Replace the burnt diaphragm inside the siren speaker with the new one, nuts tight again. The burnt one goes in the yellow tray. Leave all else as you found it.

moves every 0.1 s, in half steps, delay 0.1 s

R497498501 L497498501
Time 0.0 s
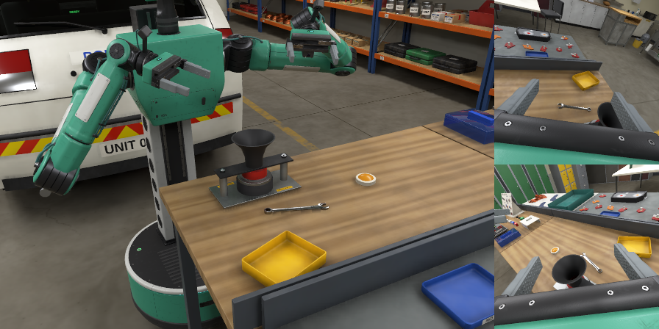C527 R466579518591528468465509407110e363636511 L542574547501530405401490495110e585605666

R497494501 L497494501
R498486503e500490500 L498486503e499490497
R498476503e499480502 L498476503e500478500
R498466503e498470503 L496466502e500466500
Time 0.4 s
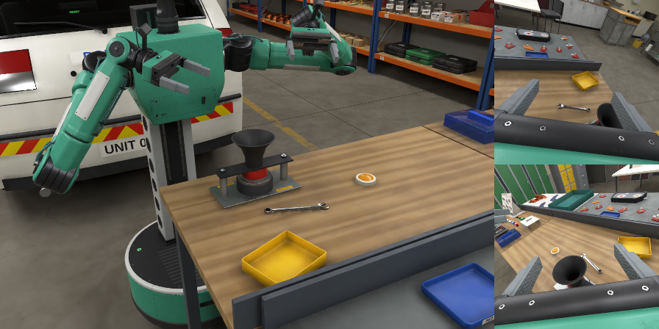C527 R466577518591528468465509407110e364633511 L542571547501530405401490495110e585602666

R497456501e499460502 L497456501e499458497
R497448501e501452498 L497446501e500454493
R497444501e505450496 L497444501e501456491
R499448502e504454498 L499450502e500458493
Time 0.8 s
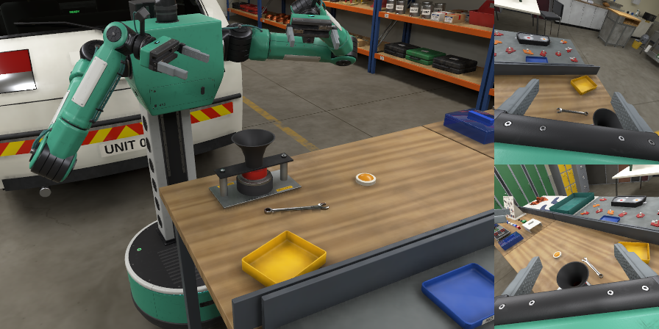C527 R466566518591528468465509407110e364622511 L542560546501530405401490495110e585592665

R498454503e500458500 L498454503e499458497
R496456502e499458502 L496454502e499456497
R496456502e499460502 L496454502e499458497
R497456501e499460502 L497456501e499458497
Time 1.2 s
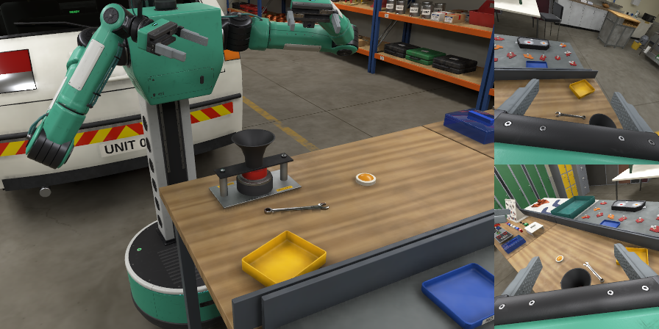C527 R466556518590529468465509407110e364612511 L542550547501530405401490495110e585582665

R499452502e500456500 L497452501e501456496
R497454501e500458500 L499454502e499458497
R496456502e500460500 L498456503e499460497
R496460502e499462502 L496458502e499462497
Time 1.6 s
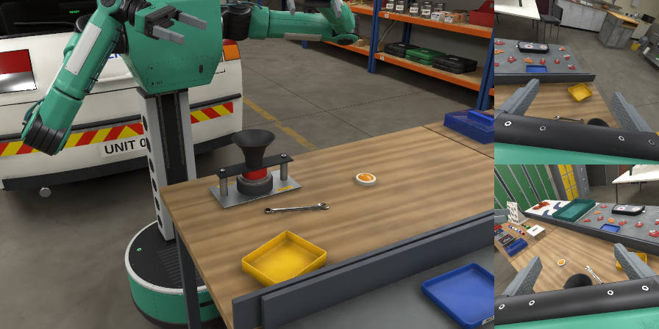C527 R466546518590529468465509407110e364603511 L542541547501531405401490495110e585573665

R499458502e499460502 L497456501e499460497
R499456502e499460502 L497456501e499458497
R496454502e500460500 L499456502e499458497
R496456502e499462502 L498458503e499460497
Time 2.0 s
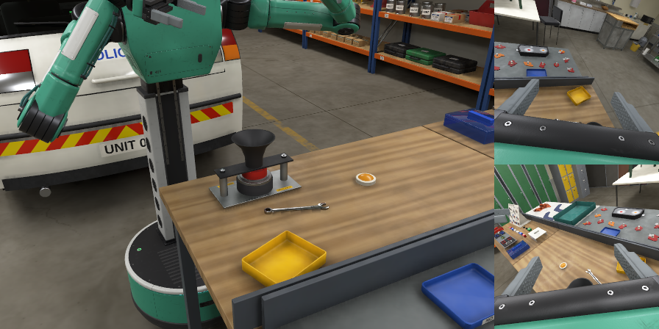C527 R466537518590528468465509407110e364593511 L542531546501530405401490495110e585563665

R497464501e497466505 L496462502e499462502
R499472502e494474505 L496472502e499466504
R498484503e495484504 L496482502e499480502
Re499496502
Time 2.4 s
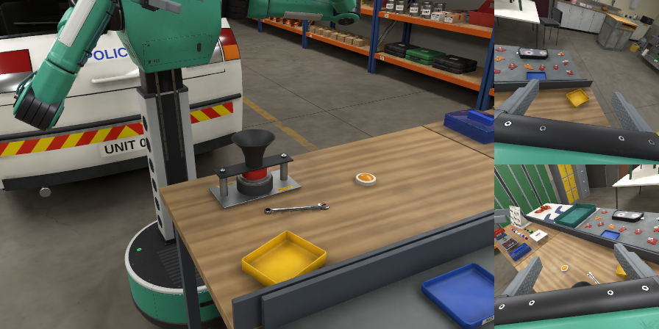C527 R466531518590529468465509407110e363587512 L542525547501530405401490495110e585556666

R497496501
hold
hold
hold
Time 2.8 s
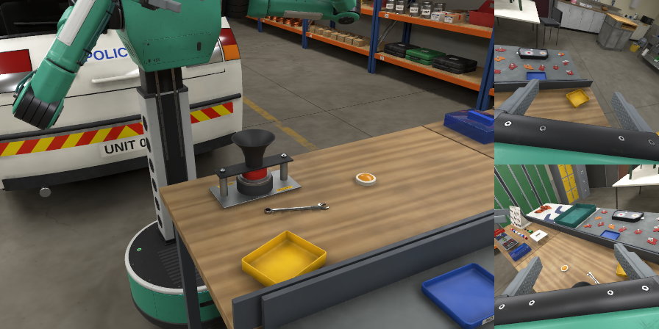C527 R466531518590529468465509407110e363587511 L542525546501531405401490495110e585556666

R502524497504502508495 L498520496507500500495
R507554490509502516485 L499548487514500500487
R510580482513504524500 L499572480522500500500
R512598479517504529489 L499588477529500501490
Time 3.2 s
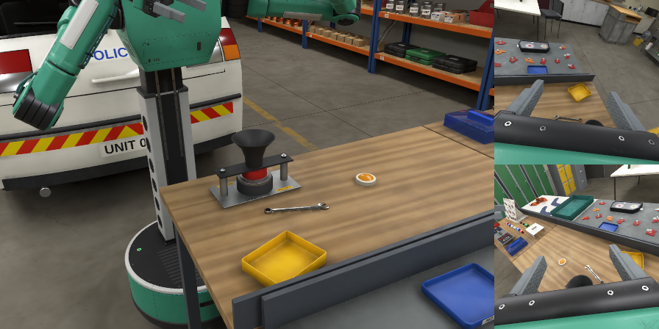C527 R468542516586540469462510408095e363589512 L542535544501540408401490495097e584558663

R512608479520506534500 L499596477532498500500
R511610481521508536488 L496600478534498500491
R506612485521508536500 L495602479536498501500
R502612487523510538487 L491600482536500501489
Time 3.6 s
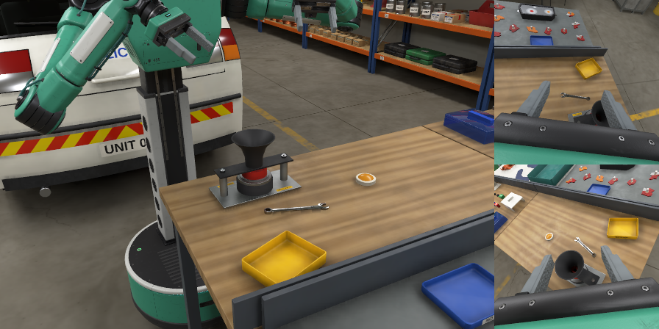C527 R470566511571565473454513412072e363592514 L542558538502562421401491491078e584562654

R500612490524514539500 L488602486536500501500
R497612493525516542486 L485602490538498502489
R495610497525516544500 L481602492540498501500
R493602500524518543487e527486489 L479600492542498500487
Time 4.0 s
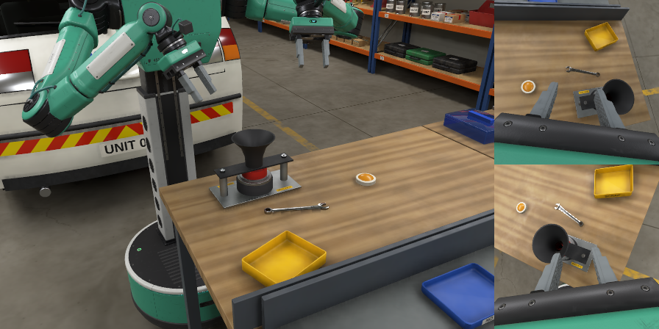C527 R470592509544588481441512420045e369594514 L539581535501582442401493488056e582567643

R491594503524522543500e520456475 L473600496543498501500
R489586505522526545492e526442469 L467598499545496502487
R502574501523536538500e543444474 L463594501546496500500
R518562498521544529500e551450479 L457588502546494500493
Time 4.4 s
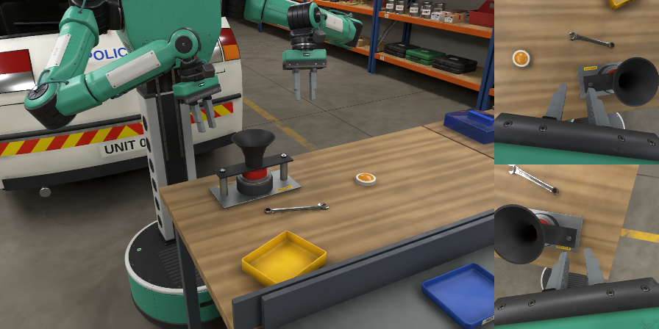C527 R470612510510599492423503436024e375583509 L533603534501596473401497484030e576573628

R526544494515542517500e548460487 L452576491539480503500
R523524494509534508500e536474493 L451560483531468504500
R513510499505520503500e519486496 L457540482521466505500
R503500499503506499497 L467524484510472502500
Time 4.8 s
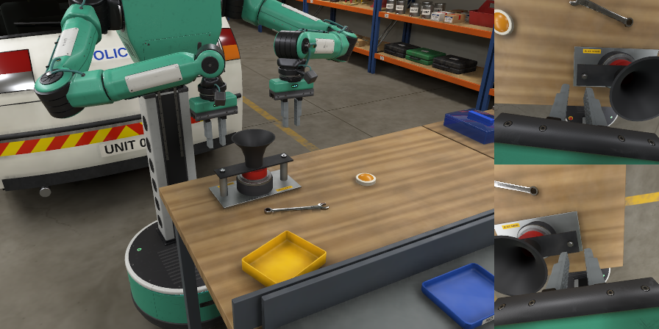C527 R475619508499600500409499458024e383577507 L523617531500600498406500465023e567579613

R499496502501500498497 L484510491504484501500
R498498503 L494500498
hold
hold
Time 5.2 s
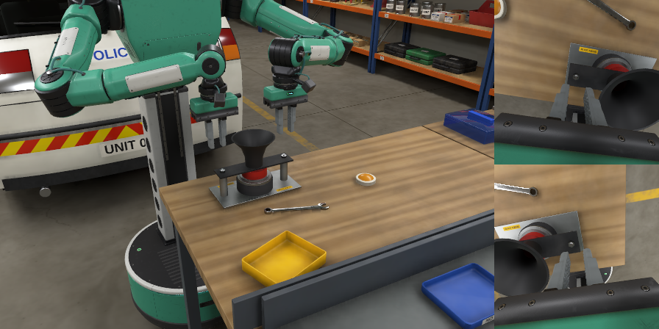C527 R474619508500600500409500458021e382577507 L521619530500600500409500458023e565580610

hold
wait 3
R498496503 L498496503
hold
hold
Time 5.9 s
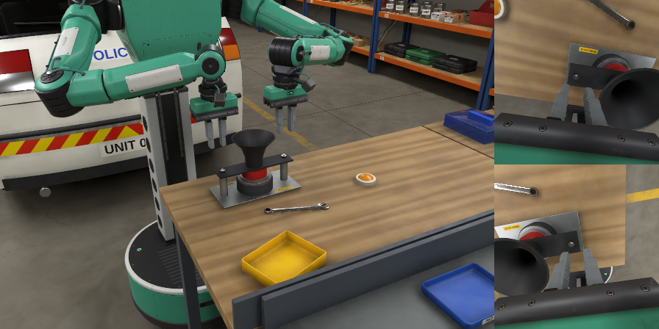C527 R474618508500600500409500458021e382577507 L521618530500600500409500458023e566580610

hold
R502514511 L497516505
R508534520 L496536509
R508556523 L495554511500498500500
R508566520 L497562508
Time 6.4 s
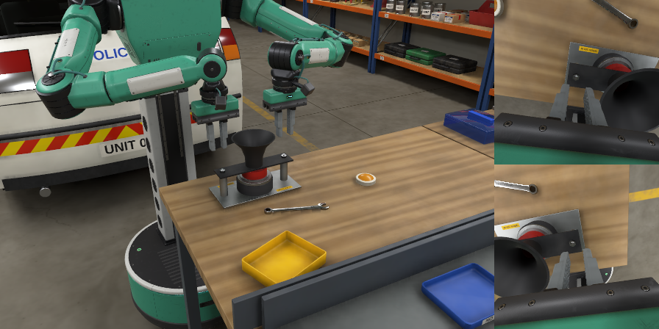C527 R476624511500600500409500458021e383581508 L521624531500600500409500458023e565583612

R503566514 L497562505
R499556504 L496550502500498500500
R497540501 L497534501
R497524501 L499522502
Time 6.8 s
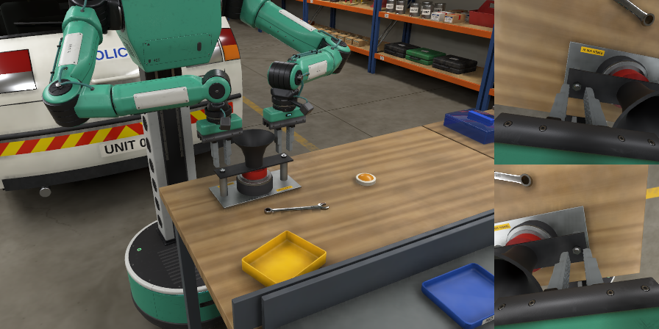C527 R476637513500600500409500458021e383586511 L520636531500600500410500457023e564587614

R498510503
hold
hold
R499498502499500502479 L499498502500500500477
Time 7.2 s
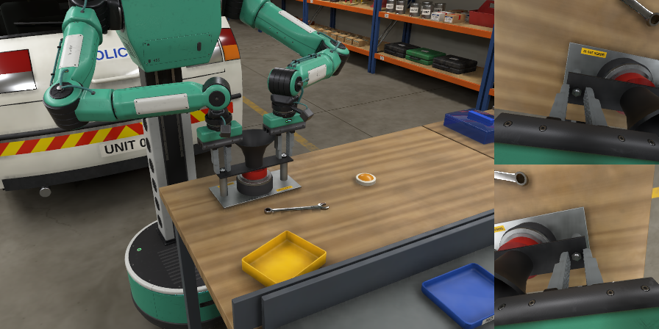C527 R476640513500600500409500458021e383587511 L520638532500600500410500457023e564588614

hold
hold
hold
R500498500501492498500 L499498502498494499500
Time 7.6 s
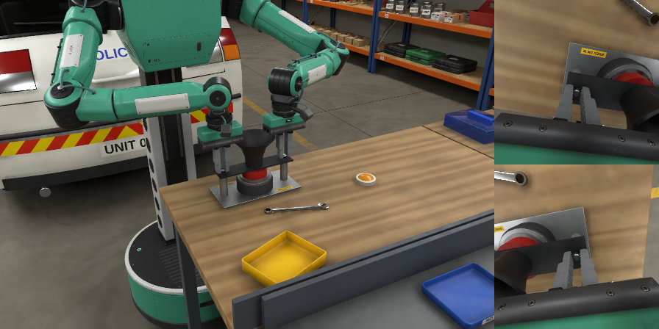C527 R476640513499600500409499458012e384587511 L520638532500600500410500457012e564588614

R500498500501458498500 L499498502500454500500
R500496500500422500500 L499498502500412500500
R500496500498404499500 L499498502500394500500
R500496500498400499500 L499498502500392500500
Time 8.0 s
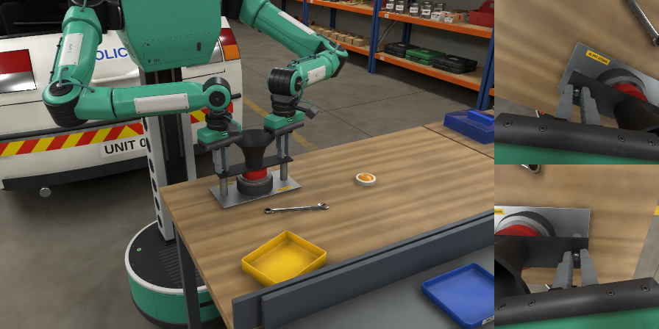C527 R476640513500600501432500426012e383583509 L520638532500600500437500422012e562592615

R502496501500400500500 L499498502500390500500
R501496503500400500500 L499498502500390500500
R501496503498400499500 L499498502502392501500
R501496503500400500500 L499498502502392501500
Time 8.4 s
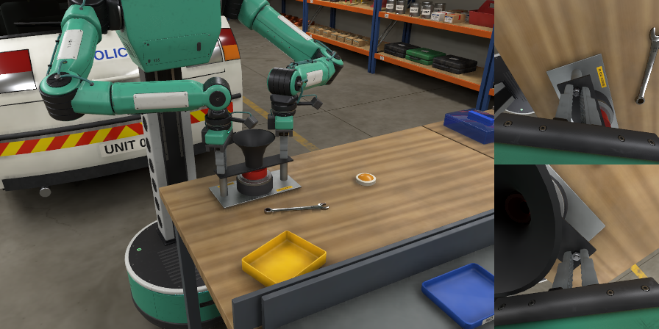C527 R476640513500600501502501400012e383578507 L520638532500600500515500401012e558599616

R502496504500402500500 L499498502500392500500
R502496504501402498500 L499498502500390500500e490510498
R501496506501402498500 L499498502500392500500e498500496
R501496506500400500500 L499498502500392500500e501498496
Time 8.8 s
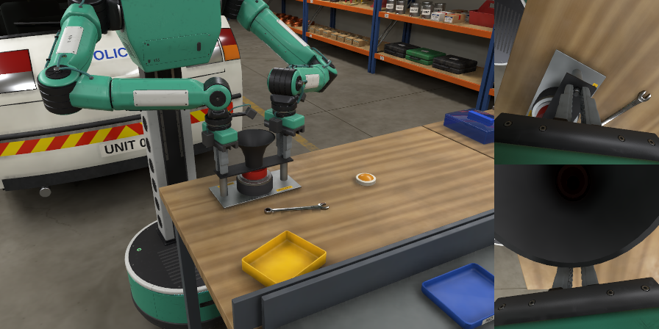C527 R476640513500600501569501428012e384574506 L520638532500600500583500444012e555602616

R501496506500400500500 L499498502500390500500e497502498
R501496506502402501500 L499498502500390500500e497500498
R501496506502402501500 L499498502500390500500e499498497
R500496507502400501500 L499498502500392500500e498500496
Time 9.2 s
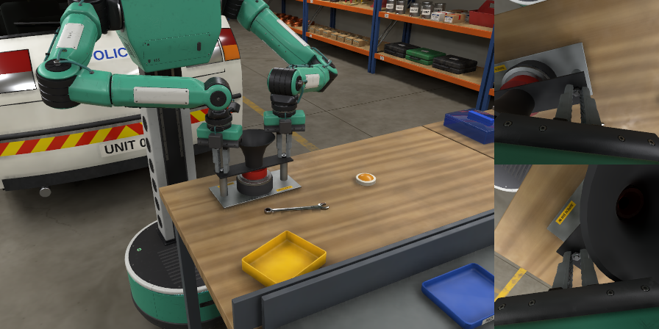C527 R476640513499600501600501493012e385570505 L520638531500600500597500522012e555602616

R498496506500400500500 L499498502500390500500e497502498
R498496506502402501500 L499498502500390500500e497504498
R498496506502400501500 L499498502500390500500e501498498
R498496506502408501510 L499498502500398500510e497502498
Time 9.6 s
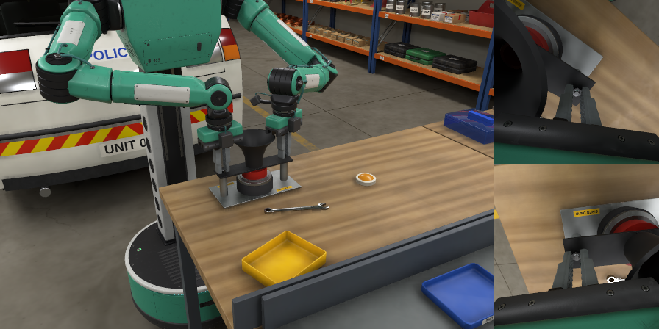C527 R476640513499600501577500564012e386566504 L520638532500600500549499587012e555602616

R498496506502444501509 L499498502500438500509
R498496503500480500500 L498498503500478500500
hold
R497500501500508500500 L499498502498508499500
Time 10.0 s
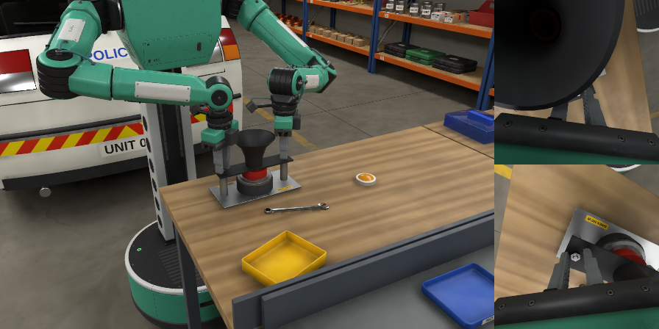C527 R476639513499600501551500586021e386565504 L520638532500600500513500599021e554603616

R499500502500546500500 L499498502498548499500
R499498502500588500500 L499498502500588500500
R499498502500608500500 L499498502500608500500
R499498502500612500500 L499498502500610500500
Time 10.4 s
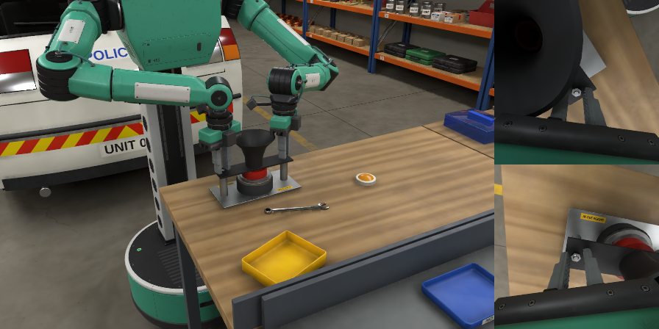C527 R476639513499600501583500556021e385568504 L520638532500600500554500584021e557599616

R499498502500612500500 L499498502500610500500e520464492
R499498502500610500500 L499498502500612500500
R497498501500610500500 L499498502500610500500
R499500502498610499500 L499498502500610500500
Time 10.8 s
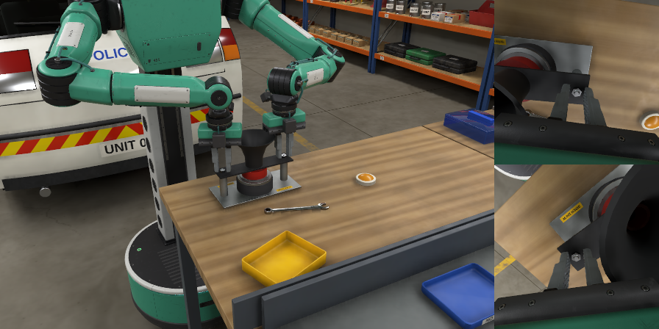C527 R476639513499600502597501476021e384571505 L520638532501600500599499516021e562592615

R499498502498610499500 L499496502500610500500
R498498503500610500500 L499496502500610500500
R497498501500612500500 L498498503500612500500
R499498502498612499500 L499498502500610500500e511470491
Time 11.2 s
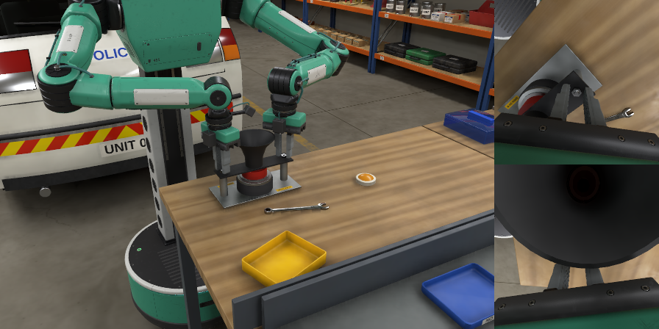C527 R476639513500600501547501412021e384576507 L520638532500600500578500437021e564586614

R499500502498612499500 L499498502500610500500
R499498502500610500500 L499498502500610500500
R497498501500610500500 L496498502500612500500
R499498502500610500500 L499498502500612500500
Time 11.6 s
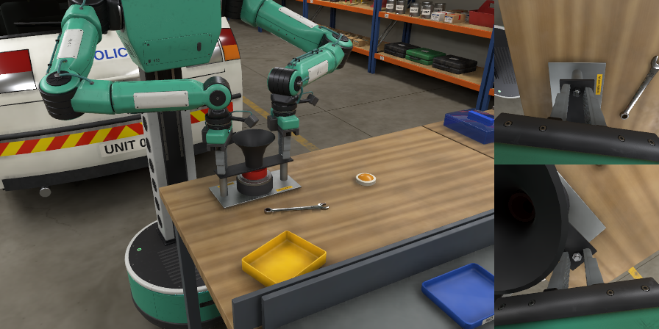C527 R476639513500600501465500406021e383581508 L520638532500600501505501400021e566581612

R498500503500610500500 L499498502499610502500
R499498502498610499500 L499498502499610502500
R499498502500610500500 L499498502498610499500e504476491
R499498502500604500500 L499498502498604499500
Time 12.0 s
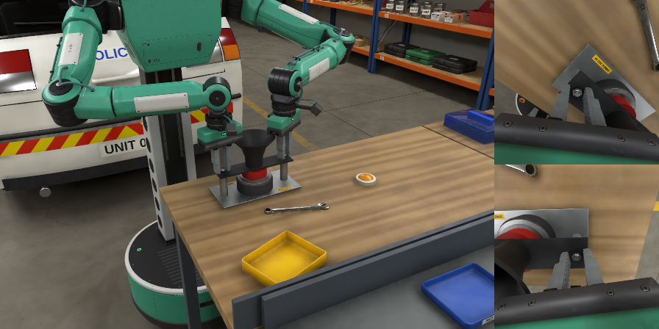C527 R476639513500600500407500463021e383587511 L520638532500600500429500429021e568576612

R496500502499564502500 L499498502500564500500
R497498501500522500500 L499498502500522500500
hold
R499498502500500500479 L499498502500500500479
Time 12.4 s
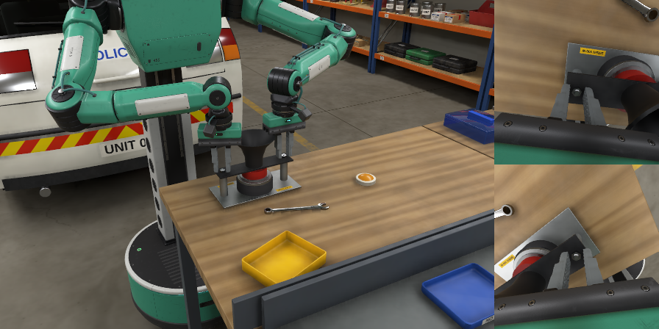C527 R476639513500600500400500501021e383589512 L521638532501600500408501462021e568575611

hold
hold
hold
hold
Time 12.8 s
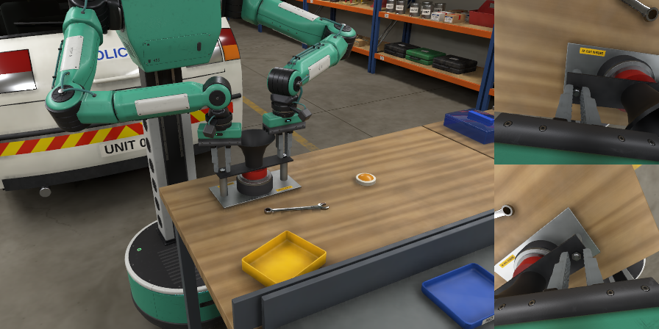C527 R476639513499600500400499501021e384589512 L520638532500600500408500462012e568575611

hold
hold
hold
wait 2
R499498502500454500500 L499498502500452500500
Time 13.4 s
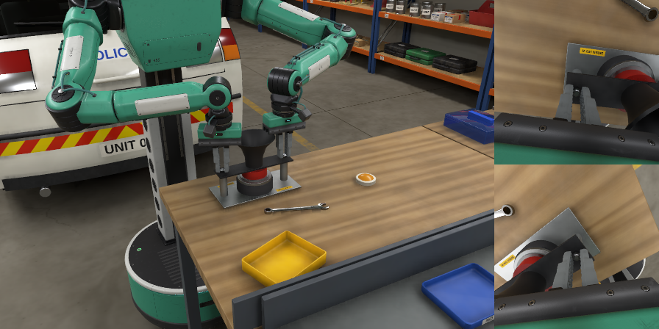C527 R476639513500600500400500501012e384589512 L520638532500600500408500462012e568575611

R499498502500406500500 L499498502500406500500
R499498502500390500500 L499498502500392500500
R499498502500390500500 L499498502500390500500e493516500
R499498502498390499500 L499498502500390500500
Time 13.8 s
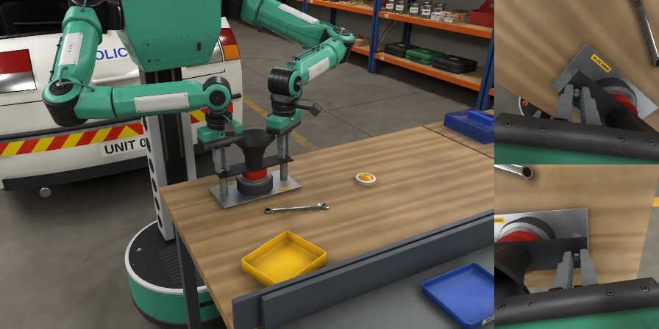C527 R476639513500600500427500431012e383583509 L520638531500600500460500408012e567579612

R499498502498390499500 L499498502500390500500
R501498503500390500500 L499496502500390500500
R501498503500390500500 L499496502500390500500
R501498503500390500500 L499496502500390500500
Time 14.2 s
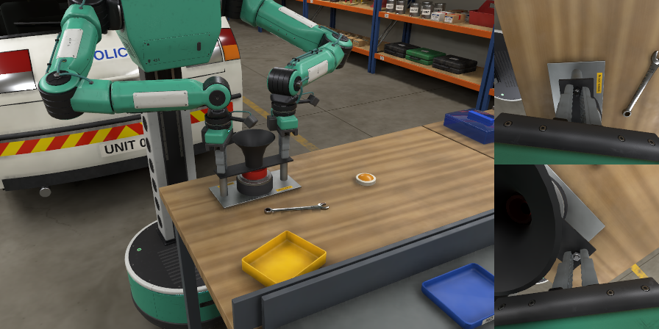C527 R476639513500600501502501400012e383577507 L520638531500600500541500409012e565584613

R501498503500390500500 L498496503500388500500e490520500
R501498503500390500500 L498496503500390500500
R499498504500390500500 L498496503500390500500
R499498504500390500500 L498496503500390500500
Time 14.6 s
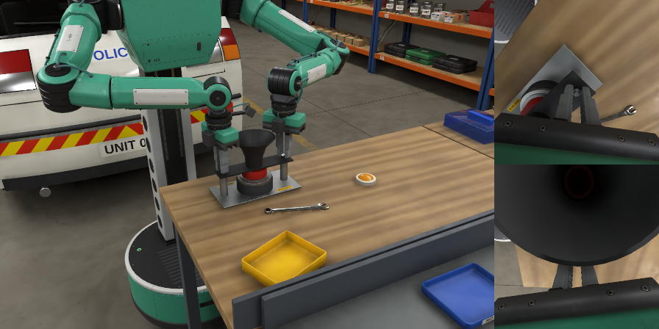C527 R476639513500600501568501427012e384574506 L520638531501600500592499460012e564587614

R499498504500388500500 L498496503499390502500
R499498504500388500500 L498496503499390502500
R499498504500388500500 L498496503502390501500e484524499
R499498504500390500500 L499496502502390501500
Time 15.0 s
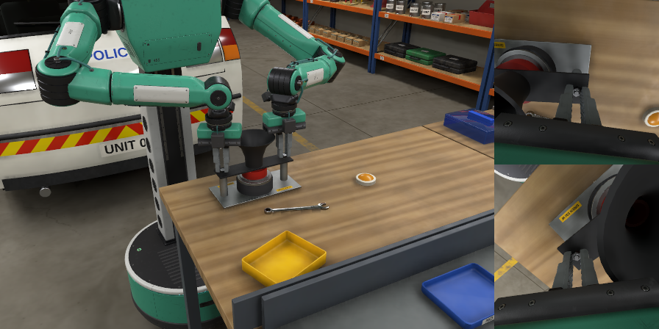C527 R476639513500600501599500513012e385568505 L520638531500600500586500550012e560595615

R499498504500390500500 L499496502500390500500
R499498504500390500500 L499496502500388500500
R499498504500398500510 L499496502500396500510
R499498504500434500509 L499496502500436500509
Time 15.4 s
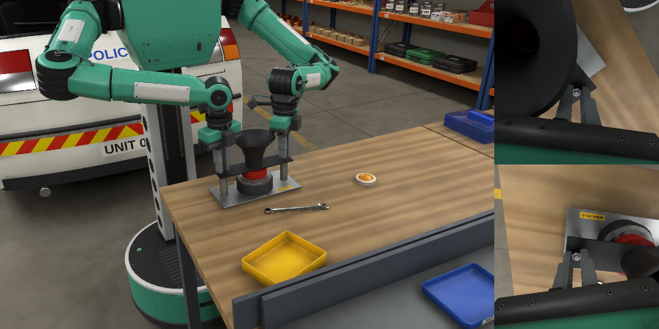C527 R476639513500600501559500581013e386565504 L521638531500600500522500598022e555602616

L498500503500478500500
hold
R499498502500508500500 L499498502498508499500
R499498502500546500500 L499498502498548499500e515478496
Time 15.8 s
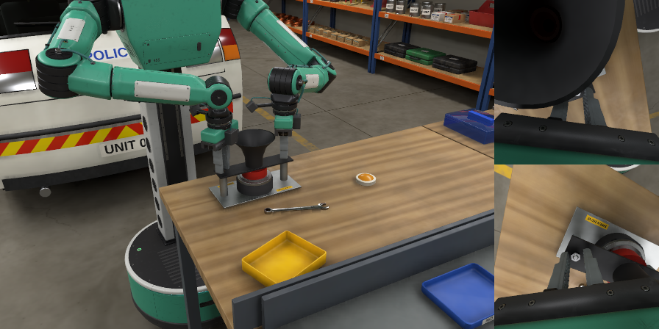C527 R476639513499600501552500585021e386565504 L520638532500600500514500599021e554603616

R497498501500588500500 L499498502500590500500
R497498501500608500500 L499498502500608500500
R499498502500612500500 L499498502500610500500
R499498502500610500500 L498498503500608500500
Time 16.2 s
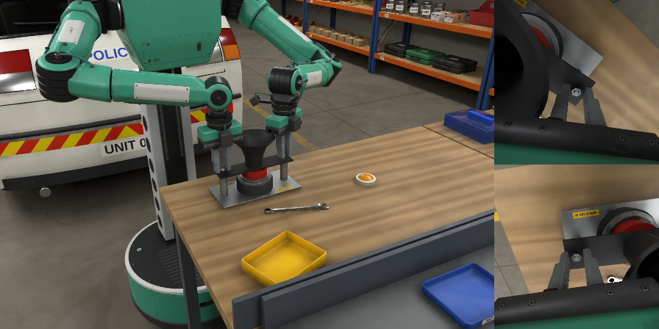C527 R476639513499600501596500528021e385568504 L521638532500600500578500563021e559596616

R499500502500610500500 L498498503500610500500
R499498502500612500500 L499498502500612500500
R499498502500610500500 L499498502500610500500e515466489
R499498502498610499500 L497498501500610500500
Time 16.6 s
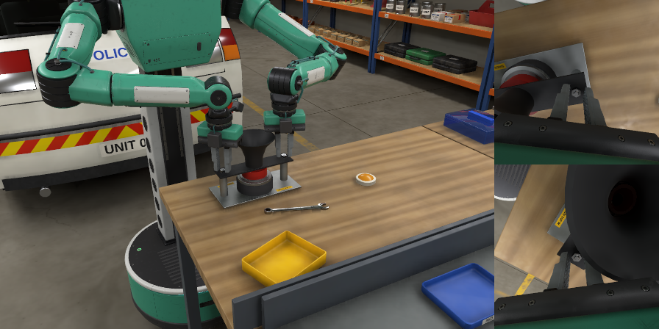C527 R476639513500600501590501456021e385571505 L520638532500600500600500495021e562592615

R497498501498610499500 L499496502500610500500
R497498501500610500500 L499498502500612500500
R499498502500612500500 L499498502500612500500
R498498503500610500500 L499498502500610500500
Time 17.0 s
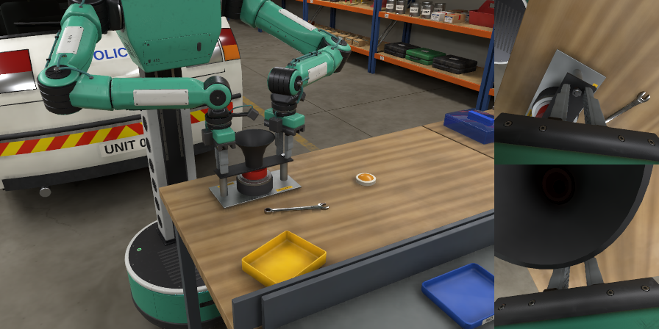C527 R476639513500600501518501402021e384576507 L521638532500600500555500416021e565584613

R499500502498612499500 L498498503500610500500
R499500502498610499500e501532513 L497498501500610500500e506474492
R499498502500610500500 L499498502500610500500
R499498502500610500500 L499496502499610502500
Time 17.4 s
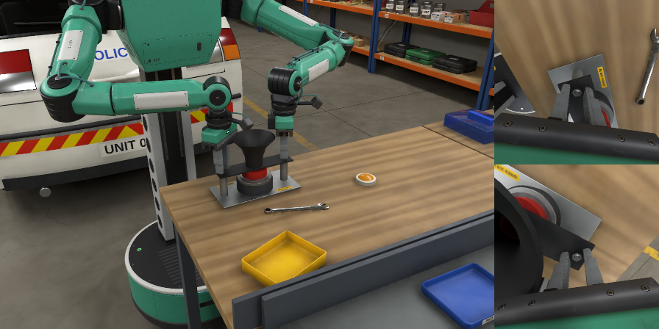C527 R476639513500600500447500415021e383581508 L520638532500600501485501401021e566580612

R499498502500612500500 L498498503499612502500
R498498503500610500500 L499498502498610499500
R497498501500602500500 L499498502498602499500
R497500501500564500500 L499498502500564500500
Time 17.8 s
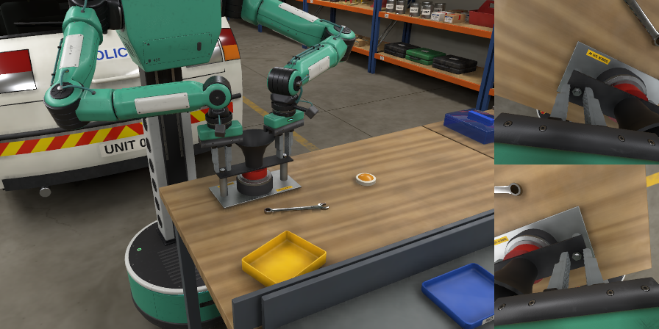C527 R476639513500600500400500491021e383588512 L520638532501600500412501453021e568575611

R497500501499522502500 L499498502500522500500
R499498502
R499496502498500499479 L499498502500500500479
hold
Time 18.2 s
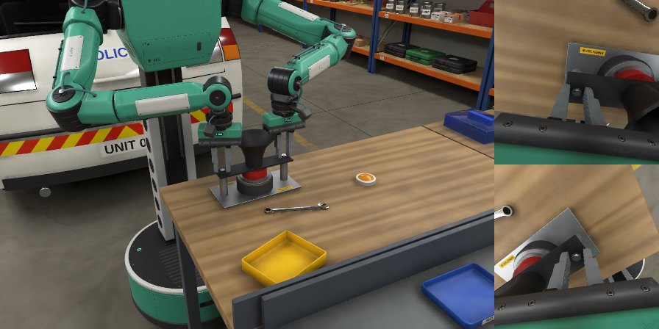C527 R476639513499600500400499501013e384589512 L521638532500600500408501462018e568575611

hold
hold
R499498502500492500500 L499498502500492500500
R499498502500454500500 L499498502500454500500e498504499
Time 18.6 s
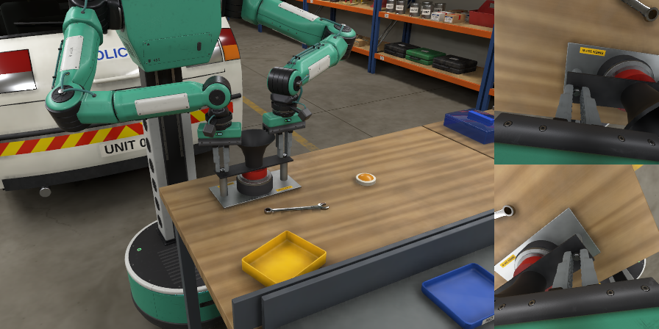C527 R476639513500600500400500499012e383589512 L520638532500600500409501460012e568575611

R499498502500412500500 L499498502500412500500
R499498502500394500500 L499498502500394500500
R499498502500390500500 L499498502500390500500
R499498502500390500500 L499498502500390500500
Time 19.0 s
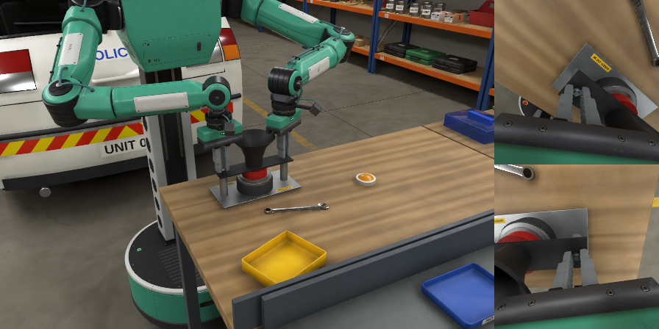C527 R476639513500600500427500432012e383583509 L520638532500600500460500409012e567579612

R499498502500390500500 L499498502500390500500e493516500
R499498502500390500500 L499498502500390500500
R499498502500388500500 L501498503500388500500
R501498503500388500500 L501496503500390500500
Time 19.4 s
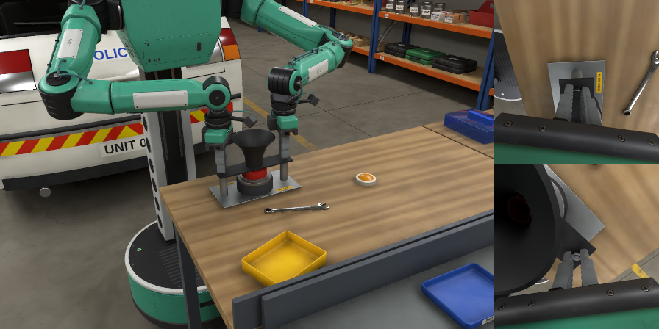C527 R476639513500600501502501400012e383578507 L520638531500600500541500409012e566583613

R501498503500390500500 L501496503502390501500
R499498504500390500500 L499496504502390501500
R499498504500390500500 L499496504500390500500e488520499
R499498504500390500500 L498496503500390500500
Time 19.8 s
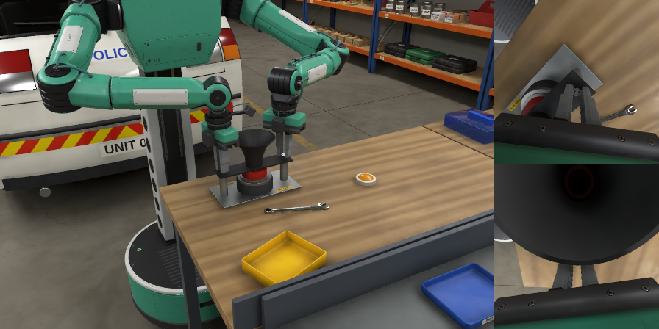C527 R476639513500600501576501435012e384573506 L520638531500600500595500469012e563588614

R499498504500390500500 L498496503502390501500
R499498504500388500500 L498496503502388501500
R499498504500388500500 L498496503500388500500
R499498504500390500500 L498496503500390500500
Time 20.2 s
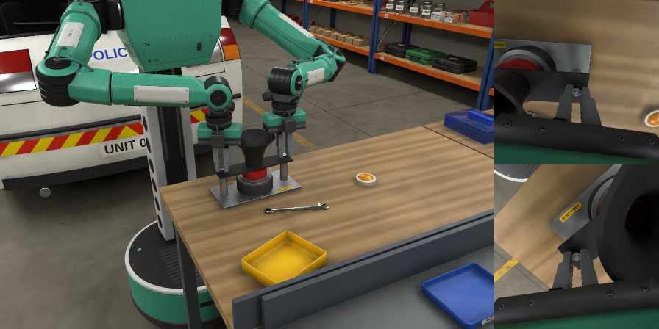C527 R476639513499600501599500512012e385569505 L521638531501600500586500550012e560595615

R499498504500388500500 L498496503500390500500e481526499
R499498504500390500500 L498496503500390500500
R499498504500398500510 L498496503499398502510
R499498504500436500509 L498496503499436502509
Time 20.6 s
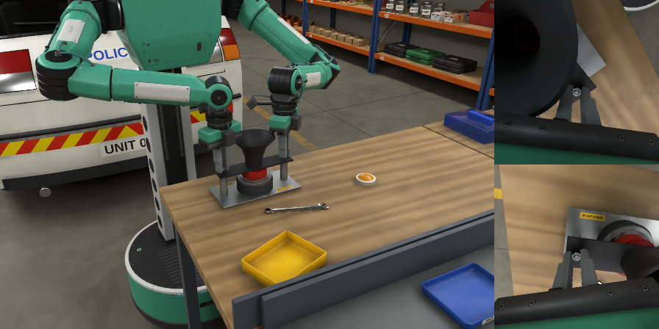C527 R476639513499600501566500575015e385566504 L521638532501600500531500595012e557600616

hold
R499498502500496500500
R498498499500500500500 L498500499500500500500
hold
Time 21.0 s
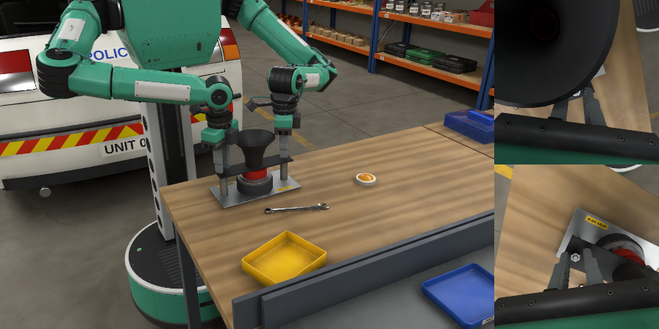C527 R476639513499600501550500586021e386565504 L520638532500600500513500599021e555602616

R499498502
hold
hold
R499498502500546500500 L499498502500546500500
R499498502500592500500 L499498502500594500500
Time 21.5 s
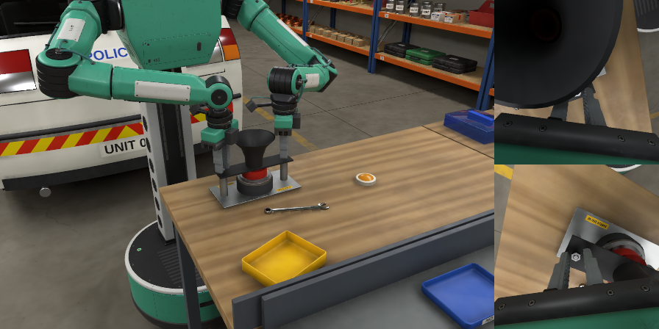C527 R476639513499600501562500578021e386565504 L520638532500600500526500597021e556601616

R497500501500610500500 L499498502500610500500e525462493
R499498502500612500500 L499498502500610500500
R499498502500612500500 L499498502500610500500
R499498502498610499500 L498498503500610500500
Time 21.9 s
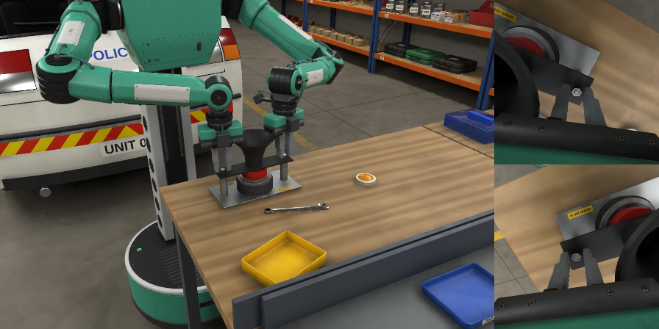C527 R476639513499600502600501507021e385569505 L520638531500600500589500546021e560594615

R497498501498610499500 L499498502500612500500
R499498502500610500500 L499498502500612500500
R499498502500610500500 L499498502500610500500e513470492
R499498502500612500500 L499496502500610500500
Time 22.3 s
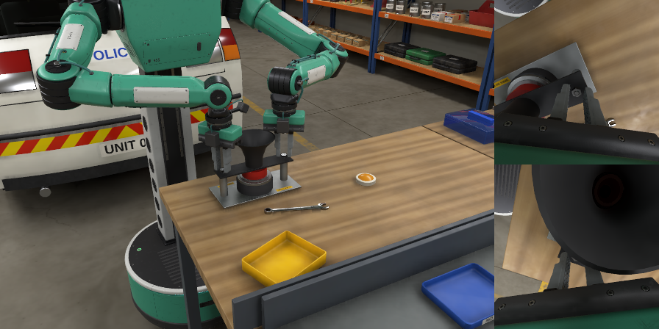C527 R476639513500600501572501430021e384573506 L520638532500600500593500464021e564588614

R498500503500610500500 L499496502500610500500
R497498501498610499500 L498498503500610500500
R499498502498610499500 L499498502500610500500
R499498502500612500500 L498498503500612500500
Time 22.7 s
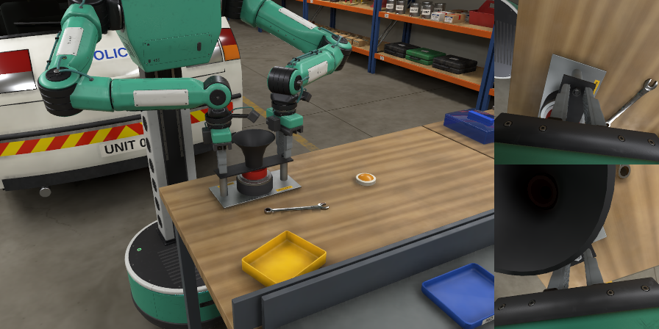C527 R476639513500600500497500400021e383578507 L520638532500600501536501407021e566583613

R498500503500612500500 L499498502499610502500e507474493
R499500502498610499500 L499498502499610502500
R499498502500610500500 L499498502498610499500
R499498502500610500500 L498498503498610499500
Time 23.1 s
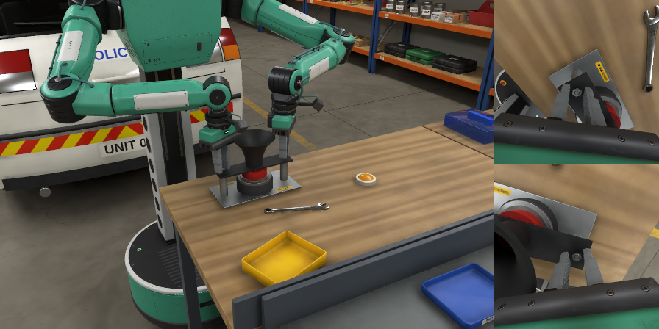C527 R476639513500600500423500436021e383583509 L520638532501600500455500411021e567578612

R497498501500610500500 L497498501500610500500
R497498501500604500500 L499498502500604500500
R496500502500564500500 L499498502500564500500
R499498502 L499498502
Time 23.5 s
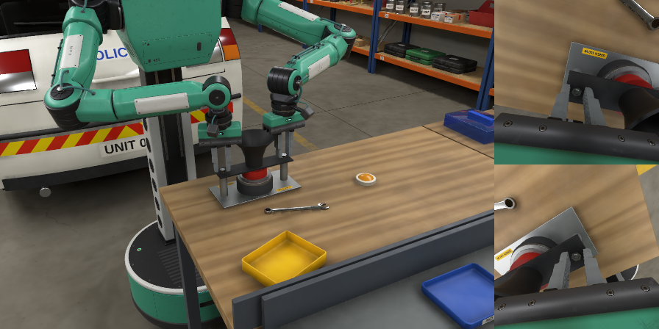C527 R476639513500600500400500500021e383588512 L520638532501600500408501460021e568575611

R499498502
R499498502499500502479 L499498502500500500479
hold
hold
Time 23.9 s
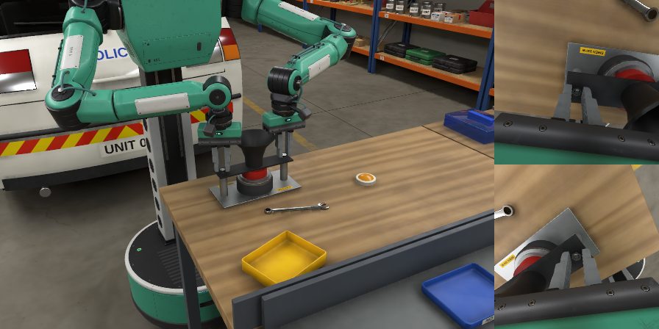C527 R476639513499600500400499501013e384588512 L520638532500600500408501462012e568575611

hold
R499498502500492500500 L499498502500492500500
R499498502500454500500 L499498502500454500500e498504499
R499498502500412500500 L499498502500412500500
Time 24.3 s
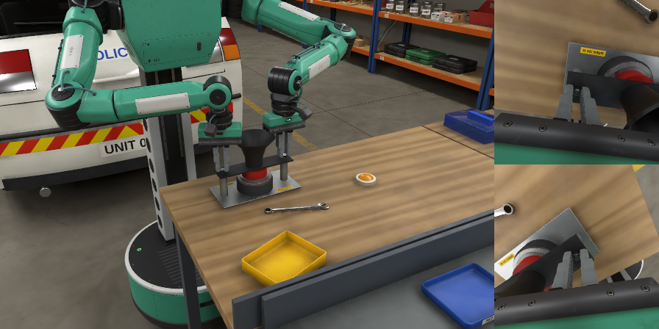C527 R476639513499600500401499487012e384587511 L520638532500600500414500449012e568575611

R499498502500392500500 L499498502500392500500
R499498502500390500500 L499498502500390500500
R499498502500388500500 L499498502500390500500
R499498502500388500500 L499498502500390500500e493516500
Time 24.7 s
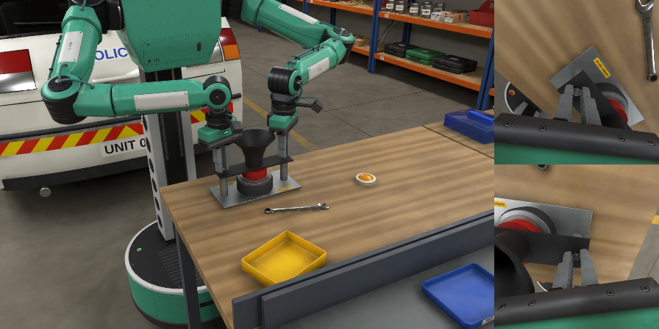C527 R476639513500600500443500418012e383581508 L520638531500600500479500402012e567580612

R499498502500390500500 L499498502500390500500
R501498503500392500500 L501498503500390500500
R501498503500390500500 L501498503500390500500
R501498503500388500500 L501498503502388501500
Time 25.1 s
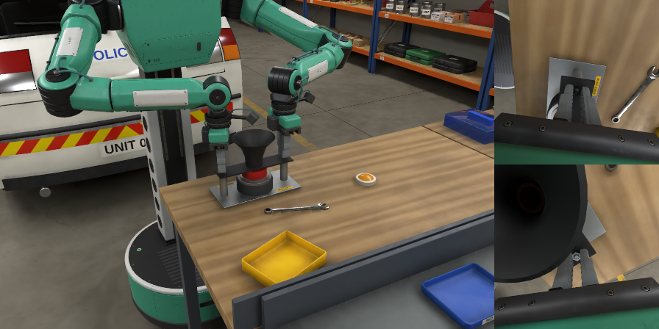C527 R476639513500600500523500403012e384576507 L520638531500600500559499419012e565584613

R499498504500390500500 L499498504502388501500
R499498504500388500500 L499496504500388500500e488520499
R499498504500390500500 L499496504500390500500
R499498504500388500500 L499496504502390501500
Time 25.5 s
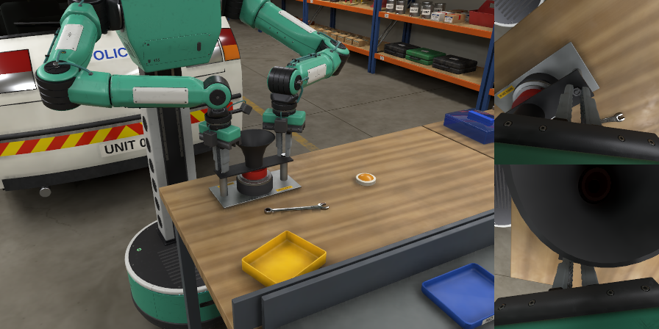C527 R476639513500600501588500452012e384571505 L520638531500600500600500490012e563589615

R499498504500390500500 L498496503502390501500
R499498504500390500500 L498496503500390500500
R499498504499390502500 L498496503500390500500
R499498504500390500500 L498496503500390500500e481526499
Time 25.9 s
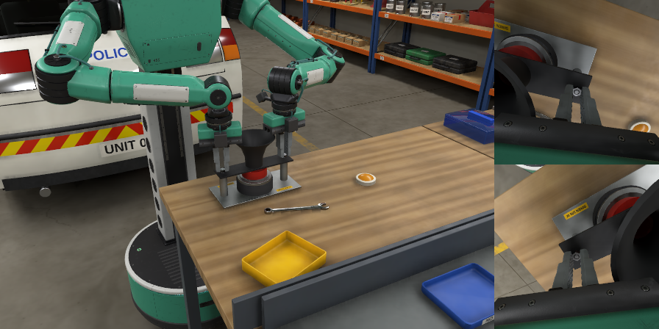C527 R476639513499600501595500532012e385567504 L521638531501600500574500567012e559596615

R499496504500388500500 L498496503500390500500
R499496504500398500510 L498496503499398502510
R499496504500436500509 L498496503499436502509
R499498504500476500500 L498496503500478500500
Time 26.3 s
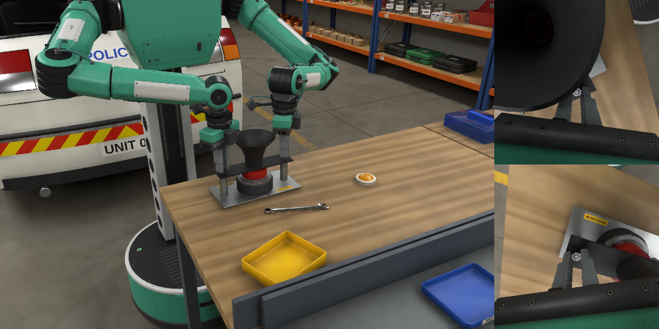C527 R476639513500600501552499585021e386564504 L521637532500600500514500599022e555602616

R499498502
R498498499500508500500 L498500499500508500500
R498498499500546500500 L498500499500544500500
R499498502500584500500 L499498502500582500500
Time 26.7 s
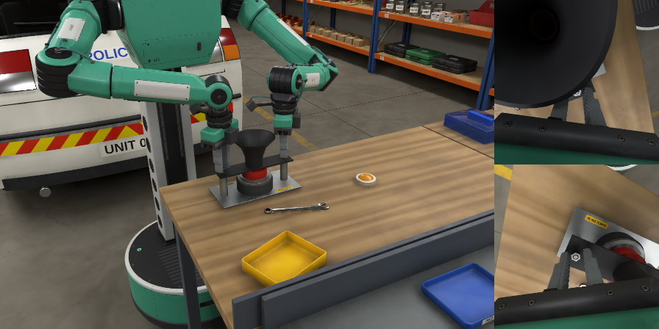C527 R476638513499600501562500578021e386565504 L520638532500600500527500596021e556601616

R498498503500600500500 L499498502500600500500e522466493
R498498503500604500500 L498498503500604500500
R499498502500604500500 L499498502500604500500
R499500502500604500500 L499498502500604500500
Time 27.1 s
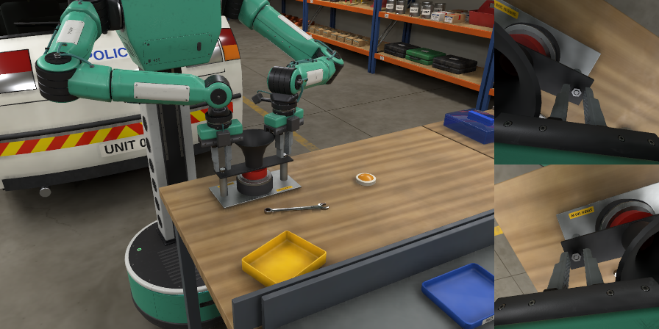C527 R476638513499600501599500513021e385568504 L520638532500600500586500550021e560594615

R497500501500602500500 L499498502500602500500
R497498501500604500500 L499496502500604500500
R499498502500604500500 L498496503500604500500e513470492
R499498502498604499500 L499498502500604500500
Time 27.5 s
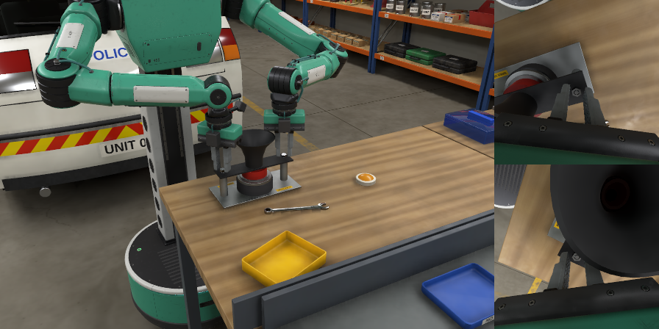C527 R476639513500600501579501439021e384572505 L520637532500600500597500475021e563588614

R499498502498604499500 L499498502500604500500
R499500502500604500500 L499498502500604500500
R499498502500604500500 L499498502500604500500
R499498502500604500500 L499498502500604500500
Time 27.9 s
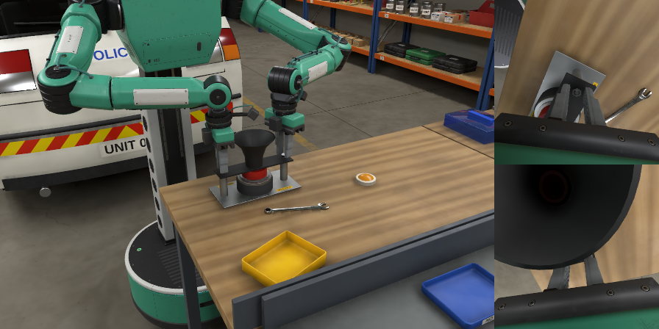C527 R476639513500600501513501401021e384576507 L521638532500600500550500414021e565583613

R499498502498602499500 L497498501499602502500e507476493
R497498501500596500500 L496498502500596500500
R499498502500560500500 L498498503500560500500
R499498502500522500500 L499498502500522500500
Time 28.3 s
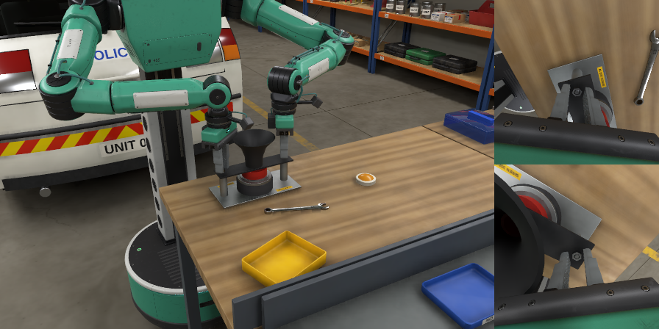C527 R476639513500600501451500413021e383580508 L520637532500600501489501401021e567579612

hold
R499500502500500500479 L499498502498500499479
hold
L499498502500498500500
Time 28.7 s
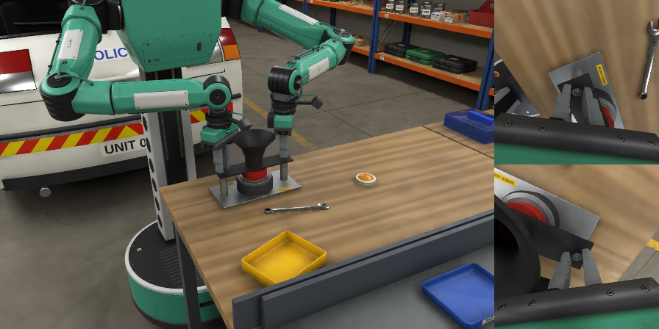C527 R476639513500600501449500414012e383580508 L520637531501600500487500401012e567579612

R498498503
hold
hold
R498498503500458500500 L499498502500464500500
R498498503500416500500 L499498502500430500500
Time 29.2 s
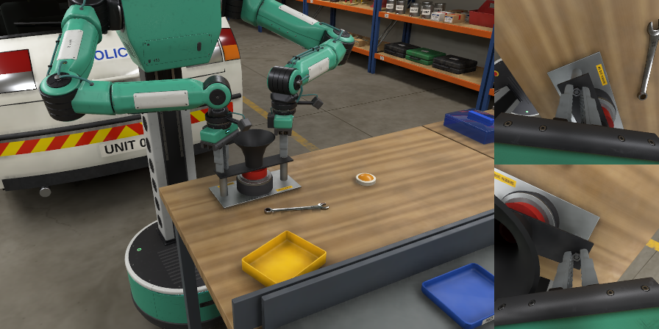C527 R476639513500600500452500412012e383579508 L520637531500600500491500400012e567580612

R498498503500402500500 L499498502500416500500
R498498503500402500500 L499498502500416500500
R498498503500402500500 L499498502500416500500
R498498503500402500500 L499498502500416500500e493514500
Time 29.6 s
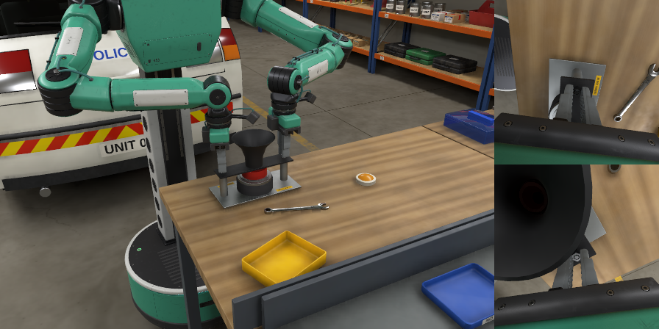C527 R476639513500600501514501401012e383576507 L520637531500600500544500410012e566583613

R498496503500402500500 L498498503500416500500
R498496503500402500500 L498498503500416500500
R498496503500404500500 L498498503500416500500
R498496503500402500500 L498498503500416500500
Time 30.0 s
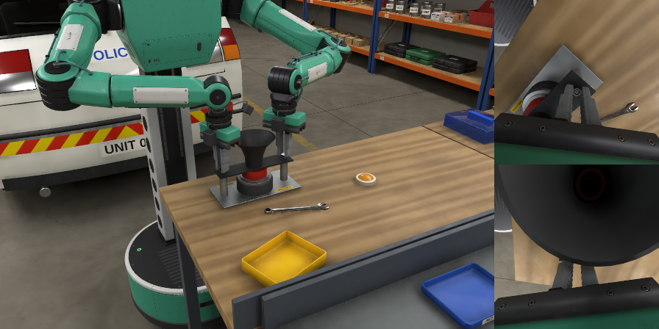C527 R476639513500600501583501444012e384571505 L520637531500600500592500461012e564588614

R498496503500402500500 L498498503502416501500
R499496502500402500500 L498498503502414501500e491514499
R499496502500402500500 L498498503500416500500
R499496502500402500500 L498496503500416500500
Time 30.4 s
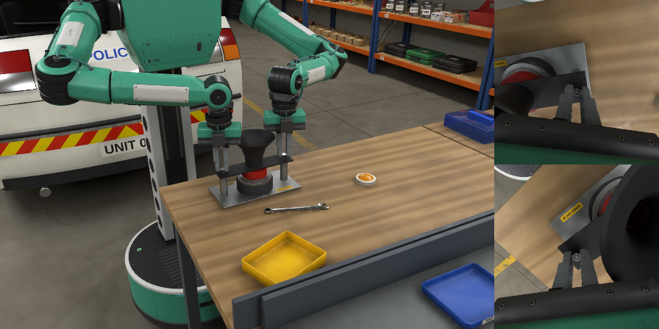C527 R476639513500600501599500514012e385567504 L520637531500600500597500525012e562592615

R499496502500404500500 L498496503500416500500
R499496502500410500500 L499496502500422500500
R499494502500444500500 L499496502500452500500
R499494502500480500500 L499494502500484500500
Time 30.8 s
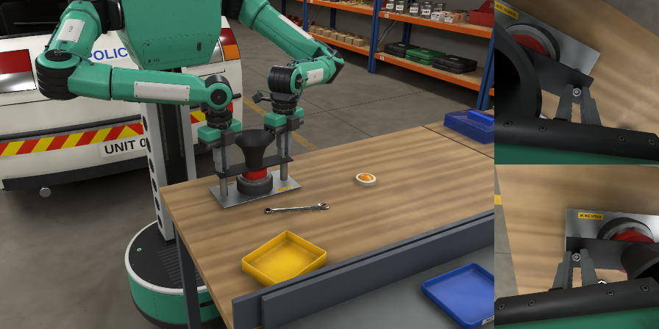C527 R476638513499600501568500573012e386565504 L520637532500600500567500574012e559596615

hold
L499496502500500500500
hold
hold
R499486502 L499486502
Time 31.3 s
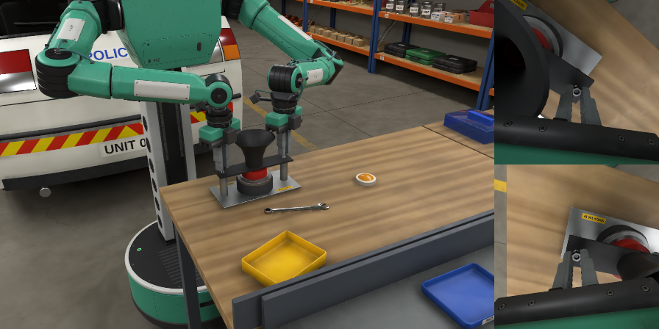C527 R476638513499600501565500576012e386565504 L520636532500600500565500576012e559596615

R495474504498504499500 L498476503500504500500
R477468516498528499500 L501470516500528500500
R456468528500554500500 L505472528500556500500
R440478537500574500500 L507480536500574500500
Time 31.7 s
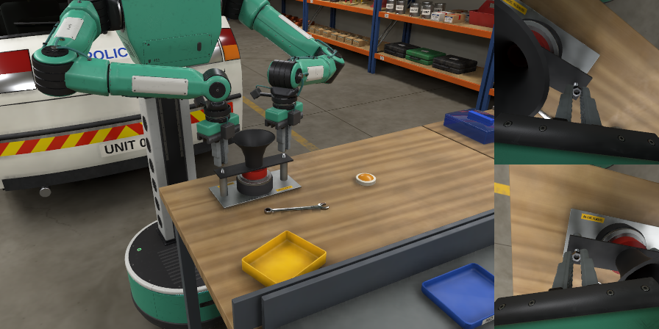C527 R473633515500600501576500565012e381563503 L521632533500600500575500566012e562593617

R432492543500584500500 L505490542500582500500
R429508543500588500500 L508494542500586500500
R431520543500588500500 L508496542500588500500e528472529
R439546538500578500500 L508498542500586500500e528470529
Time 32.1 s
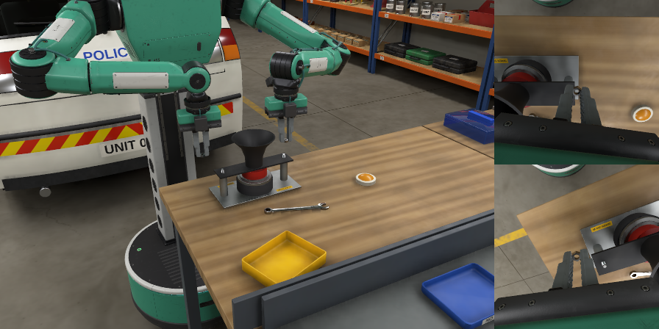C527 R459632524500600500600500508012e367566504 L523630542500600500600500509012e568588624

R449572531499564502500 L508500542500586500500
R469586520499540502500 L509502543500588500500
R486590510500518500500 L509508543500588500500
R495576504 L508516542500586500500
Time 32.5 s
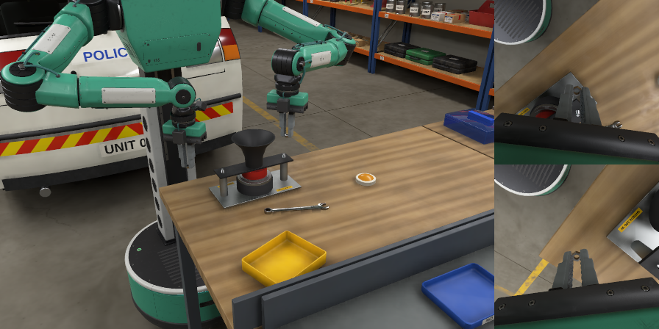C527 R450648529499600500595501468012e362576507 L525630551500600500584500446012e574583631

R498556503500502500500 L508524542500586500500
R499534502 L508542542500584500500
R499518502 L507562536500578500500
R499508502 L503578524500554500500
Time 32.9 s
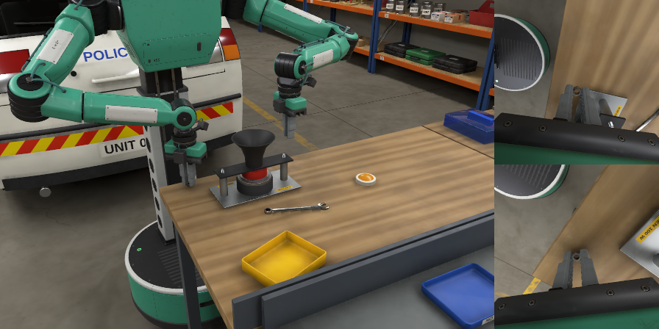C527 R449659530499600500594501467012e362581509 L527638560500600500535500406012e576582639

L501584513500526500500
L498572506
L499554502
L500534500
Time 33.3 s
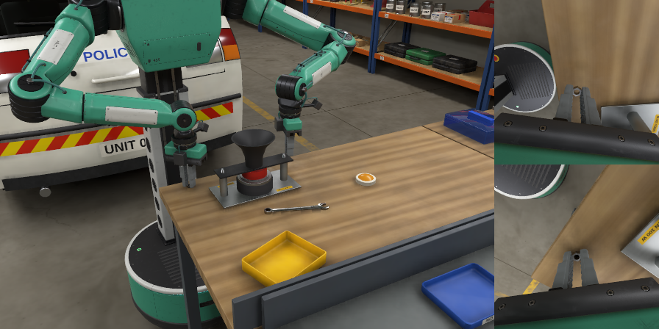C527 R449660530499600500594501467012e362581509 L527655562500600500517500401012e574587641

L499518502
hold
R497502501500500500510 L497500501498500499510
hold
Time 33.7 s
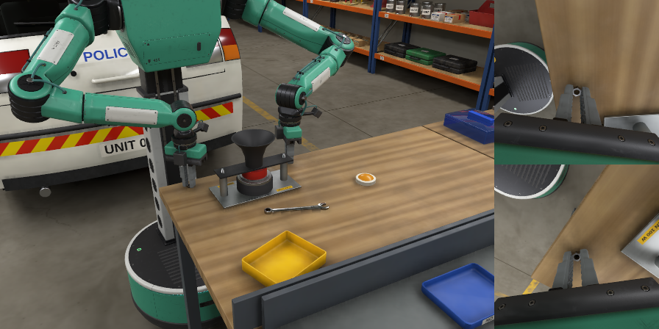C527 R449660530499600500594501467013e362581509 L527659562500600500517500401012e574588641

L499500502
hold
R499496502 L499496502
R499484502 L499484502
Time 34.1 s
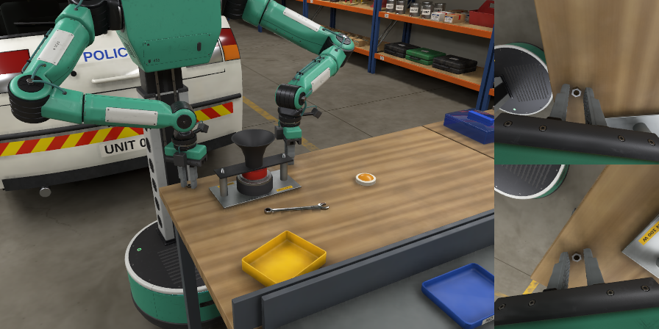C527 R449660530499600500594501467022e362581509 L527659562500600500517500401022e574588642

R499468502 L497470501501504498508
R502440501501502498500 L486454495501522491500e502480470
R506414499504506498507 L474446489501542481512e499476448
R517400493513516495500 L464446482499558473500
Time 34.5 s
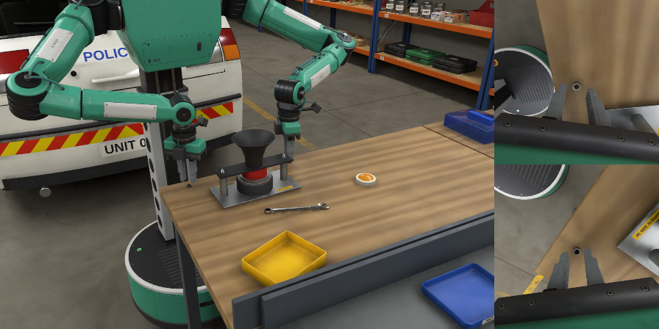C527 R450650529500600501594501466022e361576507 L525652561505600500505500400039e574585636

R532404486522528489518 L459450481496566471512
R549426478531540483500 L457452478492568470500
R560452473536548476527 L457456478488568472511
R567474471537550472500 L456458476484568474500
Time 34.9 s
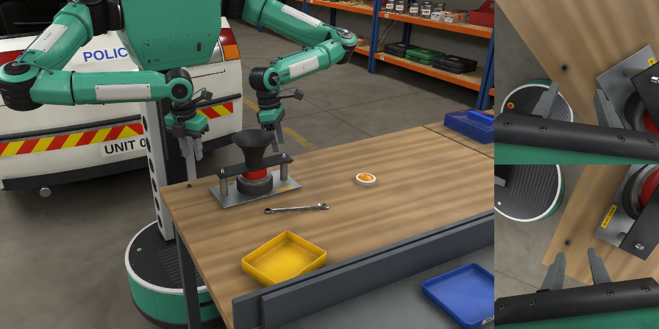C527 R458633525512598518583501444049e359573507 L517641556525596488457500410063e572580624

R568488469534552468510 L455456474480568476512
R566494468528550466500 L452456474478566480500
R562494467523546467504 L449456475477566481509
R546496476517536473500 L451458476476562486500
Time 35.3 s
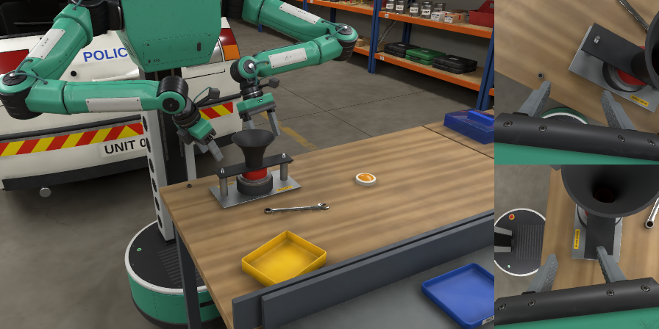C527 R472630519539587530560501420060e357579509 L508633551529589464422500438076e571577619

R531498483509524480500 L454460478475558490504
R516498491504514488500 L464470485480544494500
R506498499 L475478490487530498500
L486488495493516500500
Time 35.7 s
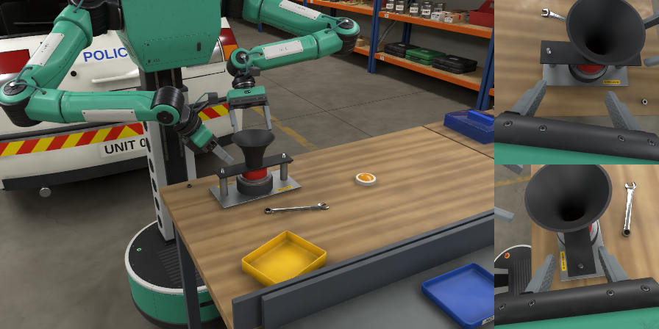C527 R479629515558577528542501409064e355585511 L498625546515578439403501478089e573571619

hold
hold
hold
hold
R513518509
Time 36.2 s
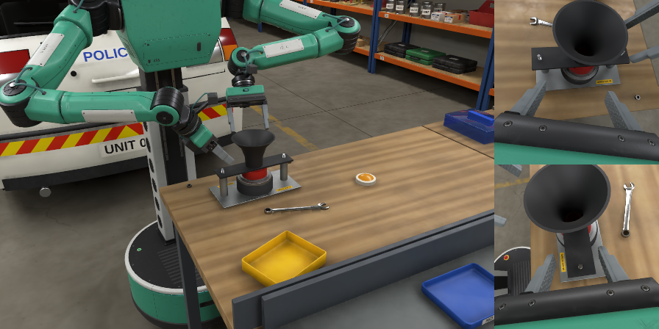C527 R479629514558577528542501409064e355585512 L497624545512577437402500482089e573571619

R527538514e530516502
R537550521e541522504
R538550519
R531540519
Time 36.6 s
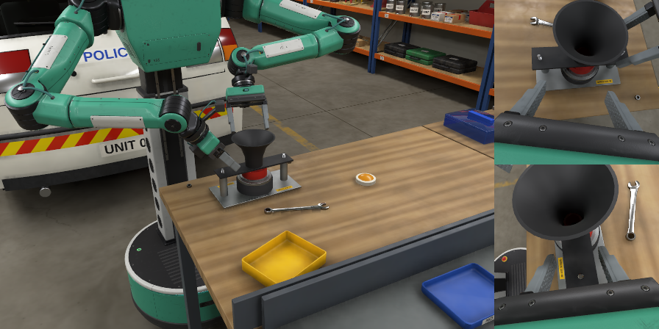C527 R485638517558577528543501410064e363589512 L497624545512577437402500482089e573571620

R521526512
R508512506
hold
hold
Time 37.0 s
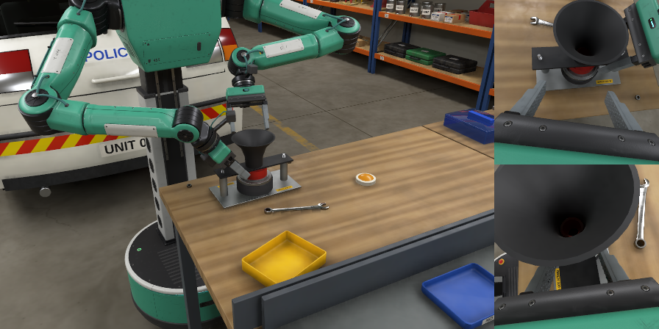C527 R489643519558577528542501409064e365591513 L497624545512577437402500482089e573571620

R499496502500500500460
R499498502500500500460
R499498502500500500460
R499498502500500500490
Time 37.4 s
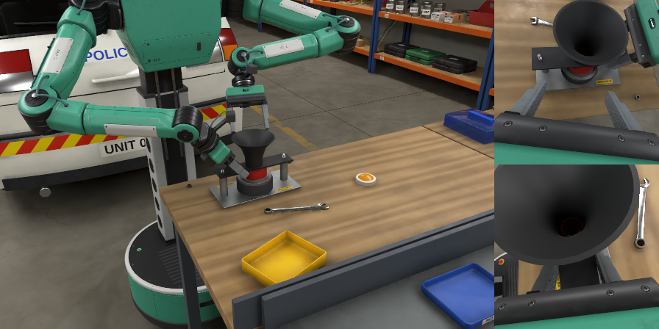C527 R489643519558577528542501409052e365591513 L497624545512577437402500482089e573571620

R499496502500500500490
R499486502500500500490
R499472502
R501464503
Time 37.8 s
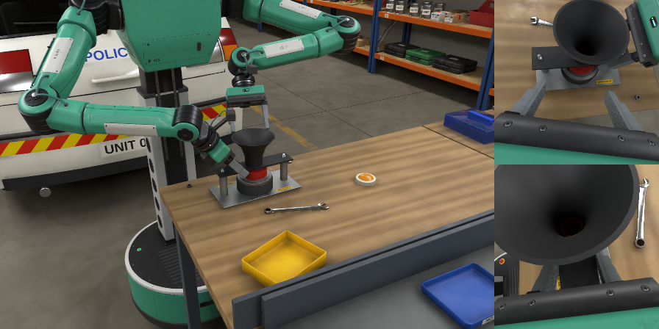C527 R489641519557577528542501409052e365590513 L497624545512577437402500482089e573571620

R501466503
R499480502
R499490502
hold
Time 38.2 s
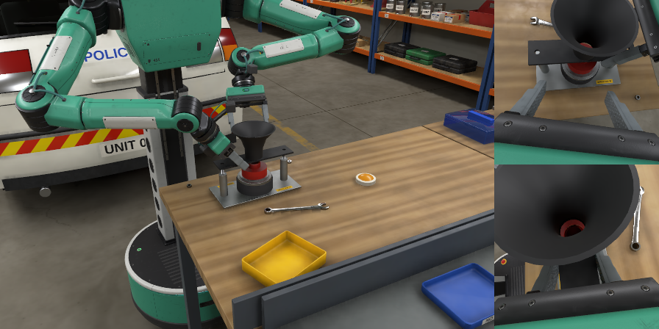C527 R489637519557577528542501409052e365588512 L497624545512577437402500482089e573571620

R499496502499500497500
hold
hold
R479496492
R457494482
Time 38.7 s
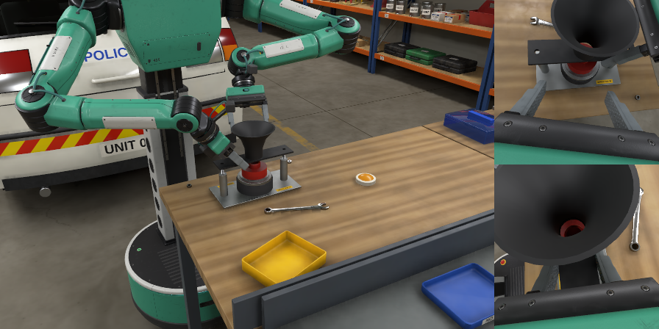C527 R488637519558577528543501409052e364588512 L497624545512577437402500482089e573571620

R432494472
R419494466 L497500498
R413492461 L500504478503508499500
R409492459 L504510452507516500500
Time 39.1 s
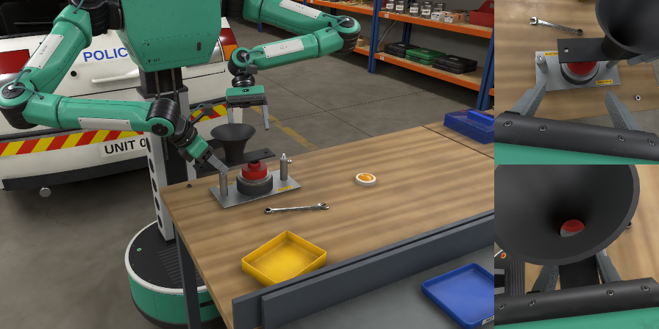C527 R472636511558577528542500409052e349586514 L497624543510577437401500484089e573571619

R408494458 L507516430509522501500
R411494460 L509520421509524501500
R416494463 L508514432507522500500
R425492467 L505508455507516500500
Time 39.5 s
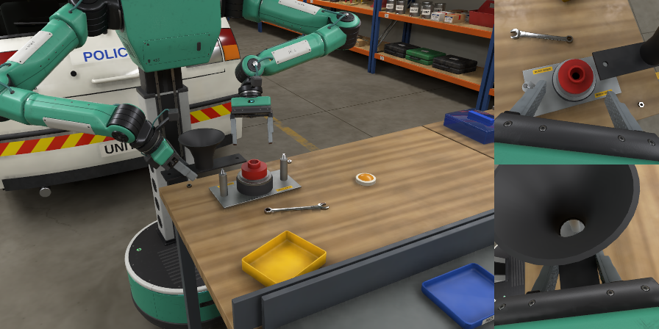C527 R452635502558577528542501409052e333581518 L499629527500582442400501501089e572566614

R441494476 L503502478
R460494484e479486505 L501500496500502500500
R482496495 Le499496497
hold
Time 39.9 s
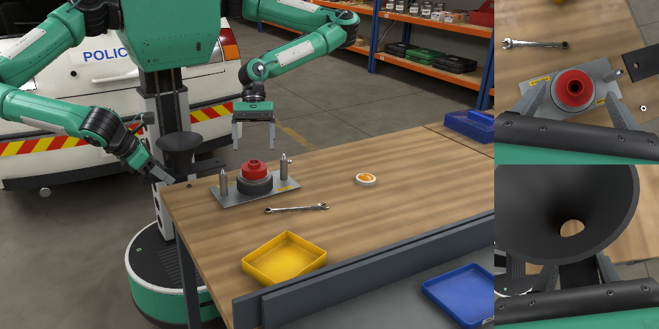C527 R442634497558577528542501409052e327578520 L499629524498583444400501504089e571565612

hold
R501496503
hold
hold
L499498504
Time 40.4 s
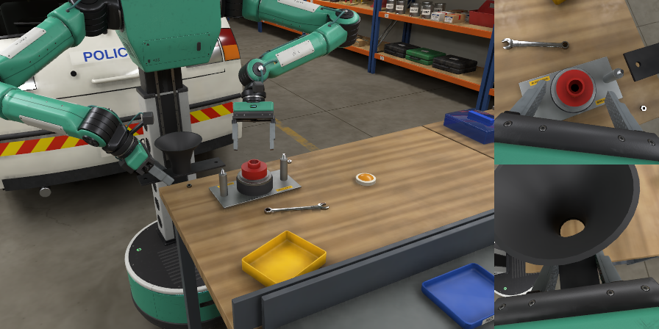C527 R443634497558577528542501409052e327578520 L499629524498582443400501504089e571564612

R502496504 L501498506
hold
hold
hold
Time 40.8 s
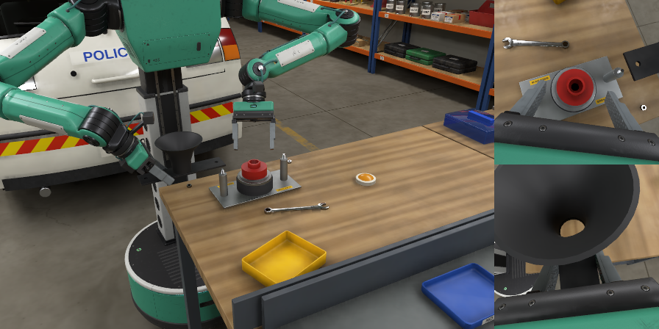C527 R443634497558577528542501409052e327578520 L499629524498582443400501504089e572564612

L501520496
L500540490
L499552487
L499554487
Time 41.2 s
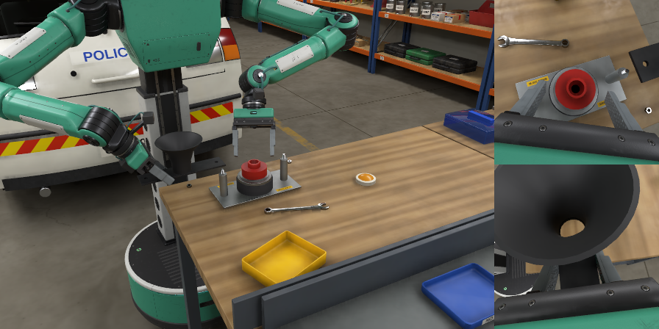C527 R443634497558577528542501409052e327578520 L499637522498582444400501504089e570568611

L498544492
L499528494
hold
L499502502
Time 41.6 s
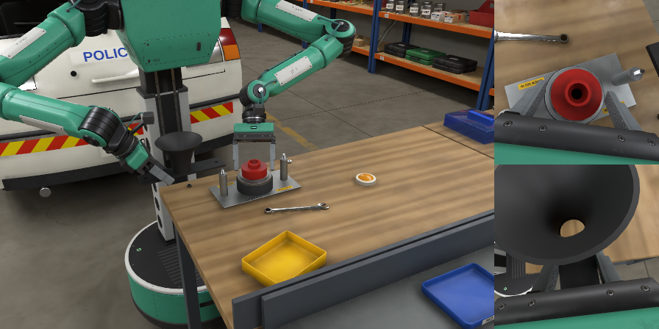C527 R443634497558577528542501409052e327578520 L499644520498583444400501504089e568572609

R501496503
L501498503500500500460
L501498503500500500460
L501498503500500500460
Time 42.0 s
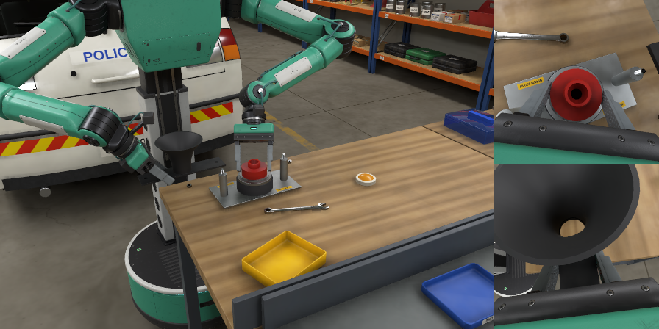C527 R443634497558577528542501409052e327578520 L499644520498583444400501504071e568572609

L501498503500500500490
L501486503500500500490
L501466503500500500490
L514448507500498500500
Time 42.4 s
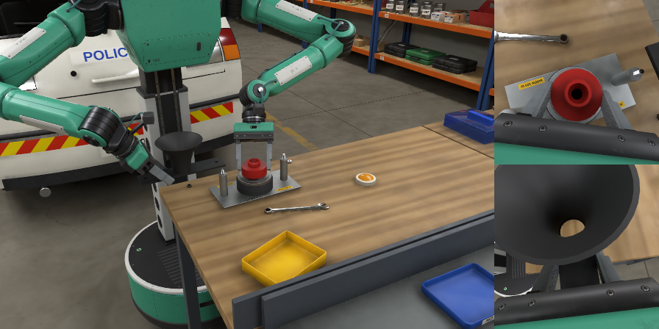C527 R443634497558577528542501409052e327578520 L499641520498583444400501504071e568571609

L537440516500492500500
L564448527499486502500
L584472537499482502500
L594490541500478500500
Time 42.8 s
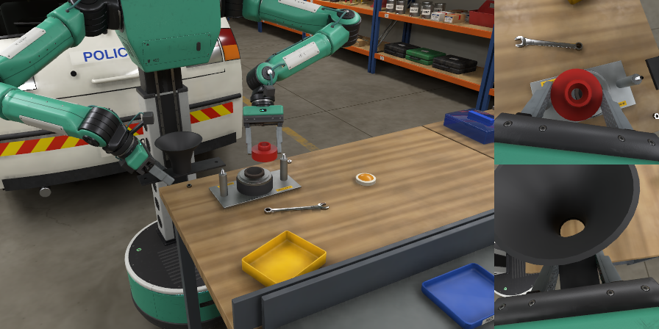C527 R443634497558577528542501409052e327578520 L512631525503582443400500495071e575564619

L596496540500478500500
L596500540500478500500
L595506542500478500500
L589522540500478500500
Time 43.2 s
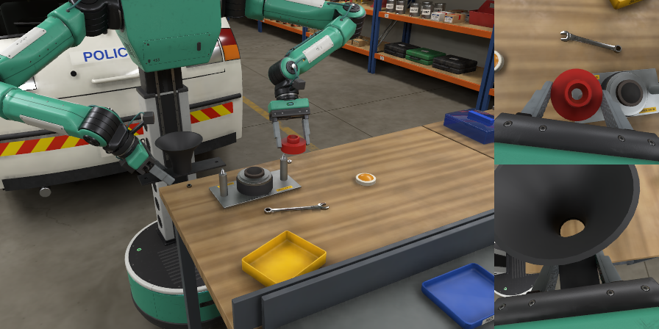C527 R443634497558577528542501409052e327578520 L533631534512583445402500478071e581562636

L579544533500482500500
L559566524500486500500
L531582514
L510580507
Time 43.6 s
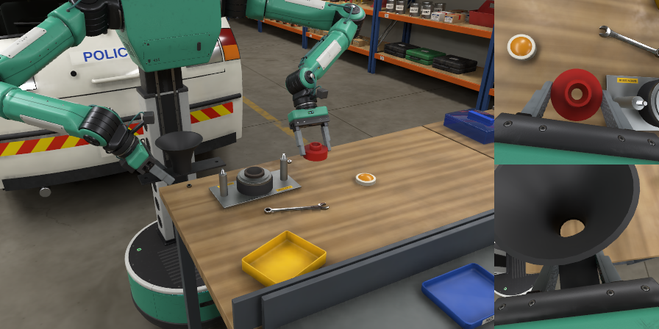C527 R443634498558577528542501409052e327578520 L546645539517583447405499468071e582567643

L499564504e490528483
L498542503
L499524502
L498512503
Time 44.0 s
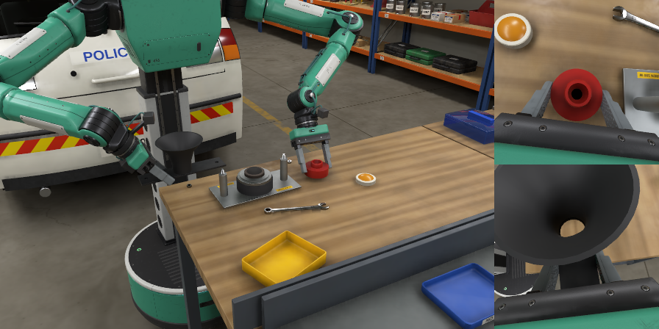C527 R443634497558577528542501409052e327578520 L546656539518583446405500468071e580571641

L498504503
L499500502500498500513
hold
hold
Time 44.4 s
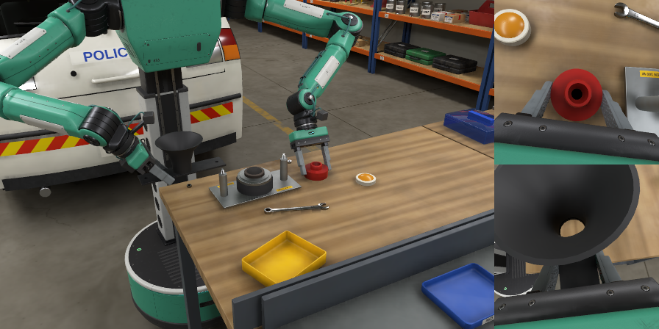C527 R443634498558577528542501409052e327578520 L546657539518583447405500468071e580572641

hold
hold
hold
hold
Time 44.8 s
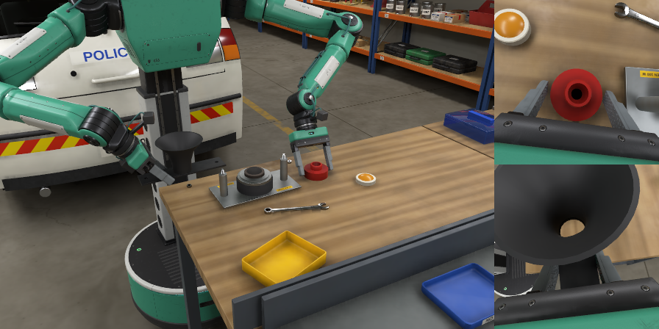C527 R443634498558577528542501409052e327578520 L546657539518583447405500467084e580572641

hold
L501484503
L501460503
L496432499498502499500
L488412499
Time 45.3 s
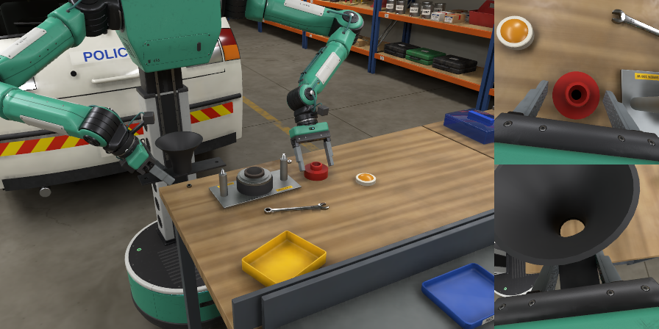C527 R443634498558577528542501409052e327578520 L546649539518582446405500468084e581568642

L473410493498506499500
L449418486498512499500
L424440479497518498496
L409466473494520498500
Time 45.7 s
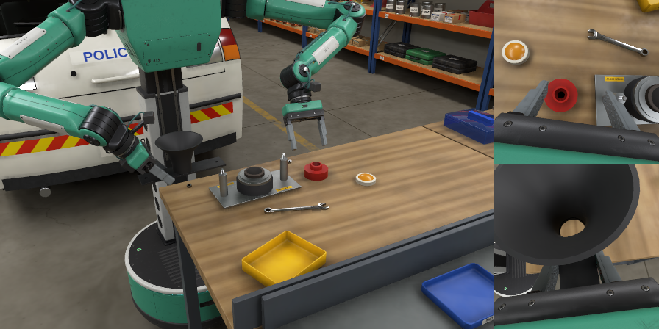C527 R443634498558577528542501409052e327578520 L535632536514581444403500476080e582562639

L398486471494522498500
L396496471496524499500
L397498473494524501497
L403498474493522500500e473514437
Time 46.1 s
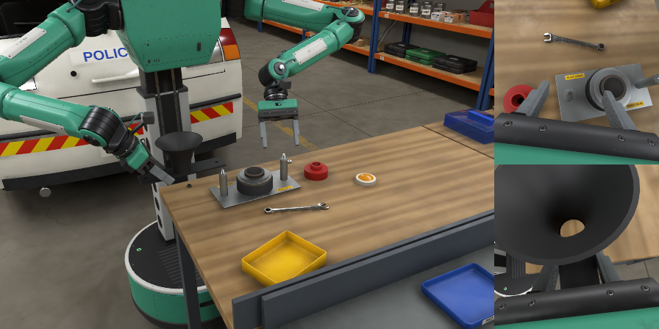C527 R443634497558577528542501409052e327578520 L513630529505579439400500493077e577566625

L419498480494518501500e474510446
L441498486497514501500e481506460
L466498493497508501500
L487498498
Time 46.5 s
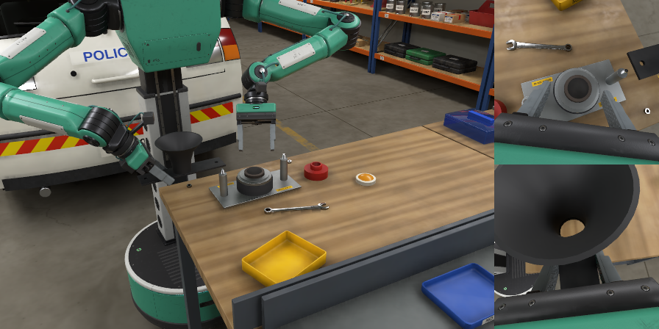C527 R443634497558577528542501409052e327578520 L500630525498577436400500504077e573568616

hold
hold
hold
L501498503
L500508500
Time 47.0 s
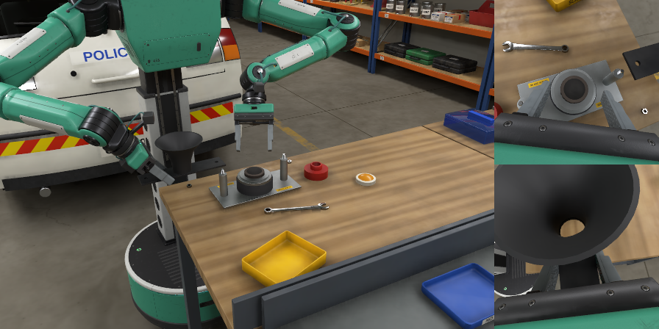C527 R443634497558577528542501409052e327578520 L499630525498577436400500504077e573568616

L500526493
L499542487
L499550484
L499548487
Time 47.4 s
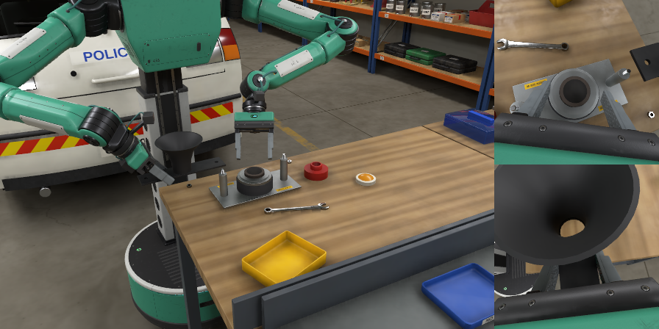C527 R443634497558577528542501409052e327578520 L499639522498577436400500504077e570573614

L498534492
L499518497
L500504500
hold
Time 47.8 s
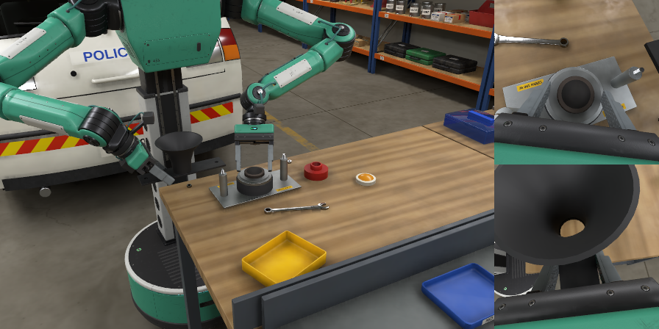C527 R443634497558577528542501409052e327578520 L499644520498577436400500504077e569576613

L501498503500502500497
hold
L501498503500500500497
hold
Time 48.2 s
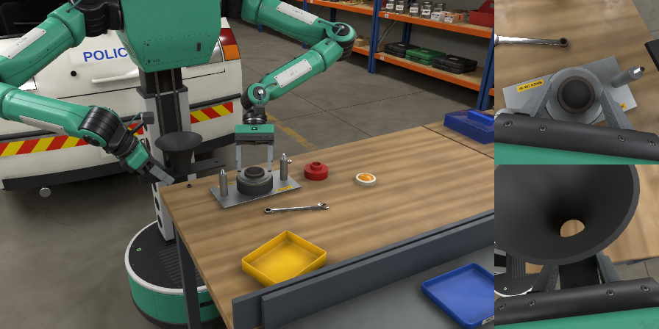C527 R443634497558577528542501409052e327578520 L499644520497577436400500504071e569575613

L499498502500500500497
hold
L501498503500500500497
hold
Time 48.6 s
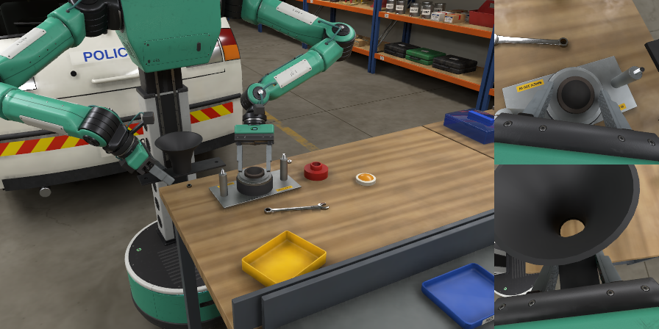C527 R443634497558577528542501409052e327578520 L499644520498577436400500504065e569575613

L501498503500500500497
hold
L501498503499500502497
hold
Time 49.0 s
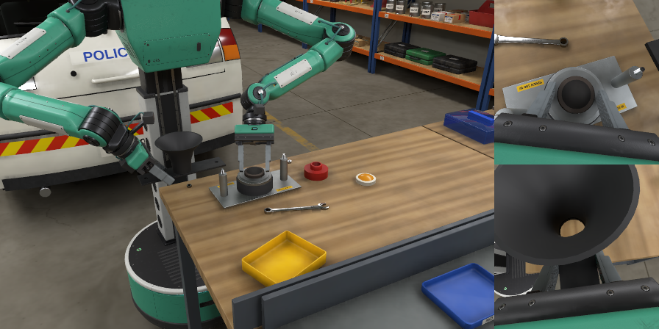C527 R443634497558577528542501409052e327578520 L499644520497577436400500504059e569575613

L501498503498500499497
hold
L499498502500500500497
hold
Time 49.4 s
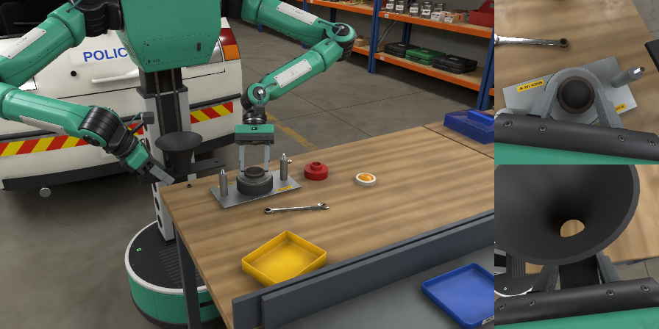C527 R443634497558577528542501409052e327578520 L499644520497577436400500504054e569576613

L501498503500500500497
hold
L501496503500500500497
L501488503
L501476503
L501454503
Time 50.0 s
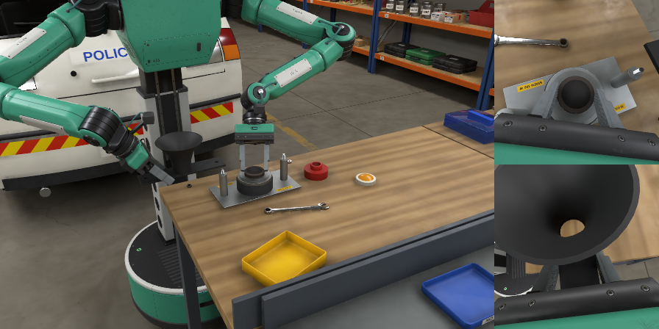C527 R443634497558577528542501409052e327578520 L499643520497577436400500504054e569574613

L501436503
L501438503
L501454503
L501474503
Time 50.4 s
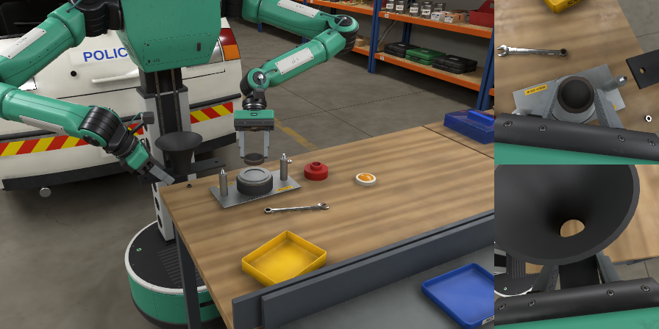C527 R443634497558577528542501409052e327578520 L499631520497577436400500504054e571567613

hold
hold
hold
B503500500
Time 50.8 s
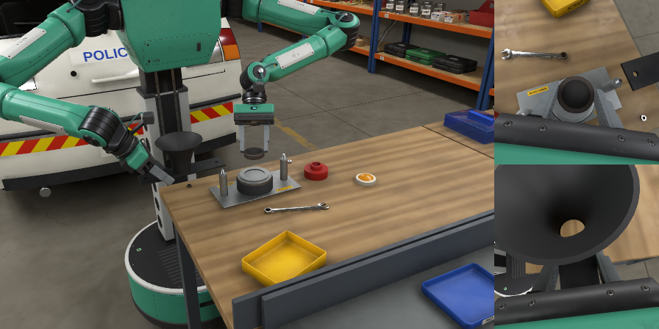C527 R443634497558577528542501409052e327578520 L499629520497577436400500504054e571567613

B512498500
B525496500
B537494500
B543493500
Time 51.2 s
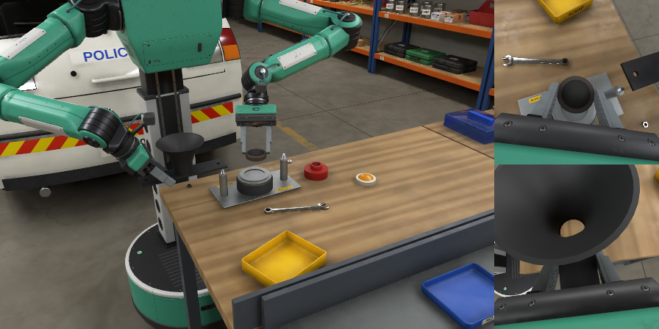C527 R446634489558577527542500409052e330579510 L502629512497577436400500504054e574567603

B546493500
B544493500
B538494500
B528496500
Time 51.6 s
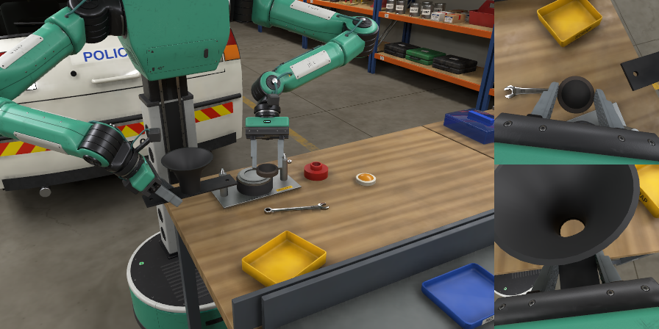C527 R452635469558577528542501409052e336578493 L509629492497577436400500504054e581567585

B515498500
hold
hold
hold
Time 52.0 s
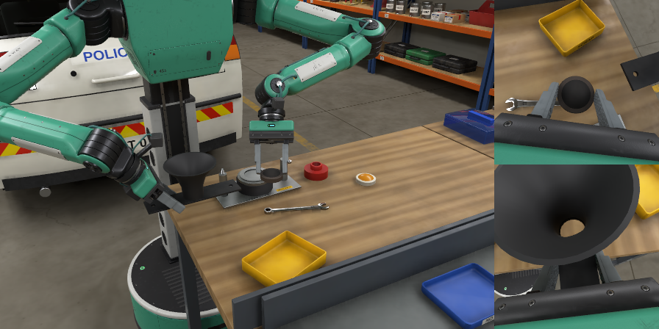C527 R453634467558577528542501409052e337578489 L509629490497577436400500504054e582567582

hold
hold
hold
hold
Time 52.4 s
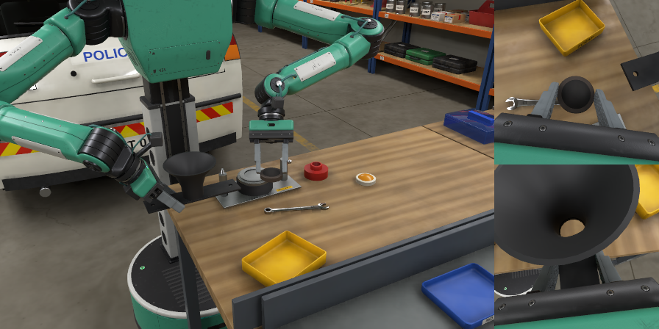C527 R454635466558577528542501409052e337578489 L510629489497577436400500504054e582567582

hold
hold
hold
L502498480
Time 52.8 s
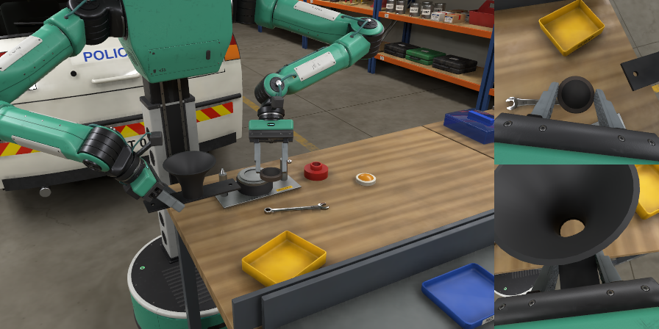C527 R453634466558577528542501409052e337578489 L510629489497577436400500504054e582567582

L503498453
L506498429
L506500414
L506498404
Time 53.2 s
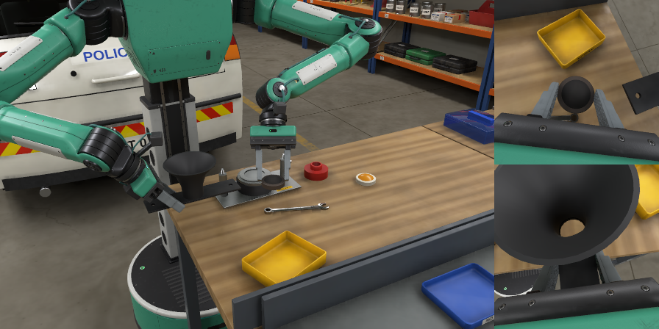C527 R453634466558577528542501409052e337578489 L511629475497577436400500504054e577566573

L507496402
L507496402
L507500402
L509508404
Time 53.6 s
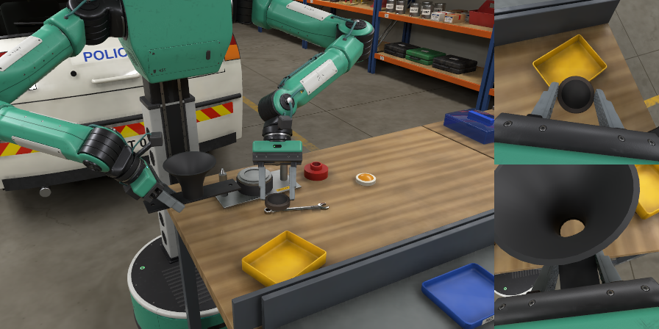C527 R453634466558577528542501409052e337578489 L512629452497577437400500504054e567564560

L508518408
L506540429
L504556452
L503554475
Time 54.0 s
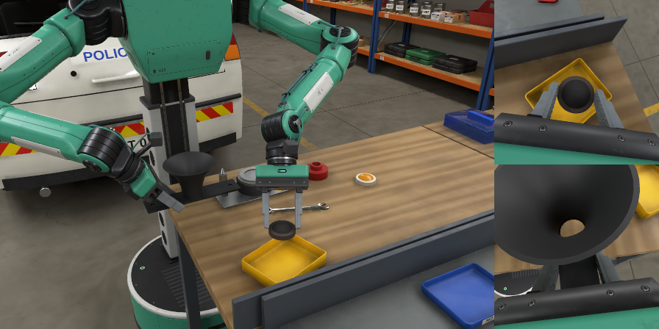C527 R453634466558577528542501409052e337578489 L513638435497577437400500504054e555569551

L502540494
L502522504
hold
hold
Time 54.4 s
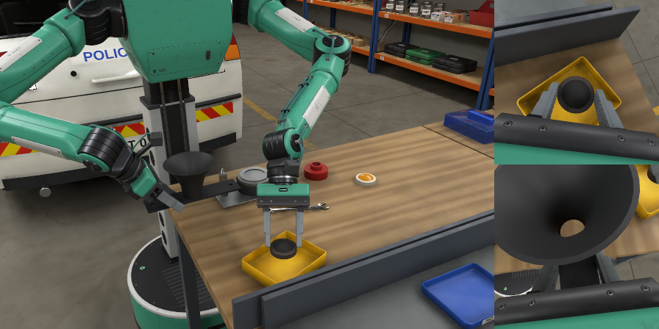C527 R453634466558577528542501409052e337578489 L514643434497577436400500504054e553572550

L499522504500502500490
L501544506500502500490
L501550506500500500490
L501542506
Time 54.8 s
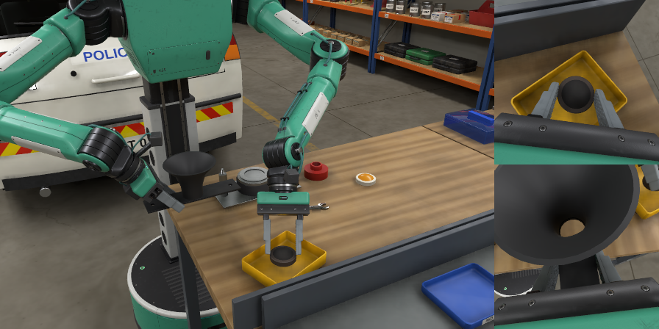C527 R453634466558577528542501409052e337578489 L514651434497577437400500505053e550576550

L499532504
L501518503
hold
L501508506500500500512
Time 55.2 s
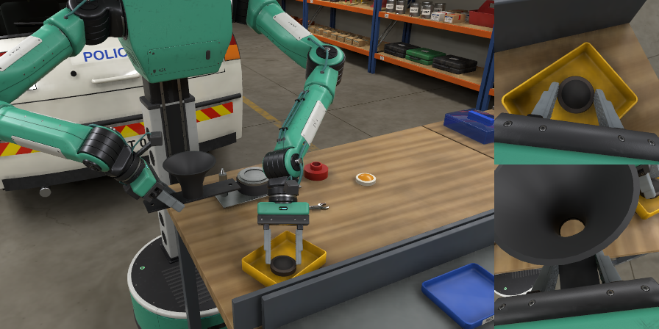C527 R453634467558577528542501409052e337578489 L513655434497577436400500505053e549579550

hold
hold
hold
L499494504
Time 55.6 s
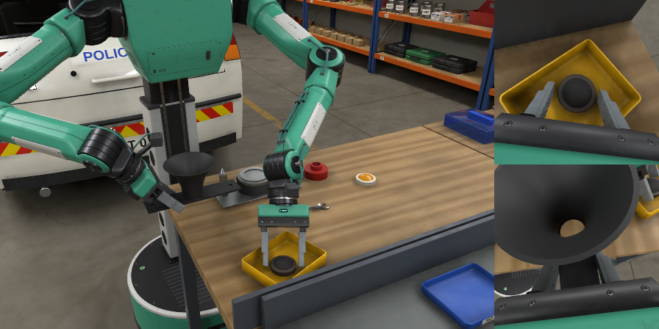C527 R453634466558577528542501409052e337578489 L514657434497577436400500505065e548579550

L499484504
L501474503
L501464503
L499456504
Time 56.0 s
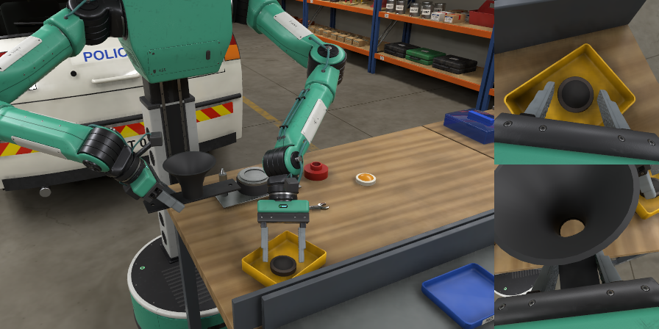C527 R453634466558577528542501409052e337578489 L513652434497577436400500505065e550577550

L501436503
L502424504
L501422503
L501434503
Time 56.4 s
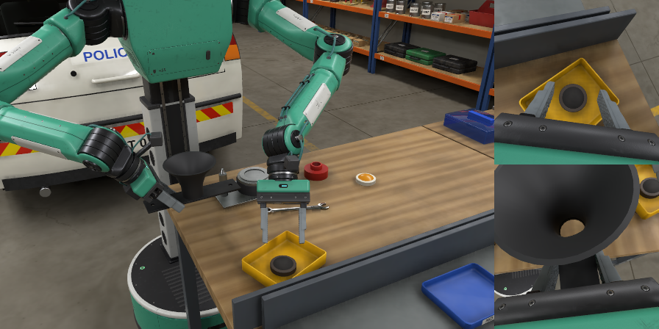C527 R453634466558577528542501409052e337578489 L513637435497577436400500505065e555569551

L501448503e506468495
L501464503
L501480503
hold
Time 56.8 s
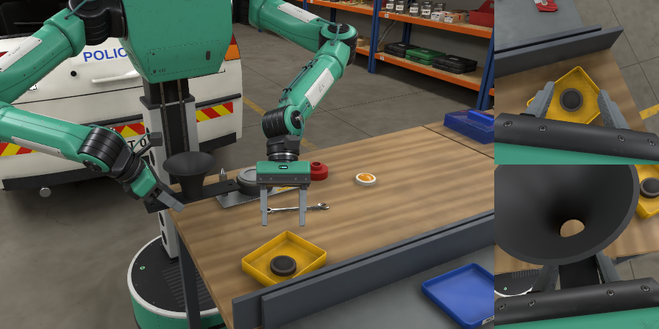C527 R453634466558577528542501409052e337578489 L513629434497577436400500505065e556564551

hold
B499500500
B491501500
B477504500
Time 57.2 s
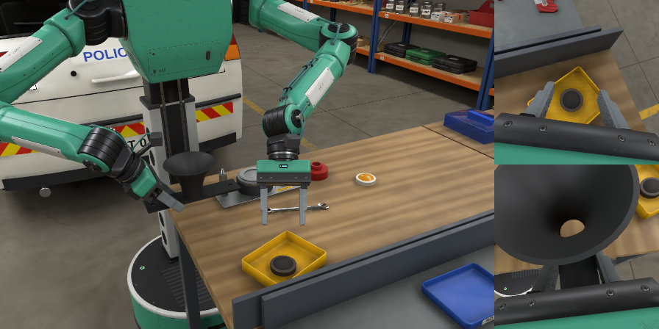C527 R453635467558577528542501409052e337578490 L513630435497577436400500505065e556564552

B462506500
B452507500
B448508501
B451508501
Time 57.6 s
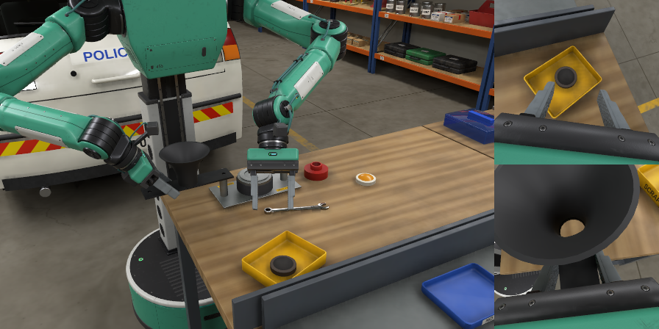C527 R446634487558577527542500409052e330578509 L507628455497577436400500505065e550564571

B461506500
B475504500
B490501500
hold
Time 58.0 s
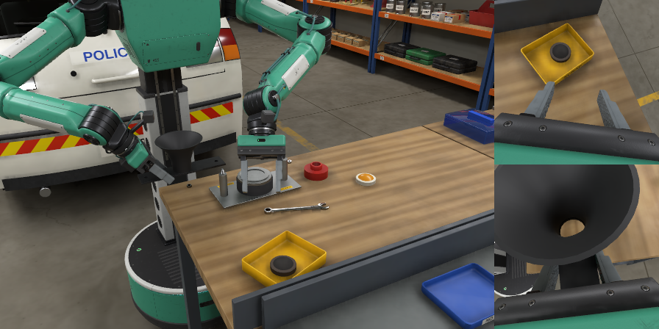C527 R443634498558577527542500409052e327579520 L503629466497577436400500505065e545564582

hold
hold
hold
hold
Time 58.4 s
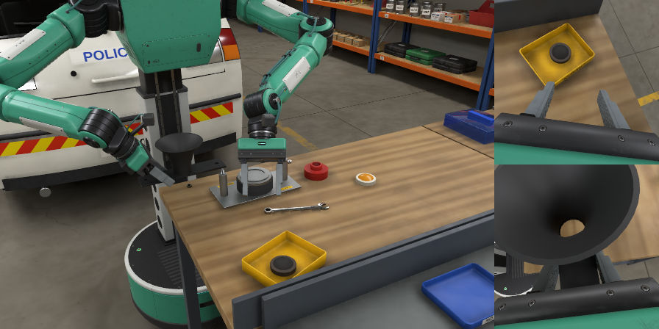C527 R443634497558577528542501409052e327578520 L503629465497577436400500505065e546564582

hold
hold
hold
hold
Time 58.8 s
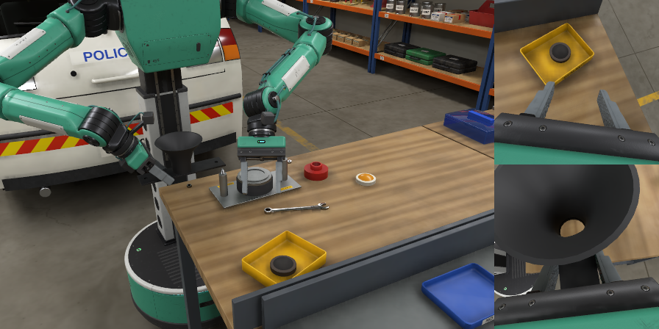C527 R443634497558577528542501409052e327578520 L503629465497577436400500505065e546564582

L518500520500496500500
L538502536500492500503
L558506553500488500500
L570510564502486501500
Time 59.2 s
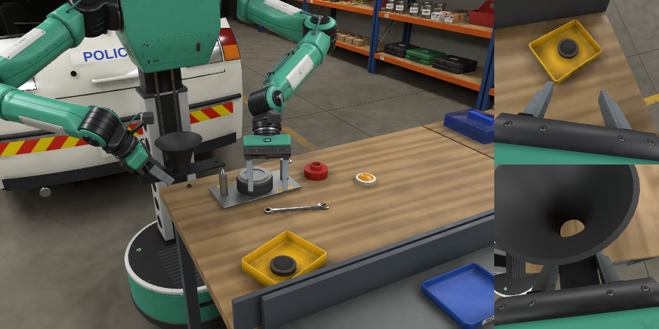C527 R443634497558577528542501409052e327578520 L510630472501577436400500499068e552564587

L577512568502486501500
L580510570503484500500
L580512570503484500500
L578512569502484501504
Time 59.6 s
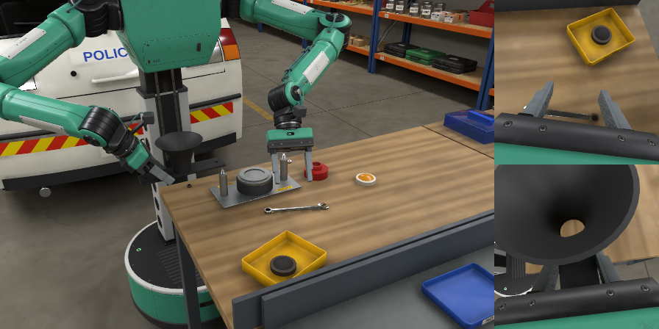C527 R443634497558577528542501409052e327578520 L528633487508578438401500488068e564565601

L578512569502484501500
L578510569503484500505
L580512570503484500500
L580512570502484501500
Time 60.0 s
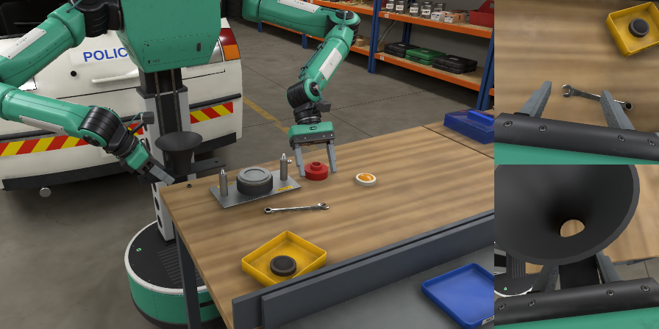C527 R443634497558577528542501409052e327578520 L545636502515579440403500476074e573565616

L580512570502482501500e528494561
L578512569502484501503
L578512569502484501500
L577512571503484500500
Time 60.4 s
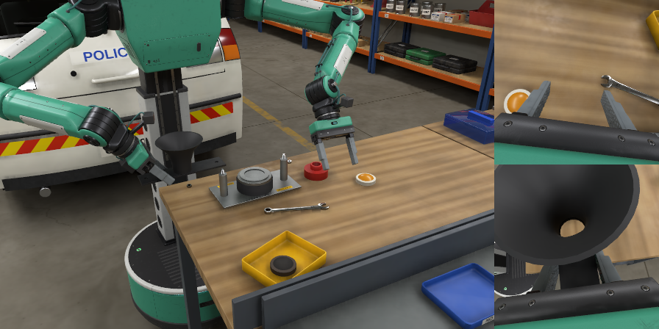C527 R443634497558577528542501409052e327578520 L563639517522580444407499464077e579564631

L574510566503484500500
L565510560502486501500
L550508547502490501500
L534504531502492501503
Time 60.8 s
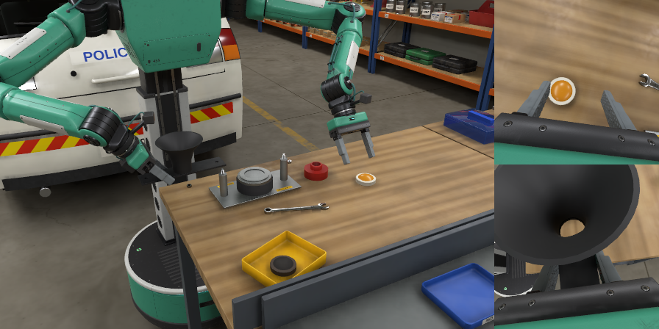C527 R443634498558577528542501409052e327578520 L577642529527581447411500454077e582563643

L516500516
L505498506
hold
hold
hold
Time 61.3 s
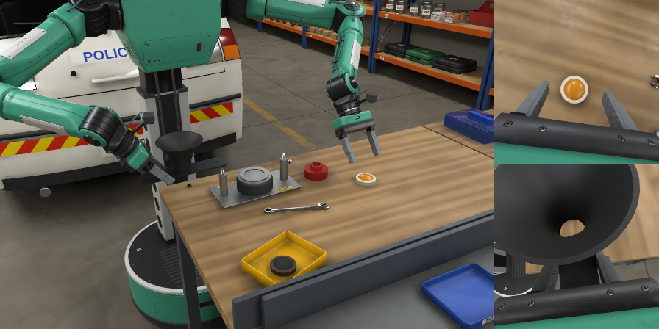C527 R443634498558577528542501409052e327578520 L579642531527581448412500453080e583563645

hold
hold
hold
L497498500
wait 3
L501518498
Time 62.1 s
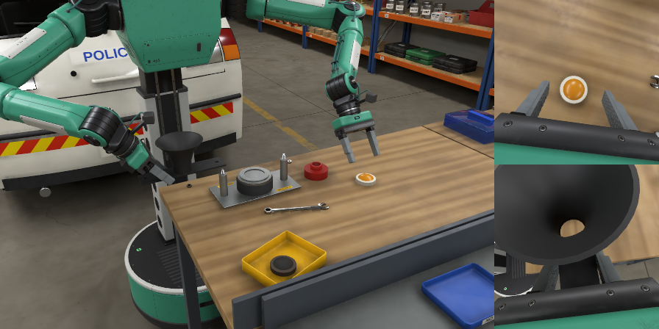C527 R443634498558577528542501409052e327578520 L579642531527581448412500453080e583563644

L503540495
L506552492
L505552489
L504540491
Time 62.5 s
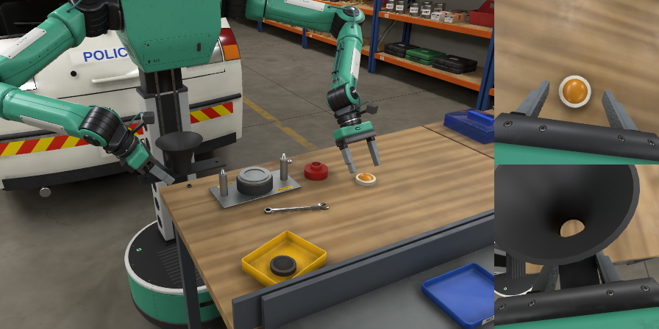C527 R443634497558577528542501409052e327578520 L580652529527581448412500453080e581568640

L501526496
L501510498
L499502502
hold
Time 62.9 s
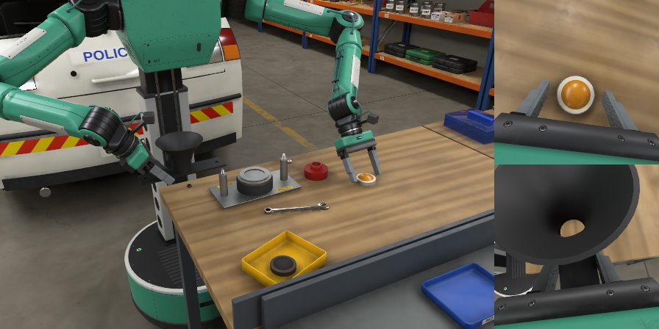C527 R443634498558577528542501409052e327578520 L581656528528581448412500453080e580570639

L499498502500500500497
hold
L499498502498500499497
hold
L499498504500500500497
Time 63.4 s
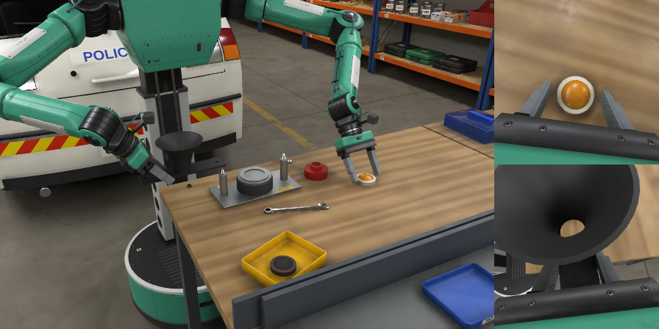C527 R443634497558577528542501409052e327578520 L581656528528581448412500453074e580570639

hold
L499498502500500500497
hold
L499498502500500500497
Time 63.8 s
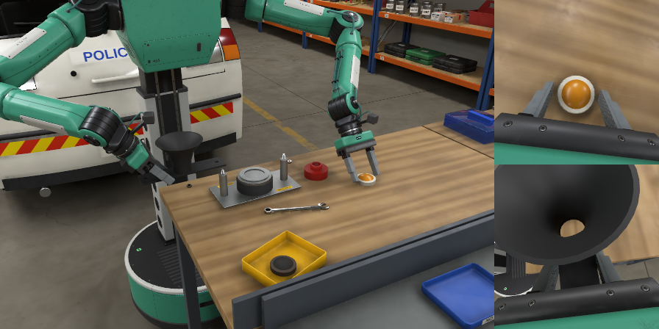C527 R443634498558577528542501409052e327578520 L581656528528581448412500453068e580570639

hold
L499496502500500500497
hold
L499498502500500500497
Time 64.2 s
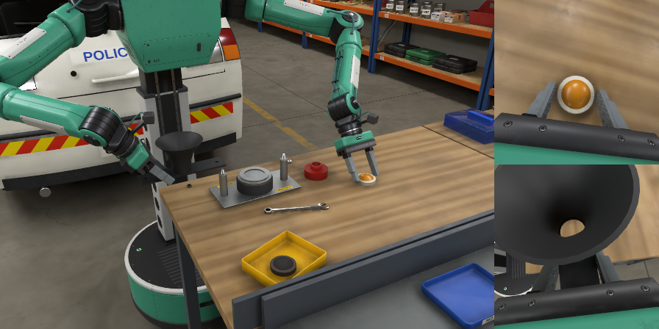C527 R443634498558577528542501409052e327578520 L581656528528581448412500453062e580570639

hold
L499498502500500500497
hold
L499498502500500500497
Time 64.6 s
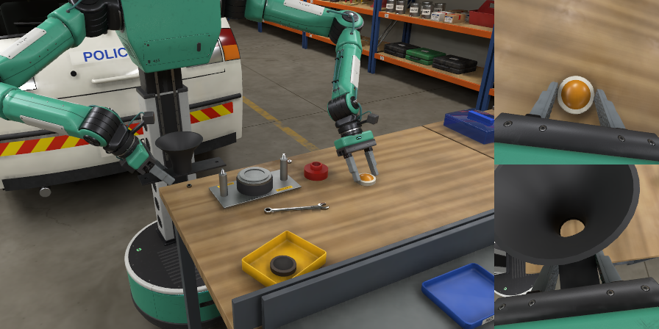C527 R443634498558577528542501409052e327578520 L581656528528581448412500453056e580570639

hold
L499498502498500499497
hold
L499496504500500500497
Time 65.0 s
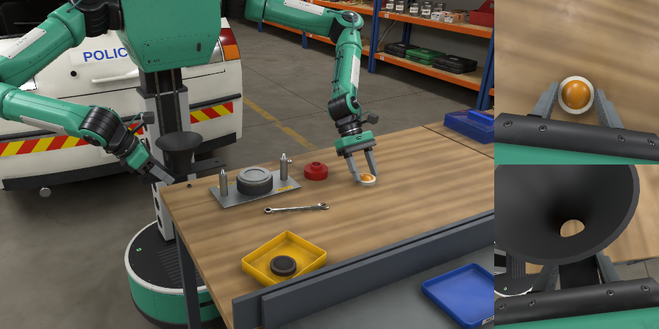C527 R443634498558577528542501409052e327578520 L581656528528581448412500453054e580570639

L499490504
L499478502
L497452500e506476502
L494426501e510462507
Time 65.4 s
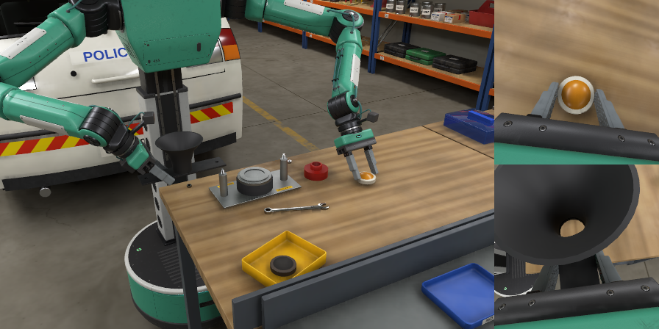C527 R443634498558577528542501409052e327578520 L581653528528581448412500453054e581567640

L487408501500502500500e510458510
L473402501500506500500e509460509
L449410496500510500500e506464499
L424428493500514500500
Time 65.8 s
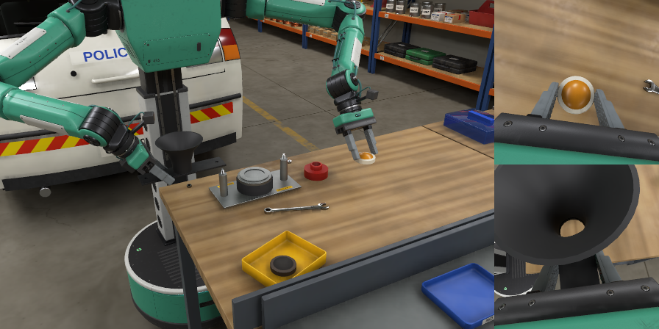C527 R443634498558577528542501409052e327578520 L576634527526581447411500455054e583558643

L405458492500518500500
L392484491500520500500
L386498492500520500500
L388500493500520500500
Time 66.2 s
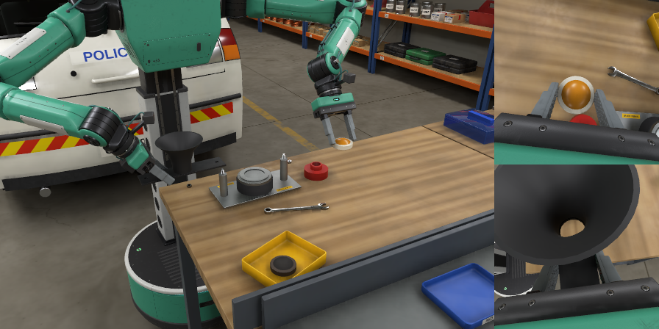C527 R443634498558577528542501409052e327578520 L555626525519581444405500468054e582558637

L388498493500522500500
L388496493500522500500
L390498494500520500500e481504443
L390500494500520500500
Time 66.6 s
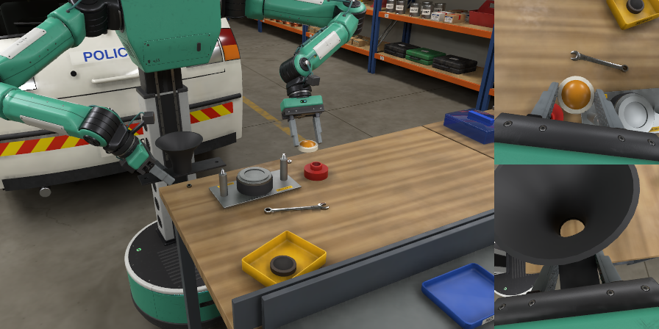C527 R443634498558577528542501409052e327578520 L531626523510581442401500483054e579560626

L388502493500522500500
L391510492499522502500
L409530495499518502500
L426548497500514500500
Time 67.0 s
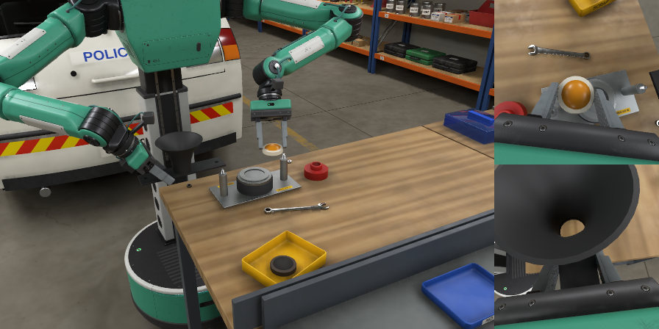C527 R443634497558577528542501409052e327578520 L507628521501581441400500499054e572564614

L456550501500508500500
L483540503
L498522503
hold
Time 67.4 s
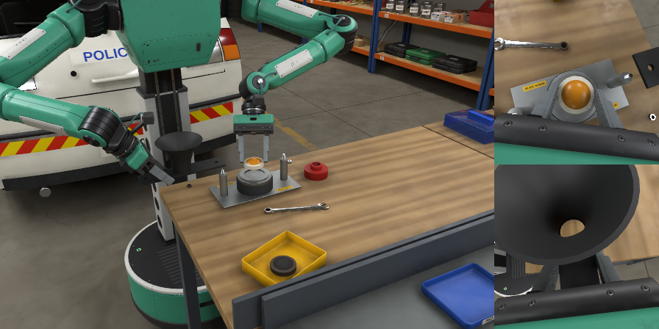C527 R443634497558577528542501409052e327578520 L499639520498581441400500504054e569570610

hold
hold
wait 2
L503498502
hold
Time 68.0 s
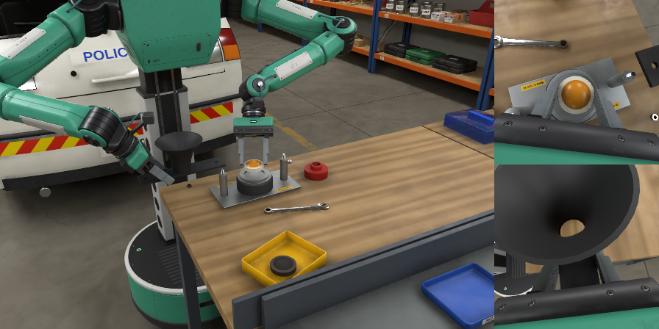C527 R443634497558577528542501409052e327578520 L499639520498581441400500504054e569570610

hold
hold
L500512503
L502526501
L500526503
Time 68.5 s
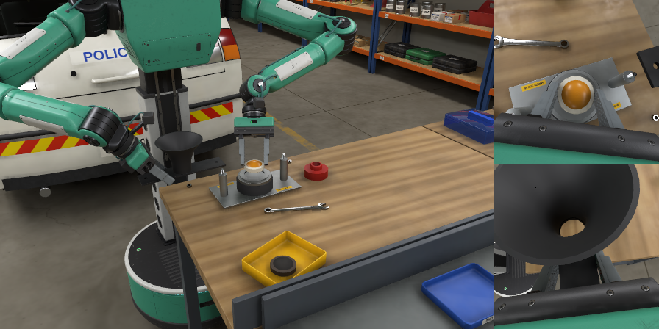C527 R443634497558577528542501409052e327578520 L499641520498581441400501504054e569572610

L499518504
L500508503
hold
hold
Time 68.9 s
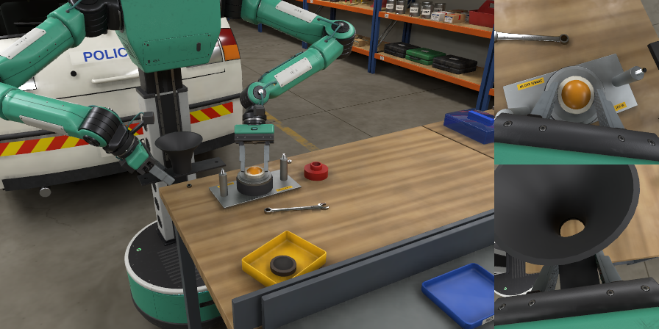C527 R443634497558577528542501409052e327578520 L499644520498581441400500504054e568573611

L500498503500500500512
hold
hold
hold
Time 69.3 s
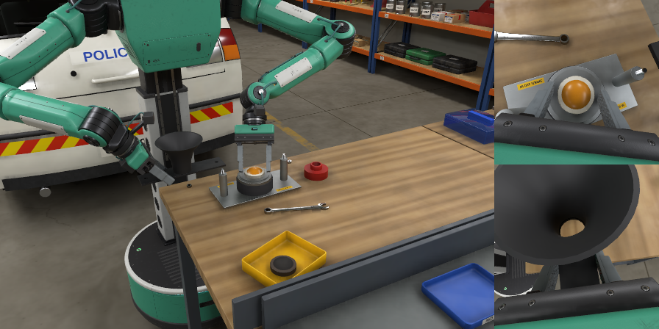C527 R443634497558577528542501409052e327578520 L499644520498581441400500504066e568573611

L500496503
L500484503
L504468505500500500503
L522452513500496500500
L543446525500490500505
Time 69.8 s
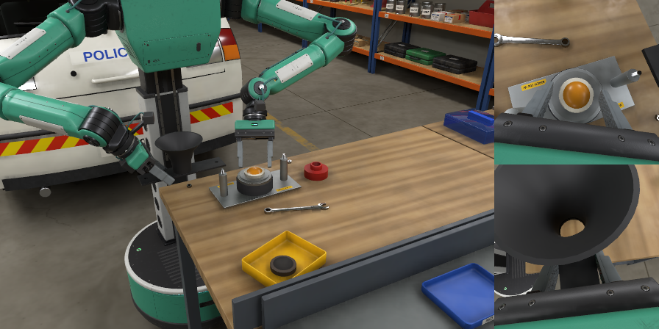C527 R443634497558577528542501409052e327578520 L501638521499581441400500503069e570569612

L567460537500484500500
L586480545502480501506
L595494549502478501500
L597498550503476500505
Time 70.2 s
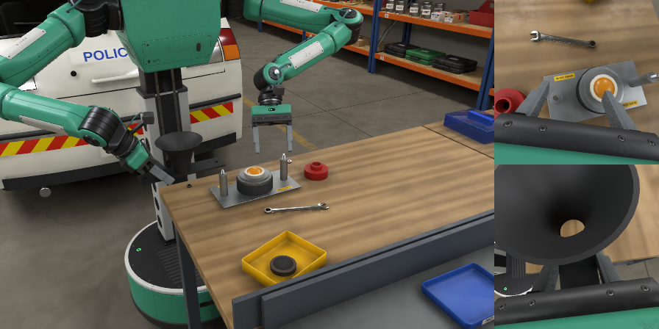C527 R443634498558577528542501409052e327578520 L519633530507581442401500488080e578564626

L595502549503476500500
L592506547503478500504
L581520544502482501500
L569532538500484500500
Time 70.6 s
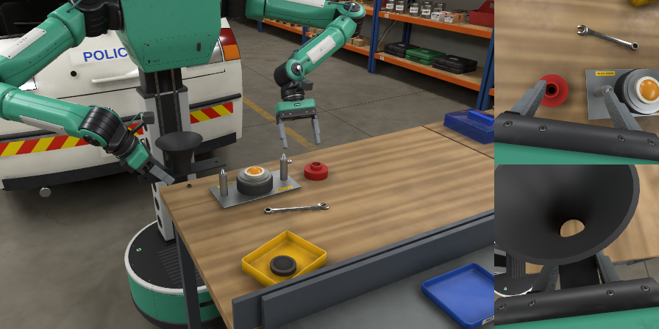C527 R443634498558577528542501409052e327578520 L538635540515582445404500473089e582563642

L543536525500488500500
L519534511
L505520503
L499504502
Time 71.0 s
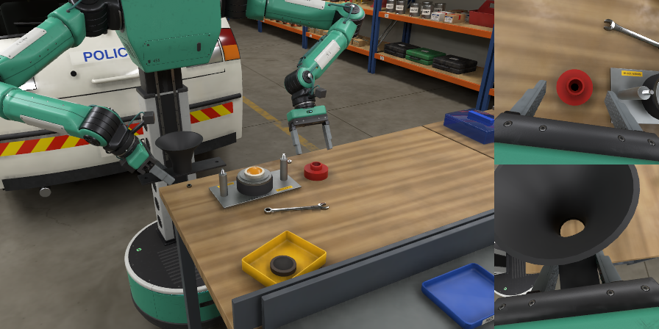C527 R443634497558577528542501409052e327578520 L545642543518582446405500468089e582565646

hold
hold
hold
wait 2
L497500500
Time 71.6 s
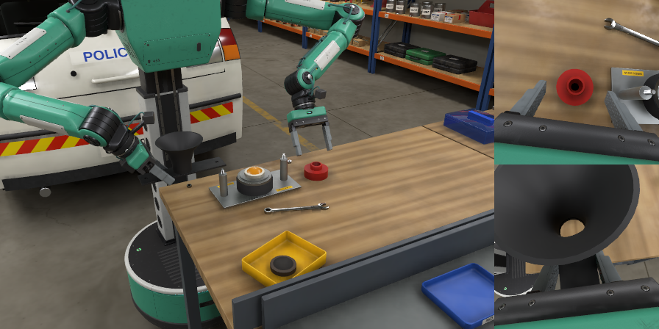C527 R443634497558577528542501409052e327578520 L545642543518582446405500468089e582565646

hold
hold
hold
L501518498
L504538491
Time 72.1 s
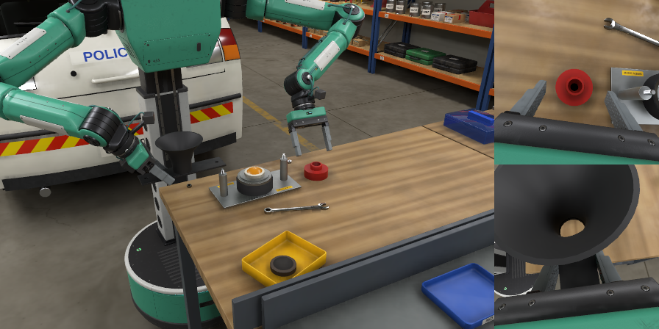C527 R443634498558577528542501409052e327578520 L544643543518582446405500468089e582566645

L506550487
L506552487
L503542492
L502526494
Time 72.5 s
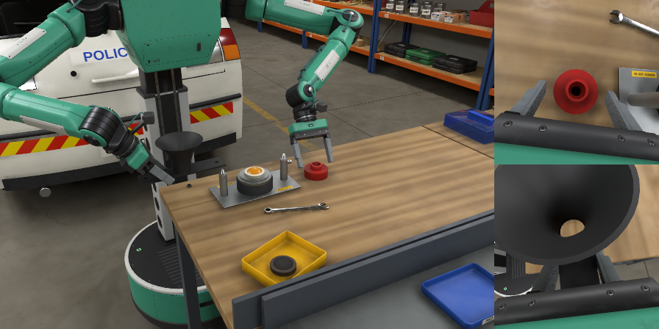C527 R443634497558577528542501409052e327578520 L546654540518583447405500468089e580571642

L500510497
L499502502
hold
L500498503500500500460
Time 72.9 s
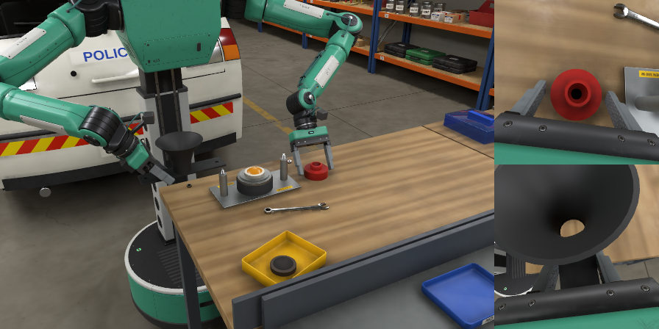C527 R443634498558577528542501409052e327578520 L546657539518582446405500468089e580572641

L499496502500500500460
L499498502500500500460
L499498502500500500490e500494490
L499494502500500500490
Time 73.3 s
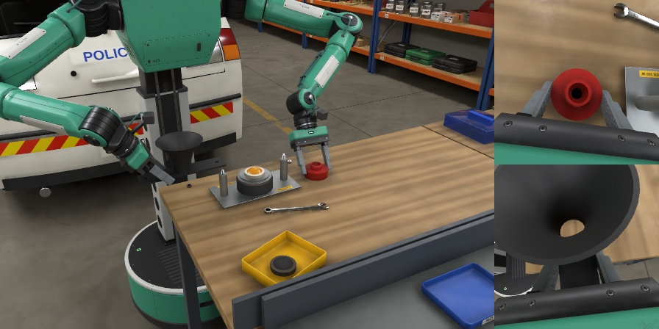C527 R443634497558577528542501409052e327578520 L546657539518583447405500468071e580572641

L499486502500500500490
L499466502
L497438500
L490418498500502500500
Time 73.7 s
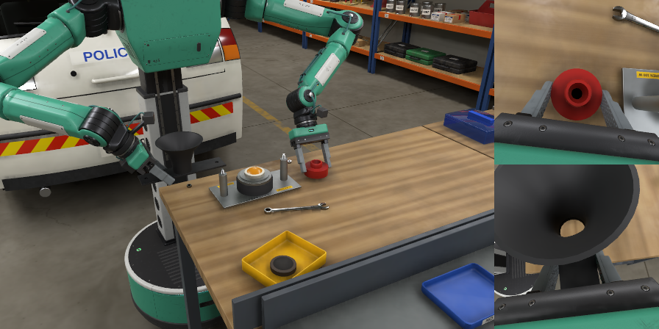C527 R443634497558577528542501409052e327578520 L546651539518583447405500468071e581568642

L476406493500506500500
L457412485500510500500
L432432475500516500500
L411460467500520497500
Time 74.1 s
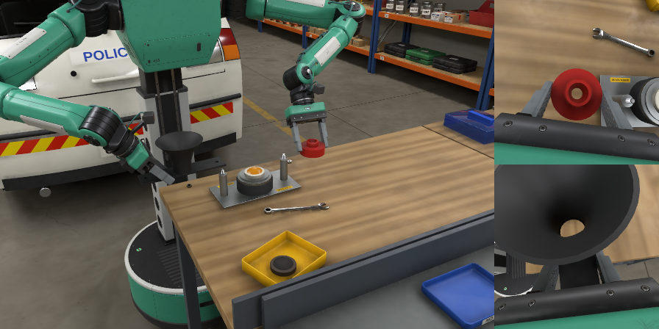C527 R443634498558577528542501409052e327578520 L539633536515583446404500473071e582561638

L400482462498522499500
L398494461500522500500
L398498461500522500500
L401506463500522500500
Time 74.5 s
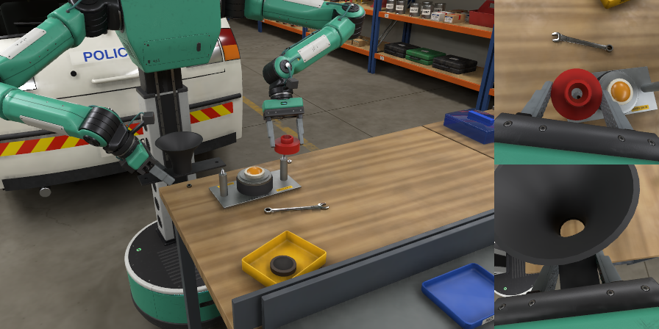C527 R443634497558577528542501409052e327578520 L517630527507583444401501489071e576563621

L410518469500522500500e463516430
L431526476499516502500e467516446
L460530487499508502500
L485526497
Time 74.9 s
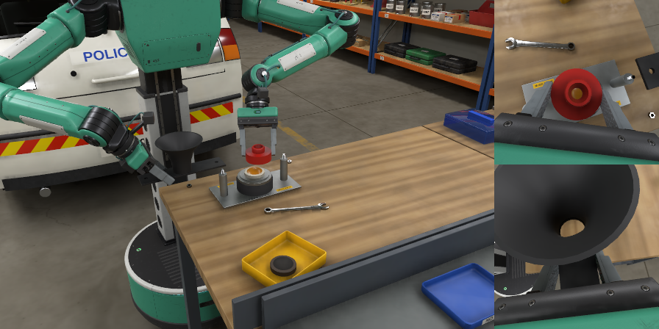C527 R443634497558577528542501409052e327578520 L500634520499583444400501503071e569566609

L495512504498502499500
hold
hold
hold
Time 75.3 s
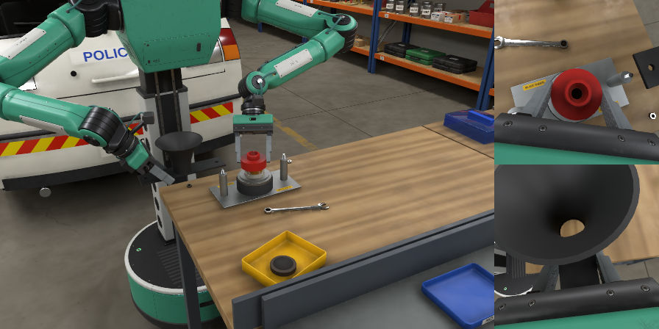C527 R443634497558577528542501409052e327578520 L499637520499582443400501504071e569568609

hold
hold
L505498503
hold
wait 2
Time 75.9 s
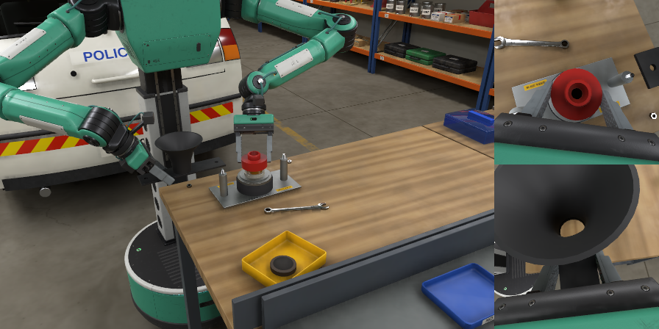C527 R443634497558577528542501409052e327578520 L499637520499582443400501504071e569568609

L499516502
L499532502
L499530504
L499518504
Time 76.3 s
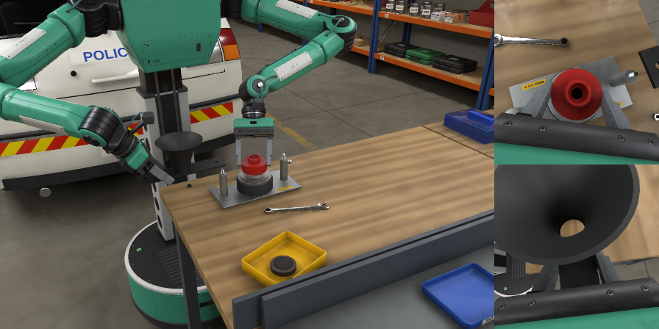C527 R443634497558577528542501409052e327578520 L499642520499582443400501504071e568571609

L500508503
hold
hold
L500500503500500500513
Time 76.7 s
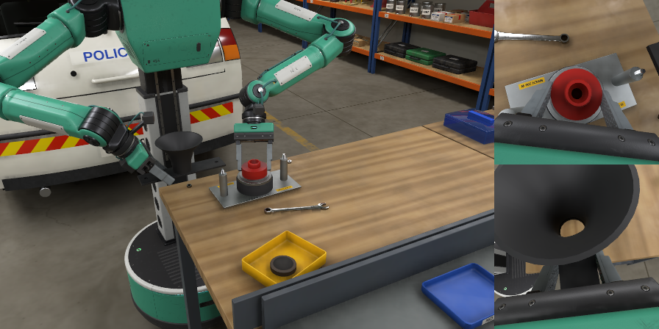C527 R443634497558577528542501409052e327578520 L499643520499582443400501504071e568571609

hold
hold
hold
L500484503
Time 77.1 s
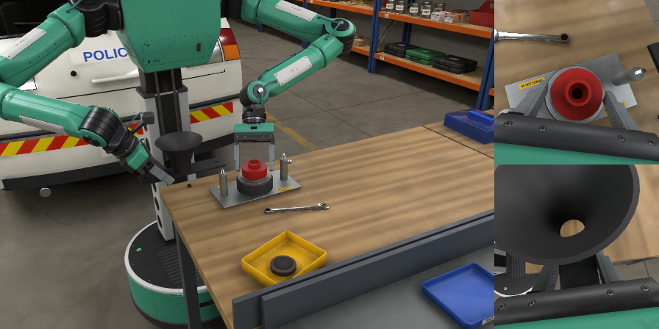C527 R443634497558577528542501409052e327578520 L499644520499582443400501504084e568571609

L500460503
R510496507 L499444516499496502500
R530498516 L496442541496490502500
R554500528 L498450562493486500500
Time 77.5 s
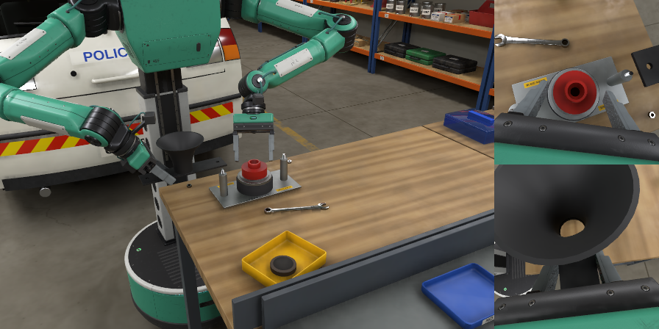C527 R446635499558577528542501409052e329579519 L499634524500582442400500500084e570567611

R571500538 L499458575491482499500
R583500541 L496468575492480501500
R590500543 L495474570493482500500
R591502544 L496480558494486498500
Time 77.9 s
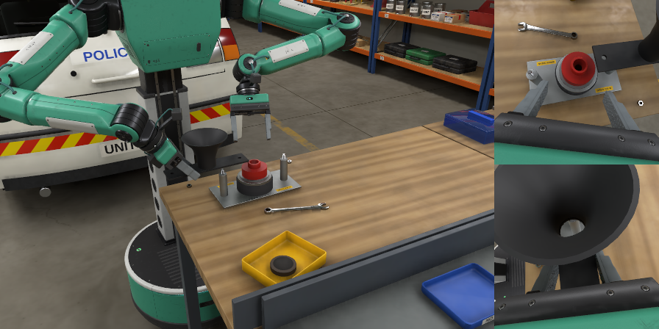C527 R463635507558577528542501409052e342584515 L498626540508578438401500487084e573569618

R588502545 L497484542496490499500
R587500543 L497490525497494500500
R581500542 L499496512
R565502533
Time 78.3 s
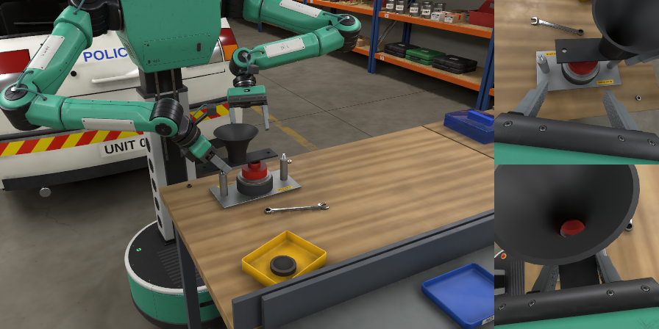C527 R482637516557577528543501410052e358588512 L498624546512576436402500482084e574570620

R546500525
R526496516e528502498
R509496509e514496498
hold
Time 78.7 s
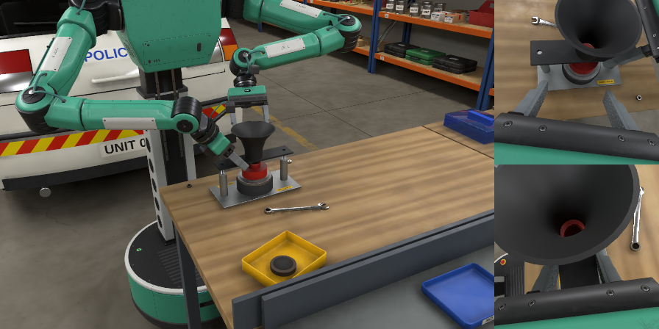C527 R489637519558577528542501409052e365589512 L498624546511576437402500482084e574570620

hold
R499496502
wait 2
L496498502
hold
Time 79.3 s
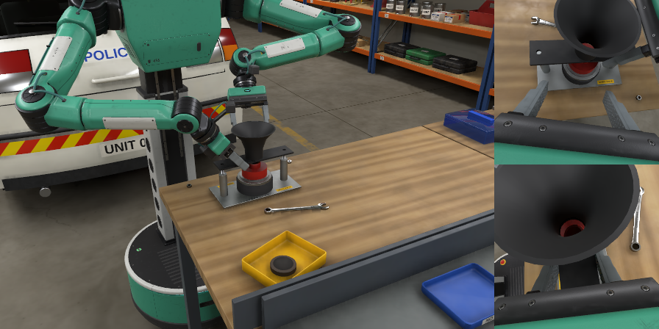C527 R489637519558577528543501409052e365589512 L498624546511576437402500482084e574570620

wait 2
R499498502
R499504502
R497508500
R497508500
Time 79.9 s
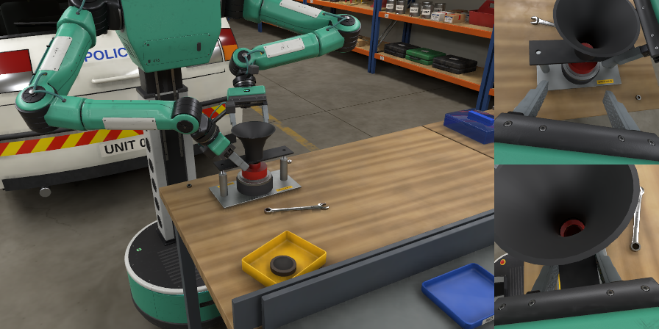C527 R489638519558577528543501410052e365589512 L498624546511576437402500482084e574570620

R499506502501502498500
R499508504
R498508503
R499506502
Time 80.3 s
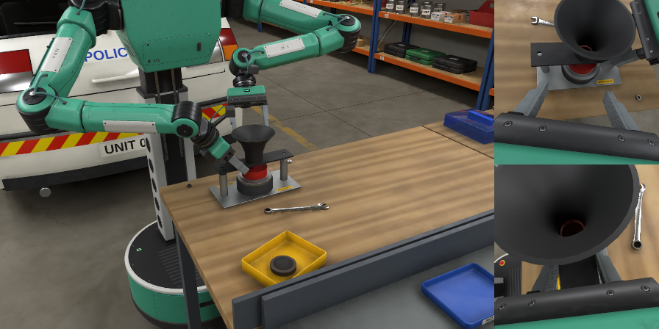C527 R489640519558577528542501409052e365590513 L497624546511576437402500482084e574570620

R499506502
R499506502
R499506502
R499504502
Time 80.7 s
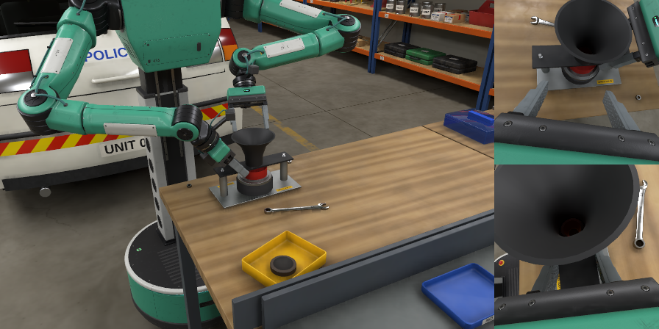C527 R489643519558577528542501409052e365591513 L497624546511576437402500482084e574570620

hold
hold
R499500502500500500512
hold
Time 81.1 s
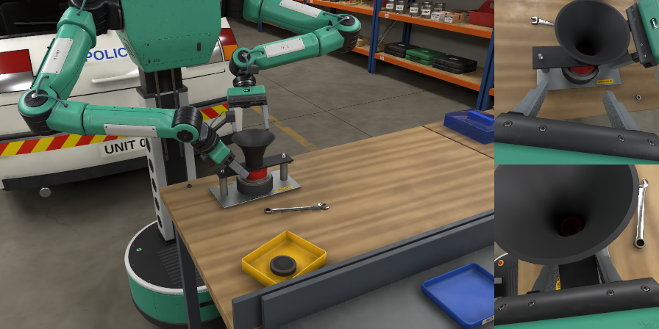C527 R489643519558577527542501409057e365591513 L497624546511576437402500482084e574570620

hold
hold
R494492501 L502502504503494500495
R483478496 L513510509509480501500
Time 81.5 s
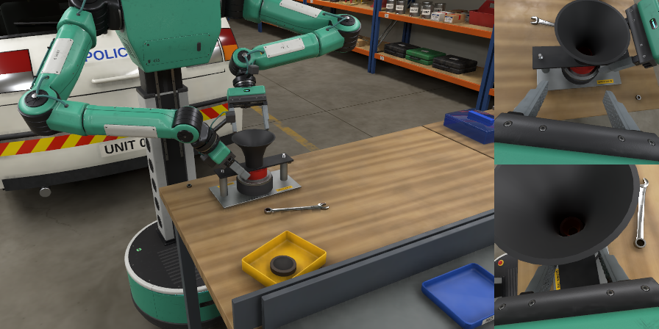C527 R489643519558577528542501409064e365591513 L498625546513577437402500480081e574570620

R472464488 L527520514514464505488
R461448483 L541532521521448508500
R452442488497494505492 L548538529525436513490
R441454508490476518500 L550540530527430517500
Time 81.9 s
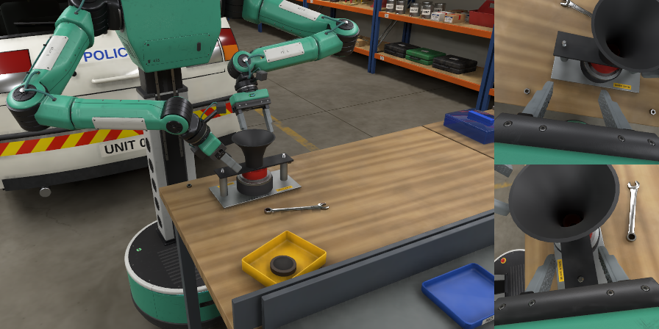C527 R481633516557578527543500410055e358586511 L506631550527586457416499446059e572575619

R436470529482460529491 L549542532525430520490
R433488536476452534500 L549540532520430524500
R432498535473450535491 L547540530518430527490
R432508535470450533500 L544540528515430527500
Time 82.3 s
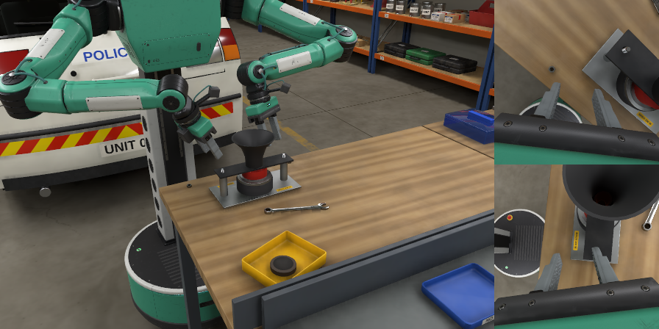C527 R467630522528592527570500429037e358576507 L517641556525596487456499410039e572580625

R431518532466450528492 L541538526511432530491
R432538528463450525500 L537536524507434529500
R440556524466454520497 L532530520502442526496
R459572517475468514500 L524522514499458519500e510502541
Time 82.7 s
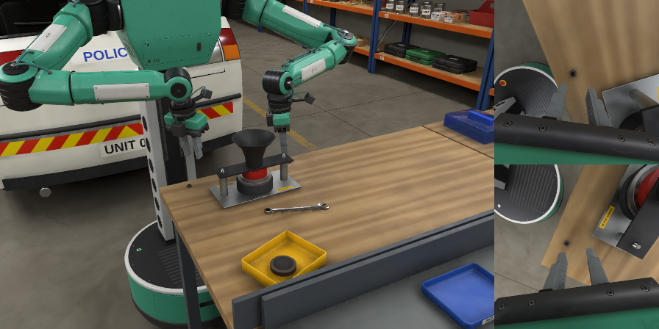C527 R453637528504600508591500459026e360572506 L525649561506600500504500400026e574584637

R475576512484480509500 L516514509498472513500
R487562505 L506506502498486506500
R494542501
R497520500500500500500
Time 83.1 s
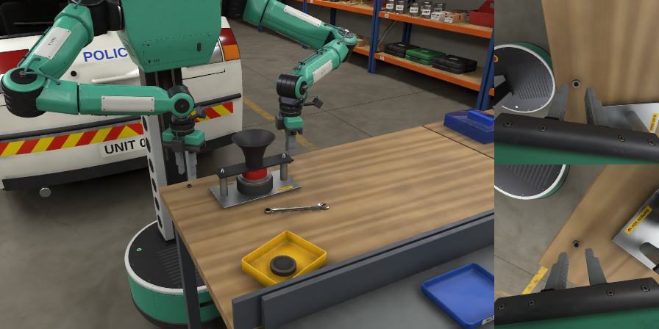C527 R449651529500600501595501467026e361578508 L528651562500600500517500401026e576584641

R499504502
hold
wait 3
R497498500
R497500500
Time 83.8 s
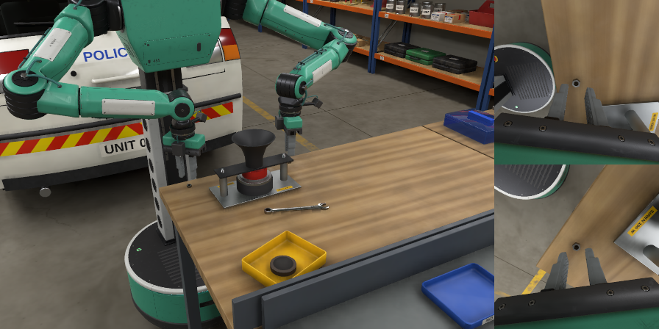C527 R449652529500600501595501467026e361578508 L527651562500600500517500401026e575584641

hold
hold
R499514502 L496516502
R498530503498500499500 L496532502
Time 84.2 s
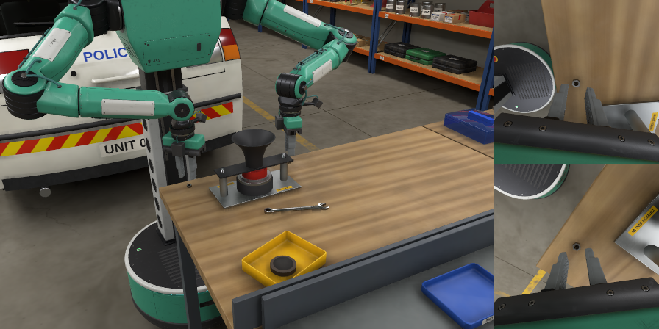C527 R449653529500600501595501467026e361579508 L527652562500600500517500401026e575585641

R498534503 L496536502
R499530502e509508501 L499528502
R499522502 L499520502
R500512500 L499514502
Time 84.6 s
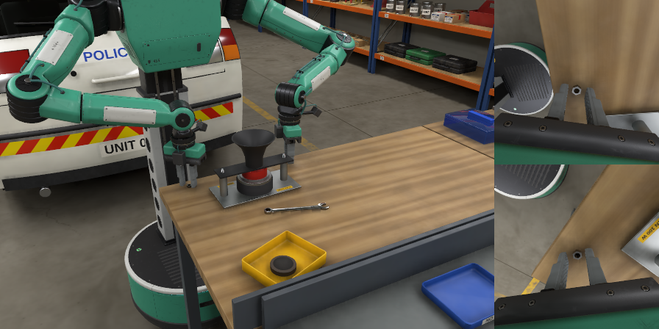C527 R449660529500600500595500467026e362581509 L527659562500600500517500401026e574588641

hold
hold
hold
R499504502500500500474 L499502502500498500474
hold
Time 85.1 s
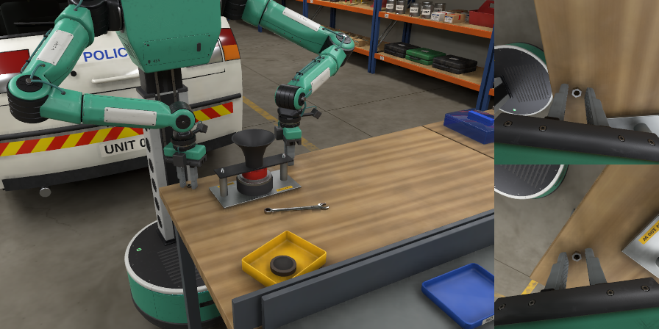C527 R449660529500600501595500467026e362581509 L527660562500600500517500401026e574588641

L498502499500500500500
hold
R500498500 L500496500
R499486502 L499484502
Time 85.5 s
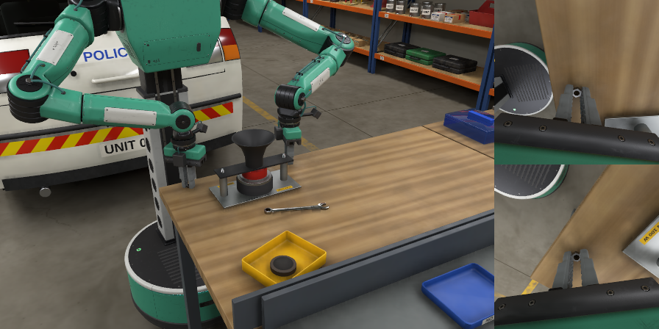C527 R449660529500600501595501467012e362581509 L527660562500600500517500401012e574588641

R500460500 L498458499
R502428501 L498428499500498500500
R509406497500496500500 L494408491500492500500
R520398489500492500500 L493400475500484500500
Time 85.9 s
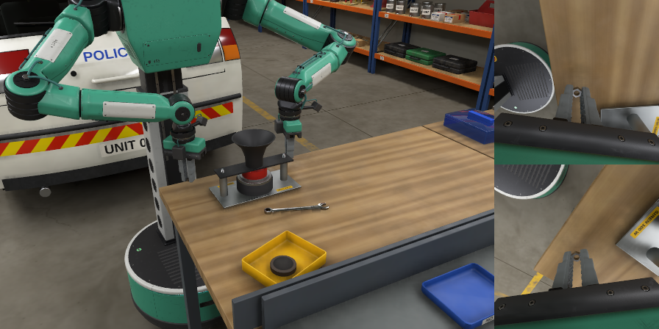C527 R450650529500600500595500468012e361575506 L527649561500600500519500402012e576583640

R542410475500486500500 L490412452500472500500
R565438460502480501500 L484438425502456501500
R580464451502474501500 L479462407502446501500e468500409
R583484451500474500500 L478484406501442498500
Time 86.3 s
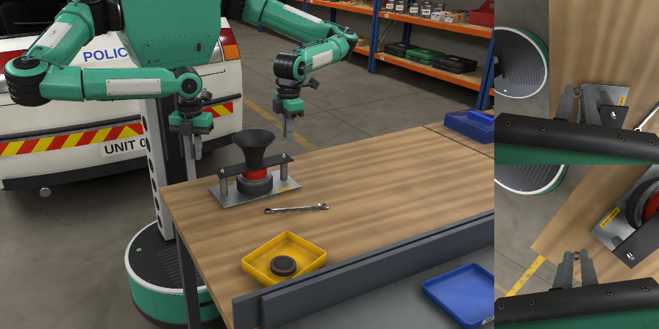C527 R461633522500600501598501480012e373567504 L524632549499600501544501410012e572581625

R573494458498478499500 L480494420498450499500
R552498471498482499500 L484498443498462499500
R530498485498488499500 L490498466498478499500
R512498494 L495498487498490499500
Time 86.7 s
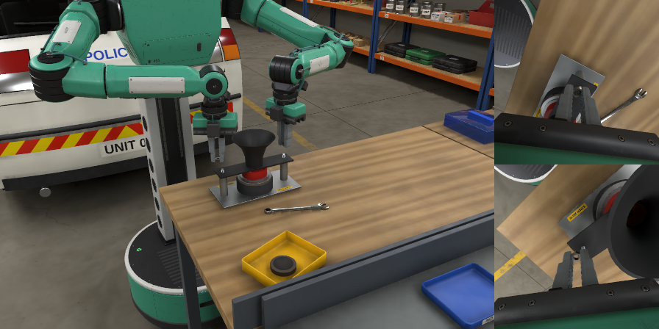C527 R475632513499600501600501496012e384566504 L521631533500600501571501430012e565583613

hold
hold
hold
R497500500 L499502502
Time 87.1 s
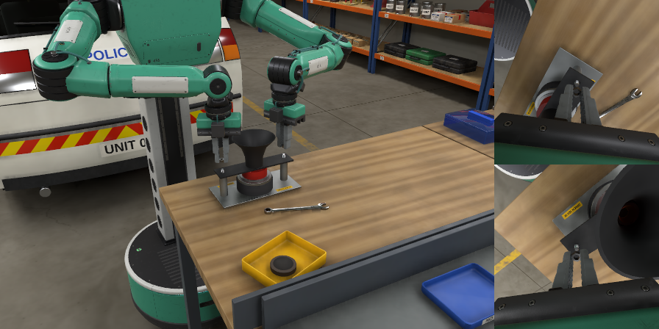C527 R476632513500600501600500497012e384566504 L520631532500600500573500431012e565583613

R497506500 L499506502
R497510500 L497508500
R497510500 L497508500
R497508500 L497510500
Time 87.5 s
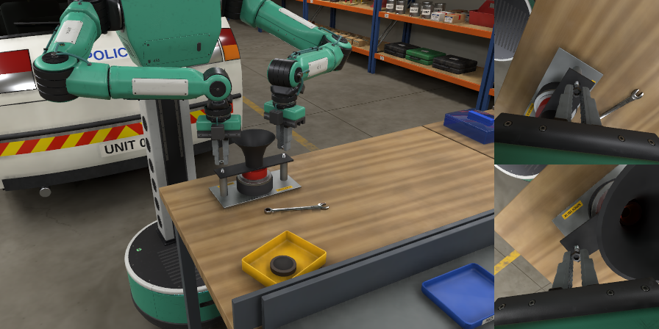C527 R476634513500600501600501496012e384567504 L520633531500600500573500431012e565584613

R499508502 L499510502
R499510502 L499510502
R499510502 L499510502
R499508502 L499510502
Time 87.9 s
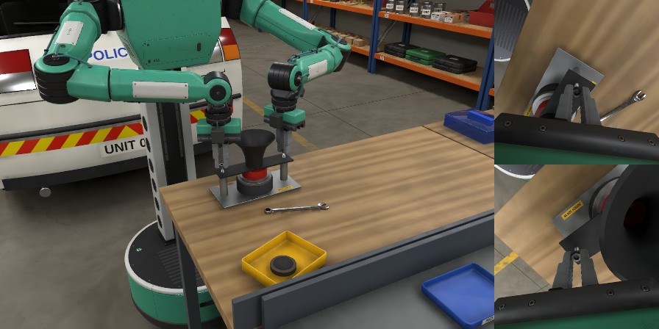C527 R476637512499600501600501496012e384568504 L520636531500600500573500431012e565585613

R499508502 L499510502
R499510502 L499508502
R499510502 L499508502
R498506503 L499506502
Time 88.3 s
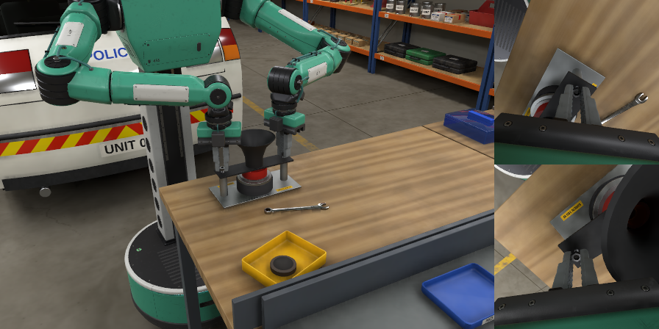C527 R476639513500600501600500497012e384569505 L520638531500600500573500431012e564586614

L499502502
hold
hold
R497500500500542500500 L499500502500528500500
R497500500500584500500 L499500502500556500500
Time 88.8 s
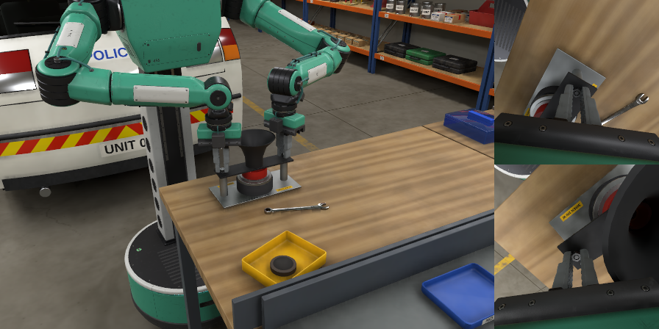C527 R476639513500600501599500484012e384570505 L520638531500600500567500426012e564586613

R497500500500598500500 L499502502500566500500
R497500500500598500500 L500502500500566500500
R497500500500600500500 L500502500500566500500
R497500500500600500500 L500502500500566500500
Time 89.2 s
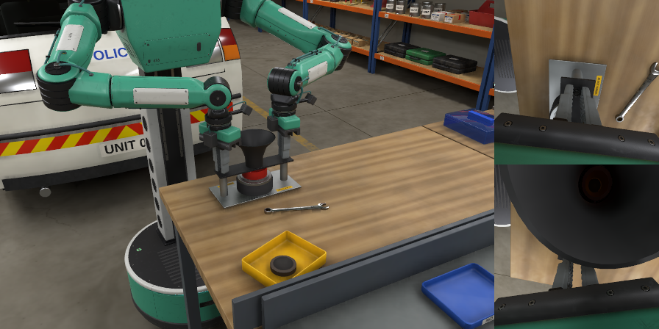C527 R476639513500600501561501421012e384574506 L520638531500600501523500403012e565583613

R497500500500600500500 L500502500498564499500e506482495
R497500500500600500500 L500502500498566499500
R497500500500600500500 L500502500500566500500
R497500500500600500500 L500502500500566500500
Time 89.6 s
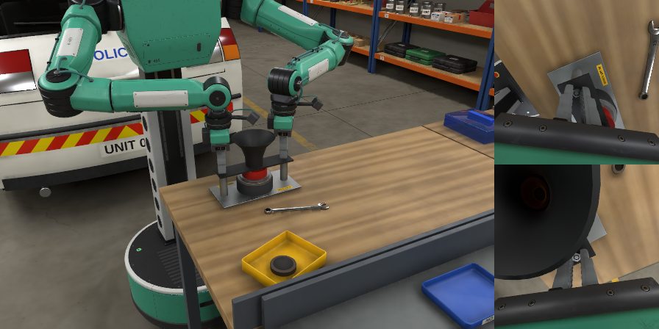C527 R476639513500600501490501400012e383579507 L520638531500600500473501404012e566579612

R497500500500598500500 L500502500498566499500
R498502499500600500500 L500502500498566499500
R498502499500600500500 L500502500500566500500
R498502499498600499500 L500502500500566500500
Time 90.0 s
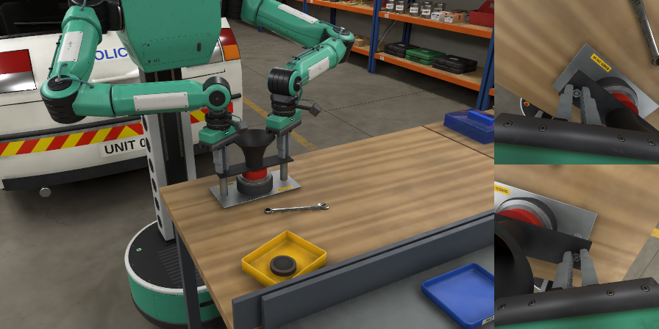C527 R476639513500600501425501434012e383583509 L520638532500600500430500428012e567577611

R497502498498600499500 L498504499500564500500
R497502498500600500500 L498504499499566502500
R497502498500598500500 L498504499497566500500
R497502498500600500500 L498504499498566499500e502486494
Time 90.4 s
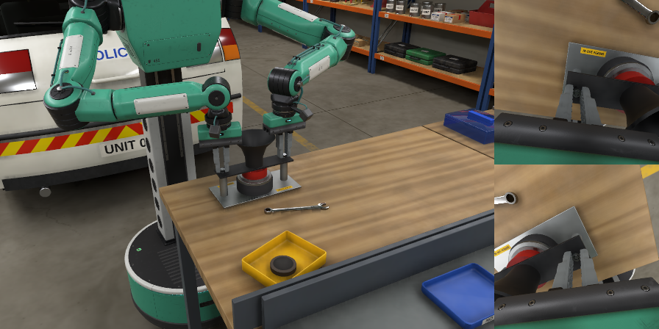C527 R476639513500600500400500503012e383589512 L520638532500600500405500470012e568575611

R497502498500600500500 L498504499500566500500
R496502499500592500510 L498504499500560500510
R494502498500558500509 L498504499498538499509
R497500500500520500500
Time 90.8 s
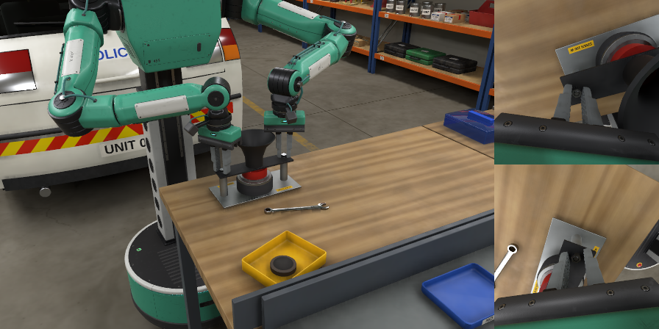C527 R476640513500600500421500561022e383594514 L520639531500600500401500511021e568573610

hold
R500498503500492500500 L498498503500492500500
R500498503500454500500 L498498503500454500500
R500496503500412500500 L499496502500412500500
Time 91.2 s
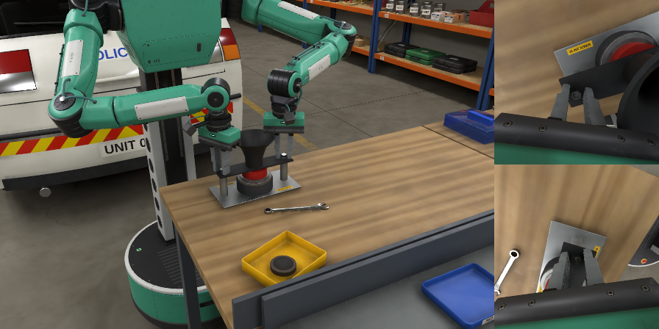C527 R476640513500600500414500550021e383593514 L520639531500600500400500497021e568573610

R499496502500392500500 L499496502500392500500
R497498500500390500500 L499496502500390500500e494516501
R497498500500388500500 L499498502500390500500
R499496502500388500500 L497498500500390500500
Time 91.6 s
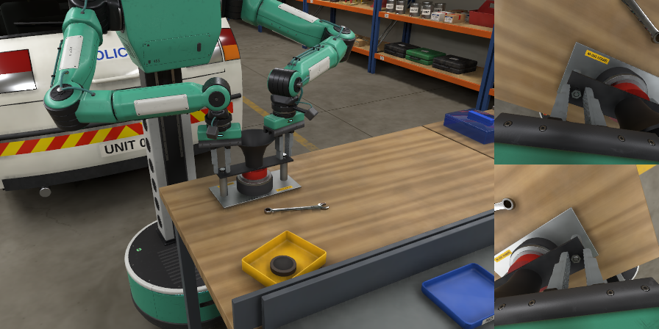C527 R476640513500600501405500470021e383586510 L521639531500600500434500425021e567577612

R499496502500390500500 L497498500500390500500
R499496502500390500500 L499498502500388500500
R499498502500390500500 L499496502501388498500e491516499
R499496502500390500500 L498498503503390500500
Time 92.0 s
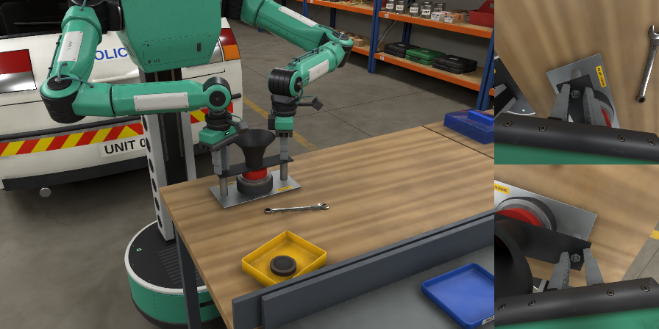C527 R476639513500600500458500409021e383580508 L521639531500600500513500401021e566582613

R499498502500390500500 L497498500500390500500
R499498502501388498500 L499498502500390500500
R499498502500390500500 L499496502500390500500
R499496502500390500500 L499498502500390500500
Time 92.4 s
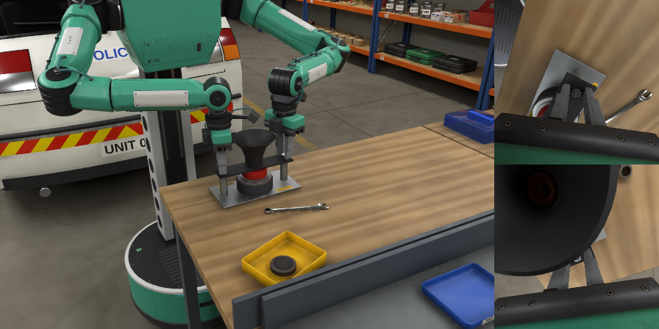C527 R476639513500600500540500408021e384575506 L520638531500600500582500443021e564587614

R498496503500390500500 L499498502500390500500e488520499
R499496502500390500500 L499498502500390500500
R497498500500390500500 L497496500500390500500
R499498502500388500500 L499496502502388501500
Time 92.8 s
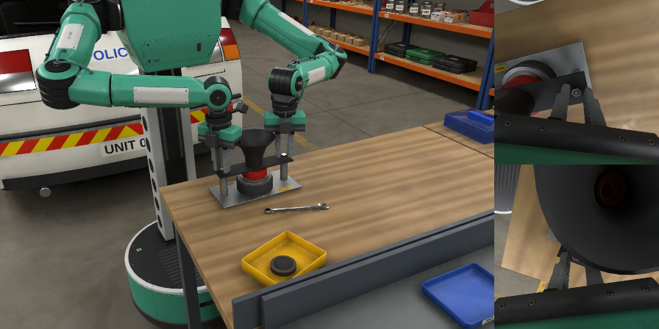C527 R476639513500600501595501468021e384570505 L520638531500600500597500523021e561593615

R499498502500390500500 L499498502502390501500
R499496502500398500500 L499498502501398498500
R499496502500436500500 L499498502501436498500
L499498502500476500500
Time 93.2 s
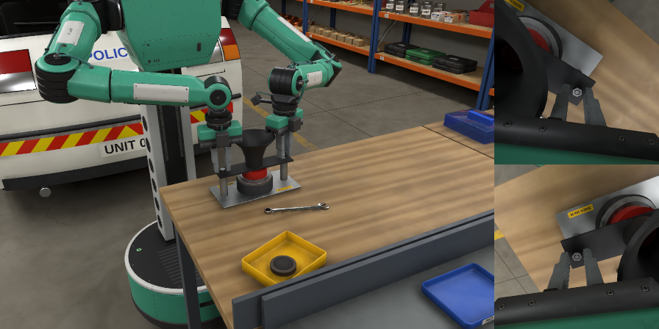C527 R476639513500600501594500535021e385567504 L520638531500600501561500579021e557599615

R499500502500496500500 L499498502
R499498502500500500479 L499498502498502499479
hold
L499498502500500500500
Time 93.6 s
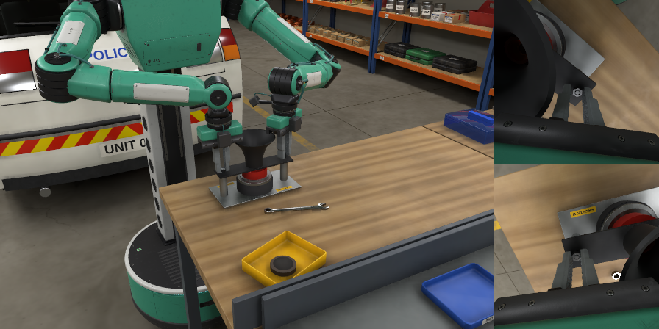C527 R476639513500600501593500537012e385567504 L521638531500600500560500580012e557599616

Le502494494
R497498500500508500500 L497498500500508500500
R497498500500546500500 L497498500500546500500
R497498500500588500500 L497498500499588502500
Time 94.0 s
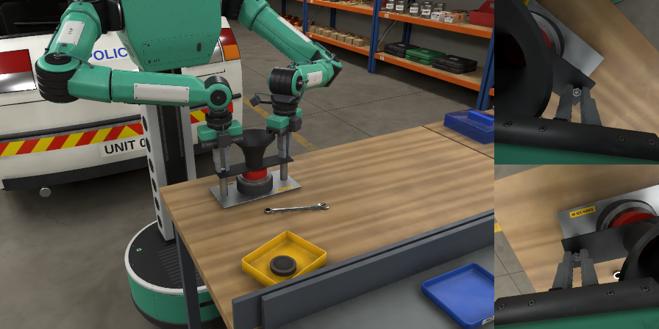C527 R476639513500600501597500523012e385568504 L521638531500600501571500571012e559597615

R497498500500608500500 L497498500497608500500
R497498500500610500500 L497498500498610499500
R497498500500610500500 L499498502500610500500
R497498500500610500500 L499498502500610500500e514468490
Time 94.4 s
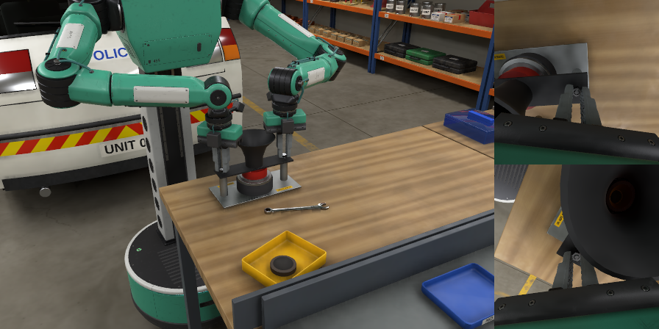C527 R476639513500600501583501444012e384572505 L520638531499600500600501496012e562591614

R497498500500610500500 L499498502498610499500
R497498500500610500500 L499498502498610499500
R497498500500612500500 L499498502498610499500
R497498500500612500500 L499498502498610499500
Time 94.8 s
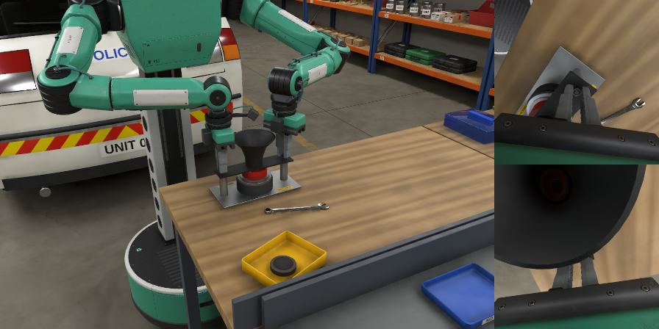C527 R476639513500600501514501401012e383576506 L520638531500600500564500423012e565585613

R497498500500610500500 L500498500498612499500
R497498500500610500500 L500498500498610499500e507472490
R497498500500610500500 L500498500498610499500
R497498500499610502500 L500498500498610499500
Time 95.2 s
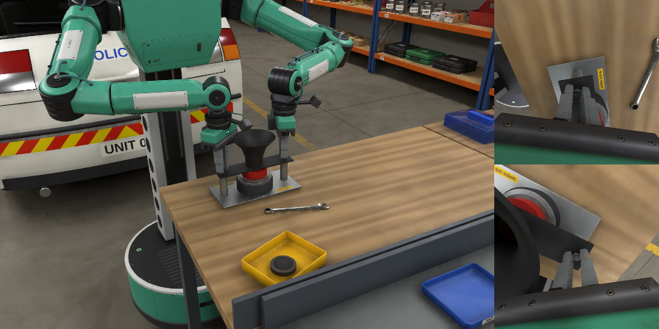C527 R476639513500600501436501423012e383581508 L520638532500600501486501401012e566580612

R497498500499612502500 L500498500498612499500
R497500500500612500500 L501498498498612499500
R496500499500610500500 L501498498497610500500
R496500499500610500500 L500498497497610500500
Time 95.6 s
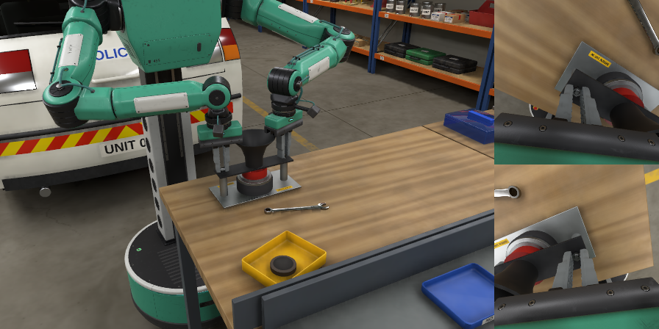C527 R476639513500600500400500496012e383587511 L520638532500600501417500444012e568576611

R496500499500612500500 L500500497498610499500e503478492
R496500499500602500510 L500500497498602499510
R496500499500564500509 L500498497497564500509
L498498499497524500500
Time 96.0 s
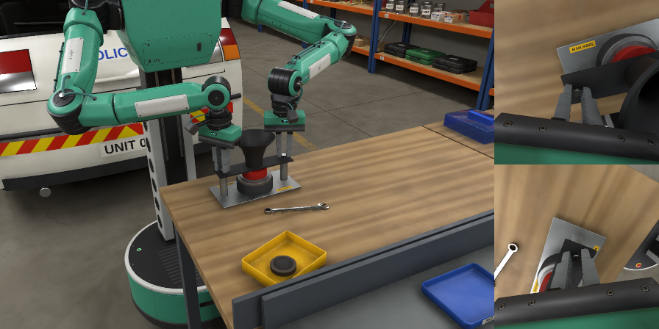C527 R476639513500600500421500561021e383592514 L521638531500600500400500510022e568572610

R498498503500504500500
R499496504 L498498503
hold
hold
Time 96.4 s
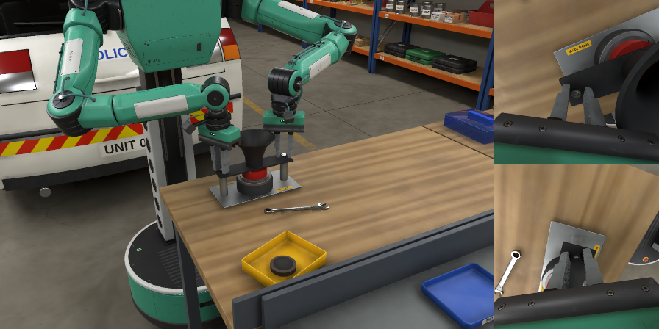C527 R476639513500600500422500563021e383593514 L520638531500600500401500512021e568572611

hold
R499498502500452500500 L499498502500452500500
R499498502500406500500 L499498502501406498500
R499498502500390500500 L499498502501390498500
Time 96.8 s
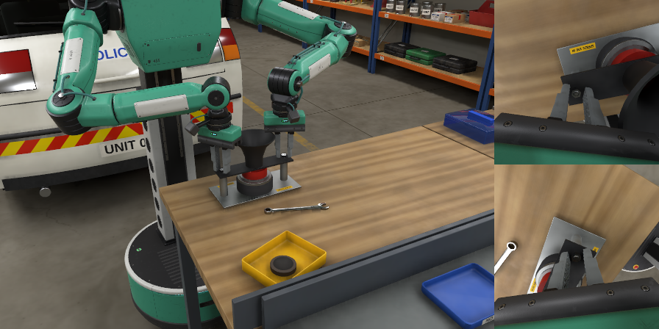C527 R476639513500600500405500532021e383590512 L520638531500600500403500478021e568574611

R499498502500390500500 L497498500500390500500e494516498
R497498500500390500500 L499498502500390500500
R499498502500388500500 L499498502500388500500
R499498502500390500500 L499498502500390500500
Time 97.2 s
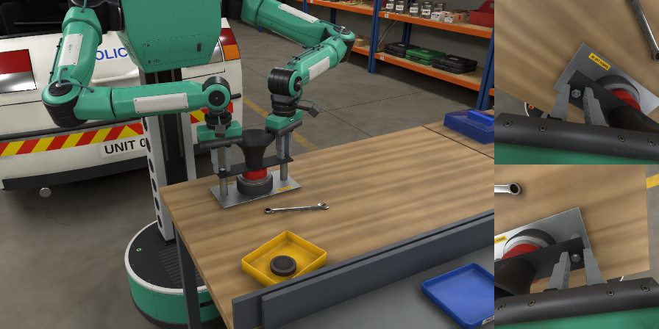C527 R476639513500600501413500451021e383584509 L521638531500600500452500412021e567578612

R499498502500390500500 L499498502500390500500
R499498502500390500500 L499498502500390500500e491518499
R499498502500390500500 L496498502502390501500
R499496502500388500500 L497498500502388501500
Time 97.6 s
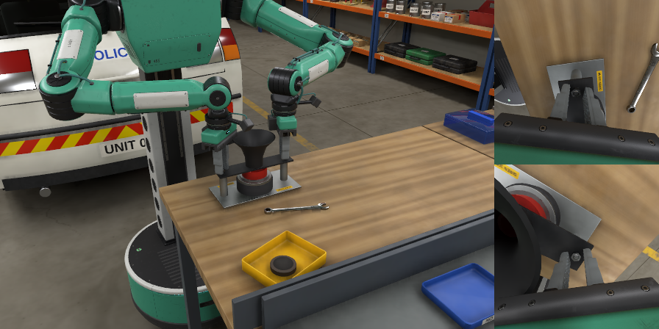C527 R476639513499600500478500403021e383578507 L520638531500600500533500405021e566583613

R499498502500390500500 L499498502501390498500
R499498502500388500500 L499498502501390498500
R499498502500390500500 L499498502500390500500
R499498502500390500500 L499498502500390500500e489520502
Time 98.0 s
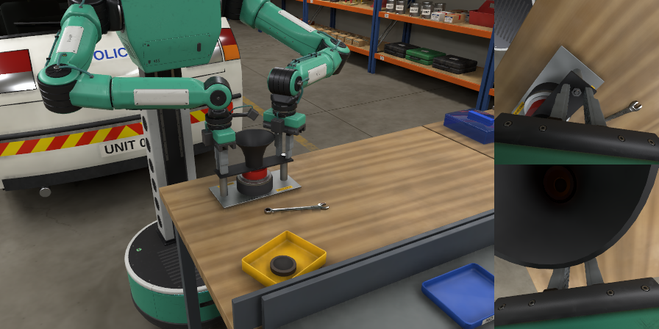C527 R476639513499600500558501418021e384573506 L520638531500600500592500461021e563589614

R499498502500390500500 L499500502500390500500
R499498502500390500500 L499498502500390500500
R499498502502390501500 L498498503500390500500
R497498500502390501500 L497498500500388500500
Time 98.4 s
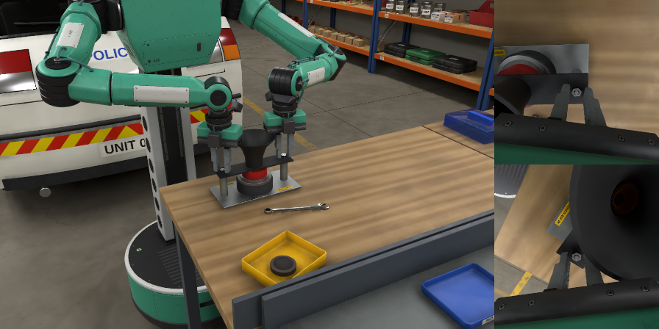C527 R476639513499600501599501488021e385569505 L520638531500600500591500542021e560594615

R497498500500398500500 L499498502500398500500
R499498502500436500500 L499498502500436500500e490512498
R498498503500476500500
hold
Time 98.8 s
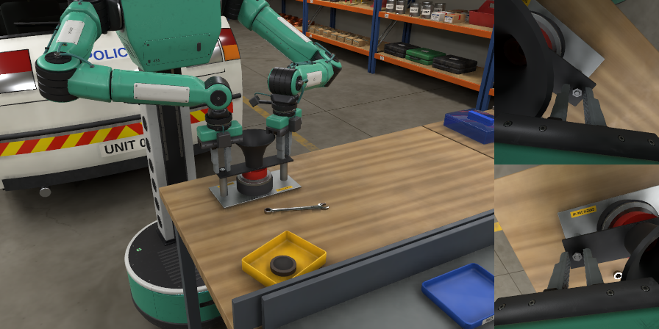C527 R476639513499600501593500537021e385567504 L520638531500600500559500580021e558598616

R499498502500502500479 L499500502500500500479
hold
L497498500
hold
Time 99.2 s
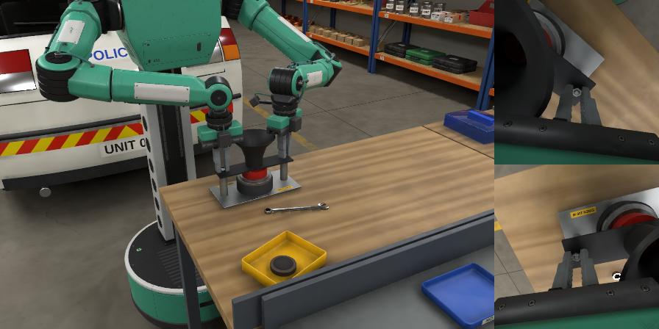C527 R476639513499600501593500537012e385567504 L521638531500600500559500581012e558598616

R497498500500508500500 L497498500500508500500
R497498500500546500500 L497498500500548500500
R497498500498588499500 L497498500500590500500
R497498500498606499500 L497498500500608500500
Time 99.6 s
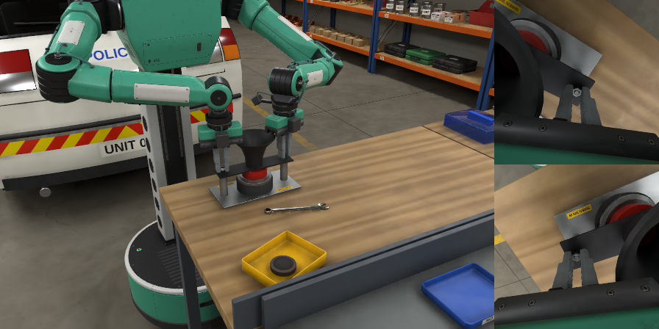C527 R476639513499600501599501513012e385567504 L521638531500600500577500563012e559596615

R497498500500610500500 L497498500500610500500
R497498500500612500500 L499498502500610500500
R497498500500612500500 L499498502500610500500e515470493
R497498500500610500500 L499498502498610499500
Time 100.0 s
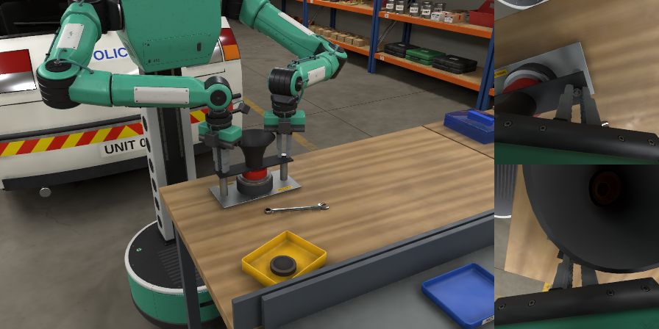C527 R476639513500600501569501428012e384573505 L520638531500600501597500475012e563589614

R497498500500610500500 L499498502498610499500
R497498500500610500500 L499498502500610500500
R497500500500610500500 L499498502500610500500
R497500500500610500500 L500500500500610500500
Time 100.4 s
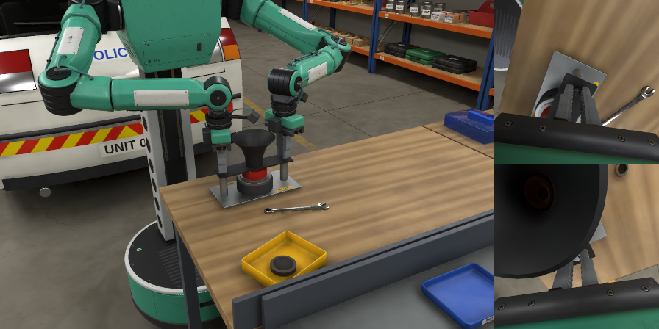C527 R476639513500600501493501400012e384577507 L520638531500600501546500411012e565584613

R497500500500610500500 L500500500498610499500e509472491
R497500500500612500500 L500500500498612499500
R497500500500610500500 L500500500498610499500
R497500500500610500500 L500500500498610499500
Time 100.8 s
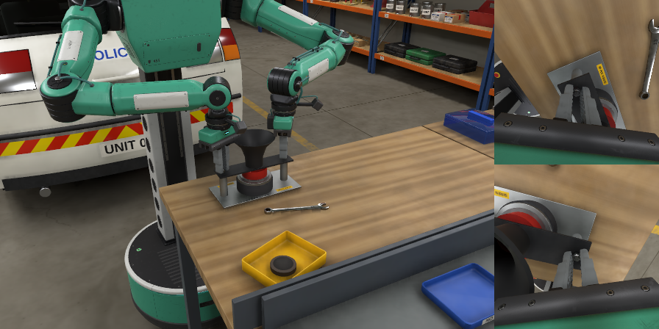C527 R476639513500600501421500438012e383582509 L520638532500600500465500406012e567578612

R497500500500610500500 L500500500500610500500
R496500499500610500500 L501500498499610502500
R496500499500610500500 L500500497497610500500
R496500499500612500500 L500500497497610500500e503478492
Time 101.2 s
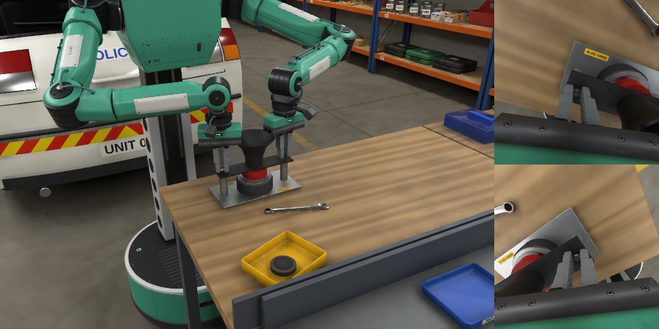C527 R476639513500600500401500517012e383588511 L520638532500600501407500463012e568575611

R496500499500604500510 L498500499498604499510
R496500499500564500509 L498500499498564499509
R498500503500522500500 L498500499498522499500
hold
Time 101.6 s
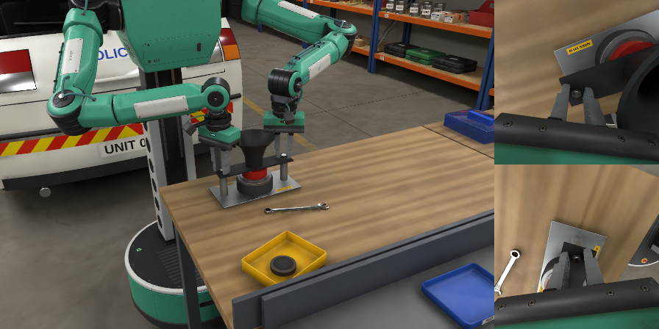C527 R476640512500600500422500563021e383592513 L520639531500600500401500512021e568572610

R499496504500492500500 L499496502500492500500
R499496502500452500500 L499496502500452500500
R499498502500412500500 L499498502500412500500
R499498502500392500500 L499498502500392500500
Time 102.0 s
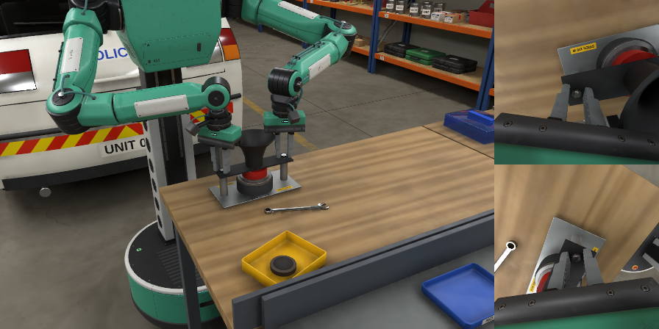C527 R476639513500600500405500532021e383589512 L521638531500600500403500477021e568574611

R499498502500390500500 L499498502500390500500
R499498502500390500500 L498498503500390500500e494516501
R499498502500388500500 L496500502500388500500
R499498502500390500500 L497498500501390498500
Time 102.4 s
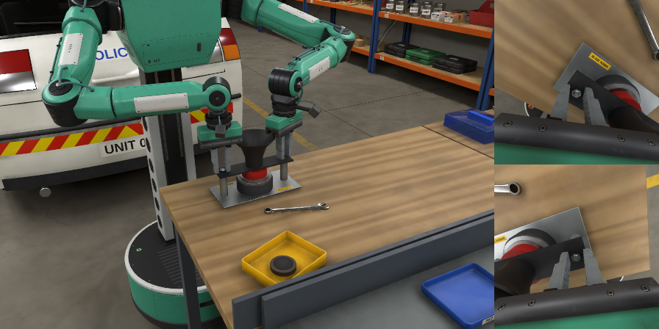C527 R476639513500600500413500451021e383583509 L520638531500600500452500412021e567578612

R499498502500390500500 L499498502501390498500
R500498500500390500500 L499498502500390500500
R499498502500390500500 L499498502500390500500
R499498502501388498500 L497498500500390500500e491518499
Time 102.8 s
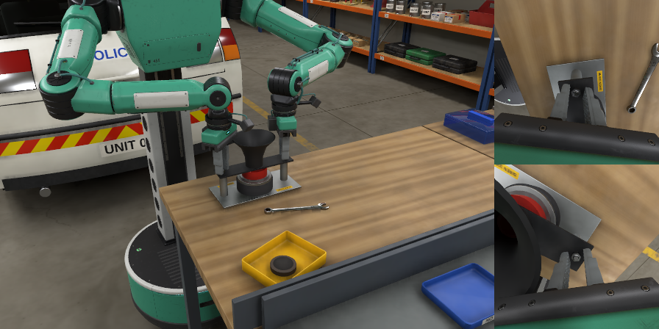C527 R476639513500600500478500403021e384578507 L521638531500600500533500405021e565583613

R496498502500390500500 L499498502500390500500
R497498500500390500500 L499498502500388500500
R499498502500390500500 L499498502502390501500
R499496502500388500500 L499498502502390501500
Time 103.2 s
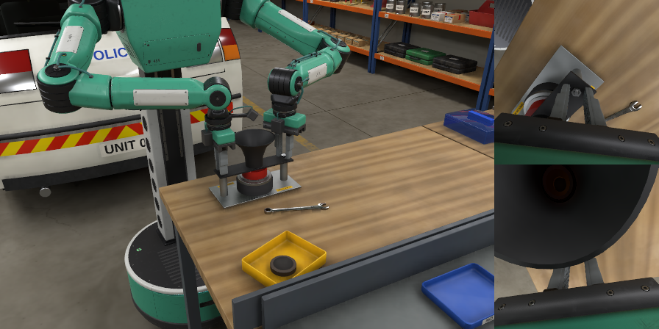C527 R476640513500600501548501413021e384574506 L520638531500600500587500452021e564586614

R499498502500388500500 L499498502500388500500
R499498502500390500500 L499498502501390498500e486522500
R499498502500390500500 L497498500501390498500
R499498502500390500500 L497500500500388500500
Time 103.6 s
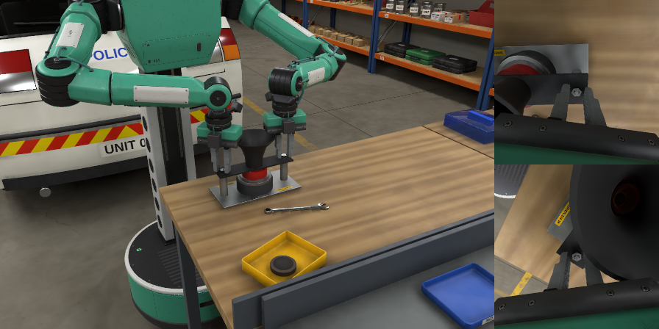C527 R476639513500600501599500488021e385569504 L520638531500600500591500542021e560594615

R499498502500398500500 L499500502500396500500
R499498502500436500500 L499498502500436500500
R499498502499476502500
hold
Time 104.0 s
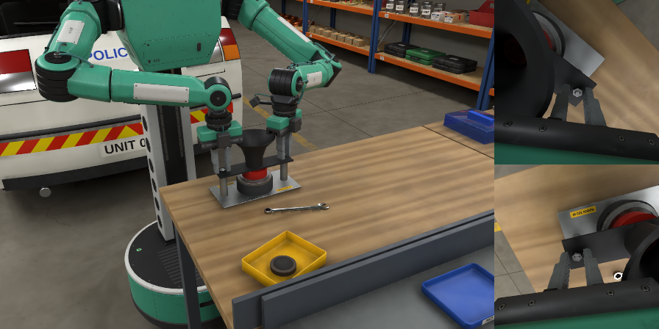C527 R476639513499600500593500537021e385567504 L520639531500600500559500580021e558598615

R499498502500500500479 L499498502500500500479
hold
hold
hold
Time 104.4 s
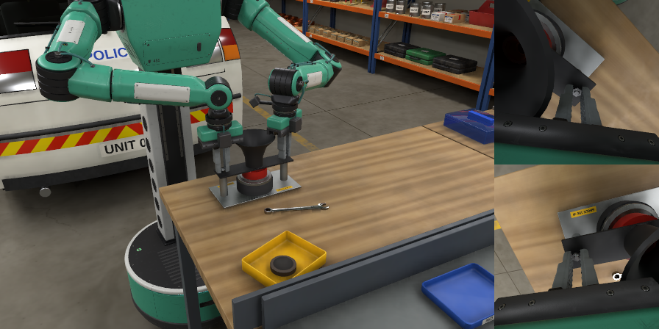C527 R476639513499600501593500537012e385567504 L521639531500600501559500581012e558598615

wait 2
R497498500500548500500 L497498500500548500500
R497498500500594500500 L497498500500594500500e517468493
R497498500500610500500 L496498502497610500500
R497498500500610500500 L496498502497610500500
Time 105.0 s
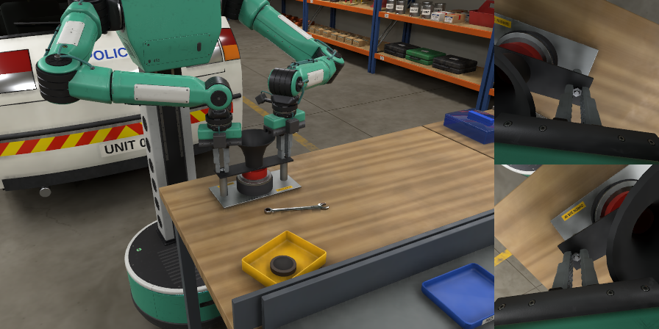C527 R476639513499600501598501482012e385569505 L521639531500600500593500537012e561593615

R497498500500610500500 L498498503500610500500
R497498500498610499500 L498498503501610498500
R497498500498612499500 L499498502500612500500
R497498500500610500500 L499498502500610500500
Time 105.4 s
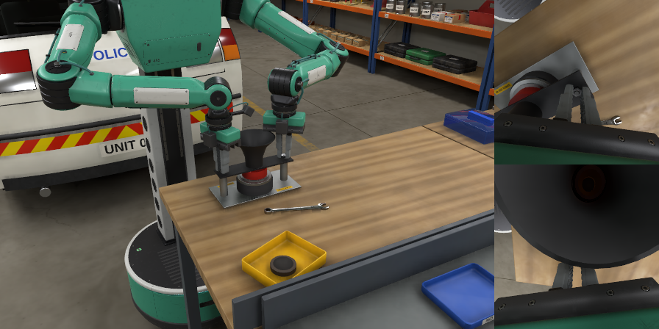C527 R476639513500600501553501415012e384573506 L520639531500600500590500455012e563588614

R497498500500610500500 L499498502498610499500e511470491
R497498500500610500500 L500498503498610499500
R497498500500610500500 L502498501498610499500
R497498500498610499500 L502498501498610499500
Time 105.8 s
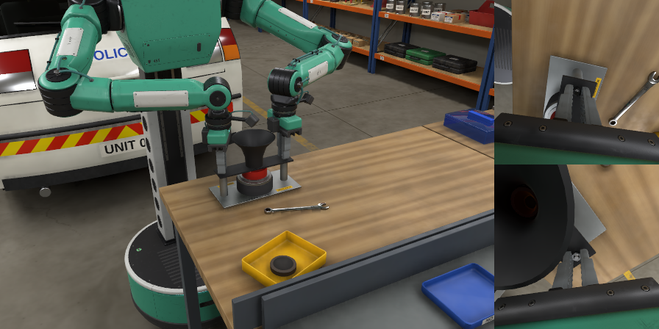C527 R476639513500600501472501404012e383578507 L520639531499600500527500404012e566582613

R497498500500610500500 L500498500498610499500
R497500500500612500500 L500498500498610499500
R497500500500610500500 L501498498498610499500
R497500500500610500500 L501498498498610499500e504476491
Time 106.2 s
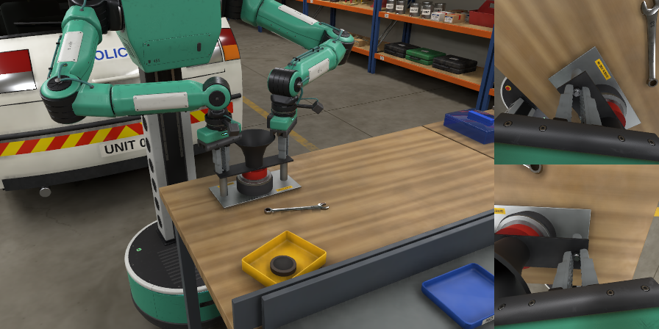C527 R476640513500600501410501456012e383584509 L520639532500600501447500415012e567578612

R496500499500610500500 L501498498498610499500
R496500499500610500500 L501498498497610500500
R496500499500610500500 L500498497497610500500
R496500499500602500510 L500498497497602500510
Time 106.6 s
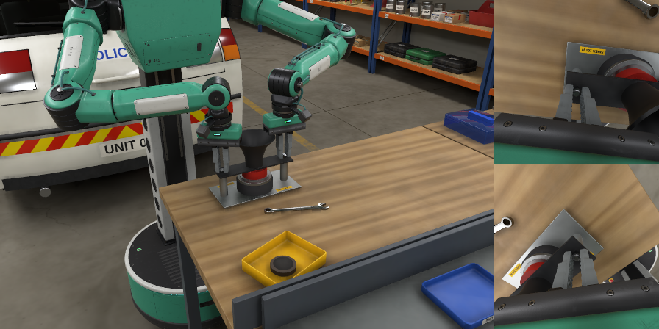C527 R476640513500600500407500537012e383590512 L520639532500600501401500483012e568574611

R496500499500564500509 L500498497498564499509
R497500500500522500500 L498498499498522499500
hold
R499496504500492500500 L499498502498492499500
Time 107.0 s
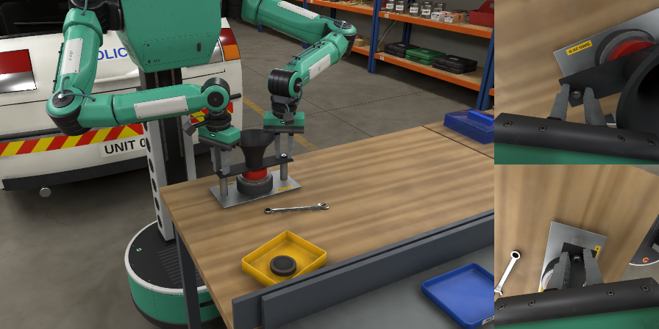C527 R476640512500600500422500562021e383592513 L520639531500600500401500512022e568572610

R499496504500454500500 L499498502500452500500e498500496
R499498502500412500500 L499498502500412500500
R497500500499392502500 L499498502500394500500
R497498500499388502500 L498498503500390500500
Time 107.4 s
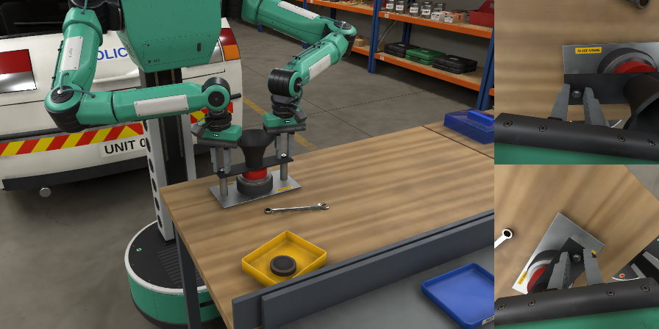C527 R476640513500600500401500512021e383588511 L521639531500600500409500458021e568574611

R499498502500388500500 L499498502500388500500
R499496502501390498500 L499498502501388498500
R499498502500390500500 L497498500501388498500
R499498502500390500500 L497498500500390500500
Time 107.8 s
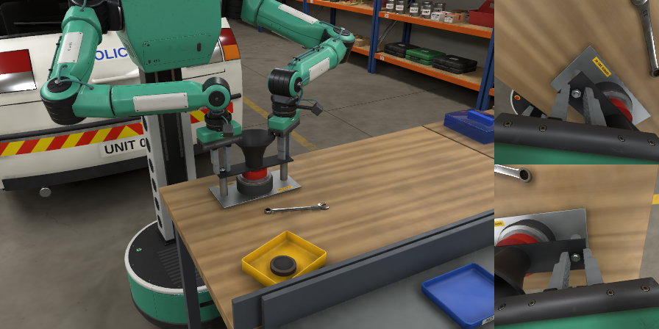C527 R476640513500600500425500434021e383582508 L520639531500600500471500404021e567579612

R500498503500390500500 L499498502500390500500e493518500
R499498502500390500500 L499498502500390500500
R499498502500388500500 L497498500500388500500
R499498502500388500500 L496498502500390500500
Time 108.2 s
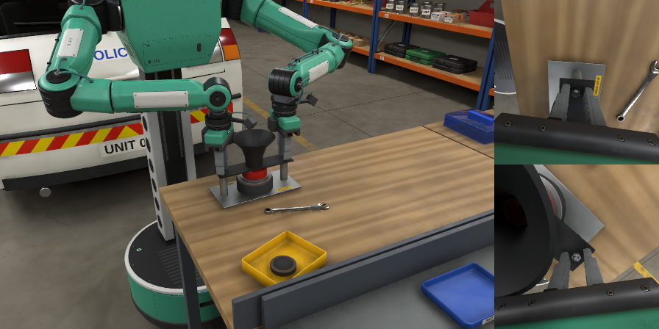C527 R476640513500600501499501400021e384576506 L520639531500600500552500415021e565584613

R499498502500390500500 L499498502501390498500
R497498500500390500500 L499498502502390501500e488520499
R499496502500390500500 L499500502500390500500
R499498502500388500500 L499500502500388500500
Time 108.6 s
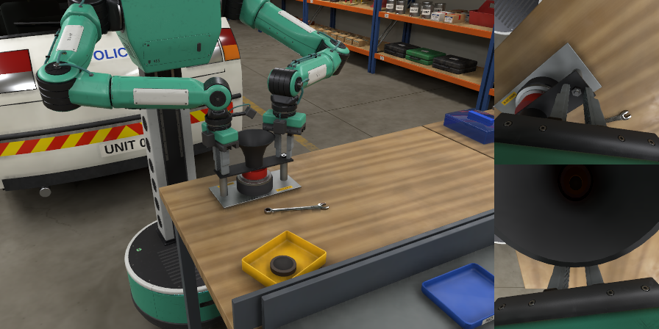C527 R476640513500600500573501432021e384572505 L520639531500600500598500481021e563589614

R499498502500390500500 L499498502500390500500
R499498502500390500500 L499498502500390500500
R499498502500388500500 L499498502500390500500e483524500
R499498502500396500500 L499498502500396500500
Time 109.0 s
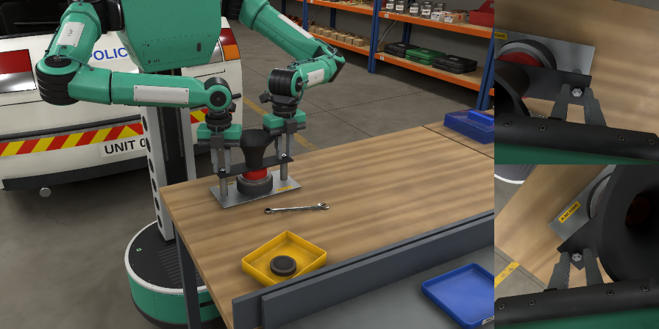C527 R476640513500600501600500509021e385568504 L520639531500600500580500560021e560595615

R499498502499436502500 L499498502500436500500
R499498502 L499498502500478500500
L499498502
R497498500500500500479 L499498502500500500479
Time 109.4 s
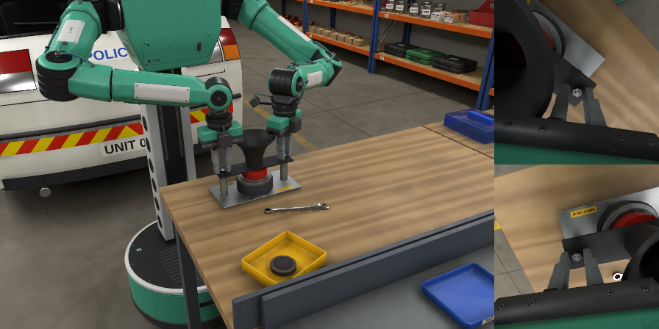C527 R476640513499600500593501537021e385566504 L521639531500600500560500580021e558597616

hold
hold
hold
R497498500500506500500 L497498500500508500500
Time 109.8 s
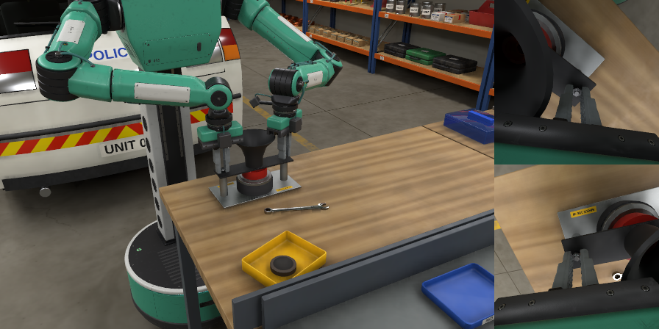C527 R476640513499600500593500537012e385566504 L521639531500600500560500580012e558597616

R497498500500532500500 L497498500500544500500
R497498500500558500500 L497498500500584500500
R497498500500570500500 L496498502500602500500
R497498500500572500500 L496498502498608499500
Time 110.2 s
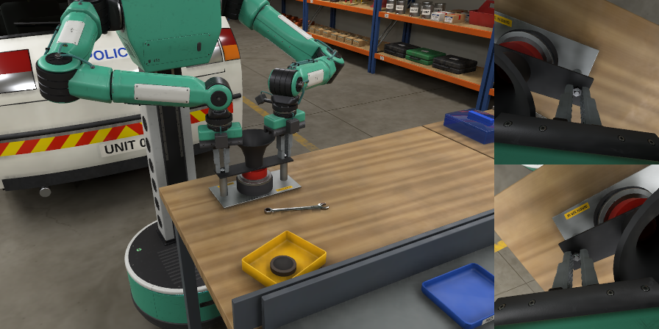C527 R476640513499600501600501508012e385567504 L521639531500600500588500548012e560595615

R497498500500572500500 L498498503498608499500e516468491
R499498502500572500500 L498498503500606500500
R497498500500572500500 L499498502500606500500
R497498500500574500500 L499498502500606500500
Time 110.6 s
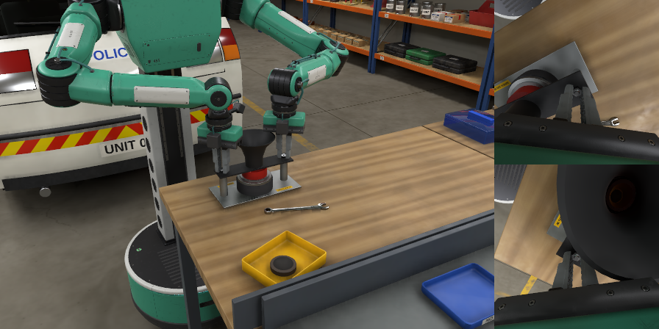C527 R476640513499600501586501449012e384571505 L520639531500600500592500460012e564587614

R497498500498574499500 L499498502500606500500
R499498502498572499500 L500500503500606500500
R499500502500572500500 L500500503498606499500
R499500502500572500500 L502500501498608499500e507476493
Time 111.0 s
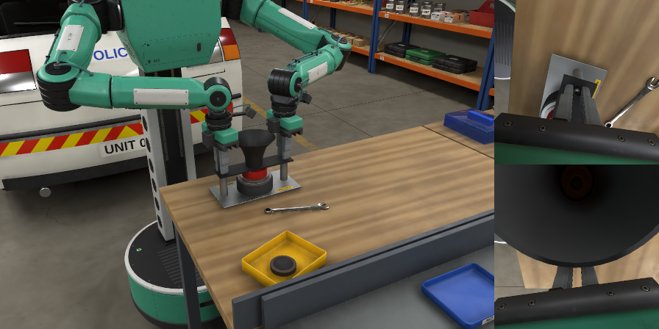C527 R476640513500600501546501411012e384574506 L520639531500600500535500406012e565583613

R497500500500572500500 L502500501498606499500
R497500500500572500500 L500500500498606499500
R497500500500572500500 L500500500498606499500
R497500500500574500500 L501500498498606499500
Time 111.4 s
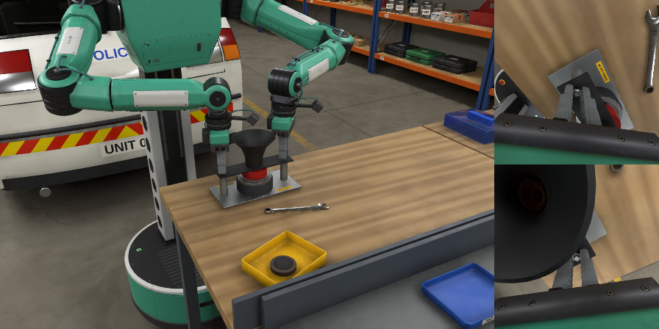C527 R476640513500600501493501400012e383577507 L520639532500600500456500410012e567578612

R497500500500572500500 L501500498498606499500e504476491
R498500499500570500500 L501500498498604499500
R498500499500562500500 L501500498497590500500
R498500499500550500500 L500500497497574500500
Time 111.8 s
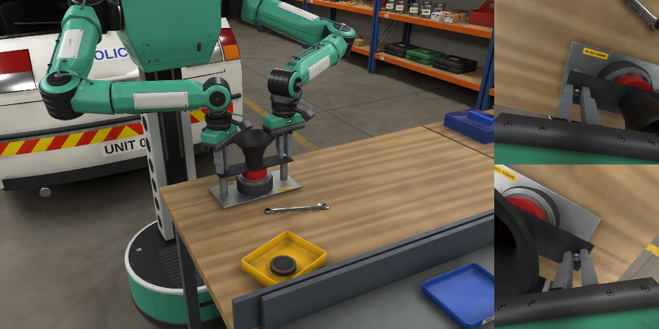C527 R476640513500600501444501417012e383580508 L520639532500600500406500465012e568574611

R498500499500540500500 L500500497498558499500
R498500499500530500500 L500500497498542499500
R498500499498516499500 L500500497500522500500
L500500497500508500500
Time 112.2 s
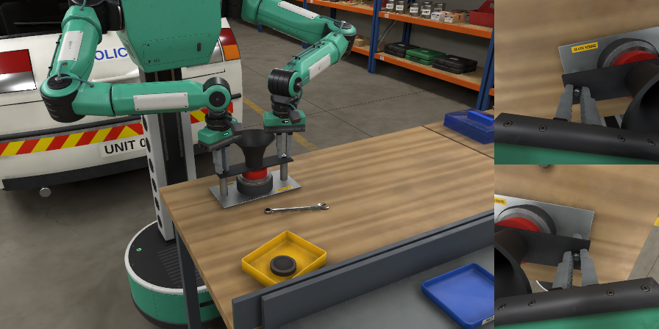C527 R476640513500600501428501431012e383582508 L521639532500600501400500496012e568573610

hold
hold
L499498502500500500500
hold
hold
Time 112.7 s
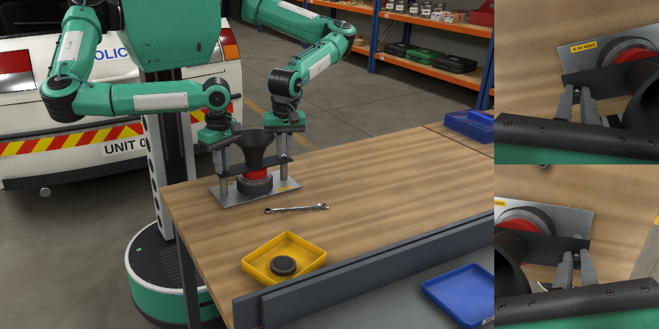C527 R476640513500600501427501431012e383582508 L521639532500600501400500497012e568573610

hold
L497498500500500500512
hold
hold
hold
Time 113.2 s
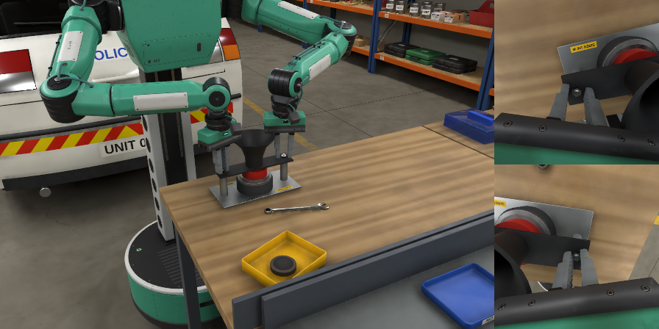C527 R476640513500600501427501431012e383582508 L520639532500600501400500497024e568573610

L498492499
L498474499498500499500
L502460490498490499500
L516460467498462499500
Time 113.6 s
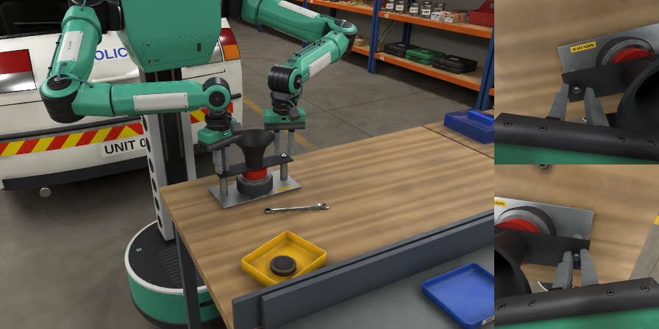C527 R476640513500600501427501431012e383582508 L521634531500600500400500494024e569571610

L526470445500438500500
L530484433500424500500
L529494427500416500503
L523498428498414499500e464502450
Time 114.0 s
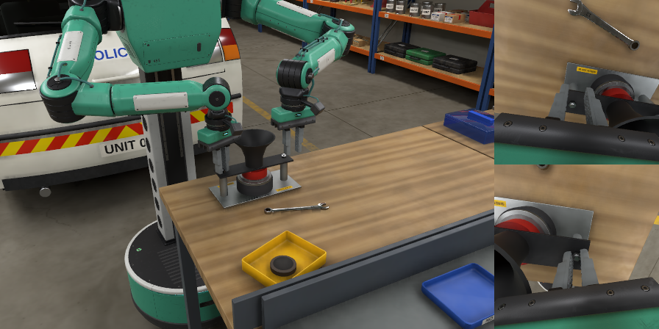C527 R476640513500600501427501431012e383582508 L527630517500600500418500442025e564571602

L516498431498416499505e461500451
L510498434498416499500e456502447
L504504435500414497506e449504447
L499518438500414497500e443510446
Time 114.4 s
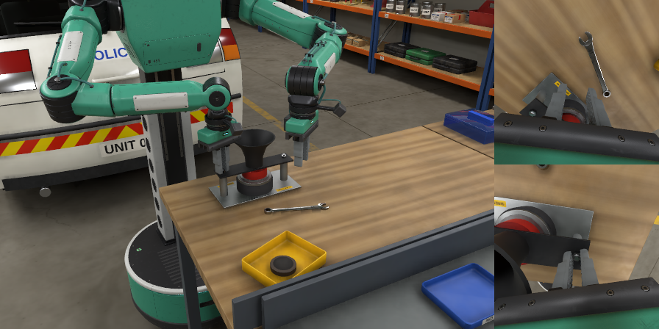C527 R476640513500600501427501431012e383582508 L530631502500600500470500405036e555571592

L495536448498424499500
L495560465498446499500
L497568481498470499500
L497558493498488499500
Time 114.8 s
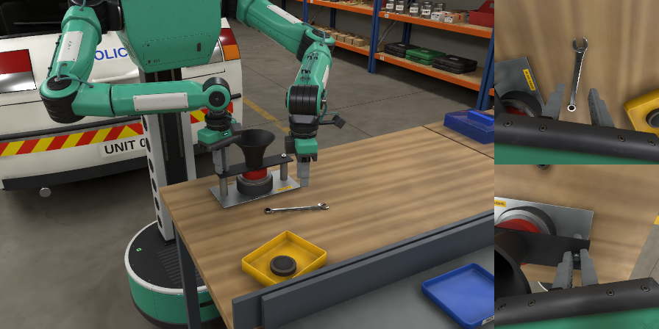C527 R476640513500600501427501431012e383582508 L530642493501600500512500401036e545576585

L498536499498496499500
hold
hold
L499498502
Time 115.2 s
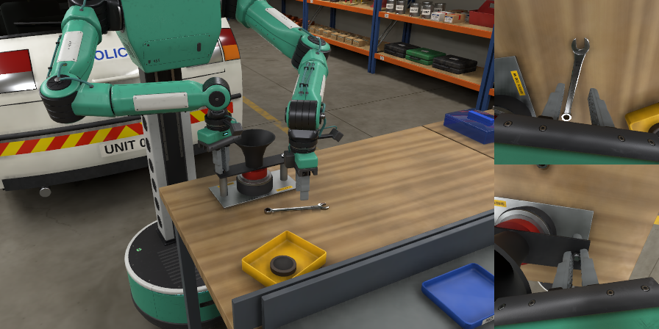C527 R476640513500600501427501431012e383582508 L529647493501600500514499401036e543578585

hold
L493502500
L477510498500502500500
L459522496
L446532494502504501500
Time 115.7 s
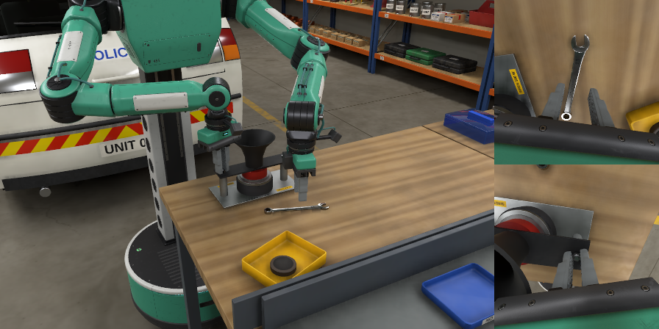C527 R476640513500600501427501431012e383582508 L526649492501600500513499401036e540580583

L445538496
L463538496
L483532500
L494522501
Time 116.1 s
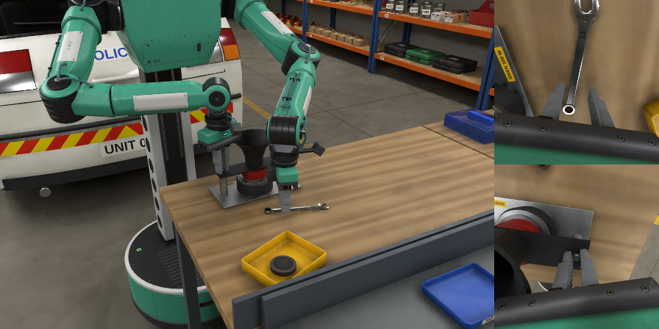C527 R476640513500600501427501431012e383582508 L517656491501600500511500401036e535583581

L499512502
hold
hold
L499504502500500500464
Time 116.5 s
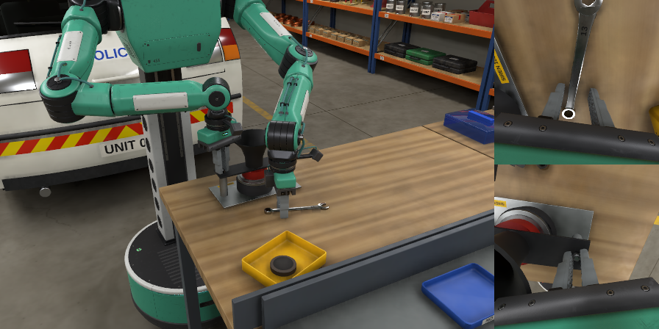C527 R476640513501600501427501431012e383582508 L517659491501600500511500401036e533585581

hold
hold
hold
hold
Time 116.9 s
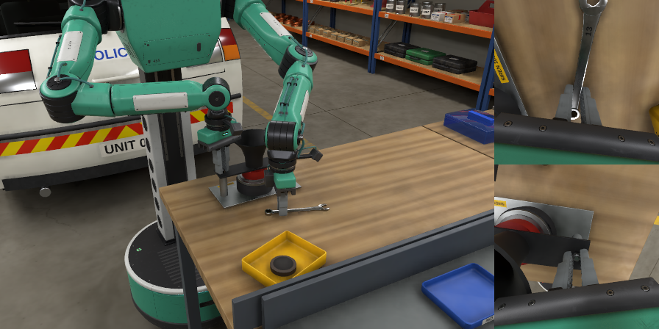C527 R476640513501600501427501431012e383582508 L517659491501600500511500401012e533585581

hold
L500498503
L500484503e505488496
L503460500
L510428490500498500500
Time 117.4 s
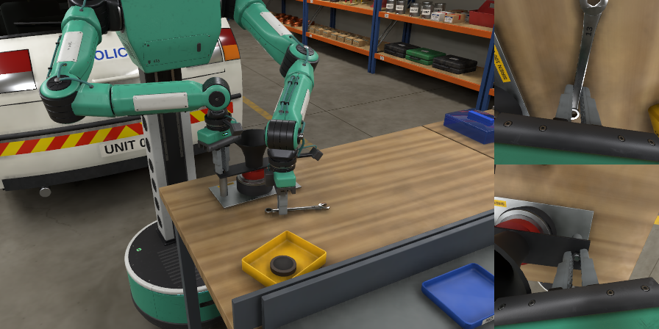C527 R476640513500600501427501431012e383582508 L517656491501600500511500401012e535582581

L516410484500492500500
L526400484500480500500
L540406489500462500500
L555418494500440500500
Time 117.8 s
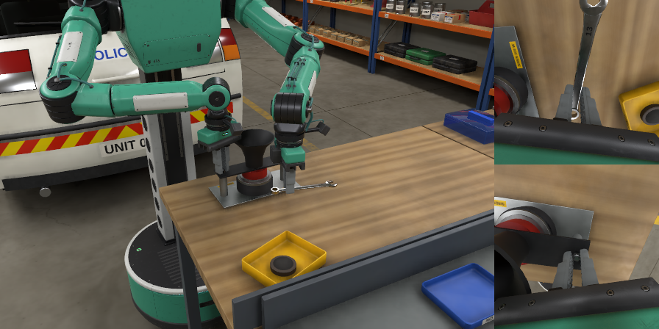C527 R476640513501600501427501431012e383582508 L523636487500600500527500404012e539574579

L567438502500422500500e519466501
L569466509500414500500
L569488516501410498500
L564496520503408500500
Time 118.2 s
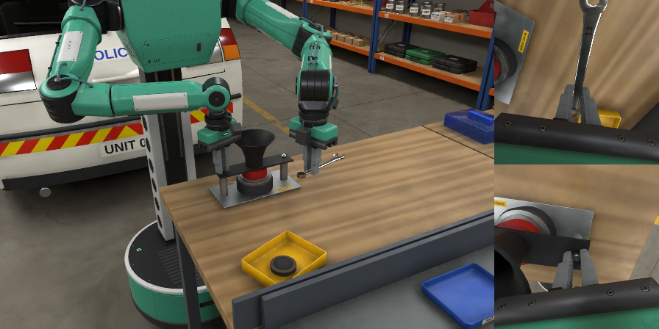C527 R476640513500600501427501431012e383582508 L538627488500600500579500439012e544569582

L557496523500408500500
L549498527500408500500e522504520
L544498531500408500500e524506522
L534498531500410500500e523508523
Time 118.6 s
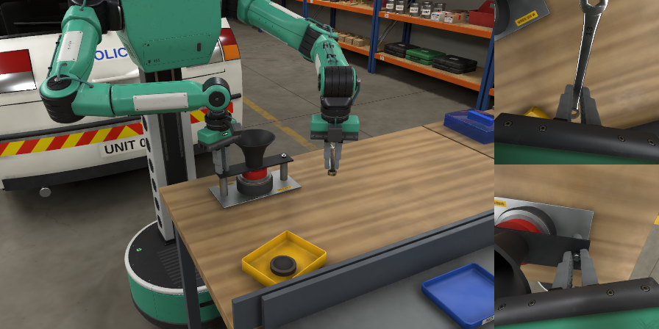C527 R476640513500600501427501431012e383582508 L550627494500600500600500504012e550571588

L526498535500410500500
L519498540502408501500
L512498542502408501500
L505498545500408500500
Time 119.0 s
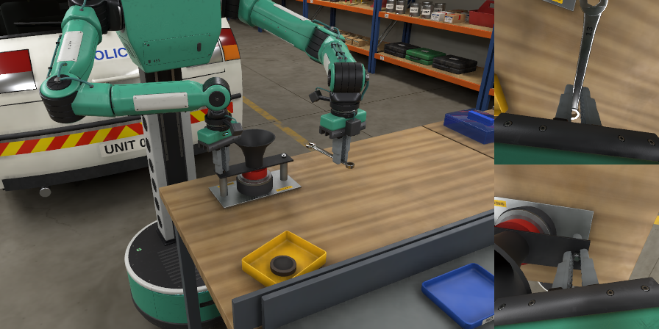C527 R476640513500600501427501431012e383582508 L555627502500600500574500567012e557575596

L497498549500408500500e524520539
L492498550502408501500e521520539
L485498553502408501500e519524540
L479500554502408501500e516528543
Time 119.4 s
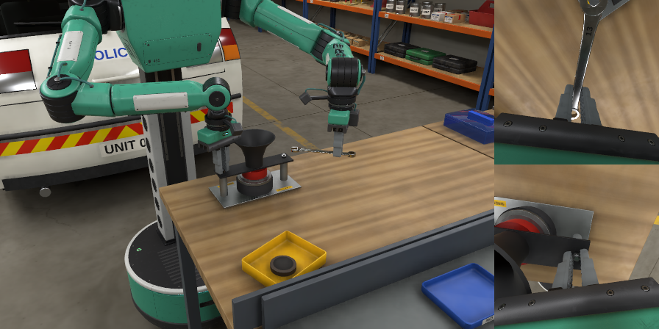C527 R476640513500600501427501431012e383582508 L553627513500600500513500599012e562580606

L475502553500410500500
L466508549500416500500
L458516539502434501500
L459520520502464501500
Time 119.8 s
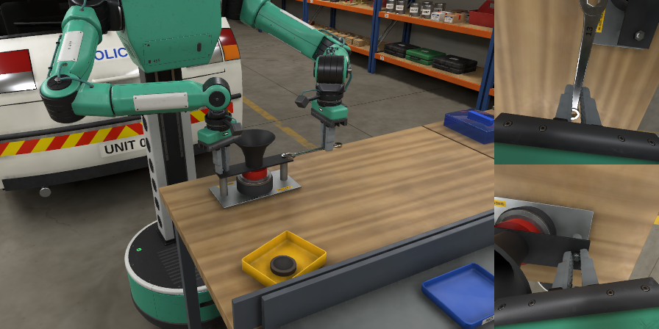C527 R476640513500600501427501431012e383582508 L548629522500600499459501591012e564586613

L468518504
L481508499
L493500500
hold
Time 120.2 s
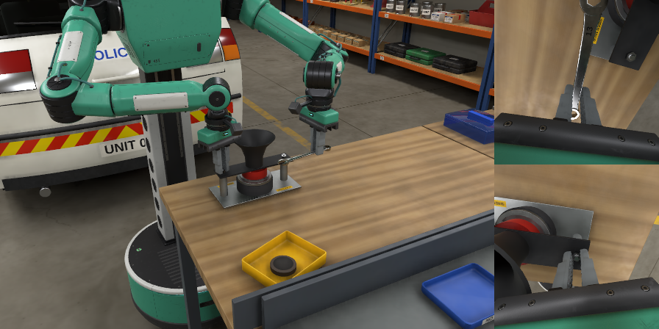C527 R476640513500600501427501431012e383582508 L543632524500600500450500587012e563590614

hold
L498498520500496500500
L499500543501490498500
L501500564502486497500e521504546
L499500578502482497500e525504559
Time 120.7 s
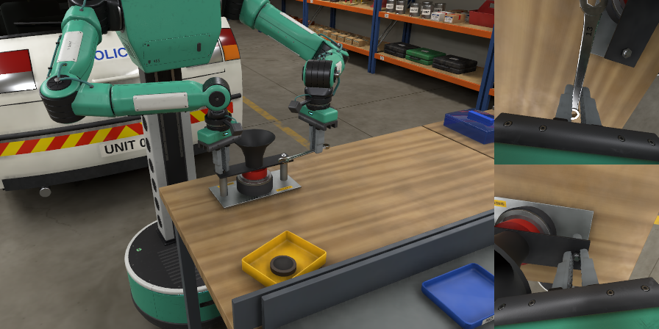C527 R476640513500600501427501431012e383582508 L543633530501600500446501584012e566591621

L500502588502480497500e524506568
L499504592502480497500e521506571
L499504585504482498500
L499506572504484498500
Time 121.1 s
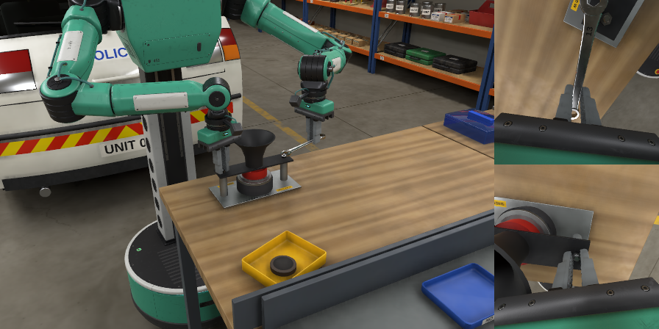C527 R476640513500600501427501431012e383582508 L543633549504600501434501575012e571592637

L498514545503490500500
L497522518
L496516499500498500500
L493508493
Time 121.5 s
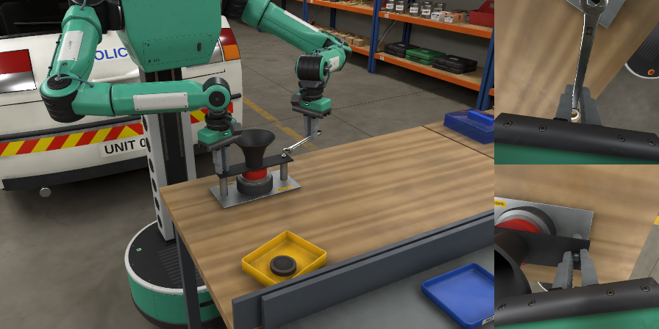C527 R476640513500600501427501431012e383582508 L543637556504600503429500571012e571593642

L492500490498502499500
L498498486500508500500
L513498475501524498500
L525498464500540497500
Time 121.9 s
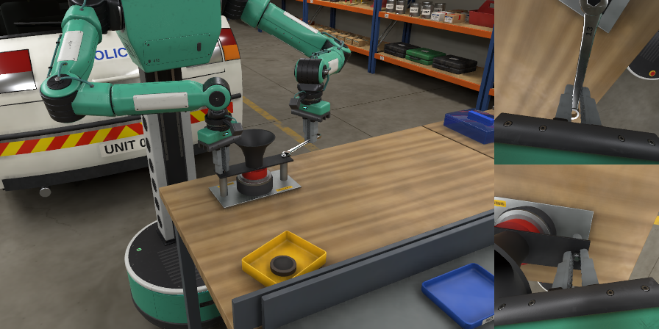C527 R476640513500600501427501431012e383582508 L543638554504600503433500574012e571593639

L524498456498546499500
R497498500500500500500 L519498455498544499500
L508498464498532499500
L502496477498518499500
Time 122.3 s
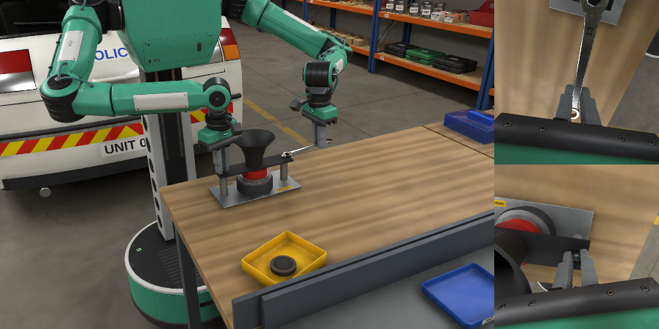C527 R476640513500600501427501431012e383581508 L549638545505600502460500592012e570591633

L500496490498508499500
hold
hold
L494498498
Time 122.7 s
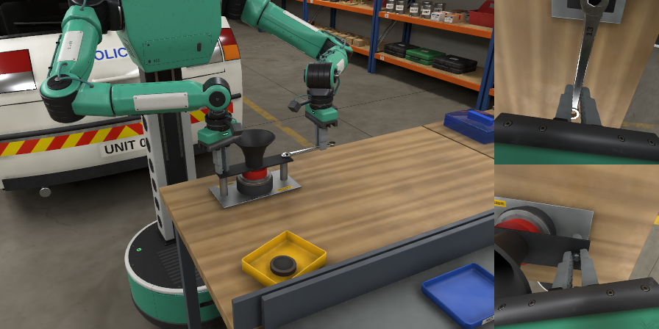C527 R476640513500600501427501431012e383581508 L549638543506600501466501594012e570590632

L490498493500500500500
L493496485500510500500e497494481
L496496475499520502500e498488474
L504496463500536500500
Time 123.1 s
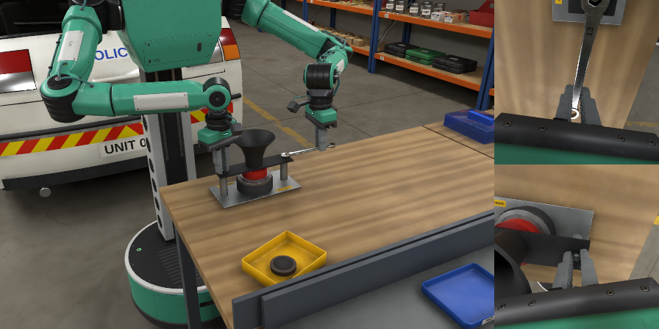C527 R476640513500600501427501431012e383581508 L548638540506600501474501596012e570589629

L504498452500548500500
L500496444498554499500
L494496442497556500500
L488496443497556500500
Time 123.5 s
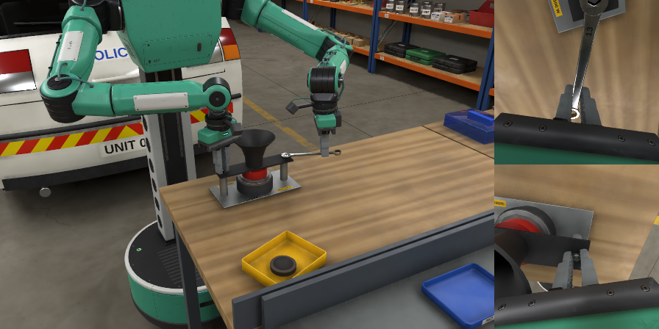C527 R476640513500600501428500431012e383582508 L549638529506600500513500599012e567587620

L482496446497554500500
L476496447497556500500
L471496448497556500500
L464496450497558500500e477486452
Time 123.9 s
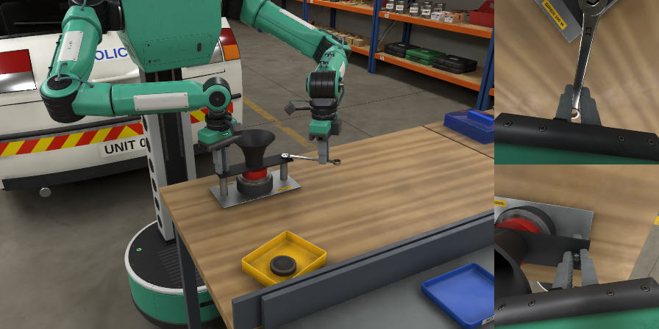C527 R476640513500600501428500431012e383582508 L546638518505600497551500586012e563585610

L457496453497558500500e475486451
L452496457497558500500e473490454
L449496462497558500500
L450496470499552502500
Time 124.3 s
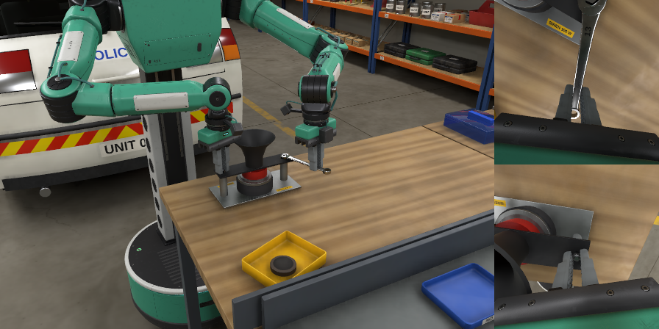C527 R476640513500600501428500431012e383581508 L539638509504600496581500558012e559582602

L453496477499544502500
L458496483499536502500
L465496490499526502500
L475496494498516503500
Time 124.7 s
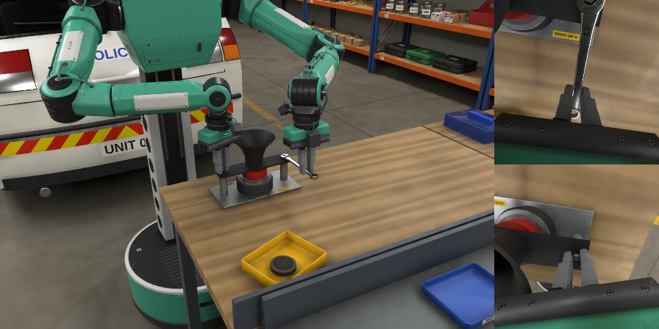C527 R476640513500600501428500431012e383581508 L533638505503600495592499538012e556581598

hold
hold
L492496501499498502500
L499496504499492502500
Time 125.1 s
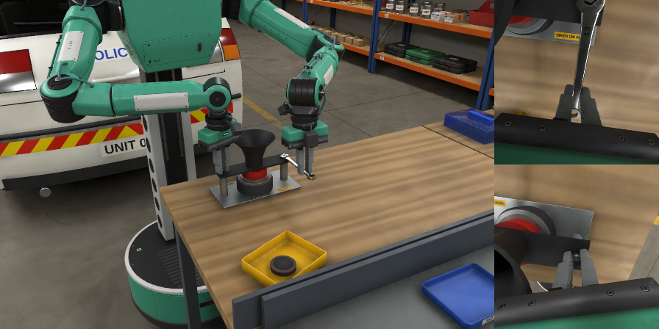C527 R476640513500600501428500431012e383581508 L532638505503600495593499537012e556581598

L505498503499490502500
L508498503500490500500
L511498498500492500500
L512496494
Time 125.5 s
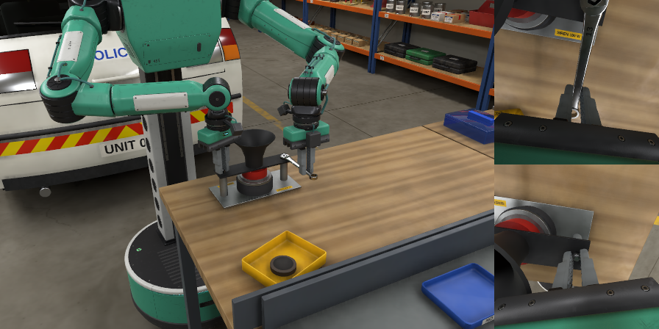C527 R476640513500600501428501431012e383582508 L534638505502600494590500543012e556582599

L514496490500496500500
L515496489500496500500
L513494492500496500500
L508490496500496500500
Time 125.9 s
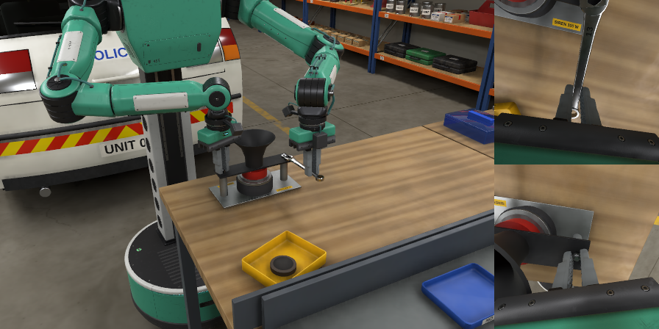C527 R476640513500600501428501431012e383582508 L538638502502600494589500545012e555581597

L504492498
hold
hold
hold
R497498500500502500512
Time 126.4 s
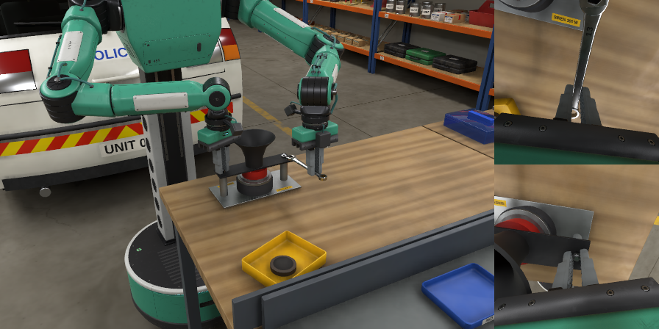C527 R476640513500600501428501431012e383582508 L538637502502600494589501546012e555580597

hold
hold
R499500502
hold
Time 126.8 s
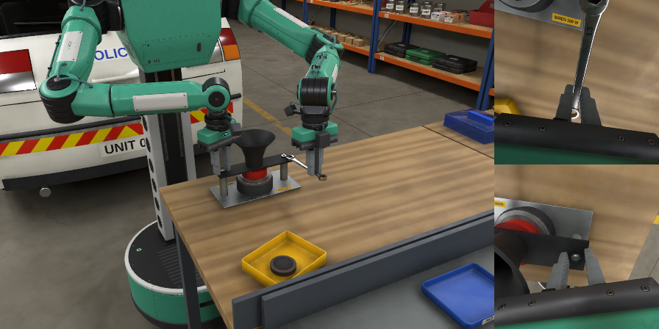C527 R476640513500600501427501432024e383582508 L538637502502600494589500546012e555580597

hold
R499486502 L505492506
R499468502 L520482514
R485454497497502498504 L502474511500514500500
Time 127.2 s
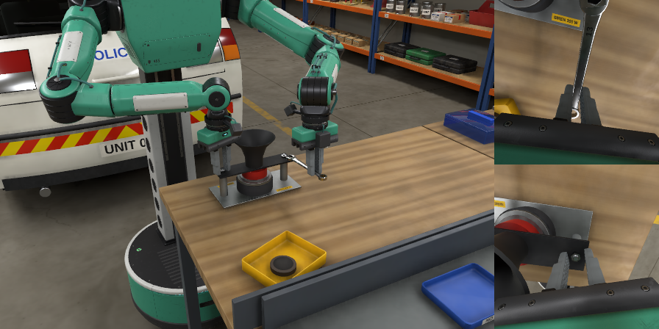C527 R476638513500600501427501432024e383580508 L539636502502600494589500546012e557580598

R459450489492508494500 L457468499503540500500e492478480
R431452476488514489505 L415472489503562500500
R414462469485516487500 L395484483503574500500
R408470468484518489505 L389496484503580500500
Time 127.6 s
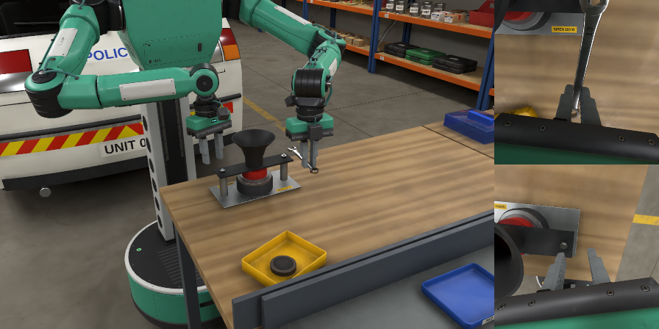C527 R466628509506600494422500437033e367576506 L529631502501600495599500513012e553577593

R411472467484518489500 L394498485503580500500
R412472468482518487505 L395500486503580500500
R412472468481518489500 L395500486501580498500
R411472470480518491505 L394498484501580498500e439486450
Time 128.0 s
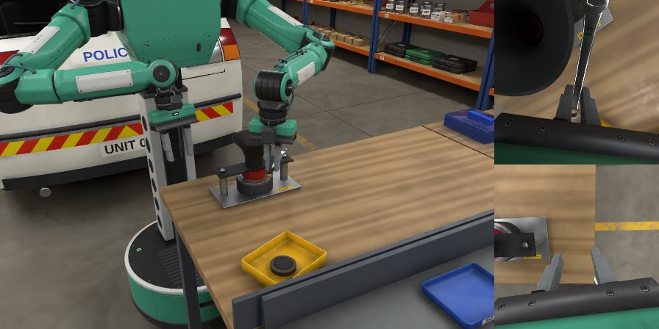C527 R446622501513597479414501448043e343572510 L505631498499600498589500453012e542576583

R411472470481518492500 L395498486501580498500e437482451
R410470469481518492506 L400498486501578498500
R410470469480518491500 L404500487500574497500
R413472471480516493504 L419498490498562499500
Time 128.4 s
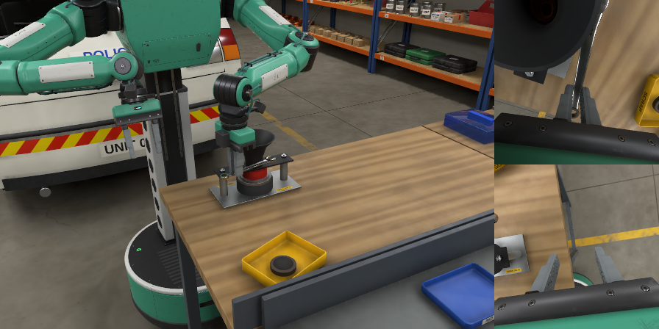C527 R426616494516592463408500461054e322567519 L482632494500600500547500412012e528573573

R419474473482516495500 L441496493498546499500
R436476477485514494500 L468498497500528500500
R454484485490510498500 L490498500500512500500
R472488491493506500500 L499498502
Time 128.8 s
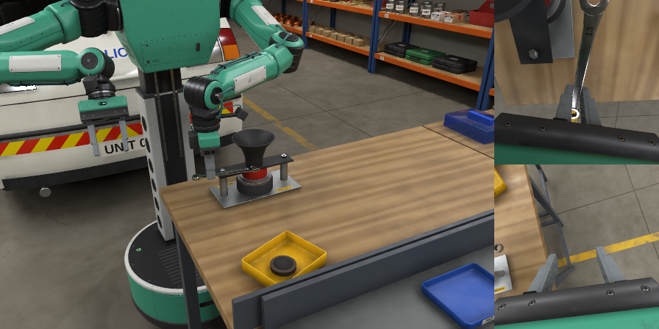C527 R410611488516585450404501471058e309562527 L471632492501600500518499402012e522573570

hold
R499498502500500500503
R500498503500500500500
hold
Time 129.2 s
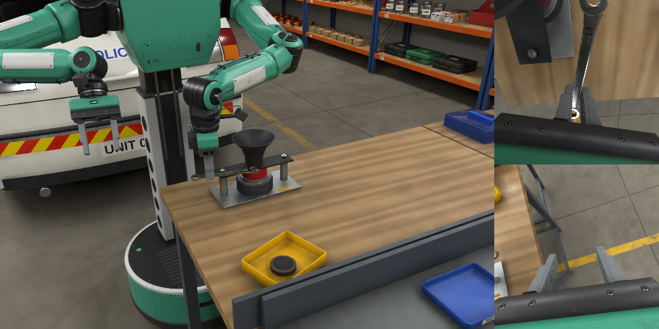C527 R407611487515585449404500472061e307561528 L471632492501600499518499402012e522573570

hold
hold
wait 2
R502498504e505498496 L505496503
R504498505e503496495
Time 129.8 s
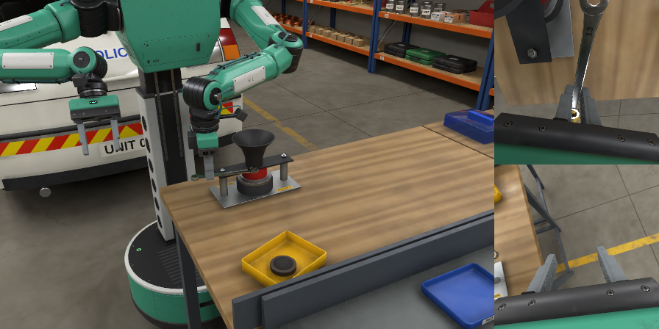C527 R407611487515584449404500473061e308561528 L471632492501600499518499402012e522573570

hold
hold
hold
L480500508499494502500
L456502514499488502500
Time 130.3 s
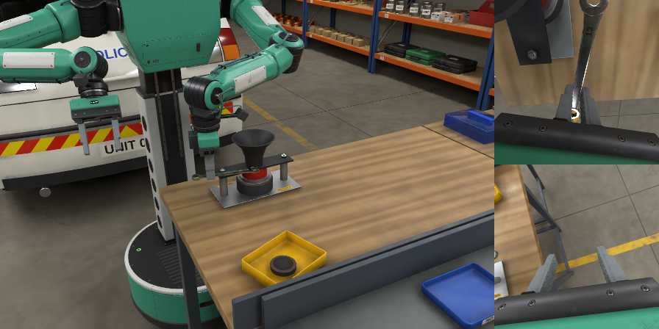C527 R408611487515584448404500473061e308560528 L471632492500600499518499402012e522573570

L434504518499482502500
L421506518499476504500
L417510518498476506500e457516492
L428512516498480506500e460512491
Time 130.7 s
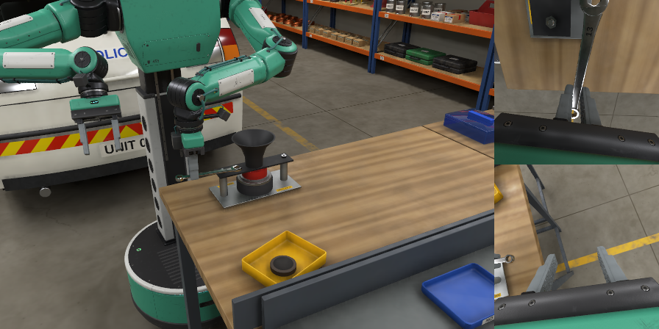C527 R408611487515584448404500473061e308560528 L456633495498600498533499406012e514576569

L455518512499486504500
L482522509
L500516507
L509506509
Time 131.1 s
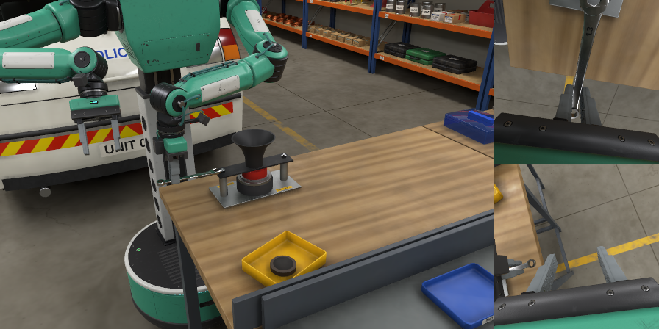C527 R408611487515584449404500473061e308560528 L447638496496600498541500409012e511579569

L509500511500502500500
L506498516500506500500
L495498531500524500500
L488498548500540500500
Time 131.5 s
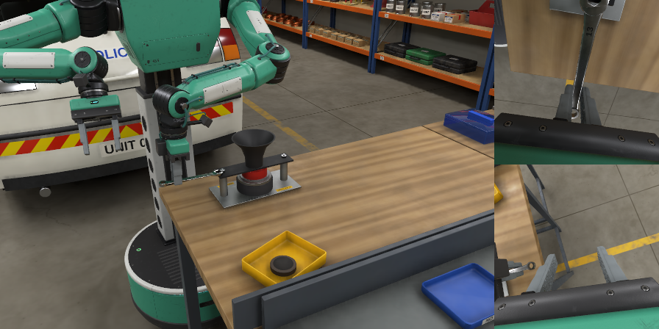C527 R408611487515584448404500473061e308560528 L448638499496600498536499407012e514580570

L489498554500546500500
L496498551500542500500
L503498538500530500500
L504498525503518500500
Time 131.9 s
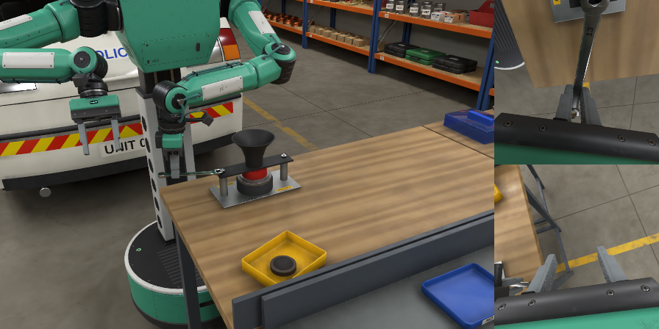C527 R408611487515584448404500473061e308560528 L446639509495600499504499400012e519581572

L502498514
L501498506500502500500
hold
hold
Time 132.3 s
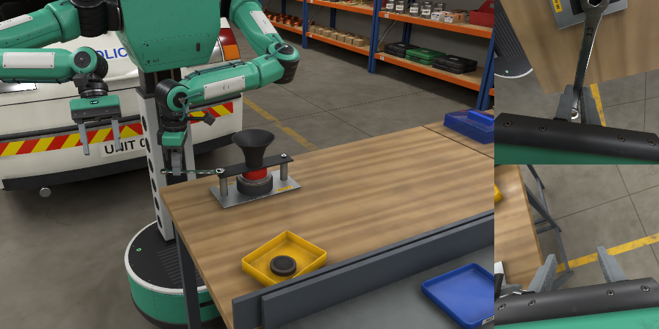C527 R408611487515584449404500473061e308560528 L447639511496600500498500400012e520581572

L507498505
L510498507500500500500
L509498516500510500500e510496502
L506498526500522500500e517492504
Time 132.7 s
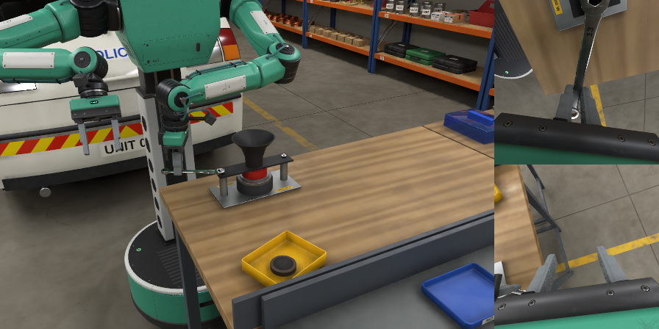C527 R408611487515584449404500473061e308560528 L448639512496600500497500400012e522581573

L507496542499538502500
L511496554500552500500
L519498560500558500500
L525498559500558500500
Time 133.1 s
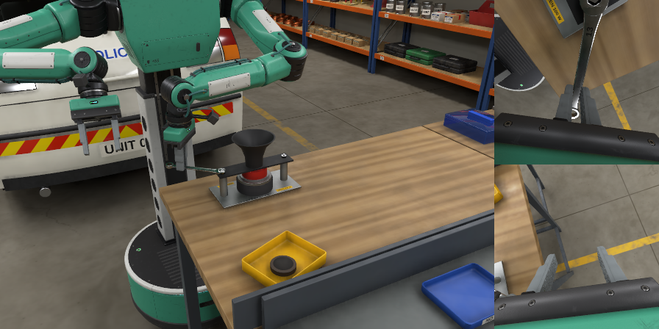C527 R408611487515584449404500473061e308560528 L450639521495600501466499406012e529580576

L531498553501558498500
L537498552501558498500
L543498547501558498500
L548498543501558498500
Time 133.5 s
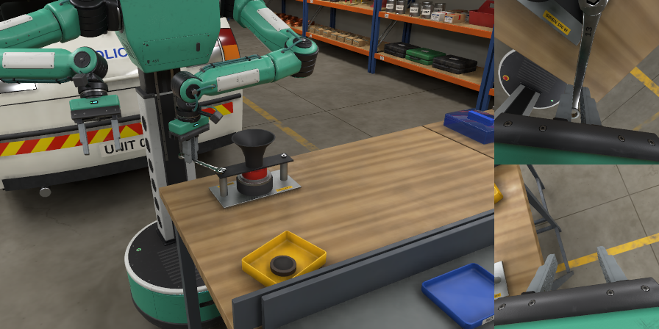C527 R408611487515584449404500473061e308560528 L456639531496600502429499429012e538578581

L553498537501560498500e542476520
L556498532501560498500
L561498525500560497500
L562498519500558497500
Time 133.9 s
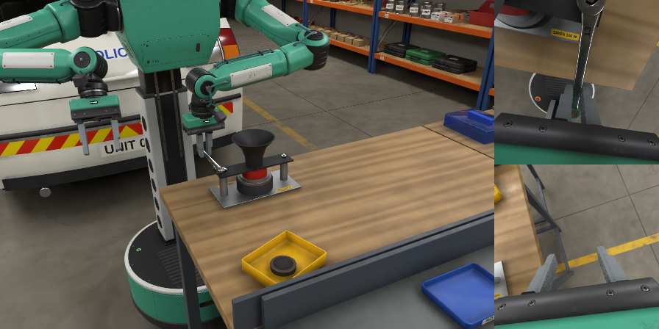C527 R408611487515584448404500473061e308560528 L466639538497600504406499466012e547573586

L558498511500552497500
L551498507500546497500
L542498503500536497500
L533498498501526496500
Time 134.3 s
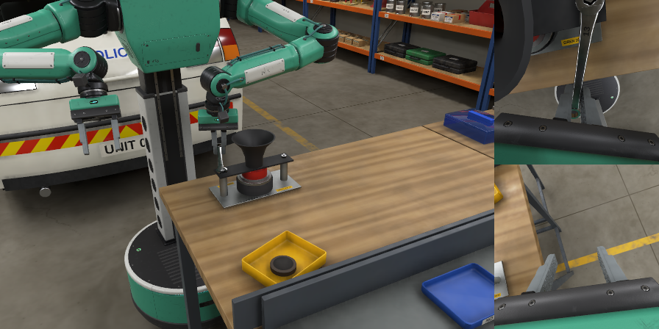C527 R408611487515584448404500473061e308560528 L475639540498600505400498501012e553570590

L523498499
L516498499498506496500
hold
L514498498500504497500
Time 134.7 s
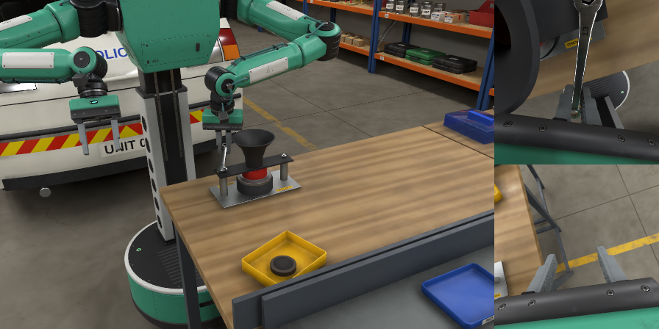C527 R407611487515584448404500473061e308560528 L477639540499600505400499508013e554570591

hold
hold
L502498501498494496500
L493498503498486496500
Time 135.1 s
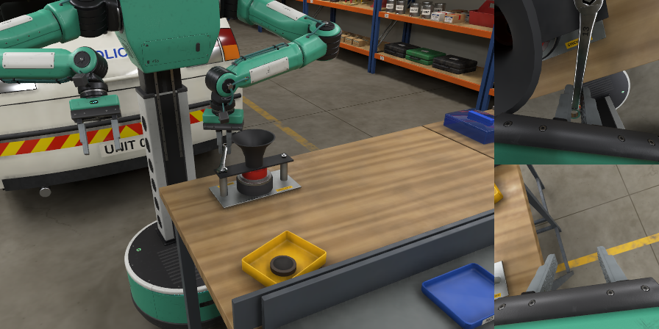C527 R408611487515584448404500473061e308560528 L478639541499600505400499508012e554570590

L489498505498488499500
L488496506500492500500
L489496512500494500500
L489496516500496500500
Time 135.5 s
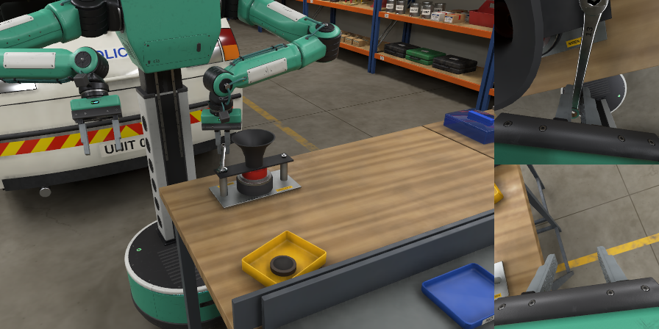C527 R408611487515584448404500472061e308560528 L476639541501600505400501499012e553570589

L489498519499498502500
L491498520499498502500
L490494518499498502500
L494492513500496500500
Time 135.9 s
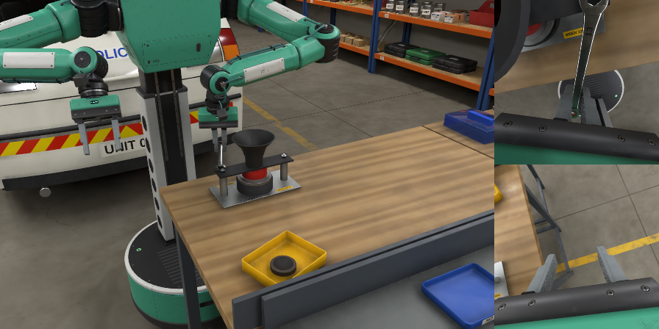C527 R408611487515584448404500473061e308560528 L474638545500600504400500497012e553571590

L497494508
hold
hold
L486488502
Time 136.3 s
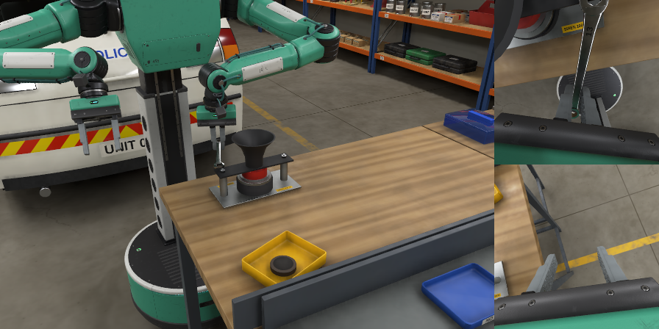C527 R408611487515584448404500473061e308560528 L473638546500600505400500495012e553571590

L468474500500498500500
L457454495500488500500e473480469
L458440483498476499500
L473456447498460499500
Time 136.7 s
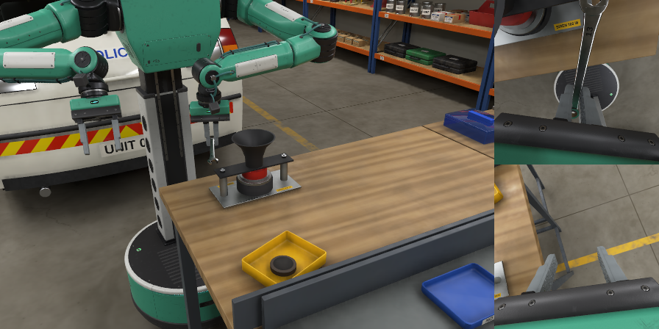C527 R408611487515584448404500473061e308560528 L466631544500600504401500489012e547567584

L489478412497446500500
L501492391497442500500
L509498389498442499500
L523500394497440498500
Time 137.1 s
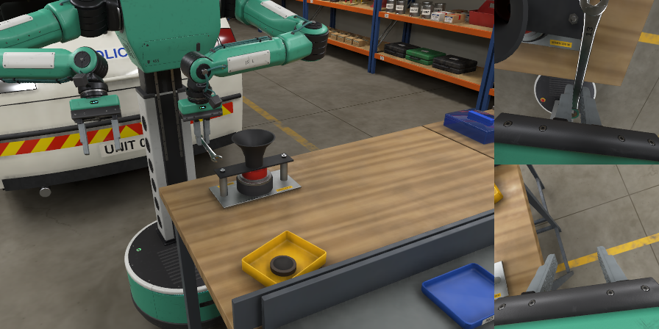C527 R408611487515584448404500473061e308560528 L464626525499600504413501451012e538567577

L540498401497438498500e469492478
L562498411496440499500
L581498422496442499500
L594500441497448498500
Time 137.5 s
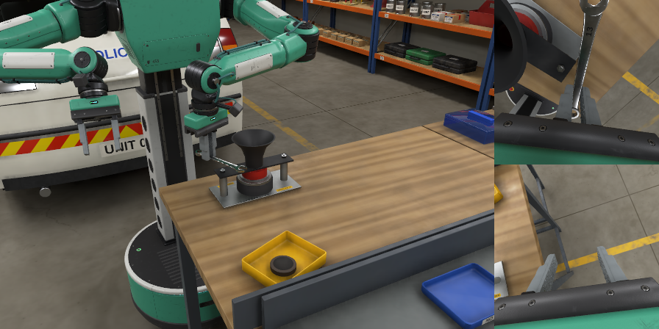C527 R408611487515584448404500473061e308560528 L473626503498600502443500418012e535566575

L604498453500452497500
L608498461500454497500
L607500465498456496500
L608506468497456498500e511494505
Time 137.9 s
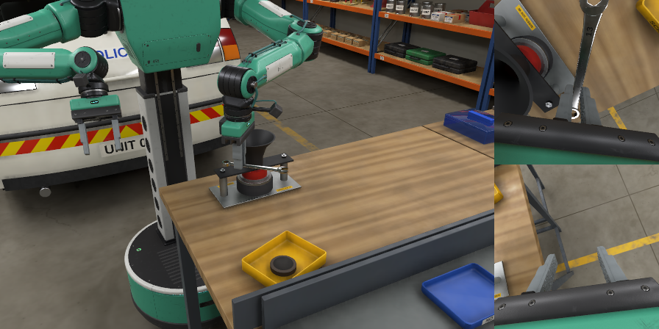C527 R408611487515584448404500473061e308560528 L496626493499600501477501403012e538566577

L603518472498458499500e502500501
L582548484500464497500e493520503
L556580500500472497500e489536502
L528598512498484499500
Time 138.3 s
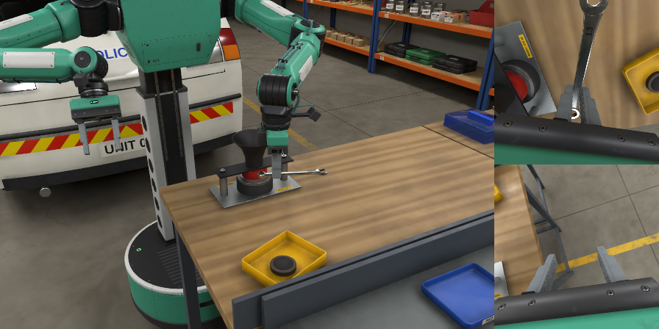C527 R408611487515584448404500473061e308560528 L516634488500600500506500400012e538569578

L505598521500494500500
L496584519500498500500
L494562513
L497540508498500499500
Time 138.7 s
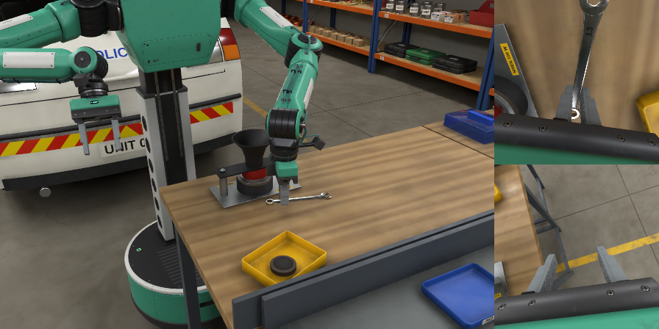C527 R408611487515584448404500473061e308560528 L517654490500600500512500401012e536579580

L499522504
L500508503
L499502504500500500516
hold
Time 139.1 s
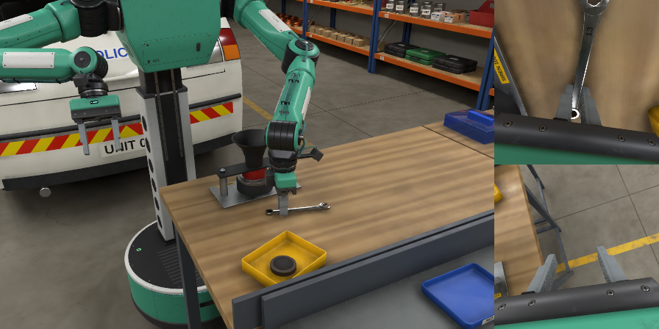C527 R408611487515584448404500473061e308560528 L517659491500600500512500401013e535581580

L500498503
hold
L500494503
L500476503
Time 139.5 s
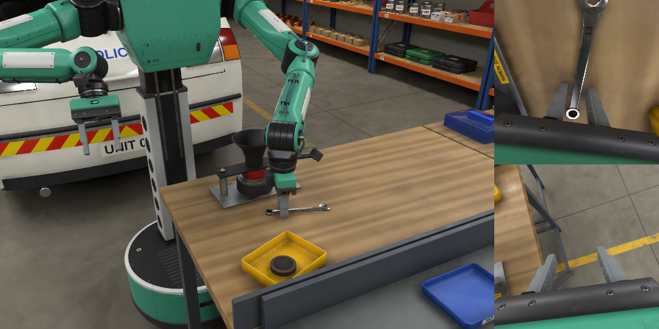C527 R408611487515584448404500473061e308560528 L517659491501600500512500401028e535580580

L502454501500500500509
L505432496e510464492
L509418491500500500519e509454487
L510410490
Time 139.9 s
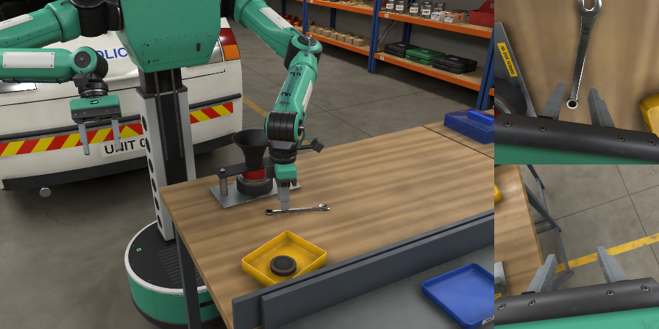C527 R408611487515584448404500473061e308560528 L518648490501600500512500401046e538573579

L508406489500500500508
L508410489
L508420489500500500504
L507440493
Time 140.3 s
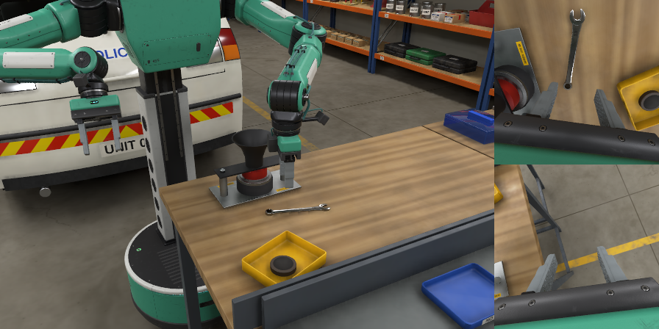C527 R408611487515584448404500473061e308560528 L519629487501600500512500401060e540564577

L505458496
L503478500
hold
hold
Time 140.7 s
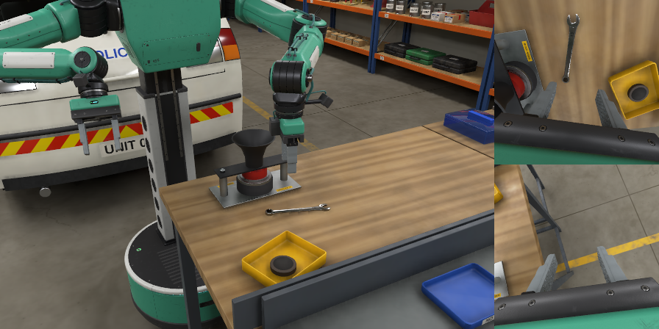C527 R408611487515584448404500473061e308560528 L520621485501600500512500401060e540562577

hold
hold
hold
hold
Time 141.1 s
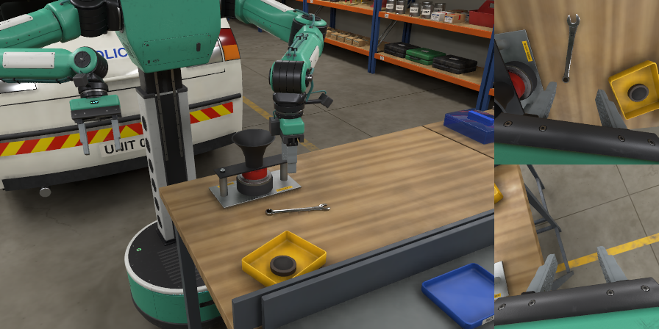C527 R408611487515584448404500473061e308560528 L520622485501600500512500401060e540562577

hold
hold
hold
hold
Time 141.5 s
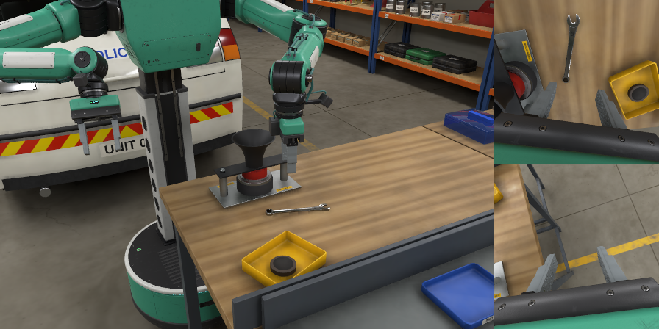C527 R408611487515584448404500473061e308560528 L520622485501600500512500401060e540562577

done
